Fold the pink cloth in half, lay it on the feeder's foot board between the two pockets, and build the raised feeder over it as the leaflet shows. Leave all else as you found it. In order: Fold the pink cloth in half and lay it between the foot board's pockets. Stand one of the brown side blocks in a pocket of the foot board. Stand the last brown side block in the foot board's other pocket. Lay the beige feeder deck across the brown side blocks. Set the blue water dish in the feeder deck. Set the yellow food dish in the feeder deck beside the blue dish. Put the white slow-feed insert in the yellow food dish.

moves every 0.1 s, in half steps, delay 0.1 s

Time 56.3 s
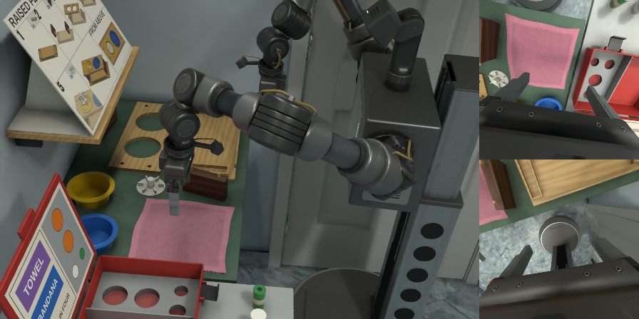C538 R528742615500600500514500599110e558642665 L474743521500600500486500401110e524664485

hold
B502500505
B508500518
L499500497 B516501535
B523501551
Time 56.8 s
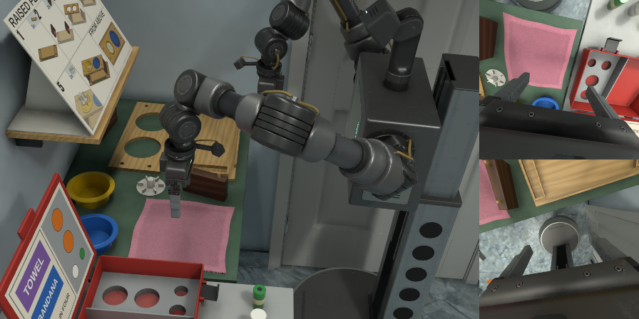C538 R524742611499600500508500600110e551642662 L475743514500600500492500400110e526664480

R494502494 B528501560
L500504496 B531502565
L503500499 B531502566
B527502559
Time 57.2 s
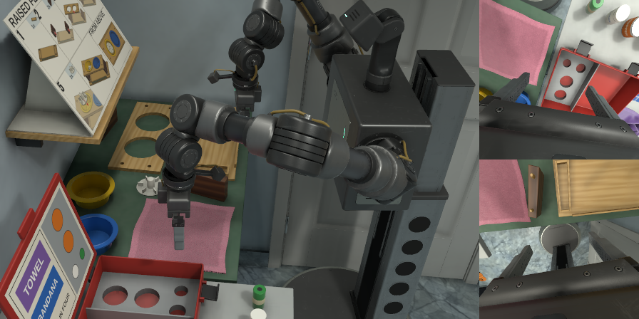C538 R507742592500600500489500599110e524642648 L477744487500600500511500401110e535665464

B522501547
B516501534
L500496504 B508500516
hold
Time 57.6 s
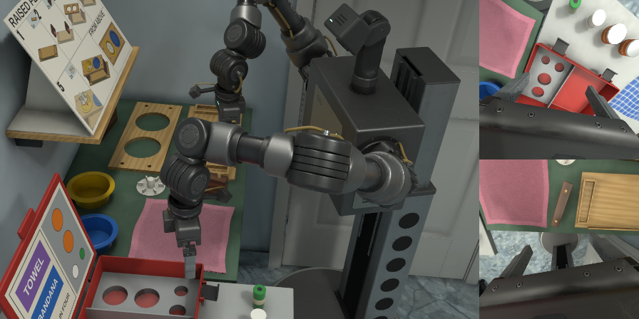C538 R499742580500600500479500598110e510642638 L481744473500600500521500402110e541665457

R503498506 L502496505
R503498504
hold
hold
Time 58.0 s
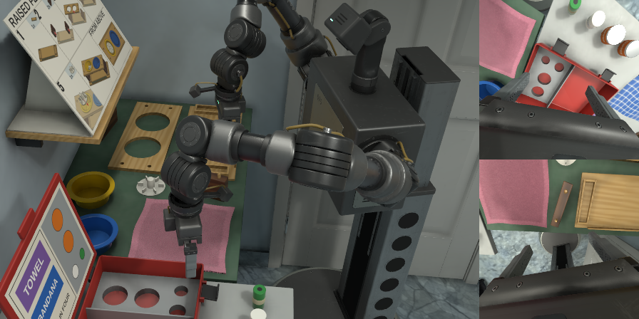C538 R500742581500600500479500598110e511642638 L481743474500600500521500402110e541664457

hold
hold
R500504500500506500460 L501500507500506500460
R495508497500512500460 L499504511500512500460
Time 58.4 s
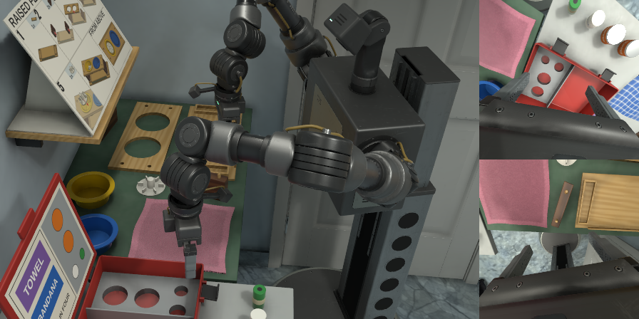C538 R500742581500600500480500598108e510642638 L481743474500600500520500402110e540664457

R490514494500520500460 L495510518500520500460
R486522492500528500460 L494516524500530500460
R483526493500536500471 L494518531500536500464
R483526493500538500500 L495516534500538500500
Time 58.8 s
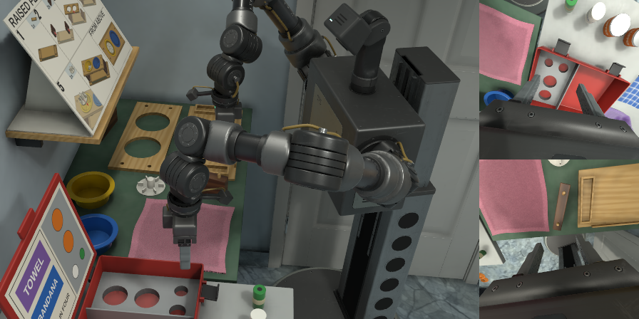C538 R496747579500600500503500600050e507645635 L480747480500600500496500400051e538665459

R484526491500538500500 L493514533500538500500
R483526490500538500500 L492516535500538500500
R483528490500538500500 L493518533500538500500e485498519
R484528491500536500500 L493518533500538500500
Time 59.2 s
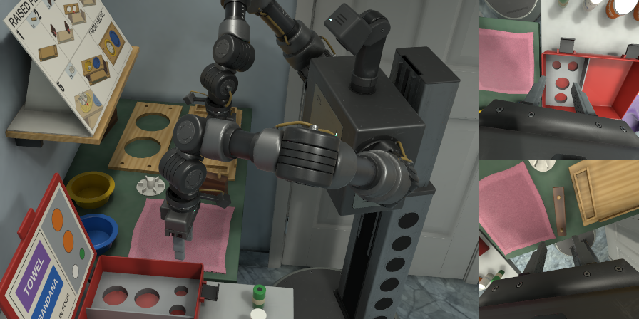C538 R493753577501600500531500595050e502649632 L478750487500600500469500405050e535665463

R484526491499538502500e485518482 L493516533500538500500
R483526490499538502500e486516483 L495516534500538500500
R483526490500538500500 L495516534502538501500
R483526490500536500500 L493518533502538501500e480518507
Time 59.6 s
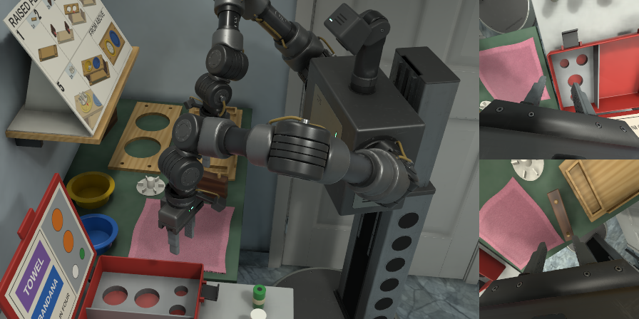C538 R489759575500600500556500583050e498653629 L477754494500600500444500417050e531666466

R483528490500538500500 L492522530500538500500e478522506
R484528491500538500500 L492526527500536500500
R484526491500538500500 L493528526500536500500
R484526491499538502500 L494532524500538500500
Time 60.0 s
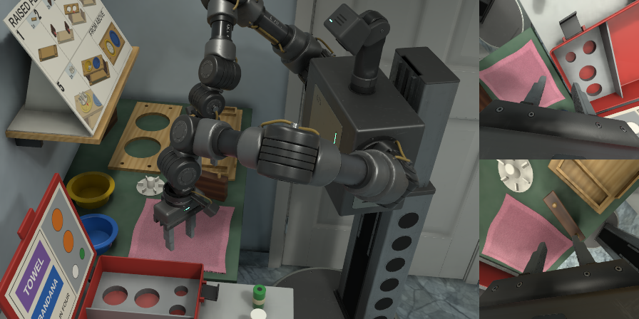C538 R486765573500600500577500564050e494659626 L475759500500600500423500436050e527669468

R483526490499538502500 L494534524500538500500
R483528490500536500500 L492536523500536500500
R483528490500536500500 L492536523500536500500
R484526491500538500500 L492536523500538500500e478528506
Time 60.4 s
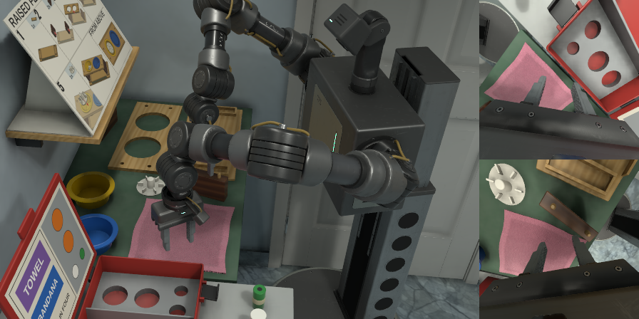C538 R482770571500600500590500544050e490665623 L474766504500600500410500456050e522673472

R484526491500538500500 L492534523500538500500
R483526490500538500500 L493534521500538500500
R483528490500538500500 L492534523500538500500
R484528491499538502500 L494534524500538500500
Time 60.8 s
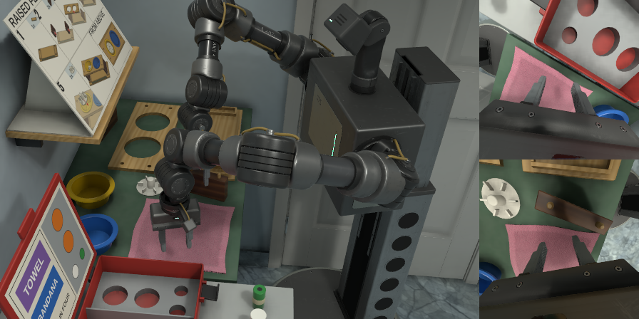C538 R479776569501600500599499517050e486671621 L472774509501600500401500484050e517678475

R484524491499536502500 L493534521501534503500
R486522492500532500500e492520486 L494530519501532503500
R491518492500524500500 L496522516500524500500
R494512494500516500500 L497514510500516500500
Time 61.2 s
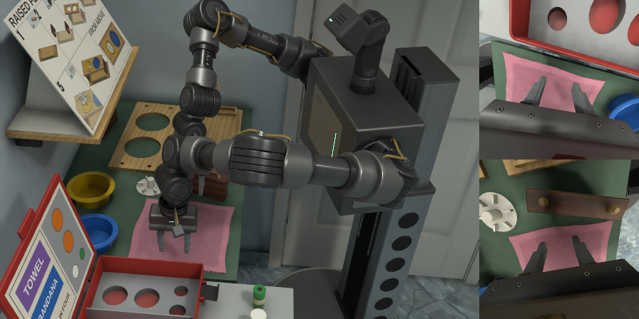C538 R476781567500600500600500492050e484675619 L470781513500600500400500508050e514681478

L498506503500508500500
R500500500500502500500
hold
hold
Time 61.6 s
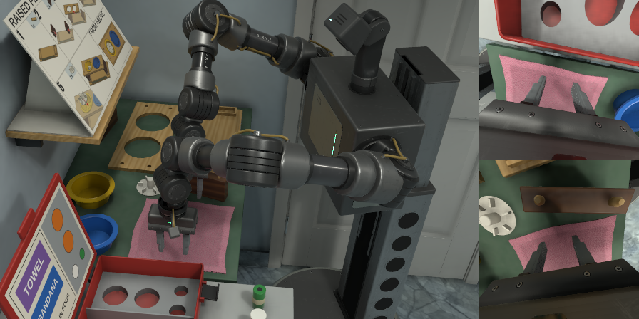C538 R476781567500600500599500490050e484676619 L470781513500600500401500510050e513682479

hold
R500508500 L500510500
R500518500 L502520501e494522494
R500530500 L502530501500498500500e490536490
R498538499 L500536500
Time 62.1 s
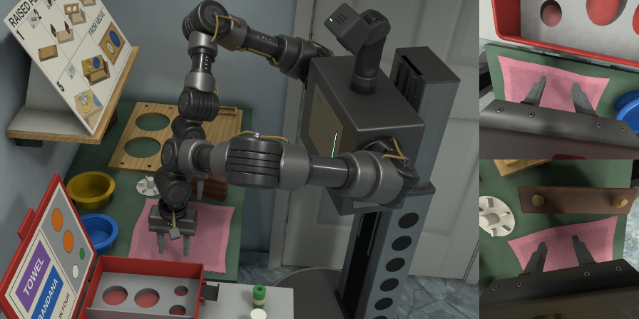C538 R476785567500600500600500490050e483679618 L470785514500600500400500510050e512686478

R498536499 L500536500
R500532500 L500532500
R500522500 L500522500
R502514501 L500512500
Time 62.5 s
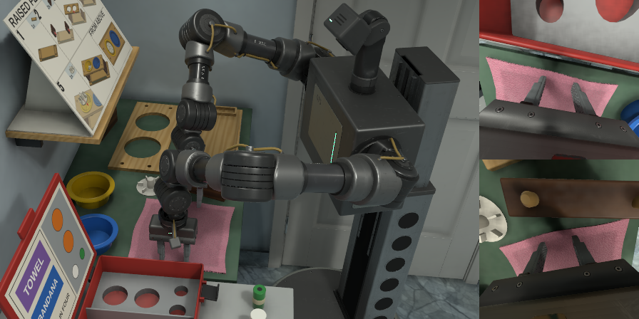C538 R475791567500600500600500490050e481684616 L470791513500600500400500509050e510691477

L500506500
hold
hold
R500506500500500500490 L500504500500500500490
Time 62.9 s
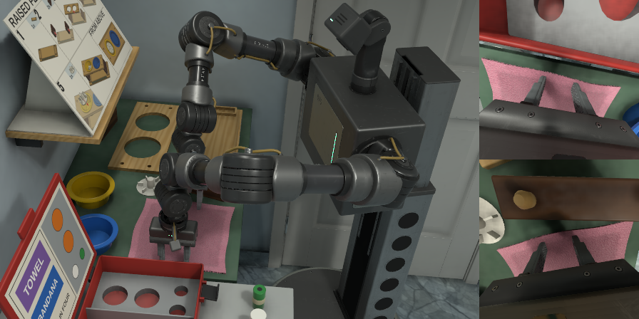C538 R475792567500600500600500490050e481684616 L470792513500600500400500509050e510691477

R500506500500500500490 L500506500500500500490
R500506500500500500490 L500506500500500500490
R500506500500500500490 L498506499501500498490
R500506500501500498490 L500506500501500498490
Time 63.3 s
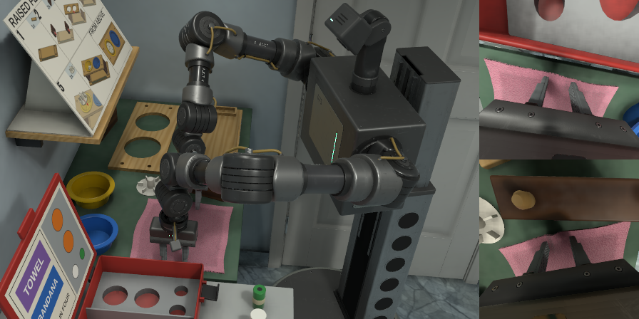C538 R475792567500600500600500490031e481684616 L470792514500600500400500509031e510692477

R500506500501500498490 L500506500500500500490
R499506502500500500490 L500506500500500500490
R499506502500500500490 L500504500500500500490
R499506502500500500490 L498506499500500500490
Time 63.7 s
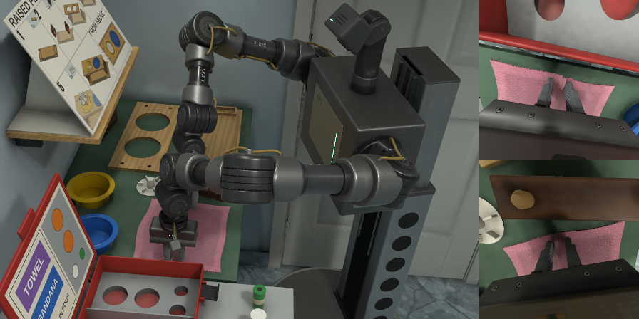C538 R475792567500600500600500490019e481684616 L470792514500600500400500509022e510692477

R499506502500500500490 L498504499500500500490
R500500500500500500493 L499500497500500500490
R500494500501500498495 L499494497500500500491
R503484499 L501484498500500500494
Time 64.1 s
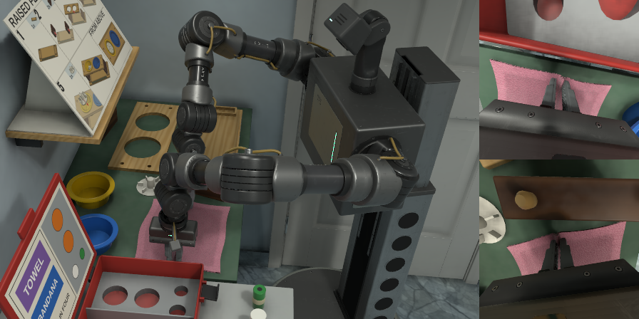C538 R475791567500600500600500490005e481683616 L470791513499600500400499509009e511691477

R503476499 L503476499500500500495
R502482501 L502480501
hold
R499500502500500500490
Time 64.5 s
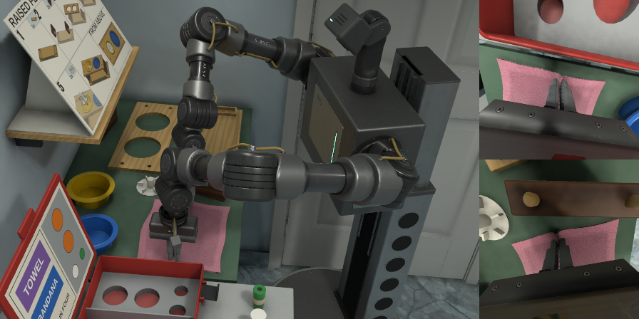C538 R475788567500600500600500490004e482681617 L470788513499600500400499509005e511689477

hold
hold
R498486499501498503500 L503486499499498502500
R494470499502496505500 L501470498500496504500
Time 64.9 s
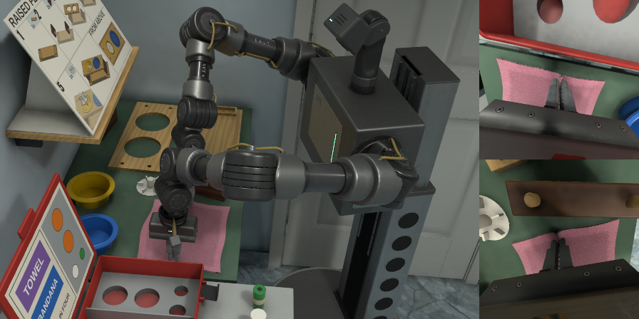C538 R475787567499600500600501491004e482681617 L470787513499600500400499509005e512688476

R488446500504492509500 L501446498501492510500
R482426499506488515500 L502426497502488513500e532450479
R477414496506486517500 L504414497503486515500e539442480
R472410496506484517500 L503412499502484517500
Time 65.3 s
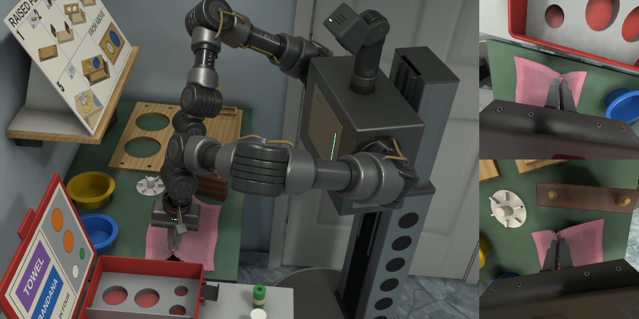C538 R471770566488599503599512500004e488670616 L471770513489599501401489500004e518679472

R464412494507482516500e550438489 L503412499500480516500
R458414493506478517500 L503414499499478513500
R458414493508478518500 L503414499501476514500
R458412493508478518500 L501412498500476516500
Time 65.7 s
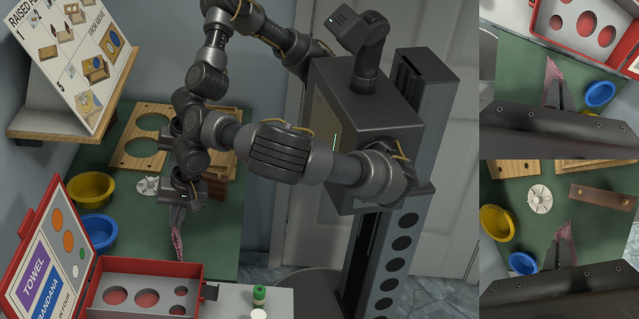C538 R462752565476597506596523515004e498658614 L471752513478597499404478484004e526669470

R461414492509478517500 L503416499501478514500e537450503
R463420493507480516500 L503422499501480514500
R471442495507486513500 L503442499501484510500
R480464498505490507500e508496498 L500462500501488507500
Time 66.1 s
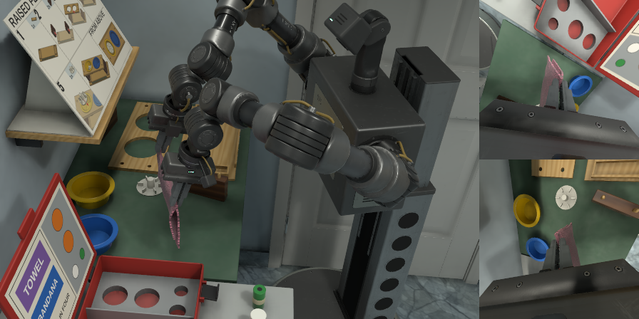C538 R456738563466594507591531528004e506651612 L472738512470595496409470472004e533660471

R489484499e495504504 L498482499
hold
hold
hold
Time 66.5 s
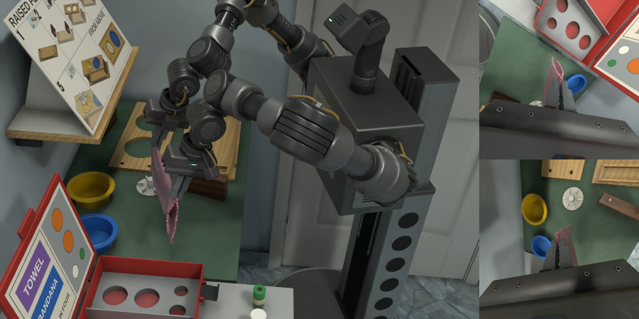C538 R454736563465594507590531530004e506651612 L471736512469595495410469470004e534659471

hold
hold
R500500500 B500500497
B500500488
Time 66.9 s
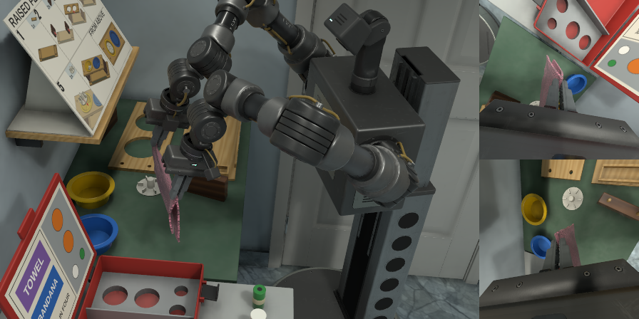C538 R455736564466594507590531529004e506651612 L471736513469595496410469470004e534659471

B500500476
R500498504 L500500504 B500500463
B500500451
R499500506 B500500442
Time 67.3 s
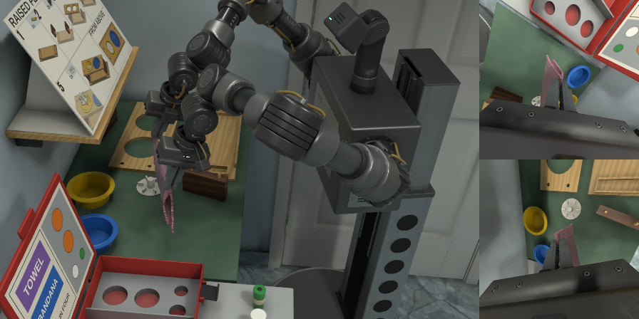C538 R454736578466594511593531520004e510651622 L465736526468595499407469479004e523659478

L499498502 B500500435
R501500503501500503500 B500500429
B500500425
L501500503 B500500424
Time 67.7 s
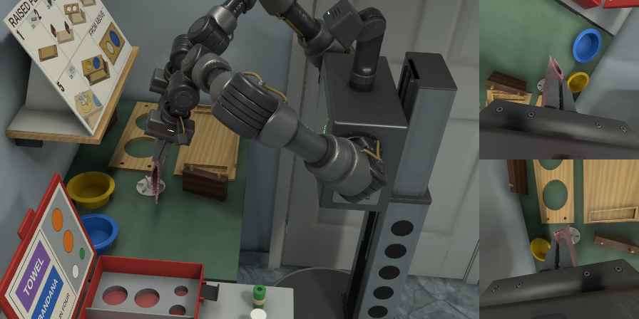C538 R456736608468593518595532501004e520651639 L456736555469595505405469499004e503659496

R501498503500502500500 B500500425
B500500427
B500500433
B499500439
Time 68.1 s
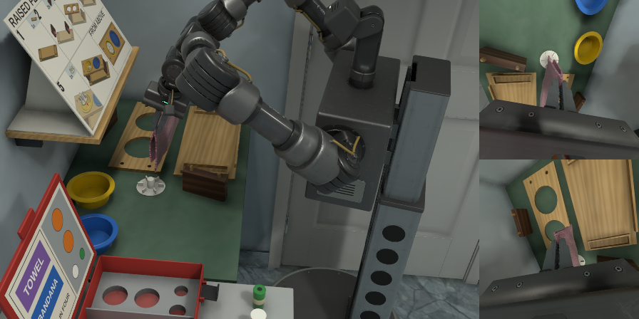C538 R465736639473593524593532480004e534651655 L453736587471595512407469520004e486659519

R499500497 B499500448
B500500459
L500500496 B500500471
R499500497 B500500483
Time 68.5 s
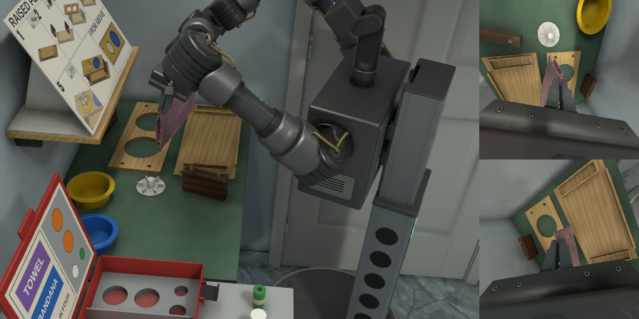C538 R474736655477593528589532468004e544651662 L455736605472595516411469532004e479659534

R498500495 L498500495
L500498496
hold
hold
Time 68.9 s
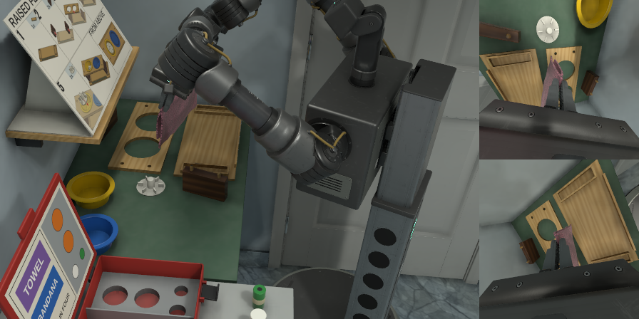C538 R474736656477593528589532467004e545651662 L455736606473595516411469533004e478659534

hold
hold
hold
hold
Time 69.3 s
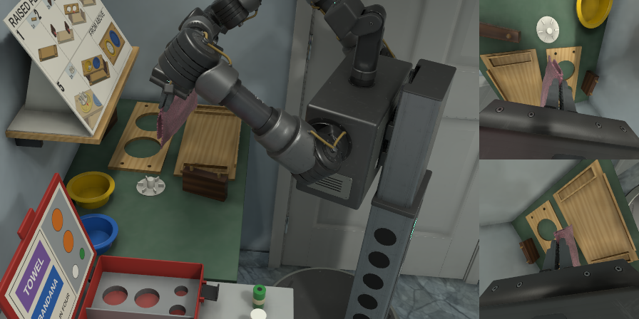C538 R474736656477593528589532467004e545651662 L456736606472595516411469533004e478659534

hold
hold
hold
hold
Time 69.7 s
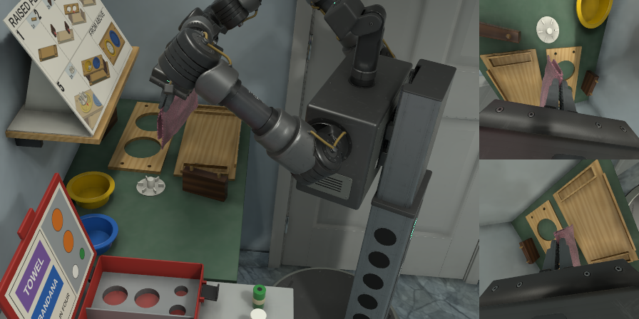C538 R474736656477593528589532467004e545651662 L456736606472595516411469533004e478659534

hold
hold
hold
hold
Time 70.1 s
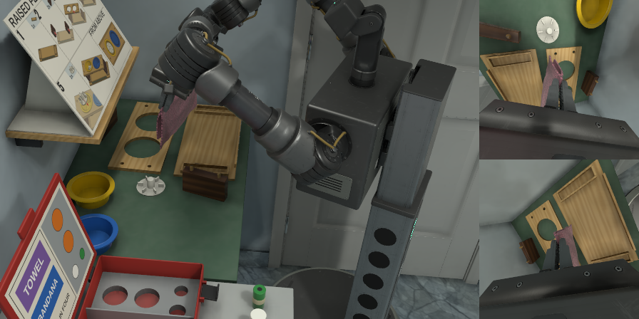C538 R474736656477593528589532467004e545651662 L456736606472595516411469533004e478659534

R499500502 L502500501
R496500511503496499500 L504500509500496500500
R491500525505492498500 L509500521503490499500
R480498548510484499500e493512517 L517498539504480500500
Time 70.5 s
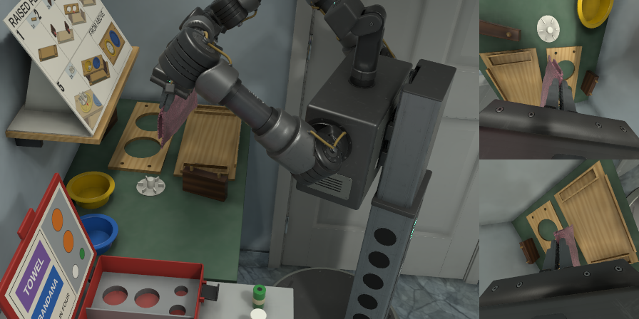C538 R473736658477593529590532471004e545651662 L456736608472595516410469529004e479659537

R472498567515478497500e486522533 L524500555504474500500
R472506571518476496500e482528536 L529506560505472498500
R476518562515478497500e485526535 L528516552505476498500
R489532540512484500500e487528536 L523532533504484500500
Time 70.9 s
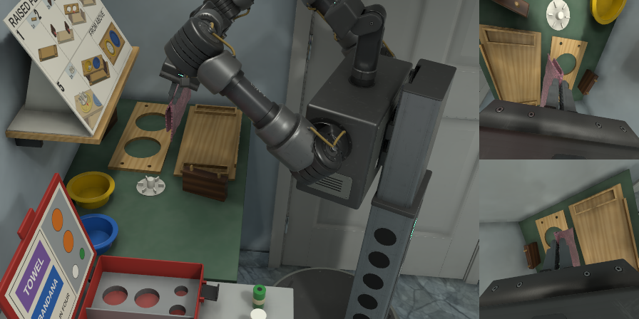C538 R467738673473590535594532490004e541657669 L462738620470594514406468509004e481658549

R501546519508490502500 L519548515503490502500
R508556507 L516558504503496504500
R512562500501498503500 L513562501
R514564499501500503500 L513562498501500503500
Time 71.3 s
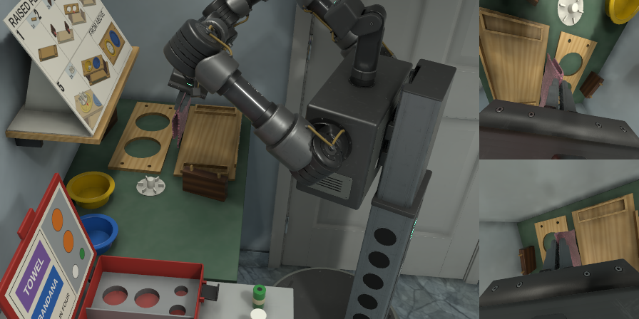C538 R469750674471588536594534494004e539662675 L466751621467594514406466506004e478664555

R516564500501500503500 L515564497500500504500
R516560500500500504500 L515562497e492526527
R520562497500500504500 L520562497500500504500
R527558497502500505500 L526556499500500504500
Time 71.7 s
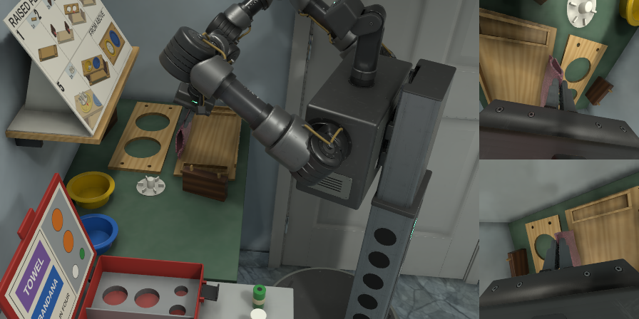C538 R473764674468587537593536494004e536668679 L469764621464592514407463506004e475670561

R535552499502500505500e493536533 L534552496499500506500
R542546498501498507500e496534539 L540546497501500507500
R547544499500498509500 L547544499501500507500
R547540499501500510500 L548540497501498507500
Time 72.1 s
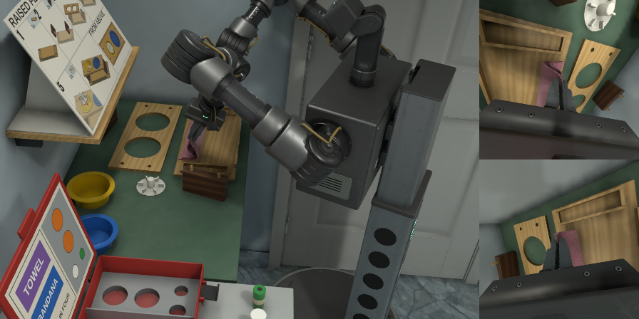C538 R480772674464586537591540495004e535674685 L477773621461591514409460507004e477675570

R500498500500500500500 L496496500500500500500
hold
hold
hold
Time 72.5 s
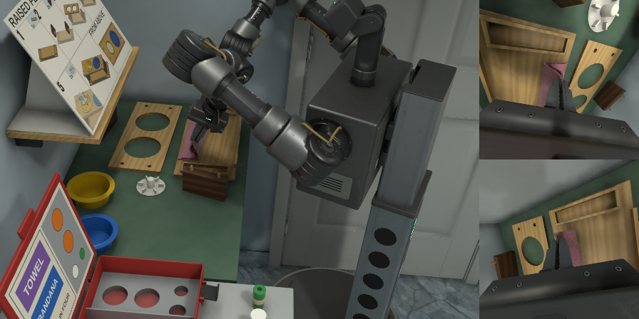C538 R480772674465586537592540494004e535674685 L476773621461591514409460507004e476675569

R501500503
hold
hold
hold
R504504500503500502500 L504504500502500501500
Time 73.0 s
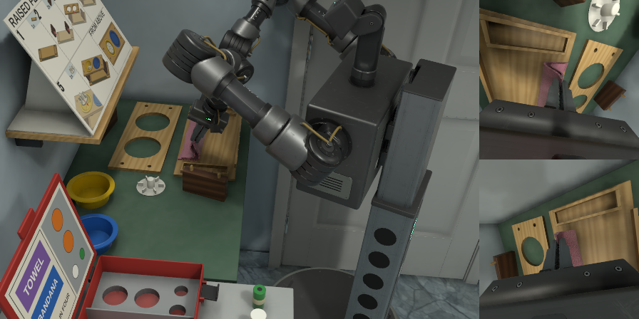C538 R480772674465586537591540494004e535674685 L476773621461591514409460507004e476675569

R512510500507502504500 L513510498506502501500
R524520498510504503500 L525520496510504503500
R533528498511506504500 L534528496511504504500
R541538496511506504500 L542536494510504503500
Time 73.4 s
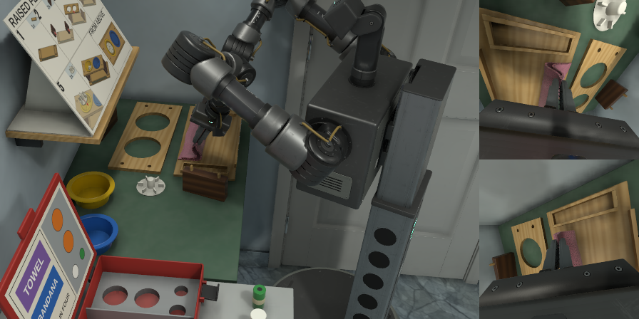C538 R484776673464583543590542494004e532676681 L481776620460589521410458506004e476678571

R544540495510504503500 L546538491508502502500
R545534493 L544534490
R542526494503502502500 L542526494502500501500e525510549
R538518498 L539516496e528502543
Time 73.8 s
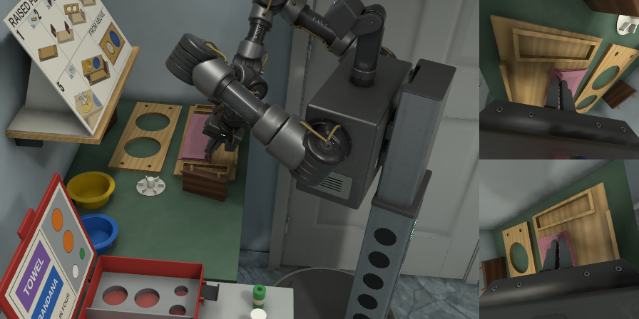C538 R492782672463581547590544494004e528680676 L489783619459588525410457505004e479682581

R535512499 L534510496e527500538
R531508499 L530508496
R528508500 L527508497
R521506500 L522506498
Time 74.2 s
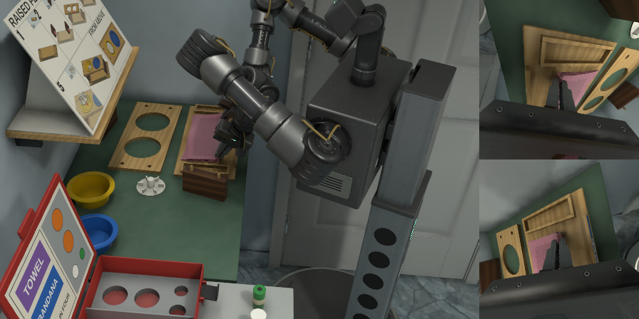C538 R500785672463580547589544494004e527682675 L497786618459588525410456505004e484683588

R513502501 L514502499
R507502499 L508500498
hold
R500500500
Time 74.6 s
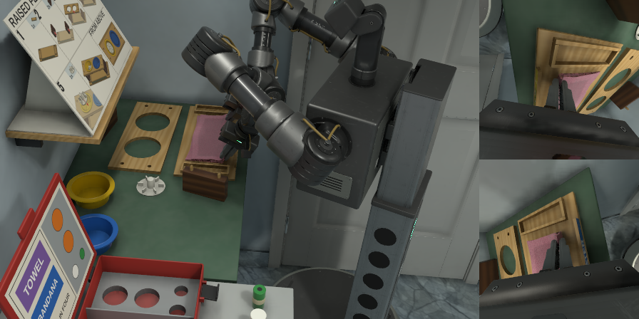C538 R502786671463580547589544494004e526682674 L499786618459588525410456505004e486683590

hold
R499500502500500500516 L500500500500500500516
R499498502 L500498500e507488499
R500496500 L500496500e512482502
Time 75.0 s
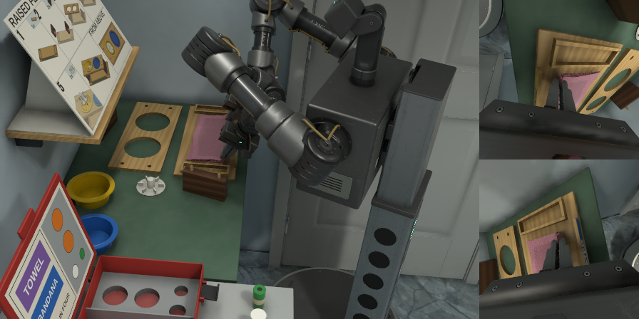C538 R502786672464580547590544494013e527682674 L499786618459588525410456506017e486682590

R500494500 L500494500e515480502
R500492500 L502492501e513480501
R503494499 L503492499e512482500
R507492499 L505492498e508488502
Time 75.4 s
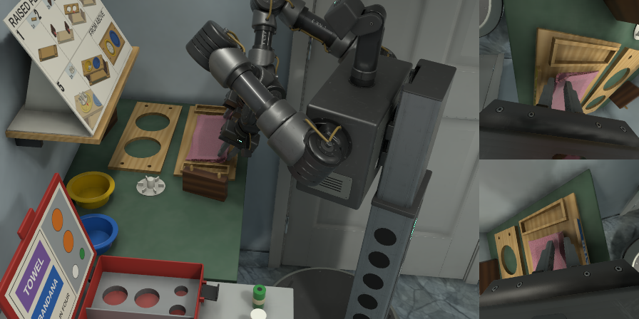C538 R502784672463580547589544494020e527680674 L499784618459588525410456506020e489678590

R514486499 L512486500
R520480497 L519480499
R527472497e515468490 L527472497
R529468498e520456481 L531468497
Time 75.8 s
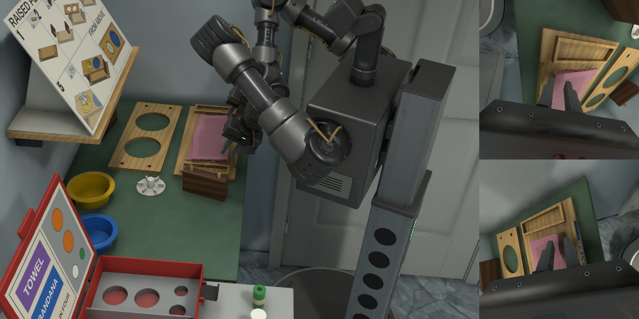C538 R507779671463580547589544494020e529676673 L503780618459588525410456505020e493674591

R522478498e513466485 L522478498
hold
hold
R497502501
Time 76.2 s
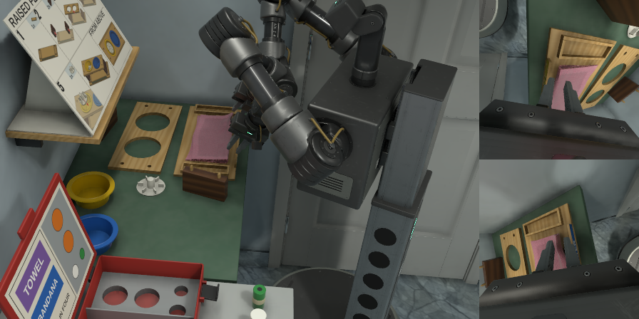C538 R508778671463580547589544494020e531672671 L505778618459588525410456506020e496671592

hold
hold
R501498498 L503498499
L502498501
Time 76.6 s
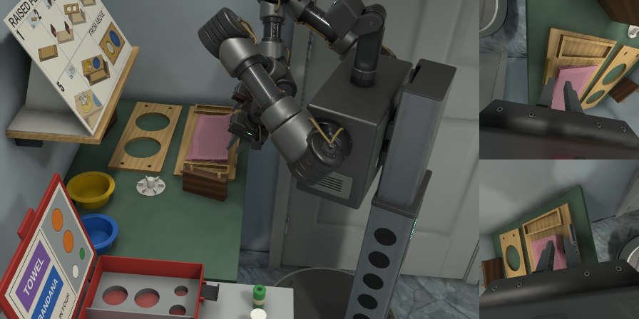C538 R509777671463580547589544494020e531672671 L505778618459588525410456505020e496671592

hold
hold
hold
R487496502
R469496506
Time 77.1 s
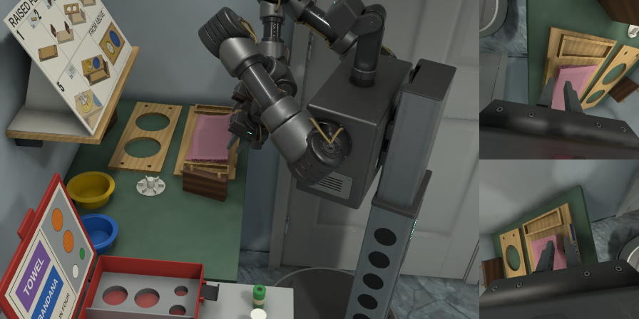C538 R508777671463580547589544494020e531672672 L506778618459588525410456505020e496670592

R451498509
R446506511
R456520510
R473530508
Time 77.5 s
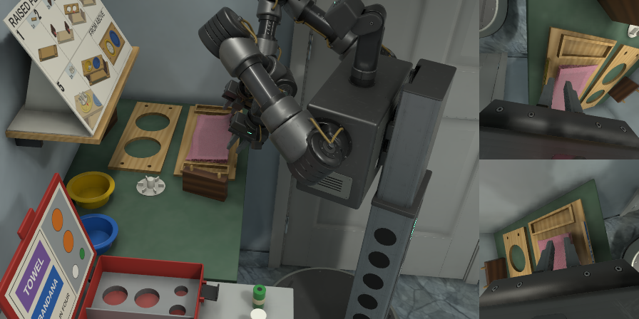C538 R498778673464580547589544494020e530675676 L505778618459588525410456506020e496670592

R496528503
R516520500
R531512499
R533504498
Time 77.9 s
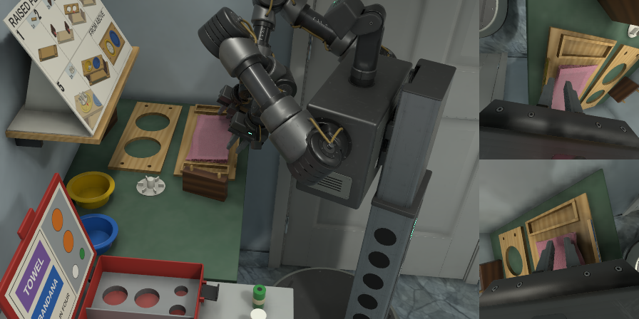C538 R500783674463580547589544494020e528679676 L505778618459588525410456506020e496670592

R534488496e505482487
R531474494e512468486
R525468493
R516470493
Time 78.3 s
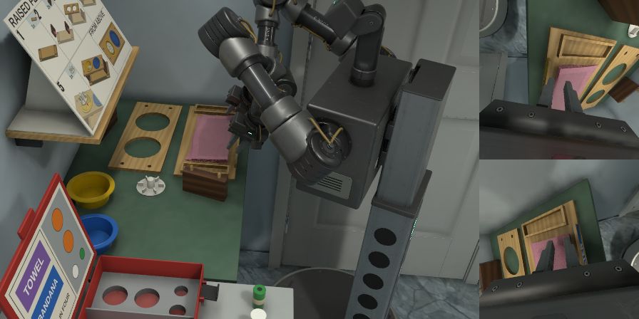C538 R505780673463580547589545494020e530674673 L505778618459588525410456506020e496670591

R506482497
hold
hold
hold
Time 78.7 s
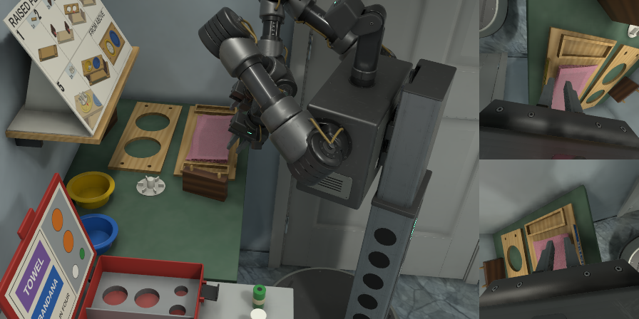C538 R507777672463580547589544494020e531672673 L505778618459588525410456506020e496670591

hold
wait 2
R500502500
hold
hold
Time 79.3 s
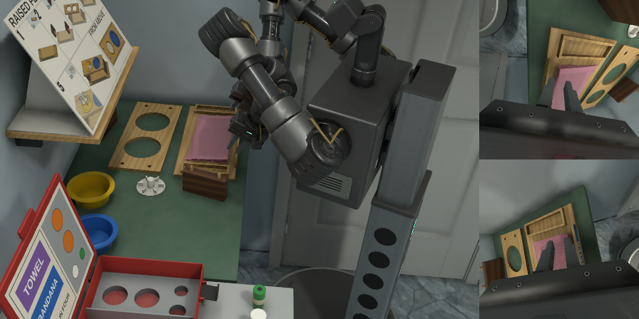C538 R507777672463580547589544494020e531672673 L505778618459588525410456506020e496670591

hold
L494496490497502498540
L488490477491504495540
L478482458484506488540
L469476441478508483540
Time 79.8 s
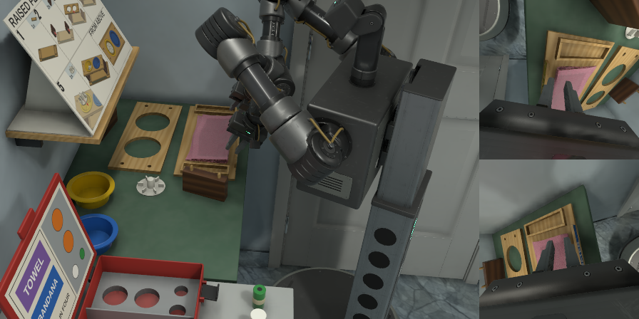C538 R507777672463580547589544494020e531672673 L503776613463591520409460511041e490669584

L462472428474510481540
L460468425471510479540
L461466423470512476540
L461466426472512477500e473486393
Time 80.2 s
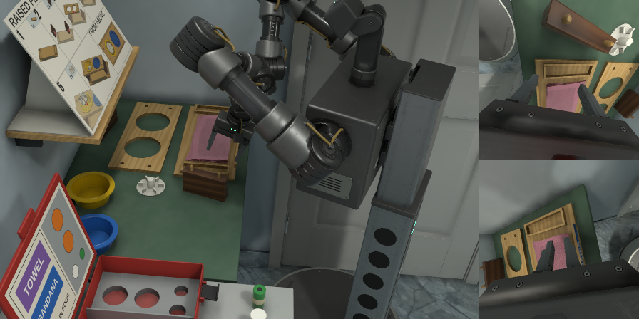C538 R507777672463580547589544494020e531672673 L496770600476597506406476522092e478666558

L462468428473510478500e485486409
L465470435477510480500e492490429
L473478450481508485500
L484486468487504490500
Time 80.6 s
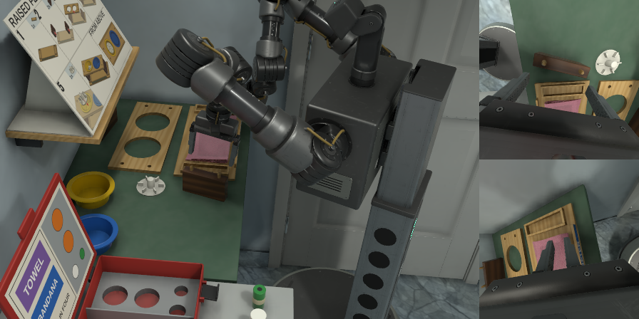C538 R507777672463580547589544494020e531672673 L488763585492599489406496532110e475663541

L493494484493502496500
hold
hold
hold
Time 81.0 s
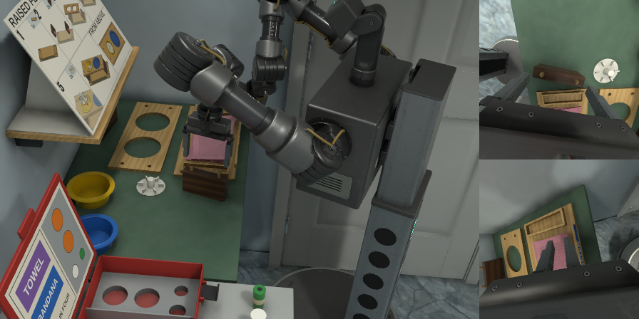C538 R507777672463580547589544494020e531672673 L487762582495599485406500534110e475663540

hold
hold
L499500502
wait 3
L498510499
L497524501
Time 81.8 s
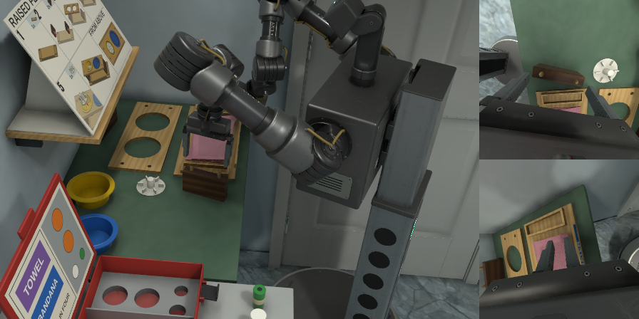C538 R507777672463580547589544494020e531672673 L487763582495599485406500534110e475664541

L496538500
L496546500
L498540499
L500526500
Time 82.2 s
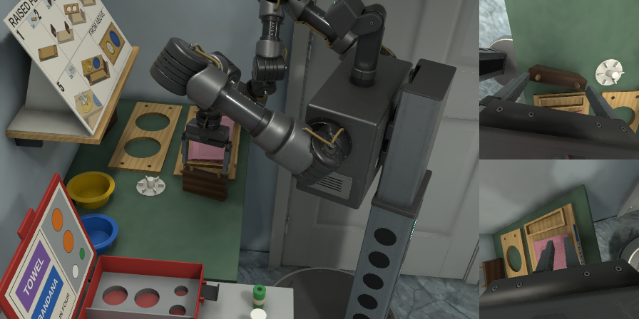C538 R507777672463580547589544494020e531672673 L486772582495599485406500534110e471670544

L503512499
hold
L500500500
hold
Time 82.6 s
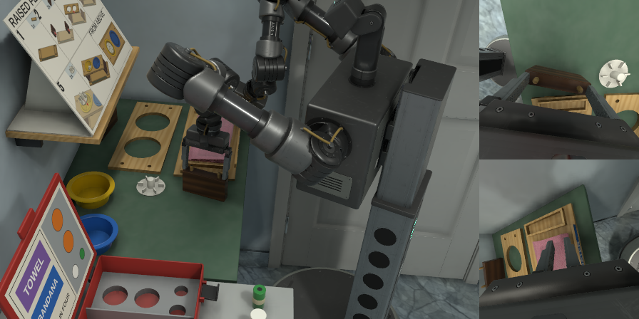C538 R507777672463580547589544494020e531672673 L486773582495599485406500534110e470671544

hold
hold
L500500500501500498460
L500500500501500498460
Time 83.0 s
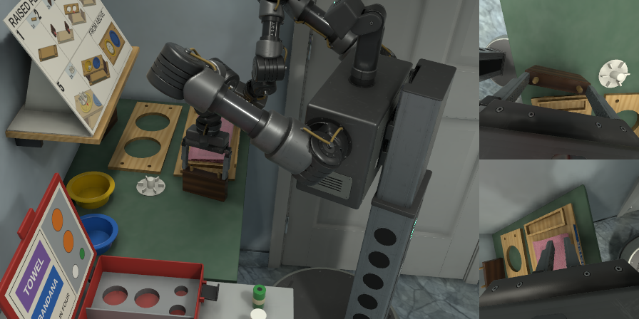C538 R507777672463580547589544494020e531672673 L486773582495599485406500534110e470672544

L500500500500500500460
L500500500502500501460
L502500501500500500490
L502500501500500500490
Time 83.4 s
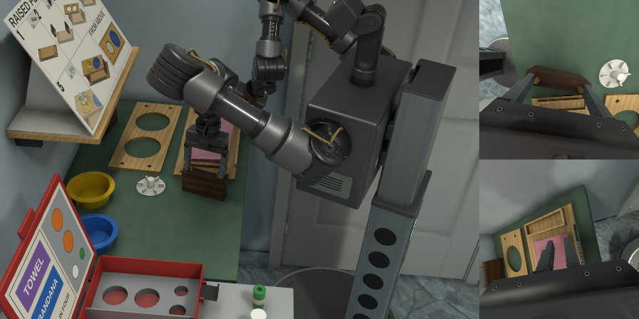C538 R507777672463580547589544494020e531672673 L486773582495599486406500534093e470672544

L500500500500500500490
hold
hold
hold
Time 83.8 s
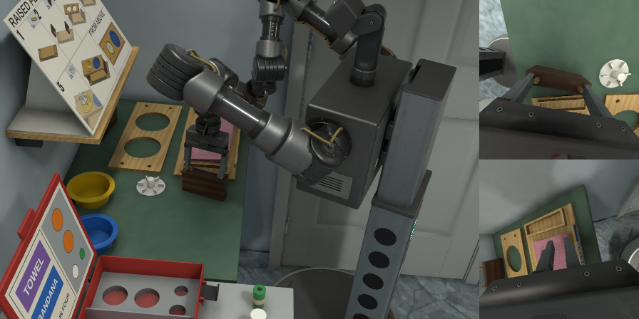C538 R507777672463580547589544494020e531672673 L486773582495599486406501534093e470672543

hold
L500484500
L501468503
L499452513499496502500e523462497
L500444528500490500500e528460507
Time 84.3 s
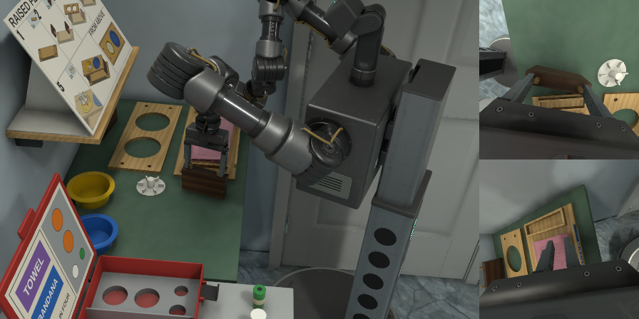C538 R507777672463580547589544494020e531672673 L486769583495599486406501534093e472668543

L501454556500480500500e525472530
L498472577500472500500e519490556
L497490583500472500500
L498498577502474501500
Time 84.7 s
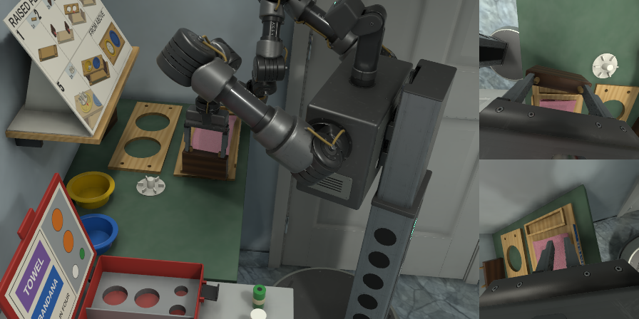C538 R507777672463580547589544494020e531672673 L485761595498599485402501518093e477665553

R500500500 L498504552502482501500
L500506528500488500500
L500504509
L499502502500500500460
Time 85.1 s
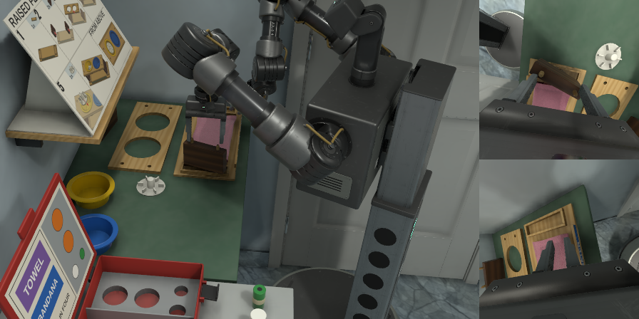C538 R507777672463580547589544494020e531672673 L485762605500599485400501506083e477667559

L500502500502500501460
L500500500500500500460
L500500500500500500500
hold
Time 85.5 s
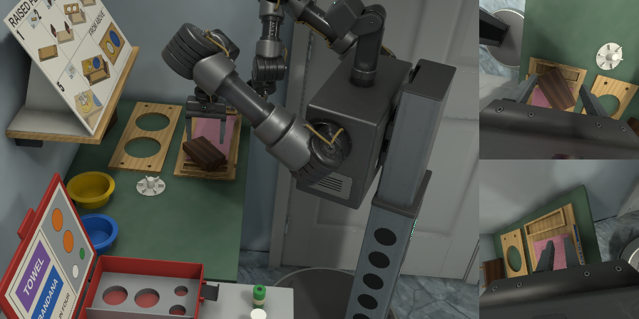C538 R507777672463580547589544494020e531672673 L485762605500599485400501506081e477667559

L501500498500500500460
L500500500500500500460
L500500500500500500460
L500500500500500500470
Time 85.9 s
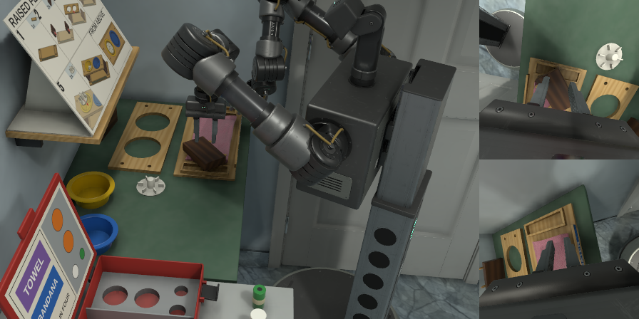C538 R507777672463580547589544494020e531672673 L485762605500599485400500506016e477667559

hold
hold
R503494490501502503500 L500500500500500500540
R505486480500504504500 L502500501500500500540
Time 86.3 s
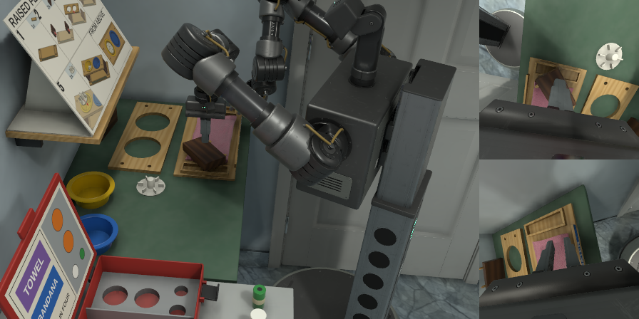C538 R507777672463580548589545494020e531672672 L485762605500599485400500506002e477667559

R507478467500506509500 L501498498500500500540
R506472460499506511500 L501498498500500500540
R506476464500506509500 L501500498500500500540
R505482475499504506500 L500500500500500500540
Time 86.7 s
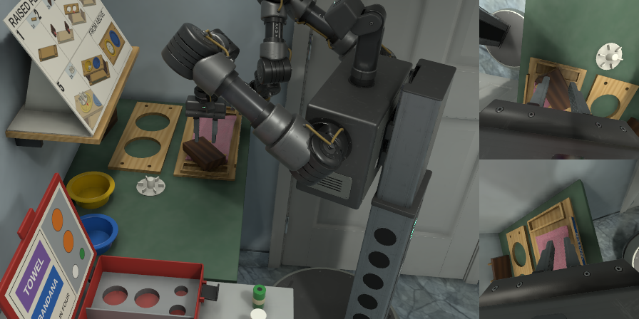C538 R508772665460578548586550490020e531668662 L485762605500599485400501506052e477667559

R503492486 L499500502500500500540
L499500502500500500536
hold
hold
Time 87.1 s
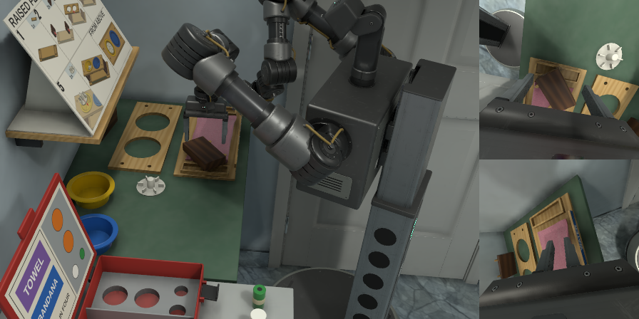C538 R509771662459577549585552489020e532667660 L485762605500599485400501506109e477667559

B500500499
B497500492
B491500478
R503498502502502501500 L503498502 B484501461
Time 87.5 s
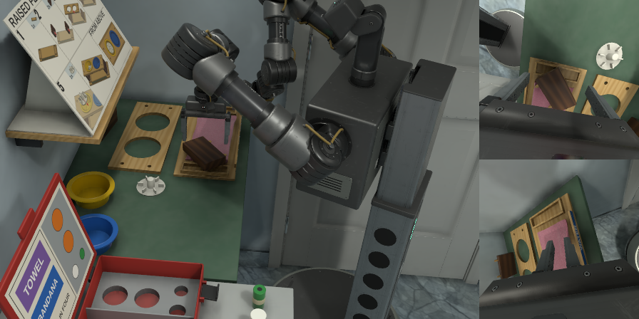C538 R510771663460578549585551488020e535667661 L486762606500599485400501508110e478667562

B479501447
B476501438
R503500502 B473502433
L500500500 B472502429
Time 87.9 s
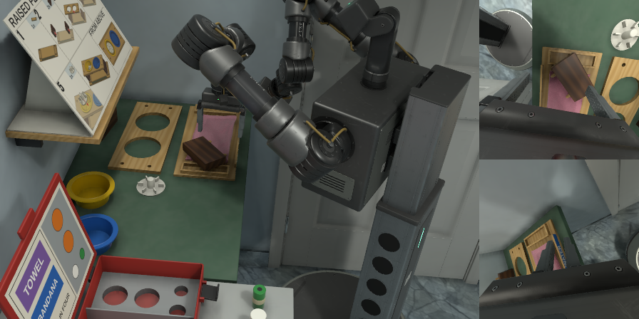C538 R533771672469577556581552474020e559667665 L500762619497599485403501524110e485667578

L502500501 B473502433
B476501441
B479501449
R497500498 B485501461
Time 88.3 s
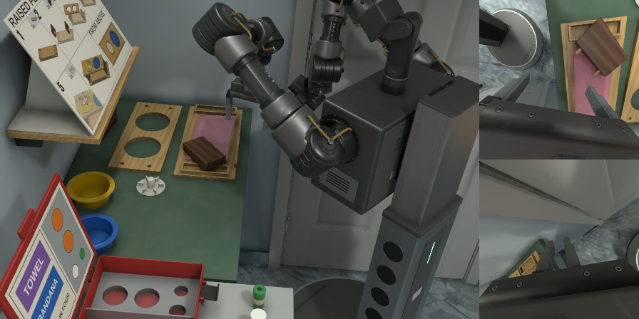C538 R562771677480577561574552458020e584667665 L519762632494599486410500543110e496667594

R496500500 L497502498 B491500476
hold
R496500500 L496502500
L497500498
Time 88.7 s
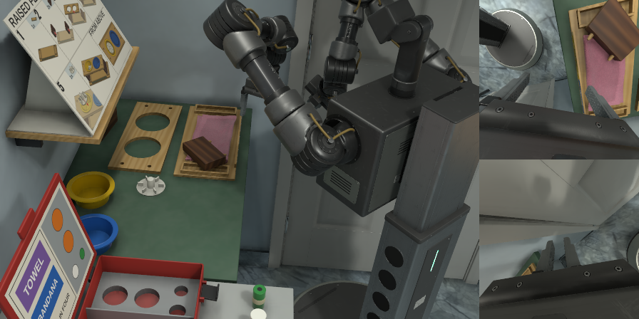C538 R571771677484577562572552454020e590667664 L525762635493599486412500548110e498667597

R498500499
hold
hold
hold
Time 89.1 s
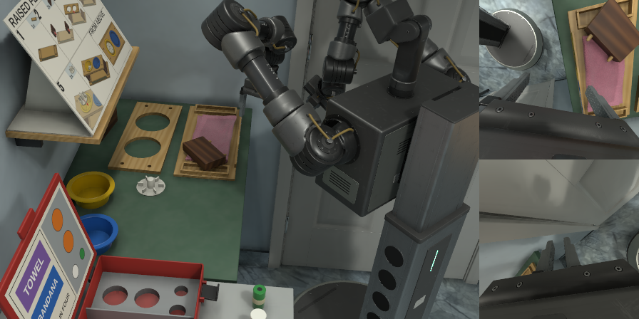C538 R570771677484577562572552454020e589667664 L525762634493599486412501548110e498667596

hold
L492504498498504503500
L484506496494508506500
L473512494489514512500
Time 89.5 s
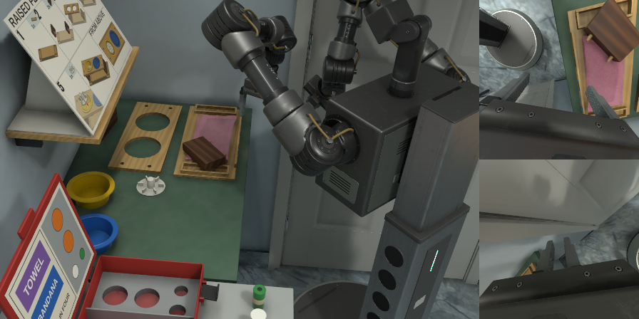C538 R570771677484577562572552454020e589667664 L524763634491599485413500550110e499667597

L464518491485518515500
L454524488480522519500
L450524488480522519500
L450524488478524520500
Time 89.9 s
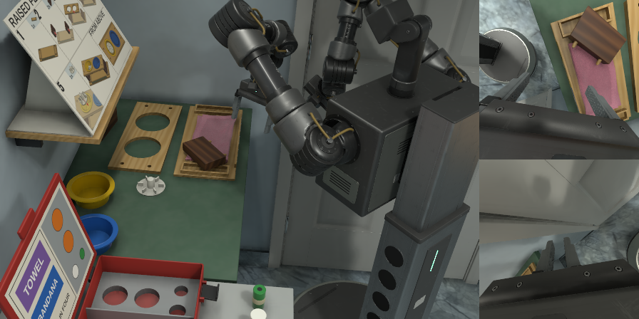C538 R570771677484577562572552454020e589667664 L515767632478595476421497561110e505669604

L451522489476524519500e549508539
L451522489477522517500e558504539
L450520490477520517500e552512538
L453520490475520516500
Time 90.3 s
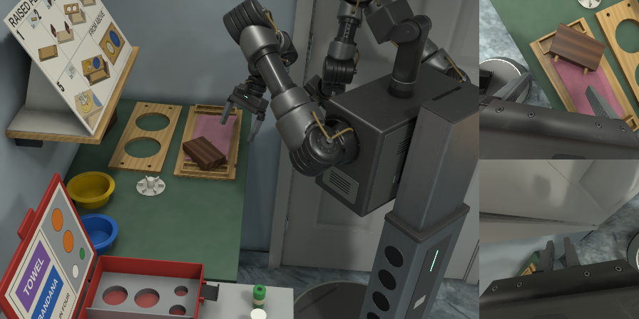C538 R570771677484577562572552454020e590667664 L504772629462586465432500574110e515671612

L457518490476518514500
L467514493482514511500
L480508495489508508500
L490504497495504504500
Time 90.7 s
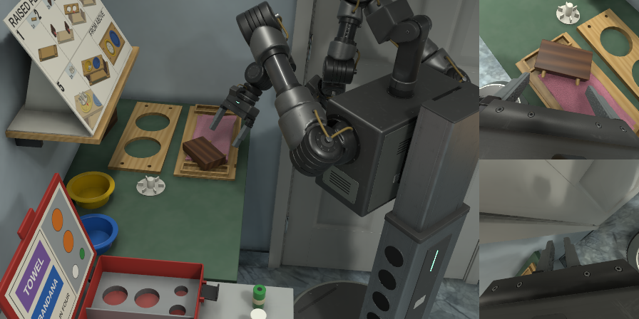C538 R570771677484577562572552454020e590667664 L496775628450576458441506581110e520677618

hold
hold
hold
L498506499
L495512497503500499500
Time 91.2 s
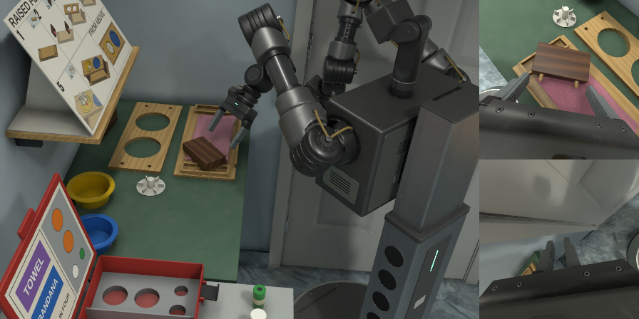C538 R570771677484577562572552454020e590667664 L496776628449575458442506581110e520677618

L492522493504500500500
L491530492506500501500
L490532494
L491530495
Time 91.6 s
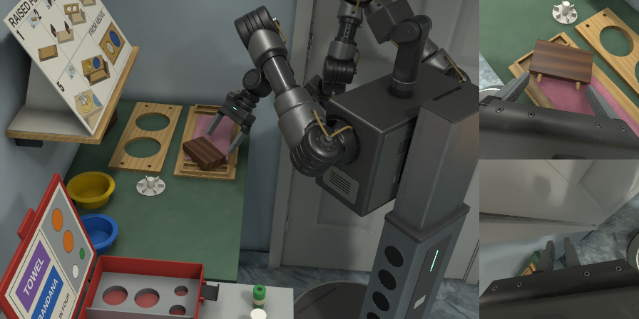C538 R570771677484577562572552454020e590667664 L494781626449576460442504581110e516681618

L494522494
L497514496
hold
hold
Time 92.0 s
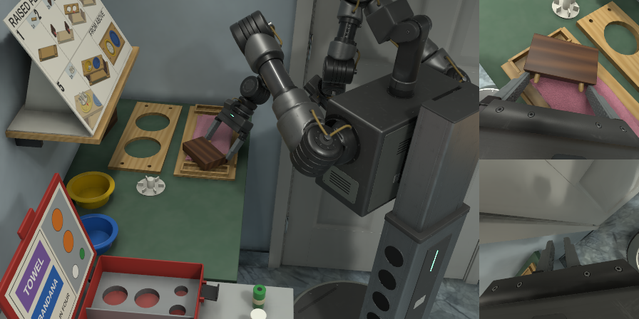C538 R570771677484577562572552454020e590667664 L493785626449576460442504581110e515683619

hold
L498500499500500500490
L498500499500500500490
L500500500500500500490
hold
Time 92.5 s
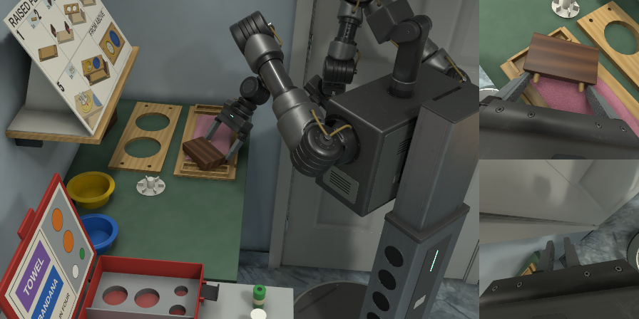C538 R570771677484577562572552454020e590667664 L493785626449576460442503581100e515683619

L500500500500500500490
L500500500500500500490
L500500500500500500490
L500500500500500500490
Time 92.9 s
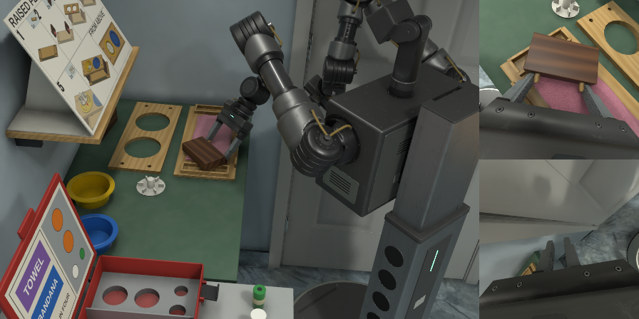C538 R570771677484577562572552454020e590667664 L493785626449576460442503581093e515683619

L500500500500500500490
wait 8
L500488500
L500476504503498499500
L499464513511496497500
L499460522518494496500
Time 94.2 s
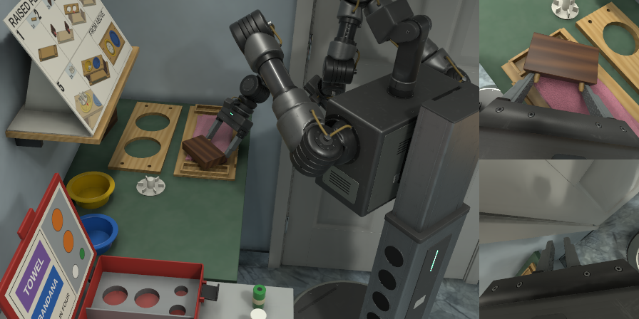C538 R570771677484577562572552454020e590667664 L493782626449577461441502581093e514680616

L499466534527492497500e484458468
L498476545533490494500e476464466
L499480550534490492500
L498482549535488490500e455488461
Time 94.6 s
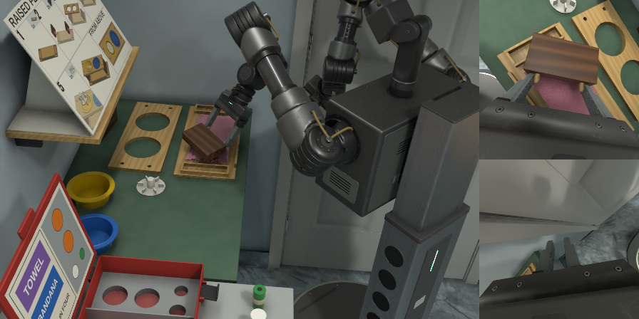C538 R570771677484577562572552454020e589667664 L492776634455586475436489576093e509672609

L499482547535488490500e443500459
L499482547535486490500e449500460
L498482549536486488500e459496463
L500482548535486487500
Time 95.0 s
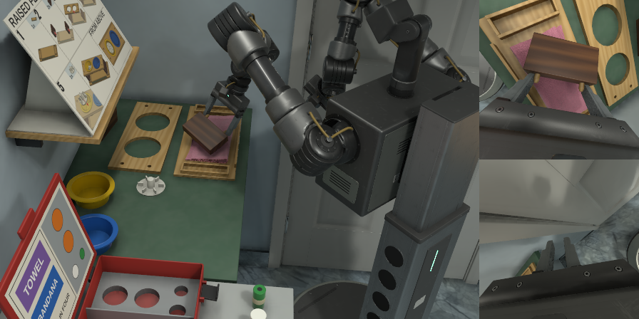C538 R570771677484577562572552454020e589667664 L492772646465594498427474563093e498672601

L500478548533486486500
L499478547533488486500
L498480549534488485500
L498480549533486482500
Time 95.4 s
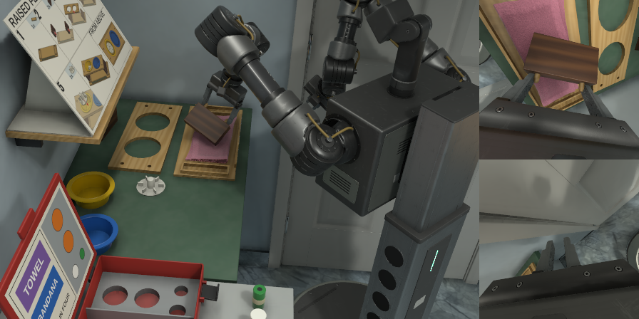C538 R570771677484577562572552454020e589667664 L492768655473595516419469550093e491672593

L499478550533486482500
L500476548533486482500
L500476548531488481500
L500476548532488479500e472518473
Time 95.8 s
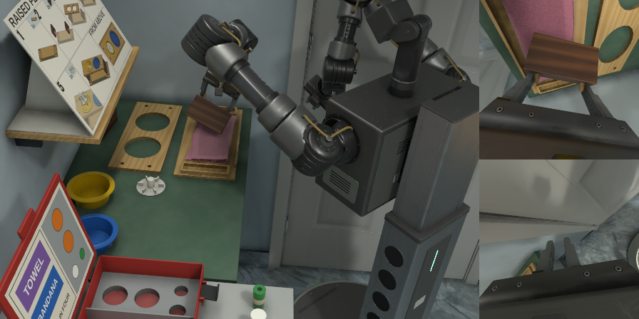C538 R570771677484577562572552454020e589667664 L491764666483592536411470533093e483676587

L499476547531488478500
L499476547531488478500
L499476547529488477500
L500476548529488477500
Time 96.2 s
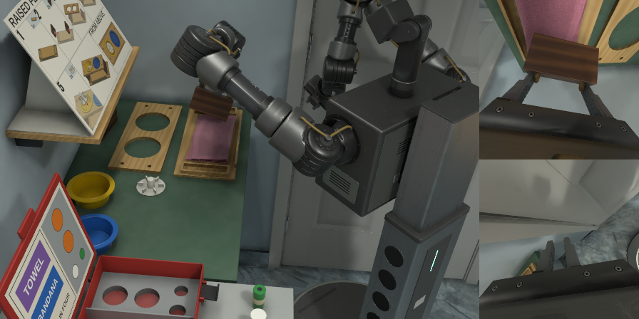C538 R570771677484577562572552454020e589667664 L491759676493583555404479519093e477682582

L499474547530490475500
L500476546529490477500
L499486538525492480500
L500502530519494483500e485536494
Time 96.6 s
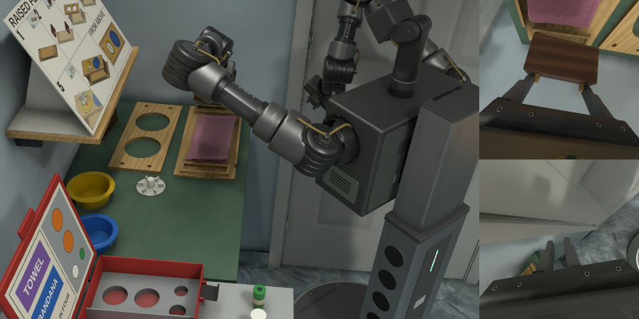C538 R570771677484577562572552454020e589667664 L491754686501571571401493509093e472690579

L501520519511498488500e489532499
L501532510506500494500e492530502
L501530503e495522504
L501524498
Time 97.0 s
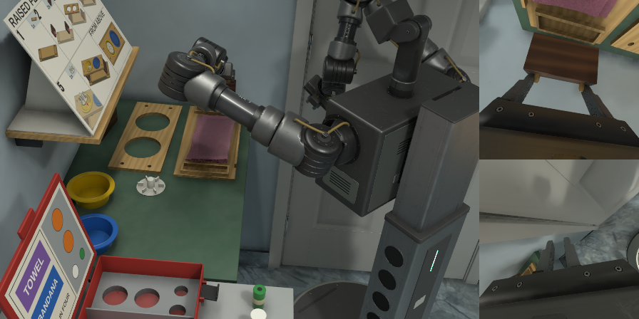C538 R570771677484577562572552454020e589667664 L491759690505565576400500507093e471696579

L501510498
hold
hold
hold
hold
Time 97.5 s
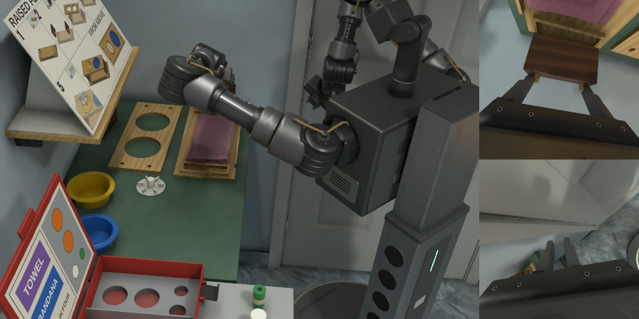C538 R570771677484577562572552454020e589667664 L490761690505565576400500507093e470697579

L501506498
L501514498
L502526497
L501532498502500501500
L501534498
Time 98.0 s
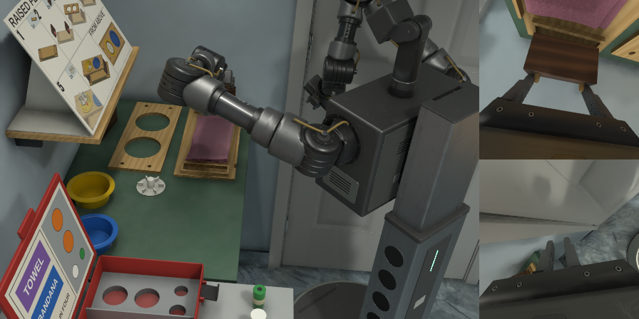C538 R570771677484577562572552454020e589667664 L491765689505565576400500507093e470701580

L501530498
L501526498
L501528498
hold
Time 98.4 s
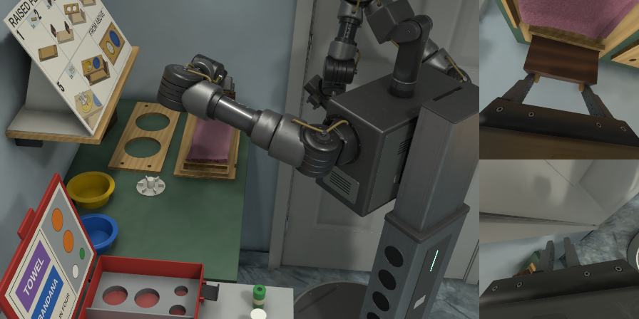C538 R570771676484577562572552454020e589667664 L491769689505563577400499507093e469704580

L501518498
L501510498e505492507
L501502498
L501500498
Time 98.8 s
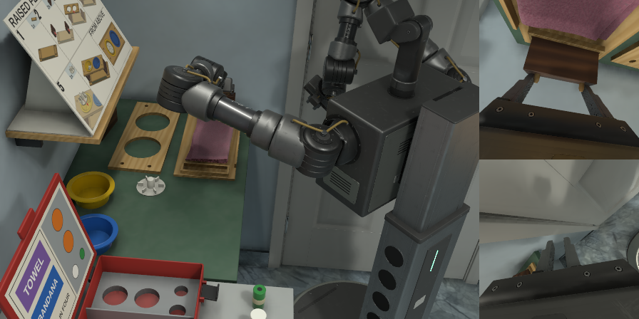C538 R570771677484577562572552454020e590667664 L491769689505563577400499507093e469703580

hold
hold
L502498501498500499517
hold
L502496501
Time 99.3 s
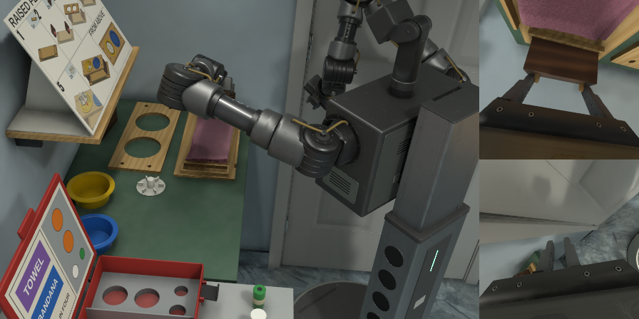C538 R570771677484577562572552454020e590667664 L491769689505565576400499507093e470702580

L501494498
L501488498
L498484499
L494472499498502503500
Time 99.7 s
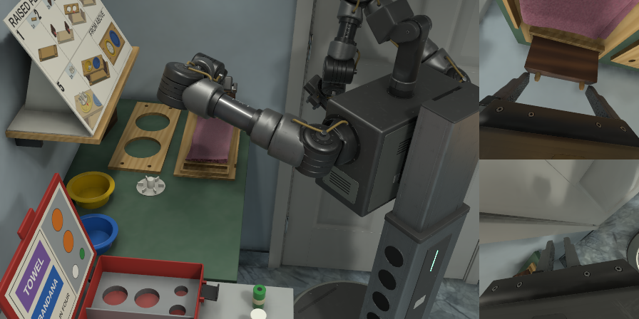C538 R570771677484577562572552454020e590667664 L491767689505565576400500507110e470701580

L489462496498504508500
L475466491496506516500
L462480486492510523500
L451492484490514531500e508466498
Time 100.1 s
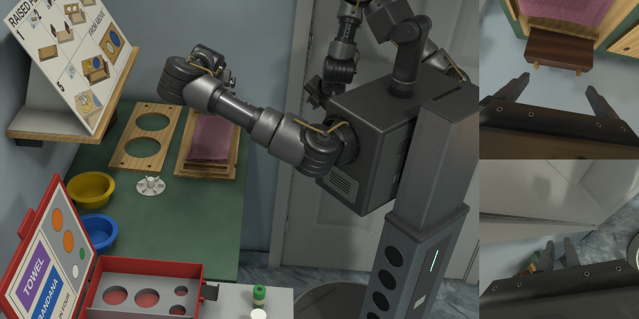C538 R570771677484577562572552454020e590667664 L486761687501568574401489512110e470695578

L445500483489516533500e510466499
L445502480486516533500
L445504480486516533500
L446502481486518533500
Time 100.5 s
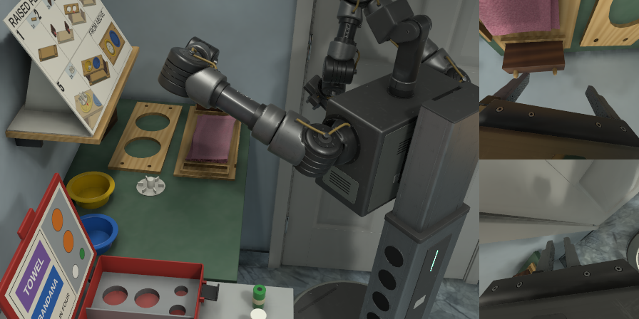C538 R570771677484577562572552454020e590667664 L476761684494573568407470523110e472689578

L444502482484518532500
L445502480484518532500e503496504
L445502480484518532500e497506501
L443502479482518531500e499506502
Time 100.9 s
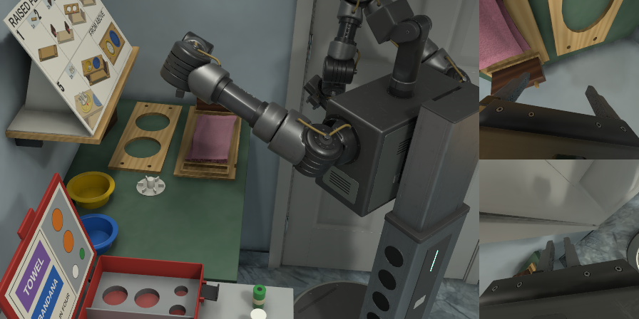C538 R570771677484577562572552454020e589667664 L464761680485578561421453540110e473688578

L442502481481518530500
L446502481482518529500
L446500481482520529500
L445502480479520529500e504502509
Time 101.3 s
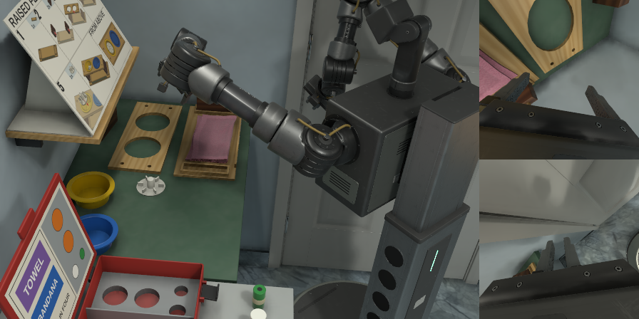C538 R570771677484577562572552454020e590667664 L450762675474581552442444559110e474687580

L443500479479520529500e501508510
L445502480480520528500e501508510
L445502480478518527500e505506512
L445500480476518526500e505510516
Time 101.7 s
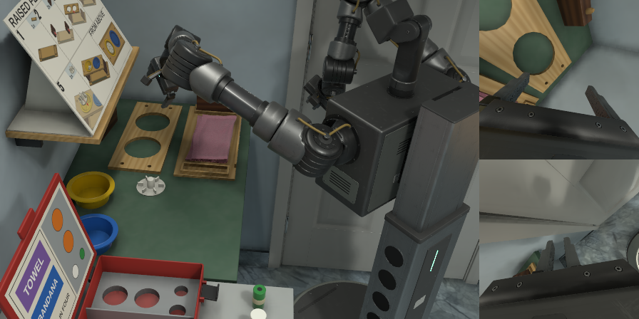C538 R570771677484577562572552454020e589667664 L440762672466582545461444573110e474688582

L445500480476520526500e505510516
L445500480476520526500e504512514
L445500480475520525500e505516516
L445500480475520525500e504516518
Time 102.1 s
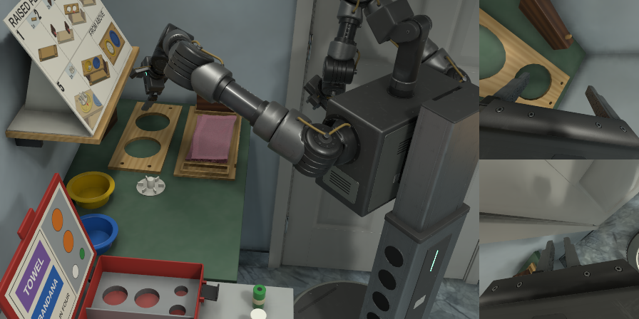C538 R570771677484577562572552454020e590667664 L428762667457582536482453586110e475691585

L445500480475520525500e503520520
L445498480474520522500e504524518
L445500480474520522500e503526523
L445498480472518521500e508528523
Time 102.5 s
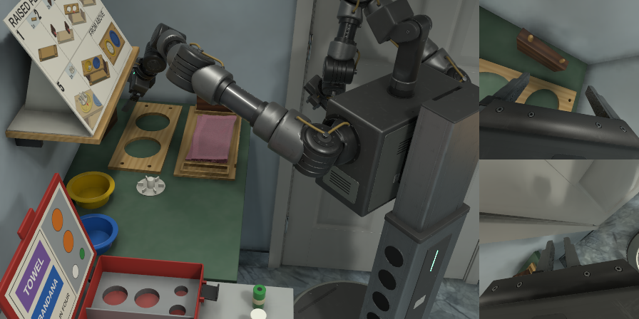C538 R570771677484577562572552454020e590667664 L416762663448581528503469595110e476696589

L446498481472518521500e509528525
L448500482473518519500e510528526
L452500483474516518500e514526528
L466500488482512513500e511520522
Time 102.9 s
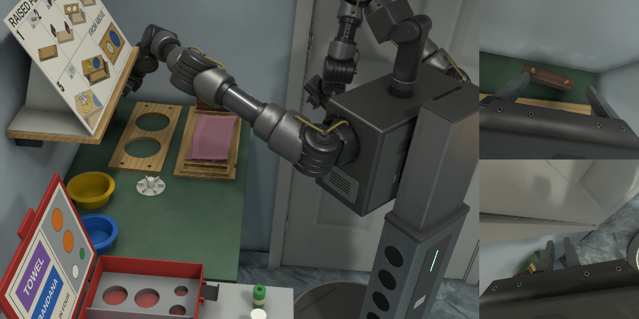C538 R570771677484577562572552454020e589667664 L403762659439577518520493598110e479702595

L479498493488508509500e507512513
L490498497e503508506
hold
L500498500
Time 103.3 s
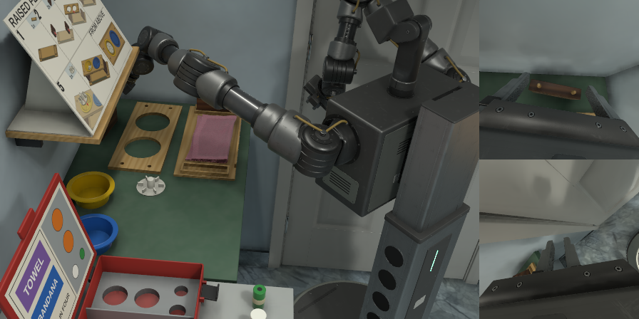C538 R570771677484577562572552454020e590667664 L400762658436575516524499597110e479704597

hold
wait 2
L500510500
L499522502
L499536502498500499500
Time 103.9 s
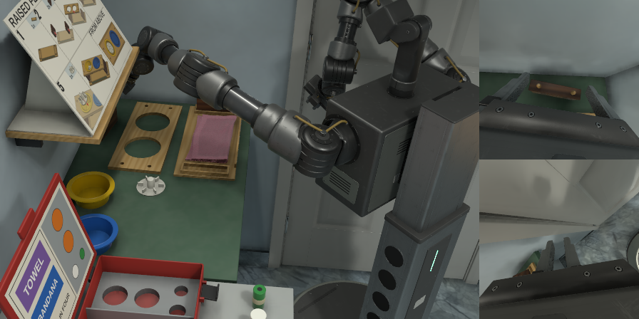C538 R570771677484577562572552454020e590667664 L400763658436575516524499597110e479705597

L499544502
L502538501
L500524500
L500510500
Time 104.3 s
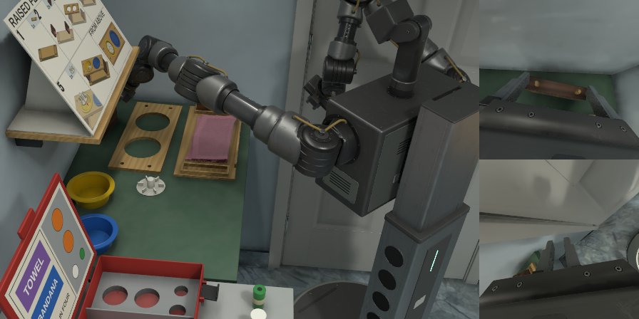C538 R570771677484577562572552454020e590667664 L400771658437576516524500597110e479710598

hold
L500500500
hold
L501500498499500502460
L501500498499500502460
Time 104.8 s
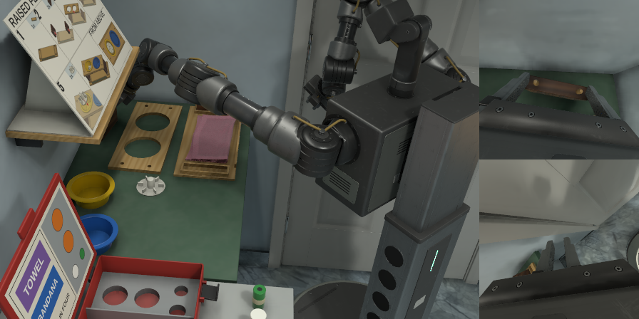C538 R570771677484577562572552454020e590667664 L400772658437576516524500597110e479710598

L500498500500500500460
L500500500500500500460
L500500500500500500490
L500500500500500500490
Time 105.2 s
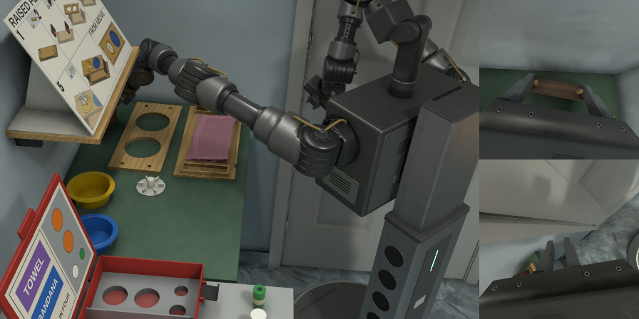C538 R570771677484577562572552454020e590667664 L400772658436575515524501597093e479710598

L500500500500500500490
hold
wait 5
L503486499
L505470498501502498500
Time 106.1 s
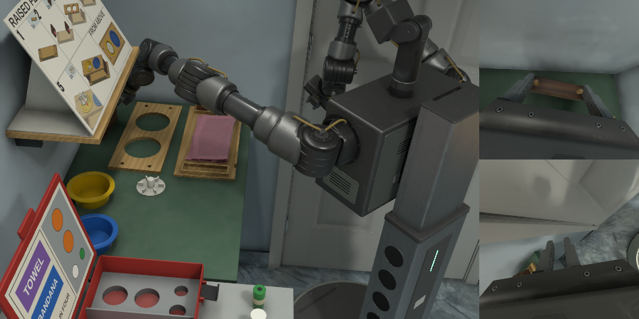C538 R570771677484577562572552454020e590667664 L400772658436575515524501597093e479709598

L520456497499508497500
L537456495496514495500
L555468492495522493500
L569482491494528490500
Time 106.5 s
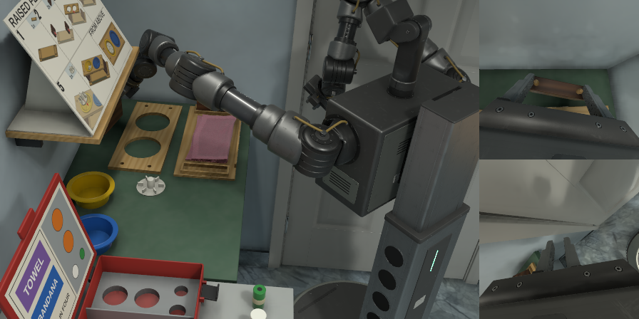C538 R570771677484577562572552454020e590667664 L407764657440578520533502594093e475700589

L575492489494532490500
L578492488494534490500
L579494489493532492500
L579492489495532493500
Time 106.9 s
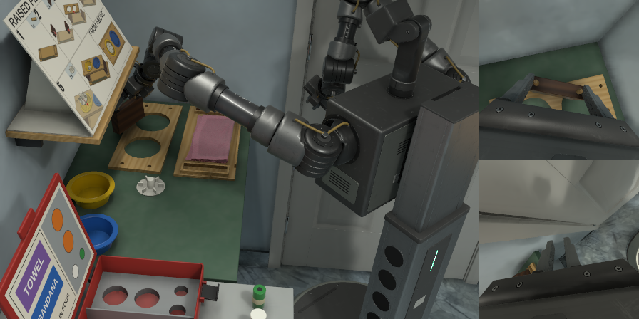C538 R570771677484577562572552454020e590667664 L423762655451582529554503584093e470694576

L581492490497534494500
L580494488498534492500
L579494487499534493500e490484453
L577494481500534496500
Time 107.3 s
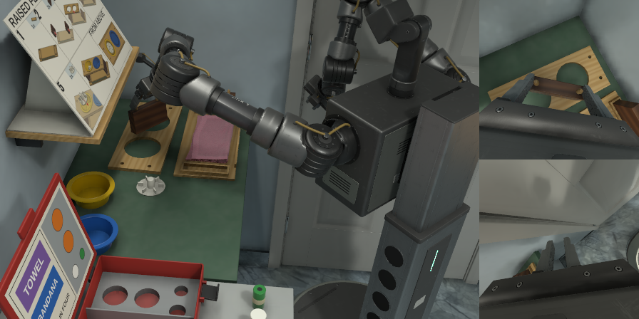C538 R570771677484577562572552454020e590667664 L440761652463585538573501568093e467690566

L575494469502534497500
L572496453502534497500
L566498439502534497500
L564498430504536497500
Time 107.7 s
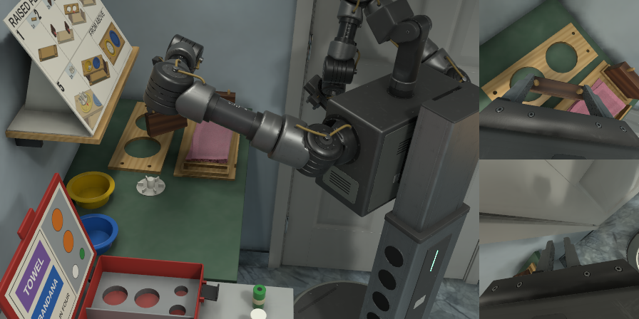C538 R570771677484577562572552454020e590667664 L455760643475585547587499548093e464690551

L563498428505536498500
L562498427507534499500e494518400
L563498425507532499500e499520399
L564498426509532500500e504528399
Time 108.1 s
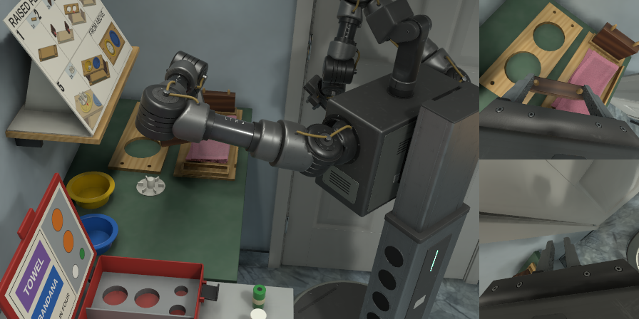C538 R570771677484577562572552454020e589667664 L468760628487582555597498525093e463694530

L563498428509534500500
L563498428510534503500
L558500434510530503500
L551504442510524503500
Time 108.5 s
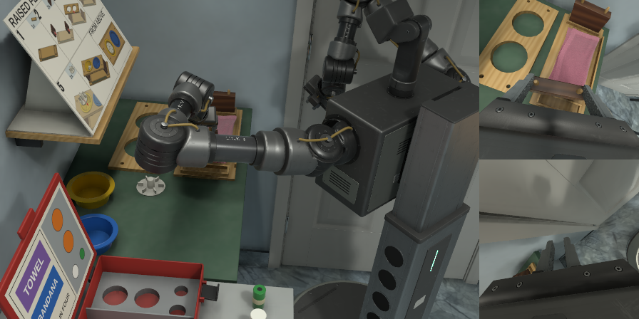C538 R570771677484577562572552454020e590667664 L481760613499578563600499502093e465703510

L533506461508516502500
L519508479504510500500
hold
hold
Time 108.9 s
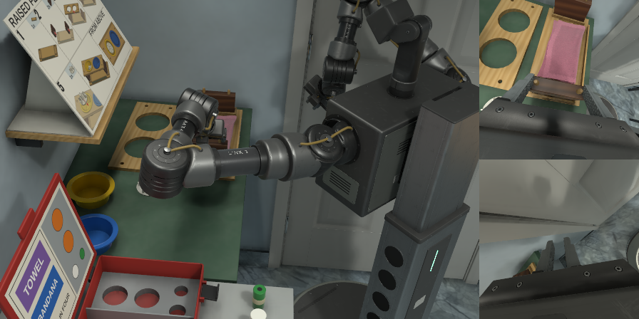C538 R570771677484577562572552454020e590667664 L485761607504576565600500494093e467708502

hold
L501498498
hold
hold
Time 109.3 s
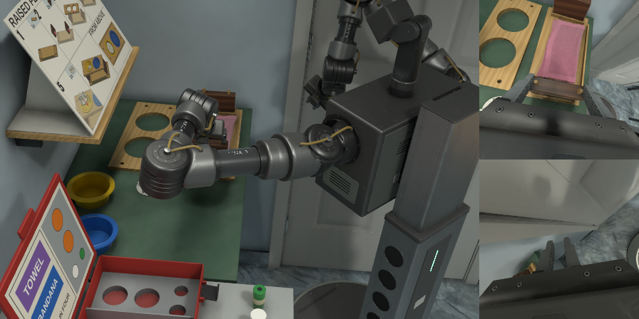C538 R570771677484577562572552454020e590667664 L485761607504576565600500494093e467708502

hold
L500506500503500499500
L501516498504500500500
L499528497506500501500
L501534498507500499500
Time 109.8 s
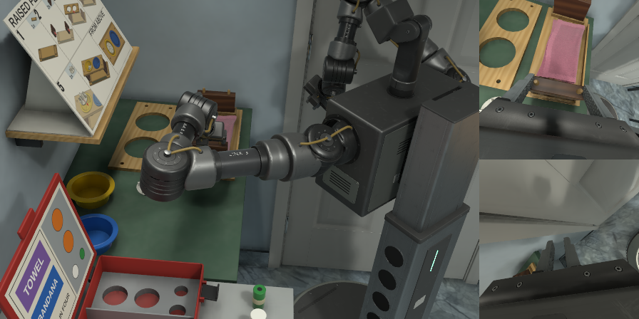C538 R570771677484577562572552454020e589667664 L485764607504574567600500494093e468710500

L501536498
L501532498
L502528501
L502524501
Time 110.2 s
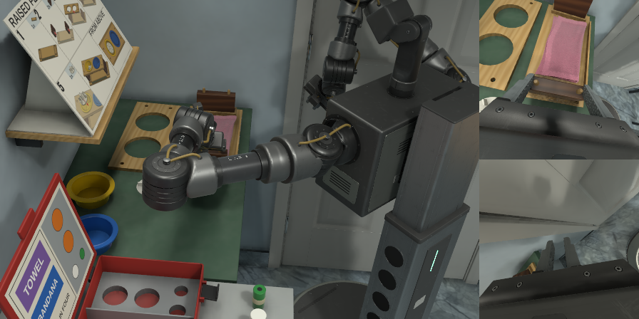C538 R570771676484577562572552454020e589667664 L485769607504572570600500494093e468713499

L501524498
hold
L502514497
L502506497
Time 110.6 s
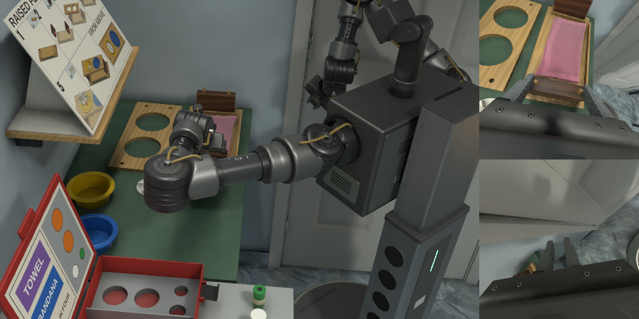C538 R571771677484577562572552454020e589667664 L485769607504571571600500494093e469714498

L501504498
hold
hold
hold
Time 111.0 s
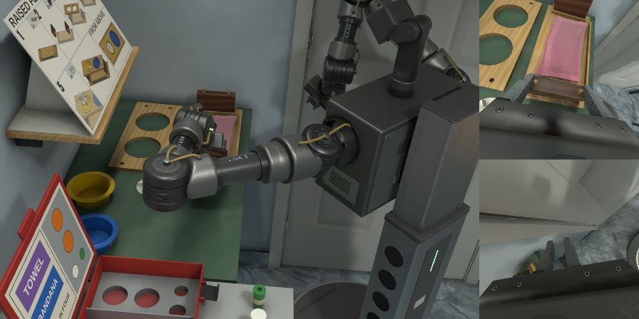C538 R570771677484577562572552454020e590667664 L485769607504572570600500494093e468713499

L501502498497500501517
hold
L501500498
L501498498
L502490501
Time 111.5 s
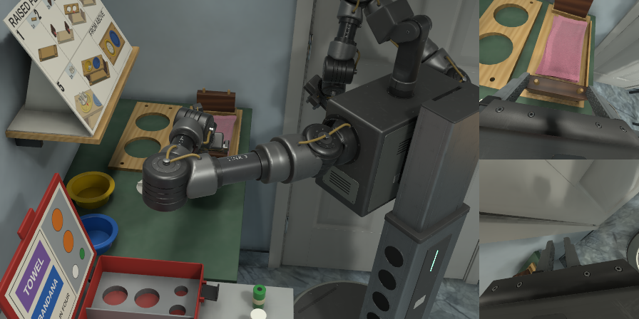C538 R570771677484577562572552454020e590667664 L485769607504572569600500494110e468713499

L499482502
L497470505498498499500
L492462509496494495500e495474518
L483472518491488491500e490466531
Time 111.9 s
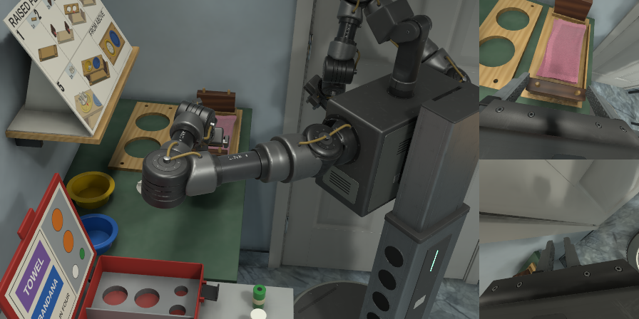C538 R570771677484577562572552454020e589667664 L485763608504573568600499496110e468710501

L472490526488480489500e486462545
L466506532486474488500e484464557
L463512534485472487500e483470566
L463516534483472486500
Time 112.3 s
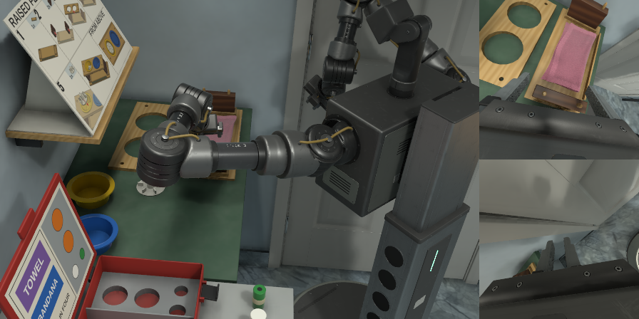C538 R570771677484577562572552454020e590667664 L478763614500579561599490514110e464703512

L463516534485470487500
L465516533485470489500
L463514534485468489500
L463514534485468489500
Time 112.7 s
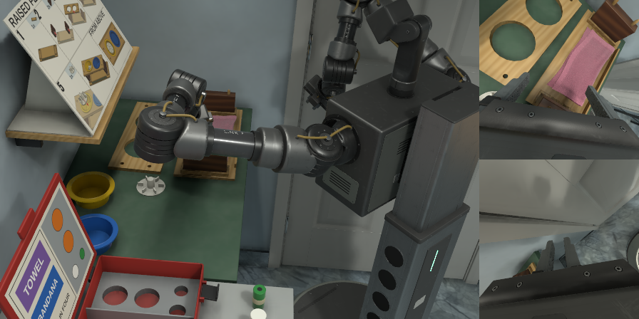C538 R570771677484577562572552454020e589667664 L470767621495586551592483536110e462698526

L464514532486468492500
L464514532486468492500
L464514532488468493500e505478569
L463514534487468495500e507480570
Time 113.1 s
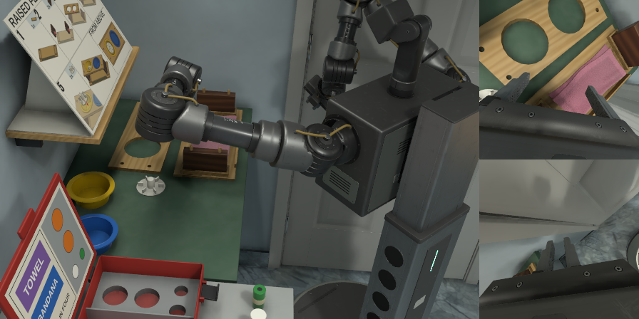C538 R570771677484577562572552454020e589667664 L462770628491591540579483558110e462695541

L463512534489468496500
L464514535489466496500
L463514534489466496500
L464514532489466499500
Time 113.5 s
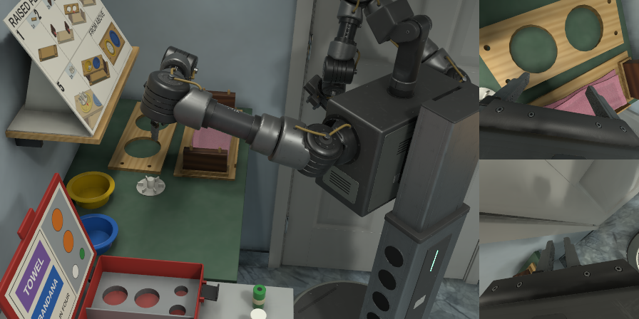C538 R570771677484577562572552454020e589667664 L454773635486595529562486577110e464693556

L464512532488466500500
L463512534488466500500
L463512534490464501500
L464514532492464502500
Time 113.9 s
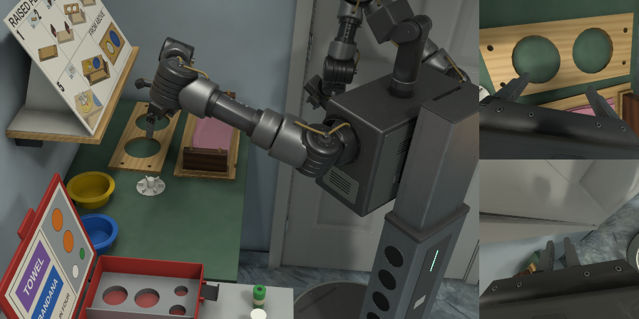C538 R570771677484577562572552454020e589667664 L446776642480597517540492591110e468694572

L464514532492466502500
L464512532493468505500
L467510530493470505500
L477508521495478504500
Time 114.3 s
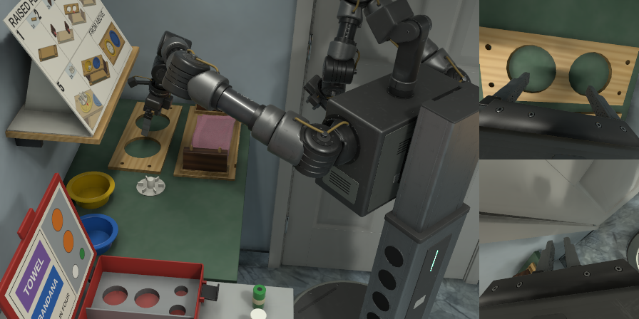C538 R570771677484577562572552454020e589667664 L438779649476597506517499599110e475698589

L485504515498486503500
L493500505499492502500
hold
hold
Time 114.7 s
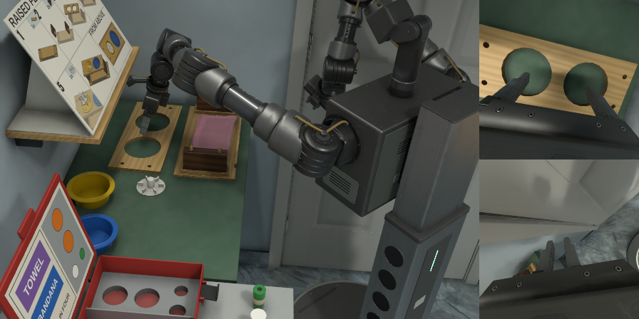C538 R570771677484577562572552454020e589667664 L437779651474597503510500599110e479700594

L500500500
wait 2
L500512500499500502460
L500526500499500502460
L500544500500500500460
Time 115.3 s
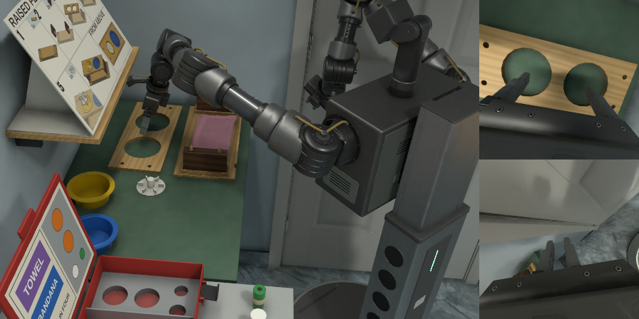C538 R570771677484577562572552454020e590667664 L437782651473596502510500599096e478702595

L498554499500500500460
L498546499
L500532500
hold
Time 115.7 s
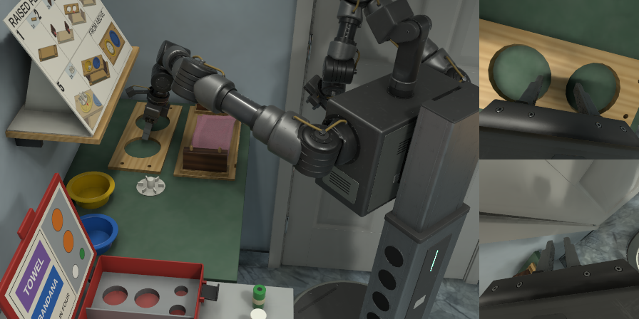C538 R570771677484577562572552454020e590667664 L436790651474596502510501599056e478708595

L502504501
L500500500
hold
hold
hold
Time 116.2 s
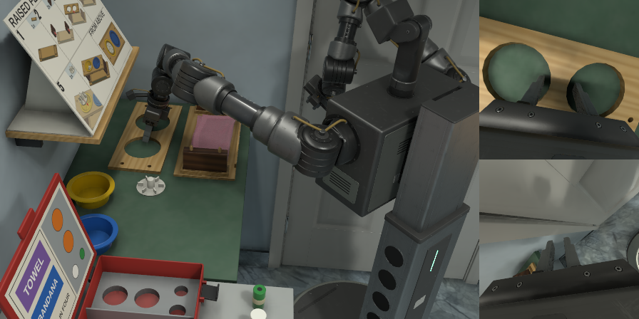C538 R570771677484577562572552454020e590667664 L436792651473596502510500599056e478708595

L500498500500500500460
L500498500500500500460
L500500500500500500460
L502500501500500500462
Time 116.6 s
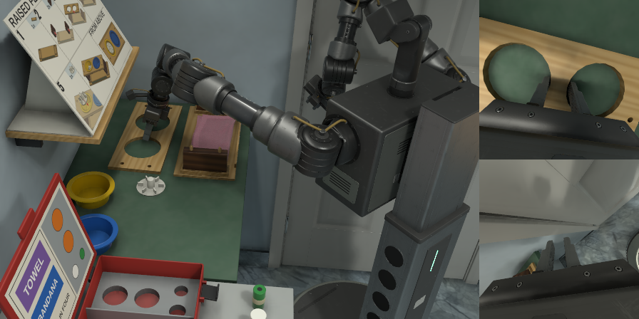C538 R570771677484577562572552454020e590667664 L436791651473596502510500599031e478708595

hold
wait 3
L500486500
L500466500
L500436500
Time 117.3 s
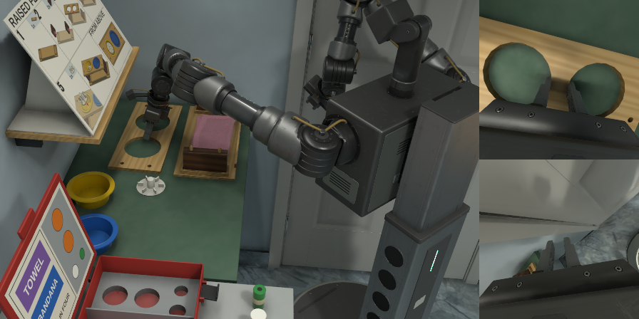C538 R570771677484577562572552454020e590667664 L436789651474596502510500599031e478706595

L503412499
L510398499
L520404497e512434491
L541428496e510434483
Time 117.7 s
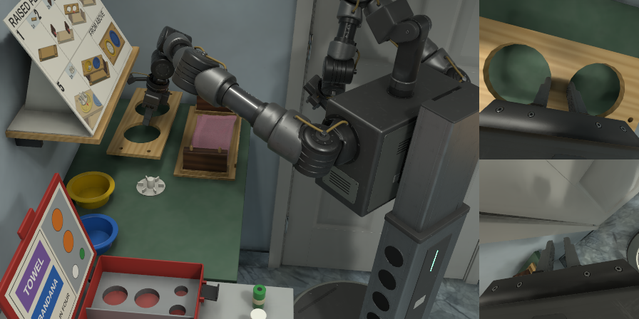C538 R570771677484577562572552454020e589667664 L437772651474596503510500599031e480694594

L565450495e510434478
L587470492500498500500e509442475
L603480489e512446482
L610488488500498500500e516452488
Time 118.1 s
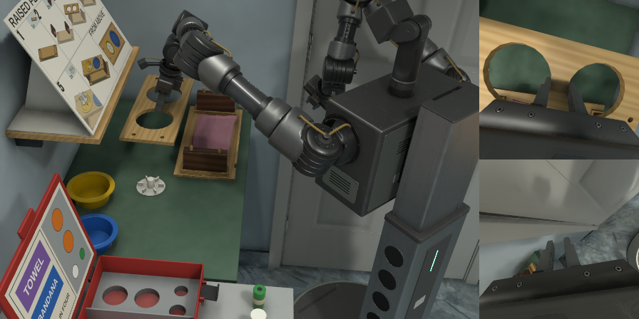C538 R570771677484577562572552454020e590667664 L455763649473596502509500600031e482682589

L611488491e526452499
L611490491499498497500e528460504
L608490492499498497500e526470510
L591496494e529472514
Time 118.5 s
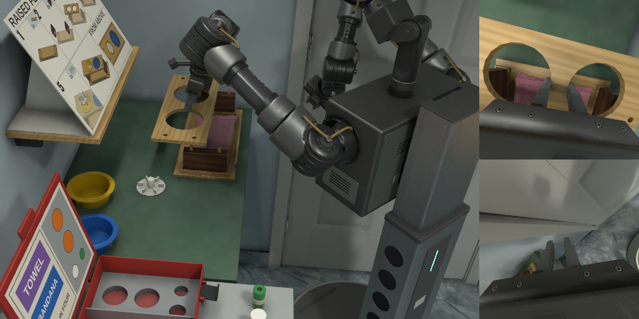C538 R570771677484577562572552454020e590667664 L475761647473596502507500600031e487673589

L569506495e528478516
L541512496e516492512
L519512499
L505506498500498500500
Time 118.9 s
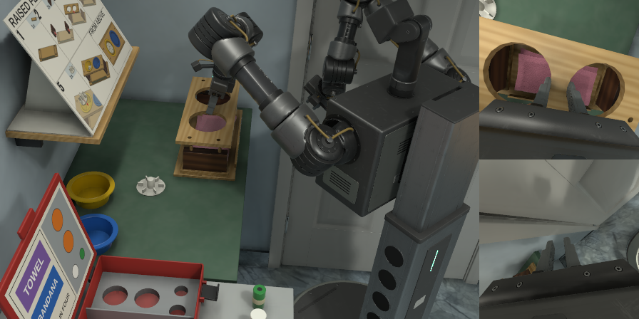C538 R570771677484577562572552454020e590667664 L488763646474596502507500600031e490671591

L502500501
L502498501500500500500
hold
hold
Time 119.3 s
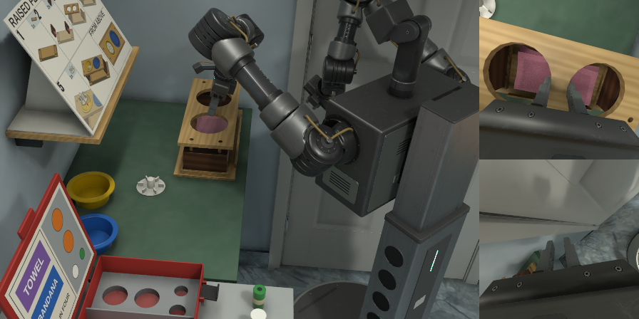C538 R570771677484577562572552454020e590667664 L488763646474596502506500600031e490671592

hold
L500504500
L500512500
L499522502
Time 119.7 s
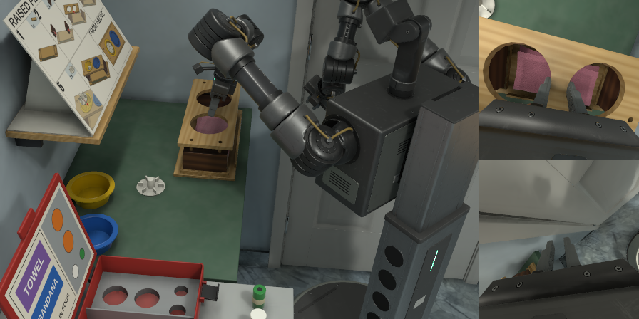C538 R570771677484577562572552454020e590667664 L488764646474596502506500600031e490672592

L499530502
L500532500
L501532498
L500528500
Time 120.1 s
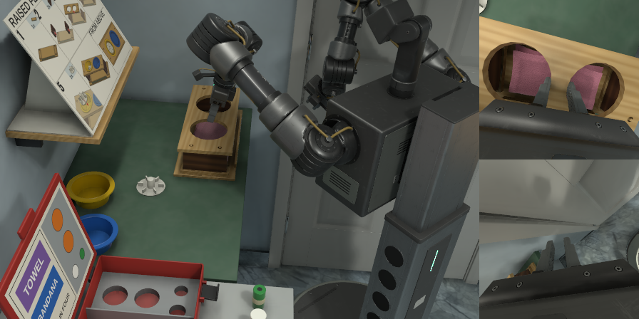C538 R570771677484577562572552454020e590667664 L487770647473596502506500600031e489676594

L500528500
hold
L500528500
hold
hold
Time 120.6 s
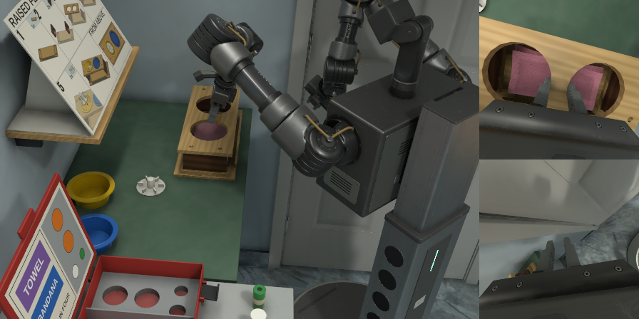C538 R571771676484577562572552454020e589667664 L488770647472596502506499600031e489676594

L500514500
L501504498
L501502498
hold
hold
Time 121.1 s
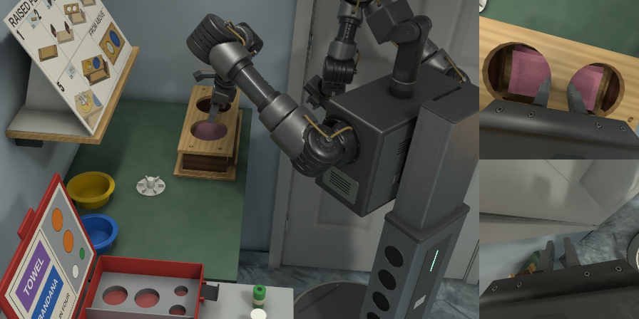C538 R570771677484577562572552454020e590667664 L488770647472596502506500600031e489676594

L500502500499500497521
L500500500
hold
L500496500
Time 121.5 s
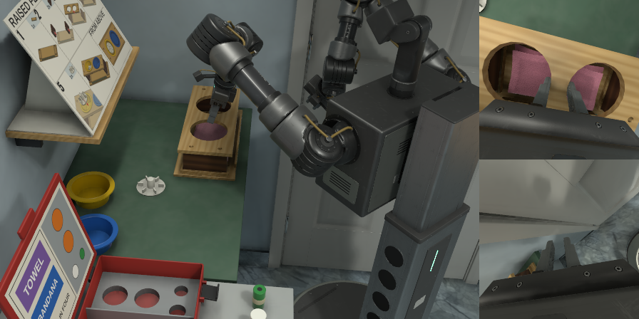C538 R570771677484577562572552454020e590667664 L487770647473596502506500600046e489676594

L501490498
L503482499
L502468501
L500458500e514470492
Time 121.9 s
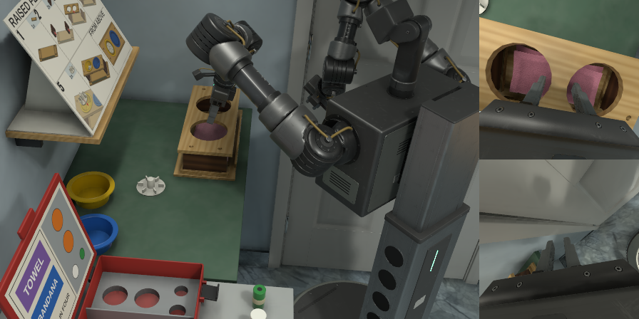C538 R570771677484577562572552454020e590667664 L488767646474596502506500600052e489674592

L500460500
L501472498
L500486500
hold
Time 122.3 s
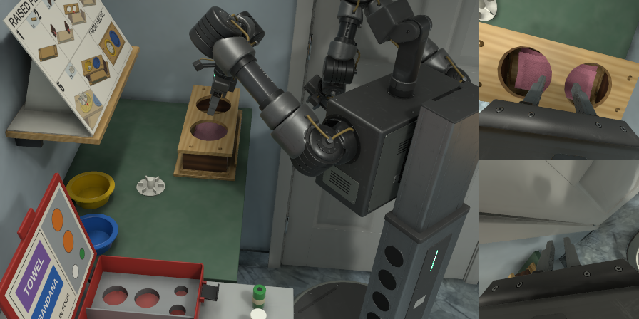C538 R570771677484577562572552454020e590667664 L488760646474596502506500600052e491669591

L500500500
hold
B500500501
B500500508
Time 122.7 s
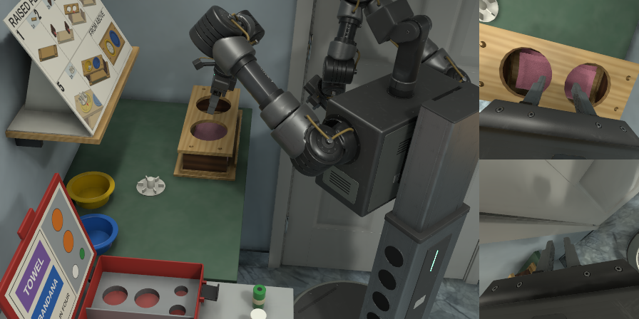C538 R570771677484577562572552454020e590667664 L488760646474596502506500600052e491669591

B500500521
R498500499 B500500537
L497500496 B500500550
R497498496 L496500495 B500500561
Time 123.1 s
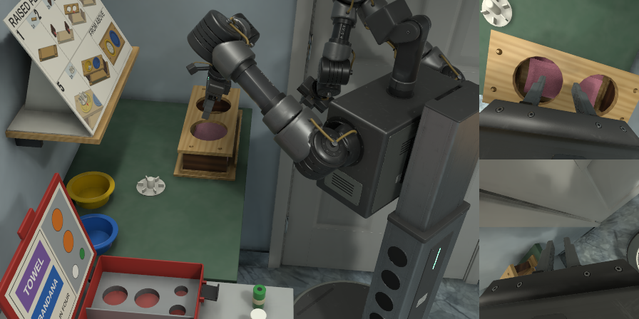C538 R557771670477577559577552463020e580667661 L479760630474596498494500600052e489669578

L497500496 B500500568
R498500499 B500500572
L501500498 B500500571
B500500568
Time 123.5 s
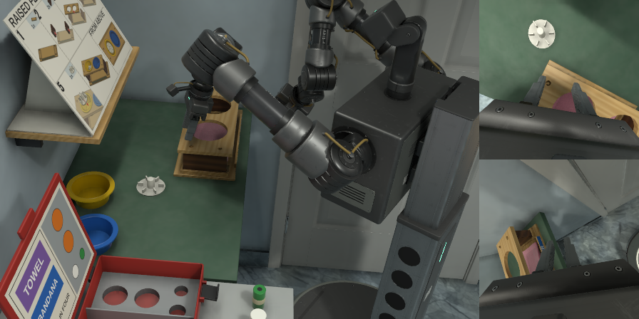C538 R538771657466577554583552478020e561667651 L469760603474596494476500597052e489669551

B501500564
B501500555
B500500542
R502500501 L503500504 B500500528
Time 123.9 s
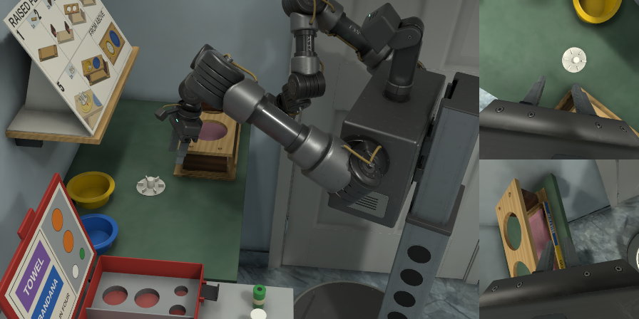C538 R524771643458577548585552492020e547667641 L465760577476596490460500591052e494669530

B500500512
R504500505 L502498505
L500500504
hold
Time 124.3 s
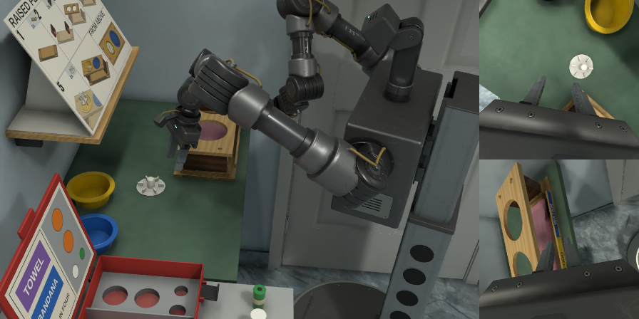C538 R523771641457577547585552494020e546667640 L465760575476596489458500591052e495669528

hold
hold
L491502491500502500510
L479506481499504502500
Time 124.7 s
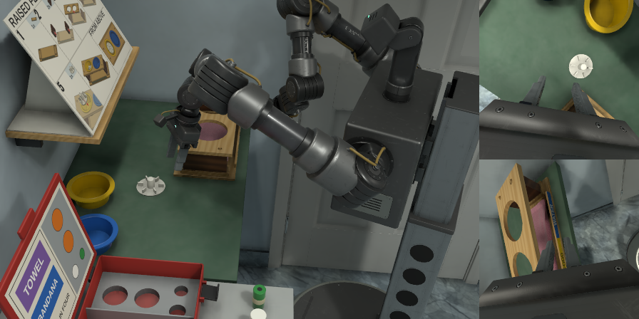C538 R523771641457577547585552494020e546667640 L464760574476596489458500591052e494670527

L461510462500508504500
L445514446499512506500
L433518435501516507500
L428520432501516507500
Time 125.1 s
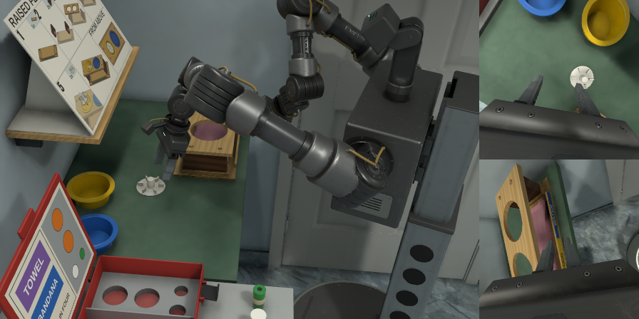C538 R523771641457577547585552494020e546667640 L454763564472595491466499594062e492672518

L426520431500516509500
L428518432498516508500e485534437
L428518432498516508500e484544434
L425520428498516508500e486546435
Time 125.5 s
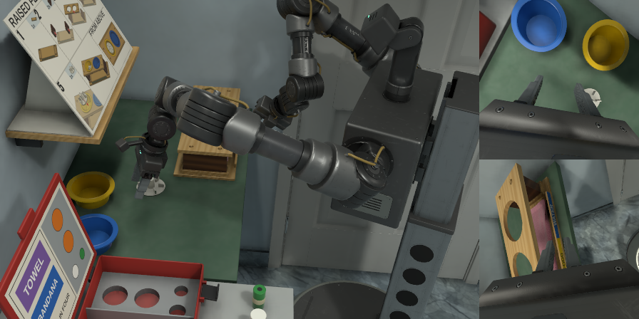C538 R523771641456577547585552494020e546667640 L436768548465593494479498598062e488680504

L427520429497516510500e489546439
L428518432497516510500e492548441
L432518437497514510500e494550446
L438516442498512508500e497542457
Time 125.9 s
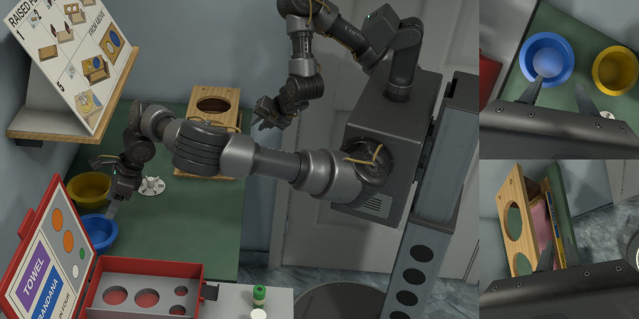C538 R523771641456577547585552494020e546667640 L421772534459591496490499599062e486690492

L455512457499510506500
L472506473500506504500
L488500489e499512490
L497500498499500502500
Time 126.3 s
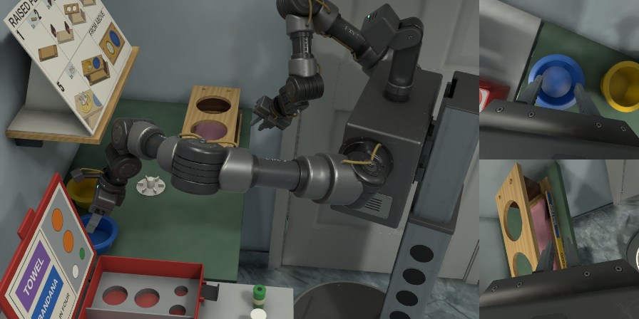C538 R523771641457577547585552494020e546667640 L416773528457590498493499600062e486694488

hold
hold
hold
hold
L502510501
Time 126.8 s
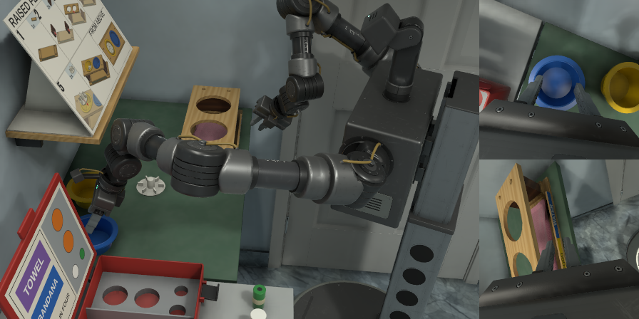C538 R523771641457577547585552494020e546667640 L416773529456590497493500600062e486694488

L502526501
L500544500
L499552502
L499544502
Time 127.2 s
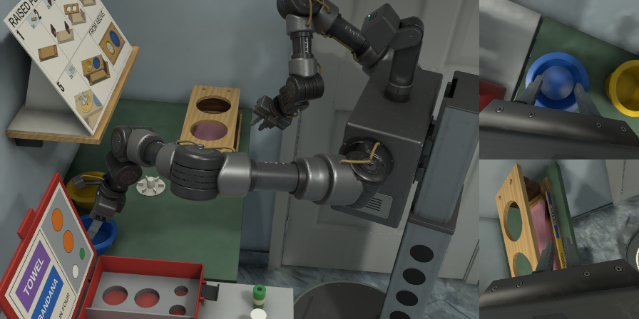C538 R523771641457577547585552494020e546667640 L416781529456590497493500600062e485699488

L500530500
L502514501
hold
hold
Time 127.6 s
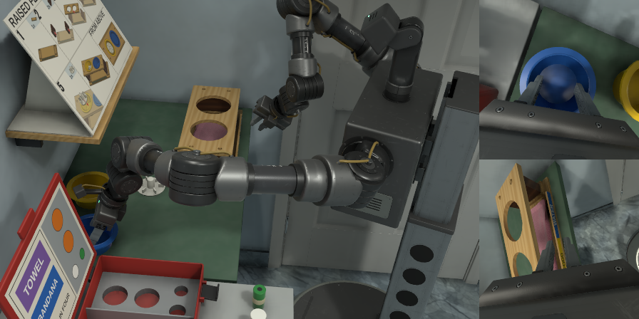C538 R523771641457577547585552494020e546667640 L416785529456590497493500600062e484701488

hold
L500500500500500500518
hold
hold
hold
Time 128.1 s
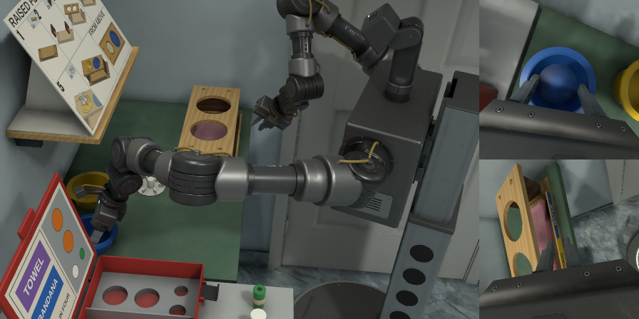C538 R523771641457577547585552494020e546667640 L416786529456590497493500600077e484702488

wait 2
L500482500
L502464501
L503438506500502500500
L509422517500504500500
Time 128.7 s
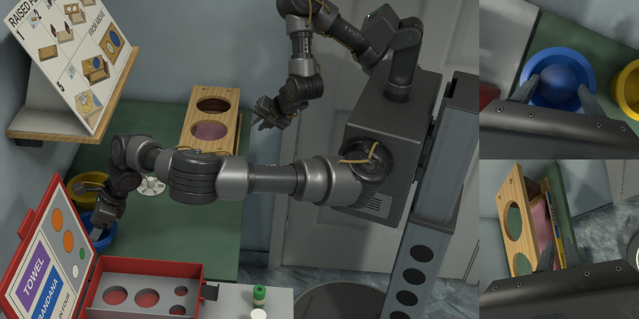C538 R523771641457577547585552494020e546667640 L416781529456590497493500600077e485698488

L521428540499510497500
L536450563497516496500e504460530
L546468585497520496500e500468541
L553480598498524495500e499474547
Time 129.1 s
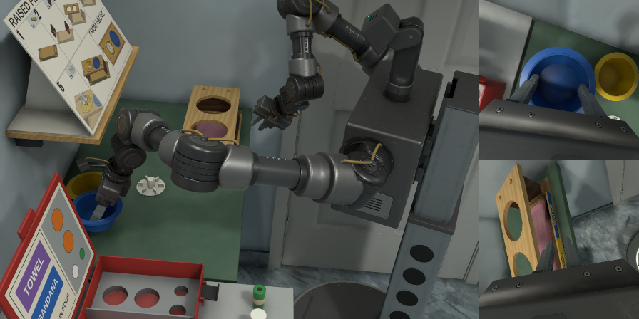C538 R523771641457577547585552494020e546667640 L423767542458591501504501600077e486690493

L554486599498524495500
L555484602500524496500
L555484602500524496500
L555486602500526496500
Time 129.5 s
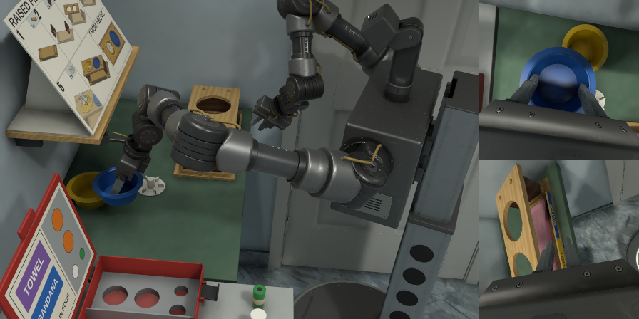C538 R523771641457577547585552494020e546667640 L433764560461592507520501598077e486686504

L556486600499526497500
L557484603499526497500e507480566
L555484602501526498500
L555484602501526498500
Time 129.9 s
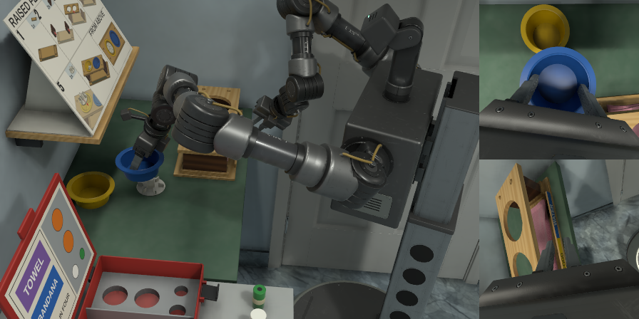C538 R523771641457577547585552494020e546667640 L445761582465593513538501593077e487683518

L557486603501526498500
L555486602501524498500
L555484602503524499500
L556484600503526499500
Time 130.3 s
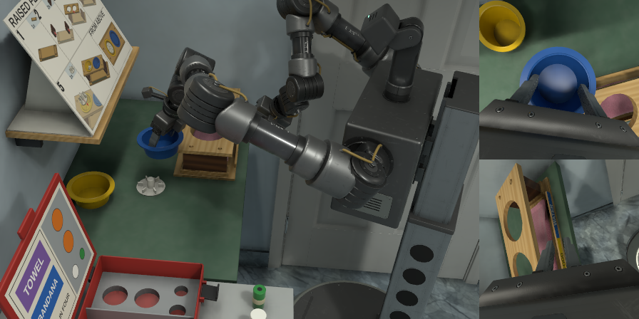C538 R523771641457577547585552494020e546667640 L456758604469593520554500584077e489681533

L555484602502526501500e526490572
L554484599503524502500e531488572
L557484603503526502500
L555484602503526502500
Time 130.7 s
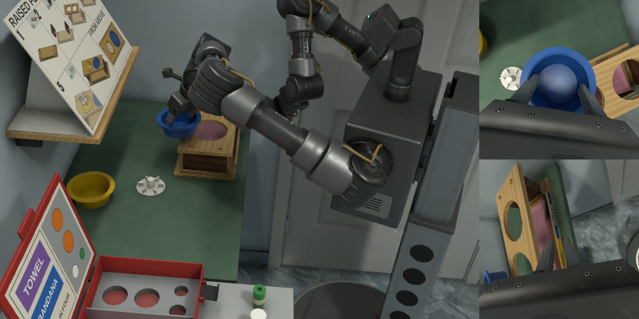C538 R523771641457577547585552494020e546667640 L469755628474592528571499570077e496680549

L554484599503524502500
L555484602503524502500
L556484600504526505500
L555486598504524505500
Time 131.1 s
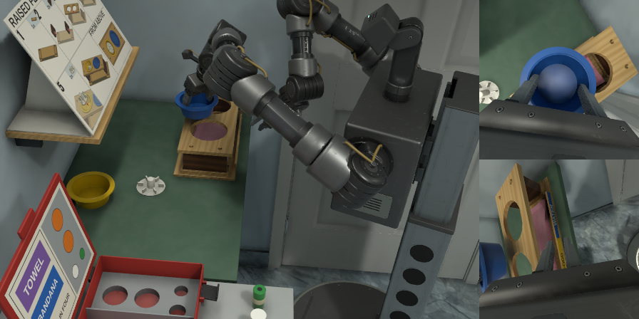C538 R523771641457577547585552494020e546667640 L479752647477592533581499558077e505680565

L548494586504522505500
L537508569503516504500
L522526542503510502500
L512538520
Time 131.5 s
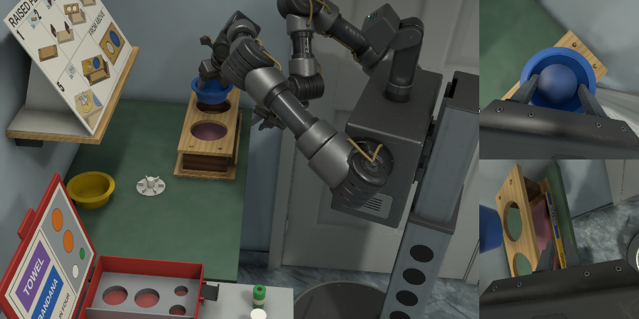C538 R523771641457577547585552494020e546667640 L489752664480590538589500546077e513684576

L502534505
L500524500
hold
L501502498500502500500
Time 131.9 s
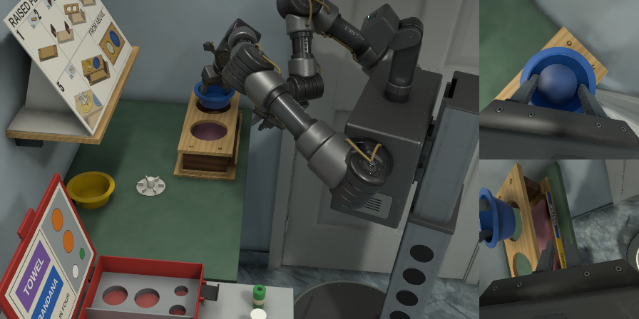C538 R523771641457577547585552494020e546667640 L490759665480590539589500545077e511687577

hold
L498500499500500500500
L500500500
hold
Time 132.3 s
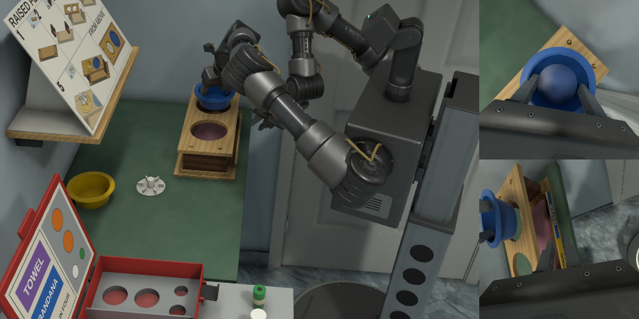C538 R523771641457577547585552494020e546667640 L489759665480590539589500545077e511687577

hold
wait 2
L499498497
hold
L500498500
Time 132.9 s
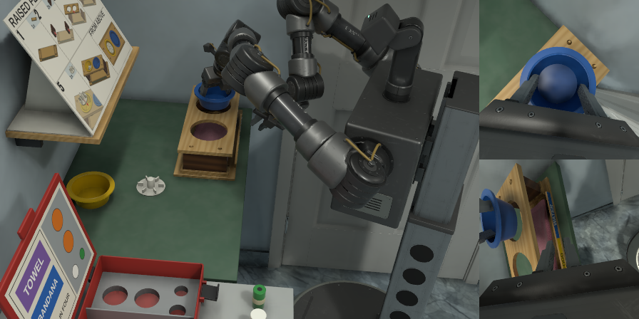C538 R523771641457577547585552494020e546667640 L489759665480590539589500545077e511687576

hold
hold
L500506500
L498514499502500501500
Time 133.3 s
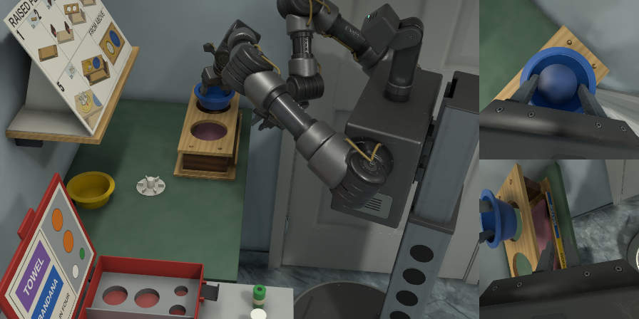C538 R523771641457577547585552494020e546667640 L489759665480590539589500545077e511687577

L497526501
L497536501502500501500
L499542502
L500540500
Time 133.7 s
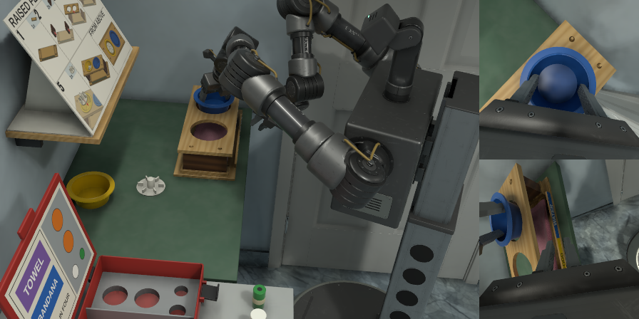C538 R523771641457577547585552494020e546667640 L489766665480589540589500545077e509692577

L500530500
L500518500
L501510498
hold
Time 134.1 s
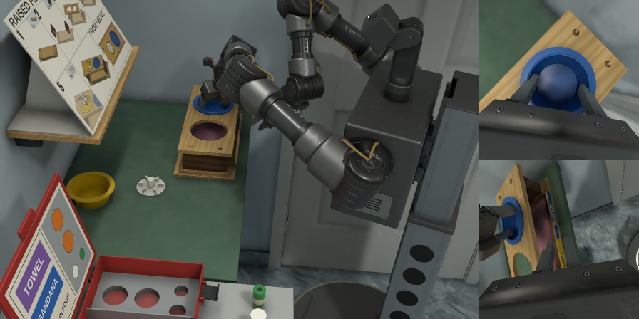C538 R523771641457577547585552494020e546667640 L489771665480589540589500545077e508695577

hold
hold
L500500500500500500490
L500498500500500500490
L500496500500500500490
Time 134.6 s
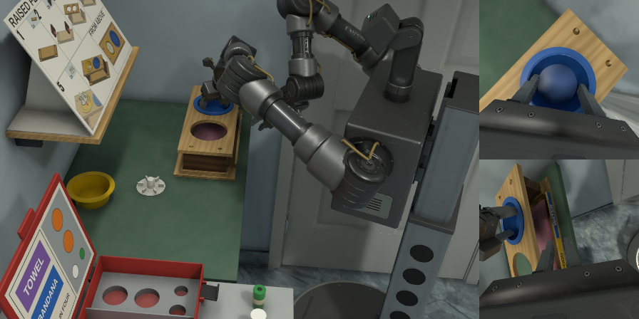C538 R523771641457577547585552494020e546667640 L489771665480589540589500545067e508695577

L500494500500500500495
L500488500
L500480500
L496464495
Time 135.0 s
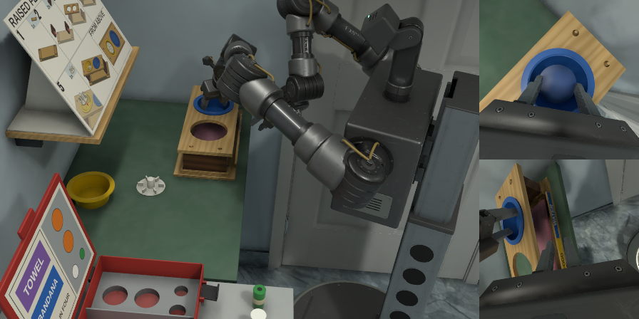C538 R523771641457577547585552494020e546667640 L489768665480589540589500545062e509693577

L489454487499496502500
L470462467499490502500
L452480446497484501500e477474460
L435496427498478499500
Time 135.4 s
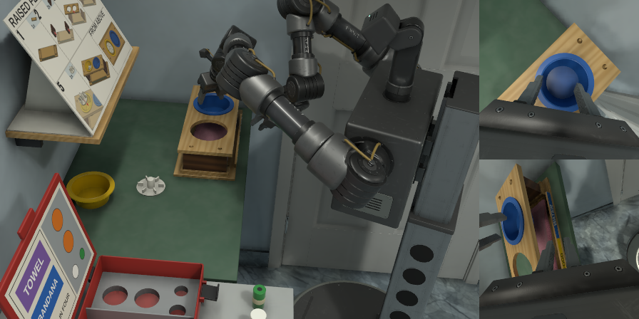C538 R523771641456577547585552494020e546667640 L483761659477589538586501551062e506688572

L427508418499476502500
L423514416499474502500
L422514415499474502500
L423512416499474502500
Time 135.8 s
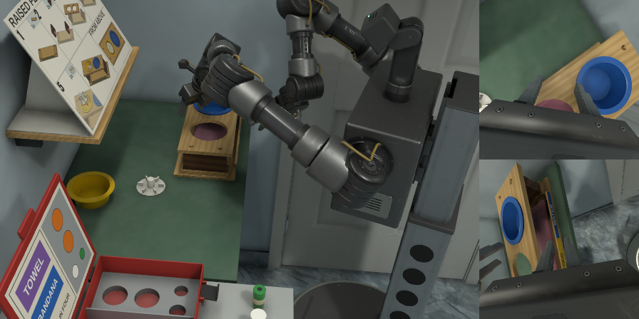C538 R523771641457577547585552494020e546667640 L467763641469589533575502566062e497687559

L424512414498474503500
L423512413500474504500
L424512414501476503500
L424512414503476504500e476504445
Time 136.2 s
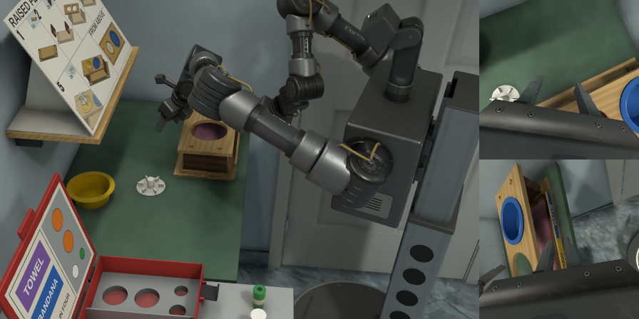C538 R523771641456577547585552494020e546667640 L449766620461588526560503580062e491689547

L423512413502474505500
L423512416502474505500
L423512416503474506500
L423512416503476506500
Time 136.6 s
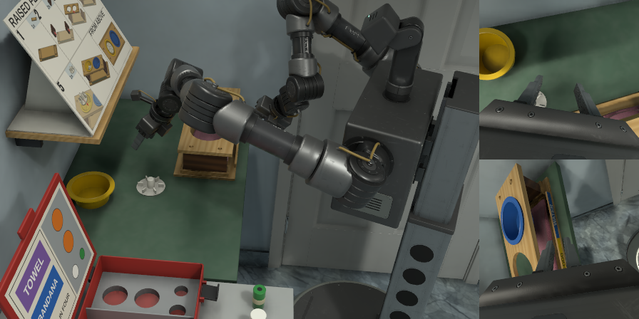C538 R523771641456577547585552494020e546667640 L435769605454587520546504589062e486691535

L423512413503476506500
L424512414505476507500
L424512414505476507500
L425510417505476507500
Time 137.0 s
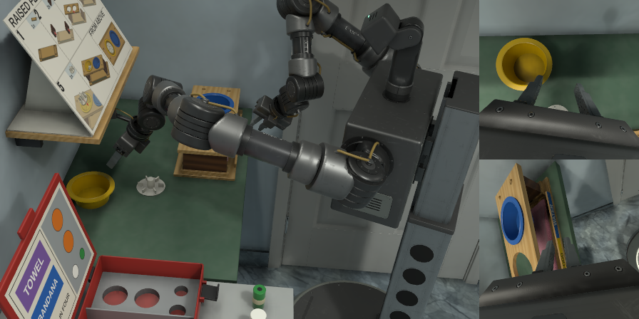C538 R523771641456577547585552494020e546667640 L416771584446583513527502596062e483695525

L434508426505478507500e494512469
L451508445503484506500
L468502464503490504500
L485500485
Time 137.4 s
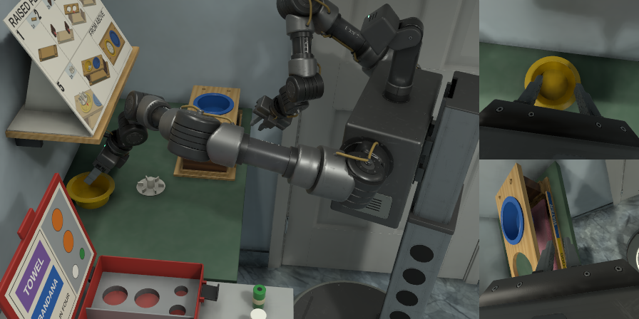C538 R523771641457577547585552494020e546667640 L407773573442581510517500599062e482698520

L494500494
L500500500
hold
hold
hold
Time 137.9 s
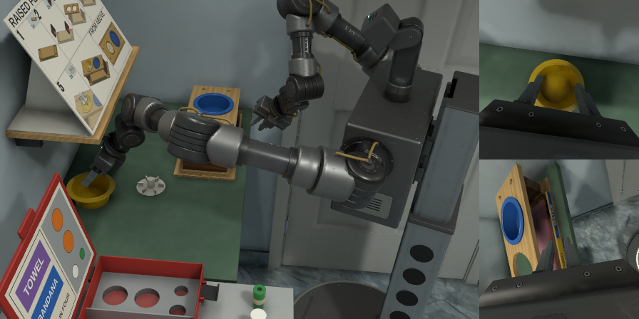C538 R523771641457577547585552494020e546667640 L406773573442581510517500599062e482698520

L499506502
L499516502
L501530503502500501500
L501540503
L500544500
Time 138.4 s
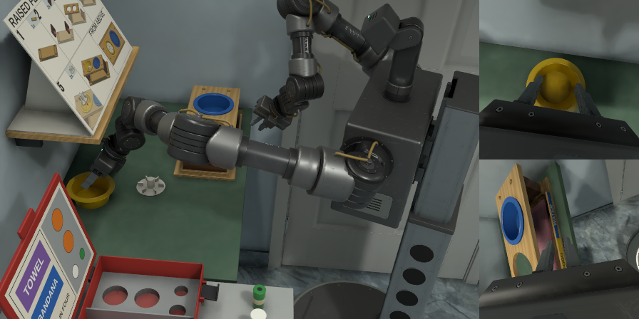C538 R523771641457577547585552494020e546667640 L406777574442581510517500599062e481702520

L500540500
L500530500
L500516500
L500508500
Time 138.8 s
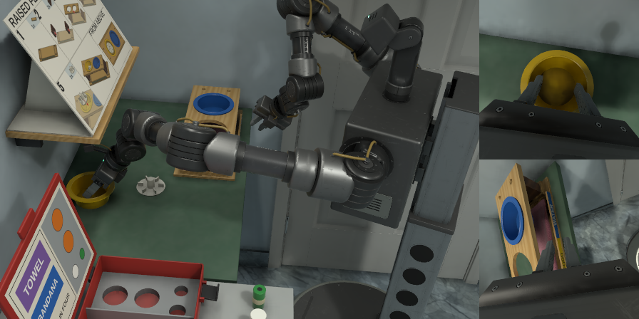C538 R523771641457577547585552494020e546667640 L406785574442581510517500599062e481706520

hold
hold
hold
L500498500500500500518
hold
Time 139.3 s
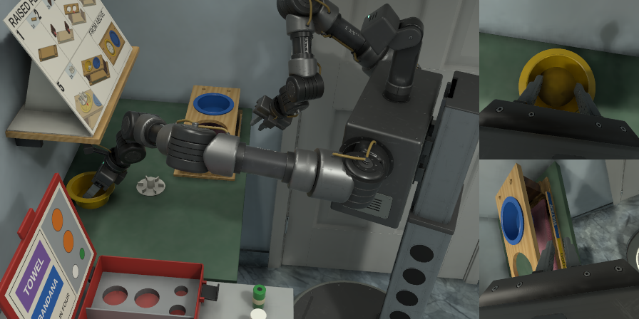C538 R523771641457577547585552494020e546667640 L406786574442581510517500599062e480706520

hold
hold
hold
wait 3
L503486502
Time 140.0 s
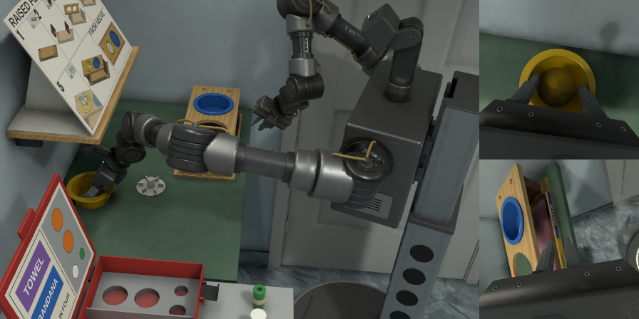C538 R523771641457577547585552494020e546667640 L406785574442581510517500599076e480706520

L510470506
L529452518500504500500
L549444532500506500500
L568446547500510500500
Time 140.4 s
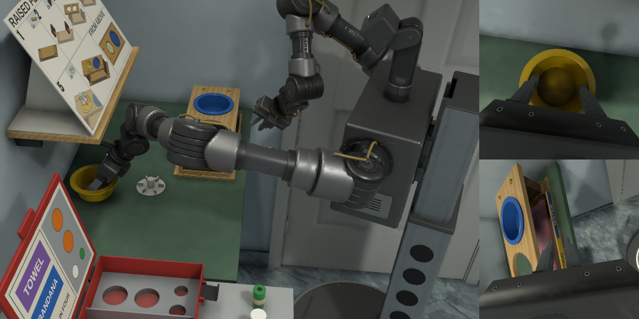C538 R523771641457577547585552494020e546667640 L413775578442581512520499598076e481700519

L582452558498512499500e512452516
L589456562498512499500e514452524
L591456562498512499500e516456525
L589458562498512499500e516464529
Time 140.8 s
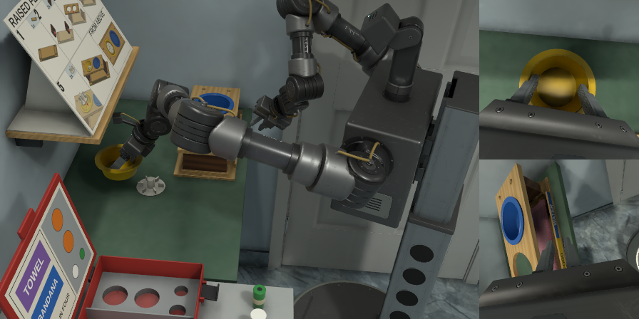C538 R523771641457577547585552494020e546667640 L430767589444581516528500596076e484691523

L588458563501512498500e517462535
L588464563501512498500e520464539
L594470566500514500500
L595478567500514500500
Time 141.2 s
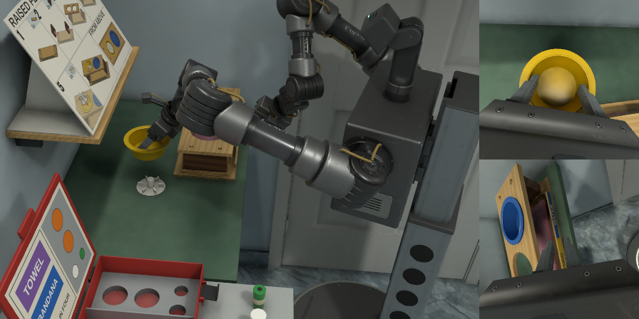C538 R523771641457577547585552494020e546667640 L449760603445581522536500593076e488683531

L596484565498514499500
L595486564500512500500
L595488564500512500500
L596490565500514500500e536478566
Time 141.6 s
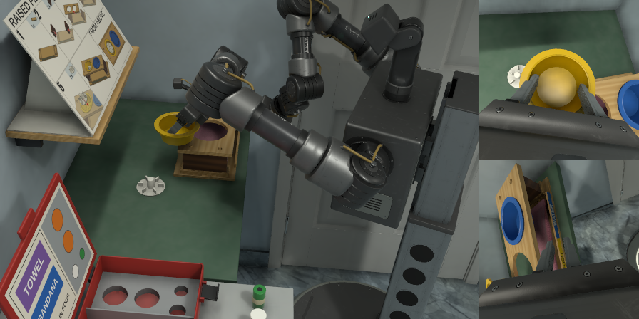C538 R523771641457577547585552494020e546667640 L469757617448581526545500589076e493679543

L591492562500514500500
L576500552500510500500
L556512538500508500500
L529516521
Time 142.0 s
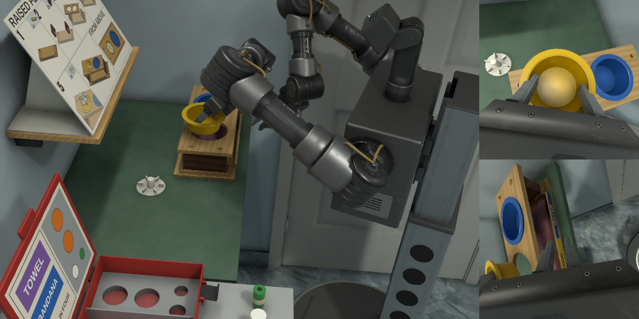C538 R523771641457577547585552494020e546667640 L486757629450581531553500585076e500677555

L511518509
hold
hold
hold
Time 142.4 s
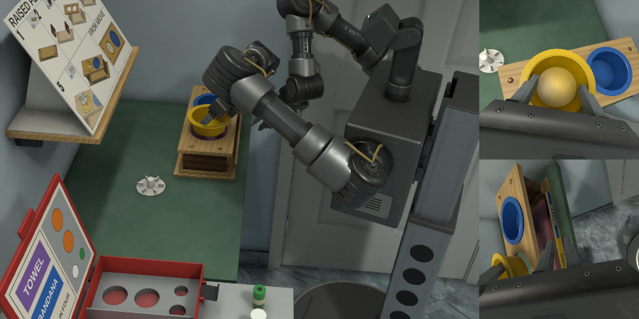C538 R523771641457577547585552494020e546667640 L486759629450581531553500585076e500679557

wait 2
L499506497502500501500
L499514497
L499526497502500501500
L500534500
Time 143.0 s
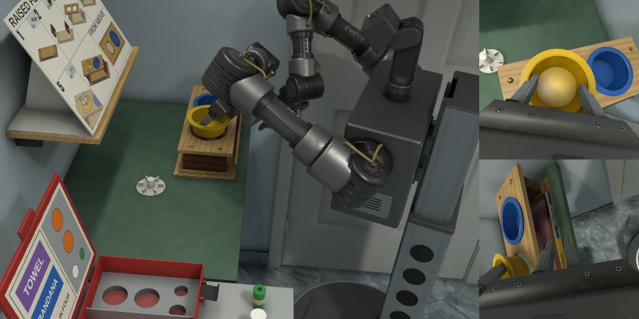C538 R523771641457577547585552494020e546667640 L486762629449580532553500585076e499681557

L502540501
L500538500
L501530498
L500518500
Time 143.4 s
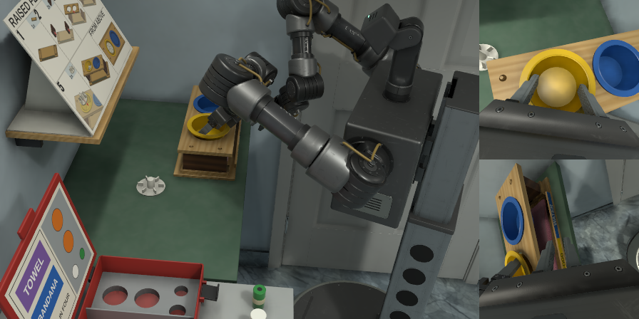C538 R523771641457577547585552494020e546667640 L486769629449580532553500585076e498686559

L502510501
hold
hold
hold
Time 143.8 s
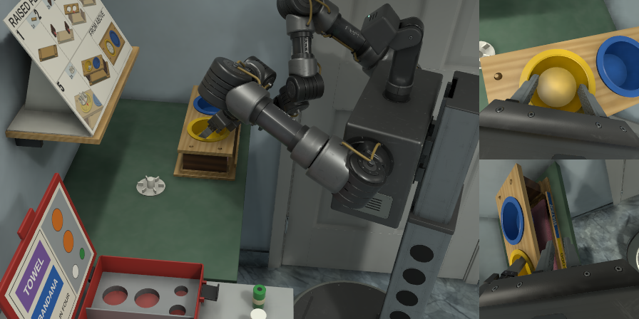C538 R523771641457577547585552494020e546667640 L486771629450580532553499585076e497687559

L500500500500500500490
L498498499499500502490
L498496499499500502490
L500494500500500500490
L502488501502500501471
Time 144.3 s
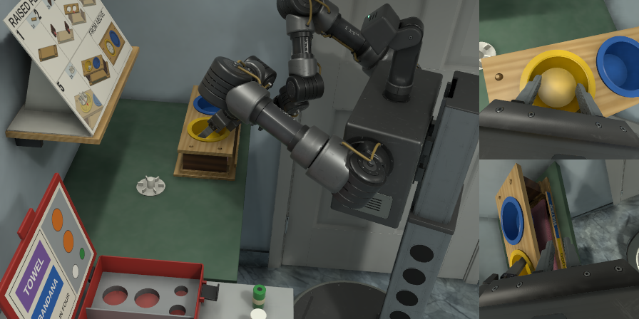C538 R523771641457577547585552494020e546667640 L486770629449580532553500585064e498686559

L501480498500500500500
L496466495499500497500
L486454488498498495500
L467460470498492487500
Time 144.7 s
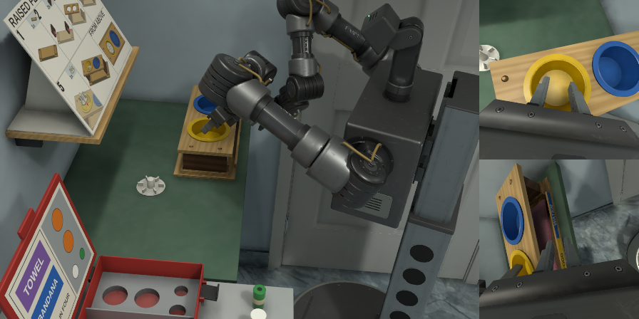C538 R523771641457577547585552494020e546667640 L485763628450581531552499585037e498682556

L449478451496488479500e477486439
L432496437494484474500
L424506427492482470500
L423516425490480469500
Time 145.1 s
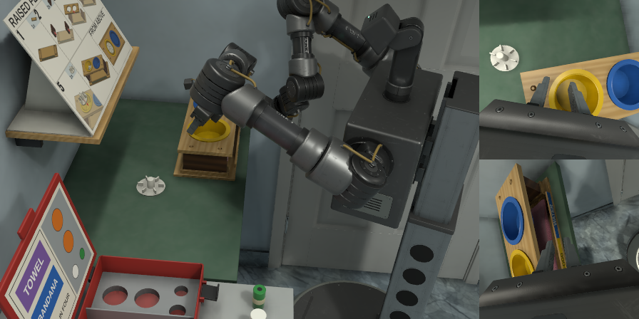C538 R523771641457577547585552494020e546667640 L470762613465591521540494591037e492682542

L426524424489480471500
L428536423489478471500
L432544425488478473500
L437546428487480474500
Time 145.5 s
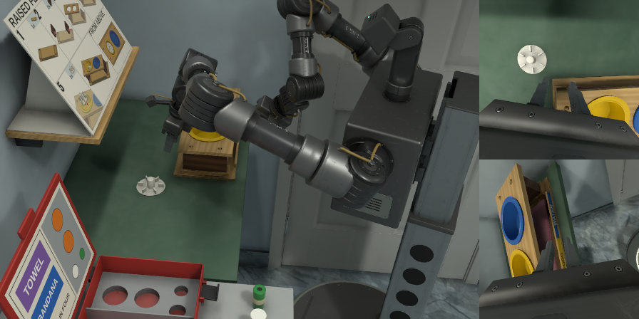C538 R523771641456577547585552494020e546667640 L456768599481598511526495596037e487688535

L443544434486482476500e497522514
L456534448489486482500e503508520
L472518468494490490500
L486508483
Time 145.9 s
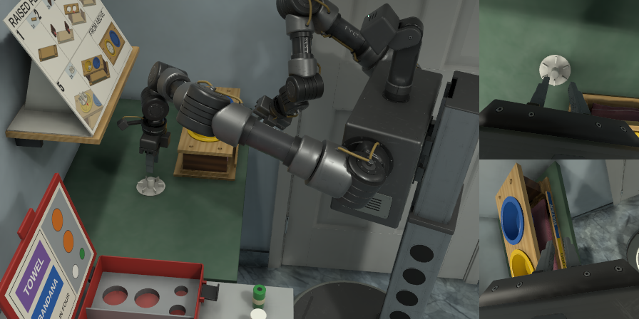C538 R523771641457577547585552494020e546667640 L447776588494600502515499599037e487692538

L497502494498498499500
hold
hold
hold
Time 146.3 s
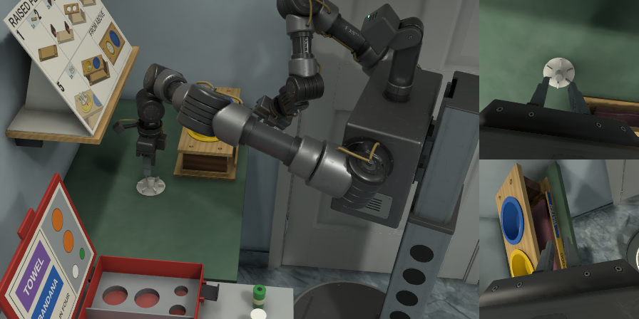C538 R523771641457577547585552494020e546667640 L446776587495600501514499599037e487692538

hold
L502510501
L501524503
L501540503
L502548501497500501500
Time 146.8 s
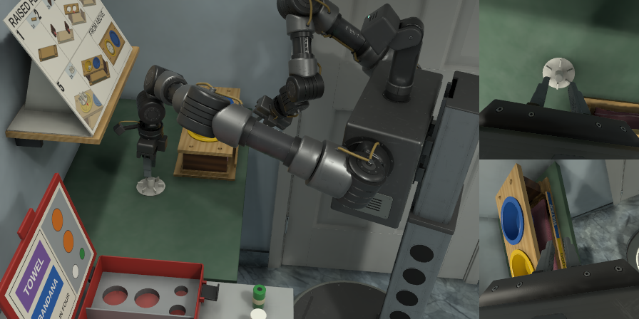C538 R523771641457577547585552494020e546667640 L447779587495600501514500599037e486695538

L500542500
L500528500
L500512500
hold
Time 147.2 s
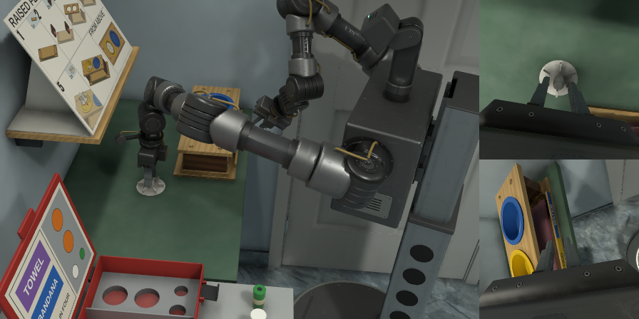C538 R523771641457577547585552494020e546667640 L447787587494600500514501599037e485699539

hold
hold
L500500500500500500463
hold
hold
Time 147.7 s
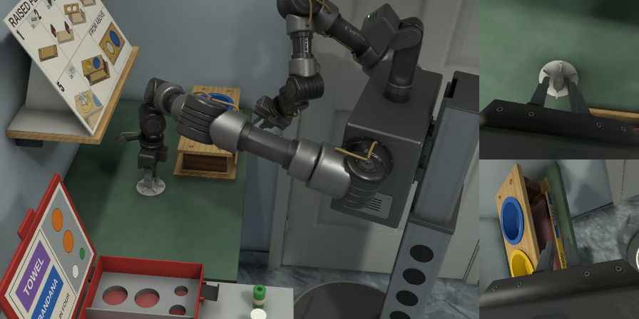C538 R523771641457577547585552494020e546667640 L447787587494600500514501599032e485699539

hold
hold
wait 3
L500486500
L500468500
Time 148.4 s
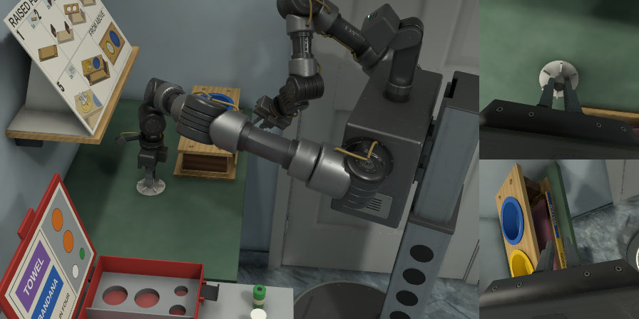C538 R523771641457577547585552494020e546667640 L447786587494600500514501599019e485699539

L500440500
L502420501
L508410507500502500500
L515414513
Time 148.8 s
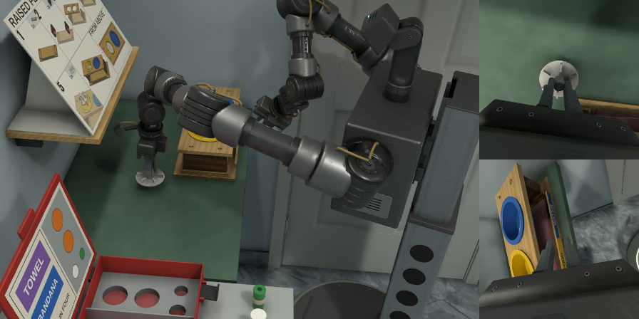C538 R523771641457577547585552494020e546667640 L447774588494600500514501599019e488690539

L531432531500502500500e529444518
L547452547500504500500e530452528
L562470562500506500500e528468536
L568480570500508500500e525482541
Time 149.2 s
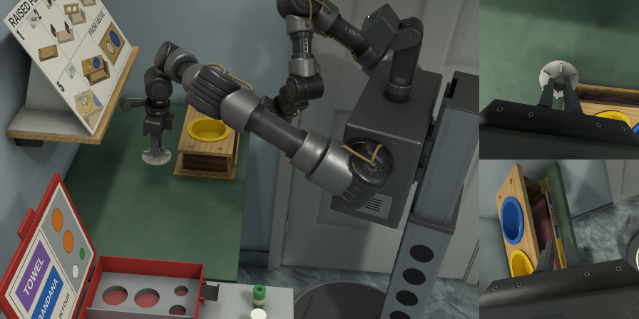C538 R523771641457577547585552494020e546667640 L454761595494600501517500599019e493680545

L573486575500508500500e532478550
L574486573500508500500e537478553
L574486573501508498500e537486553
L574486573501506498500
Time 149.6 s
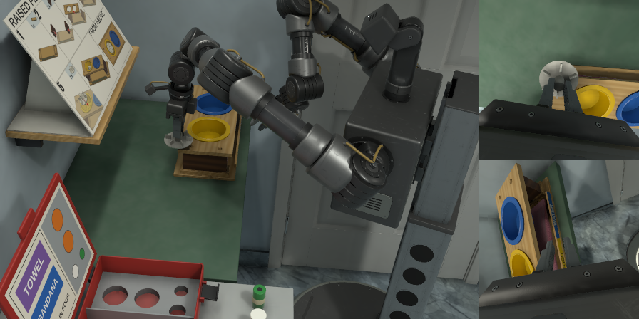C538 R523771641457577547585552494020e546667640 L469758611494600501523501597019e501676556

L570488571500506500500
L564494566500506500500
L551504552500506500500
L533514535
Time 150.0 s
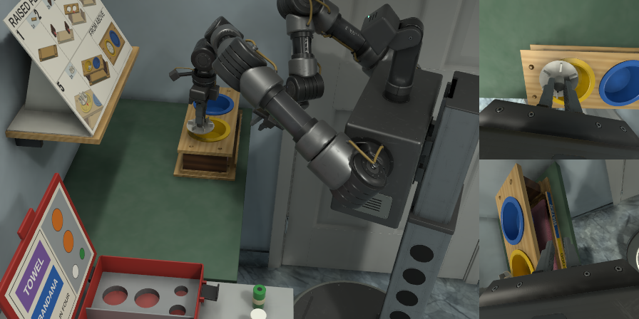C538 R523771641457577547585552494020e546667640 L484756625494600501527501596019e508677567

L516518516
L506518506
hold
hold
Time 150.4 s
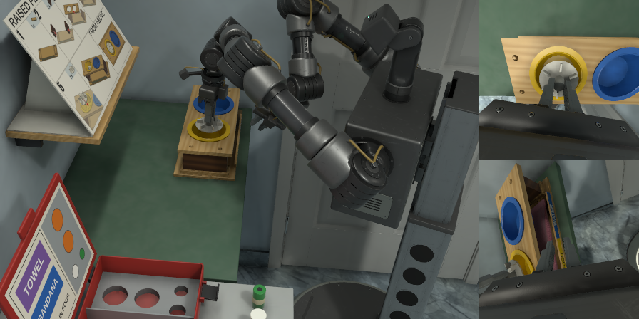C538 R523771641457577547585552494020e546667640 L487759629494600501528501596019e509679569

hold
L499506497
L499514497
L498526499
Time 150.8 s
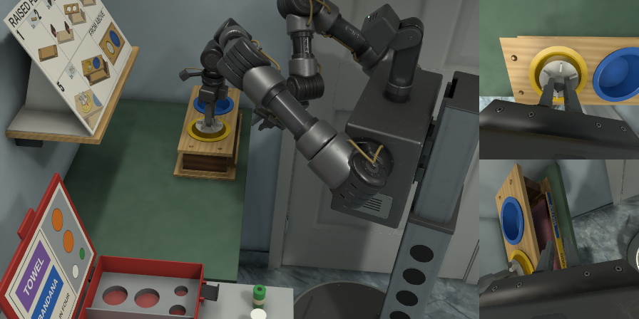C538 R523771641456577547585552494020e546667640 L487760628494600501528501596019e508680568

L500536500
L500540500
L500538500
L500530500502502501500
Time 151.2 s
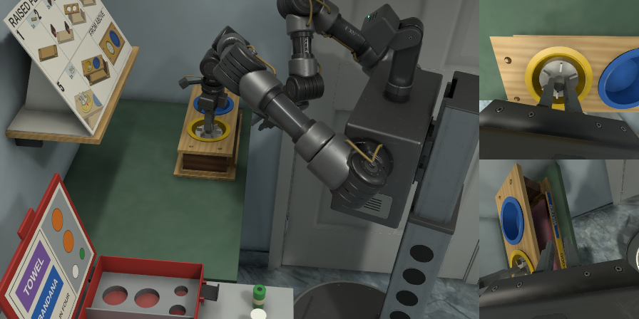C538 R523771641457577547585552494020e546667640 L487768628494600501528501596019e506684569

L500520500
L500510500
hold
hold
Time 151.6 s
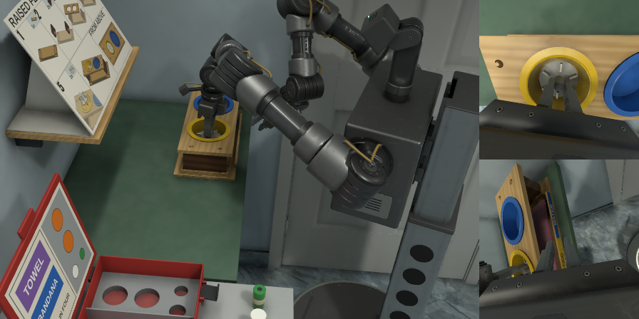C538 R523771641457577547585552494020e546667640 L487771628494600502529500596019e504686568

R500500500500500500518 L500500500500500500519
L500498500
L500496500
L500494500
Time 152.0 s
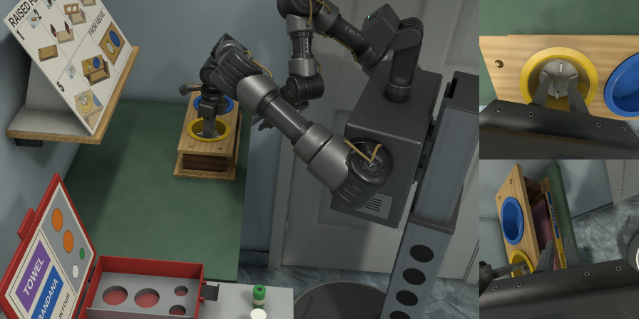C538 R523771641457577547585552494038e546667640 L487771628494600502529500596038e505686568

L500492500
L500486500
L503468499
L501450498
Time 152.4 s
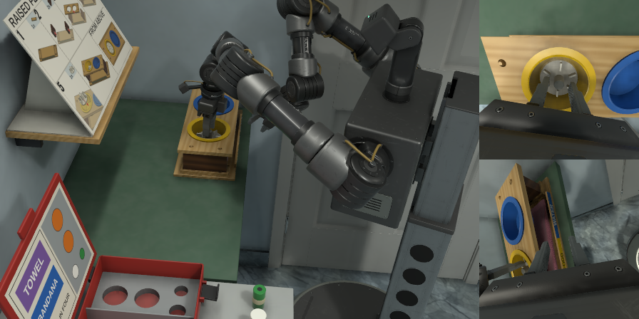C538 R523771641457577547585552494038e546667640 L487768628494600502529500596038e505684568

R503498499 L499438497
R503492499 L497436496
R507476499497500496500e523466504 L492440493
R513460498496502491500e543442506 L485448487501498503500
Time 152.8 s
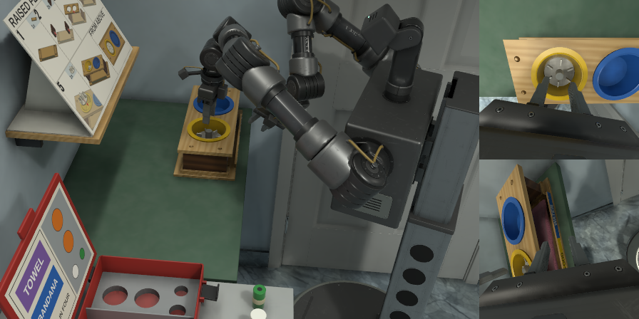C538 R524769641457578546586551493038e548664640 L486755628494600502529500596038e509676567

R518444496495502488500e557432521 L478458478503500504500
R521436496495502488500e561436534 L473464474503500504500
R515448497494502490500e550454533 L479476481501500503500
R510466499e533472523 L485486489501500503500
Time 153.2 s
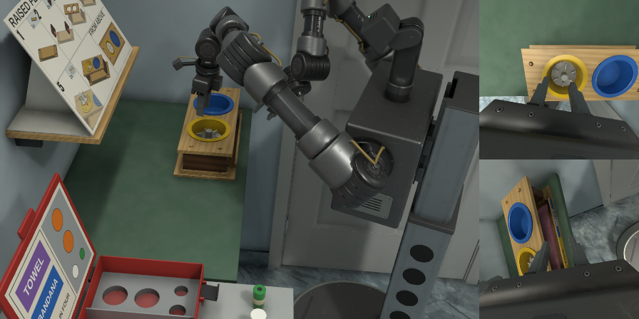C538 R528756640465583544590543490038e560651645 L481747623491600503528499596038e508671562

R504484500e515488511 L491496495
Re505496503
L501500498
hold
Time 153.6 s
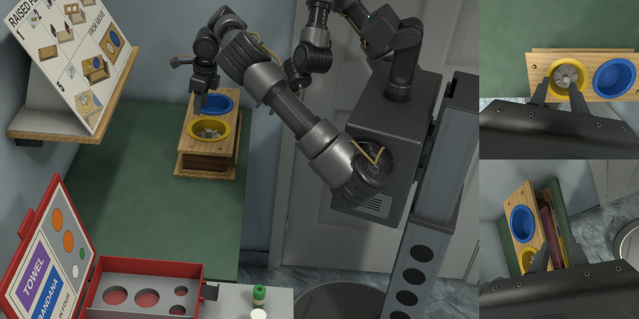C538 R528755640465583544590543490038e562650646 L480746622491599504528499596038e508671561

hold
hold
hold
hold
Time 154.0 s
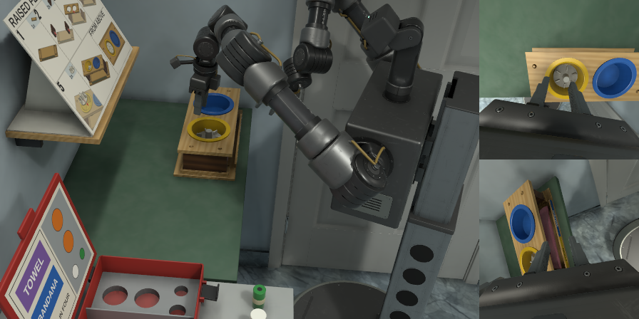C538 R528755640465583544590543490038e562650646 L480746622491599504528499596038e508671561

L500500500
hold
hold
hold
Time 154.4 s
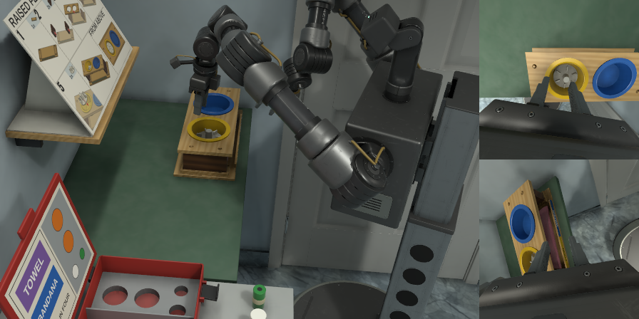C538 R528755640465583544590543490038e562650646 L480746622491599504528499596038e508671561

done
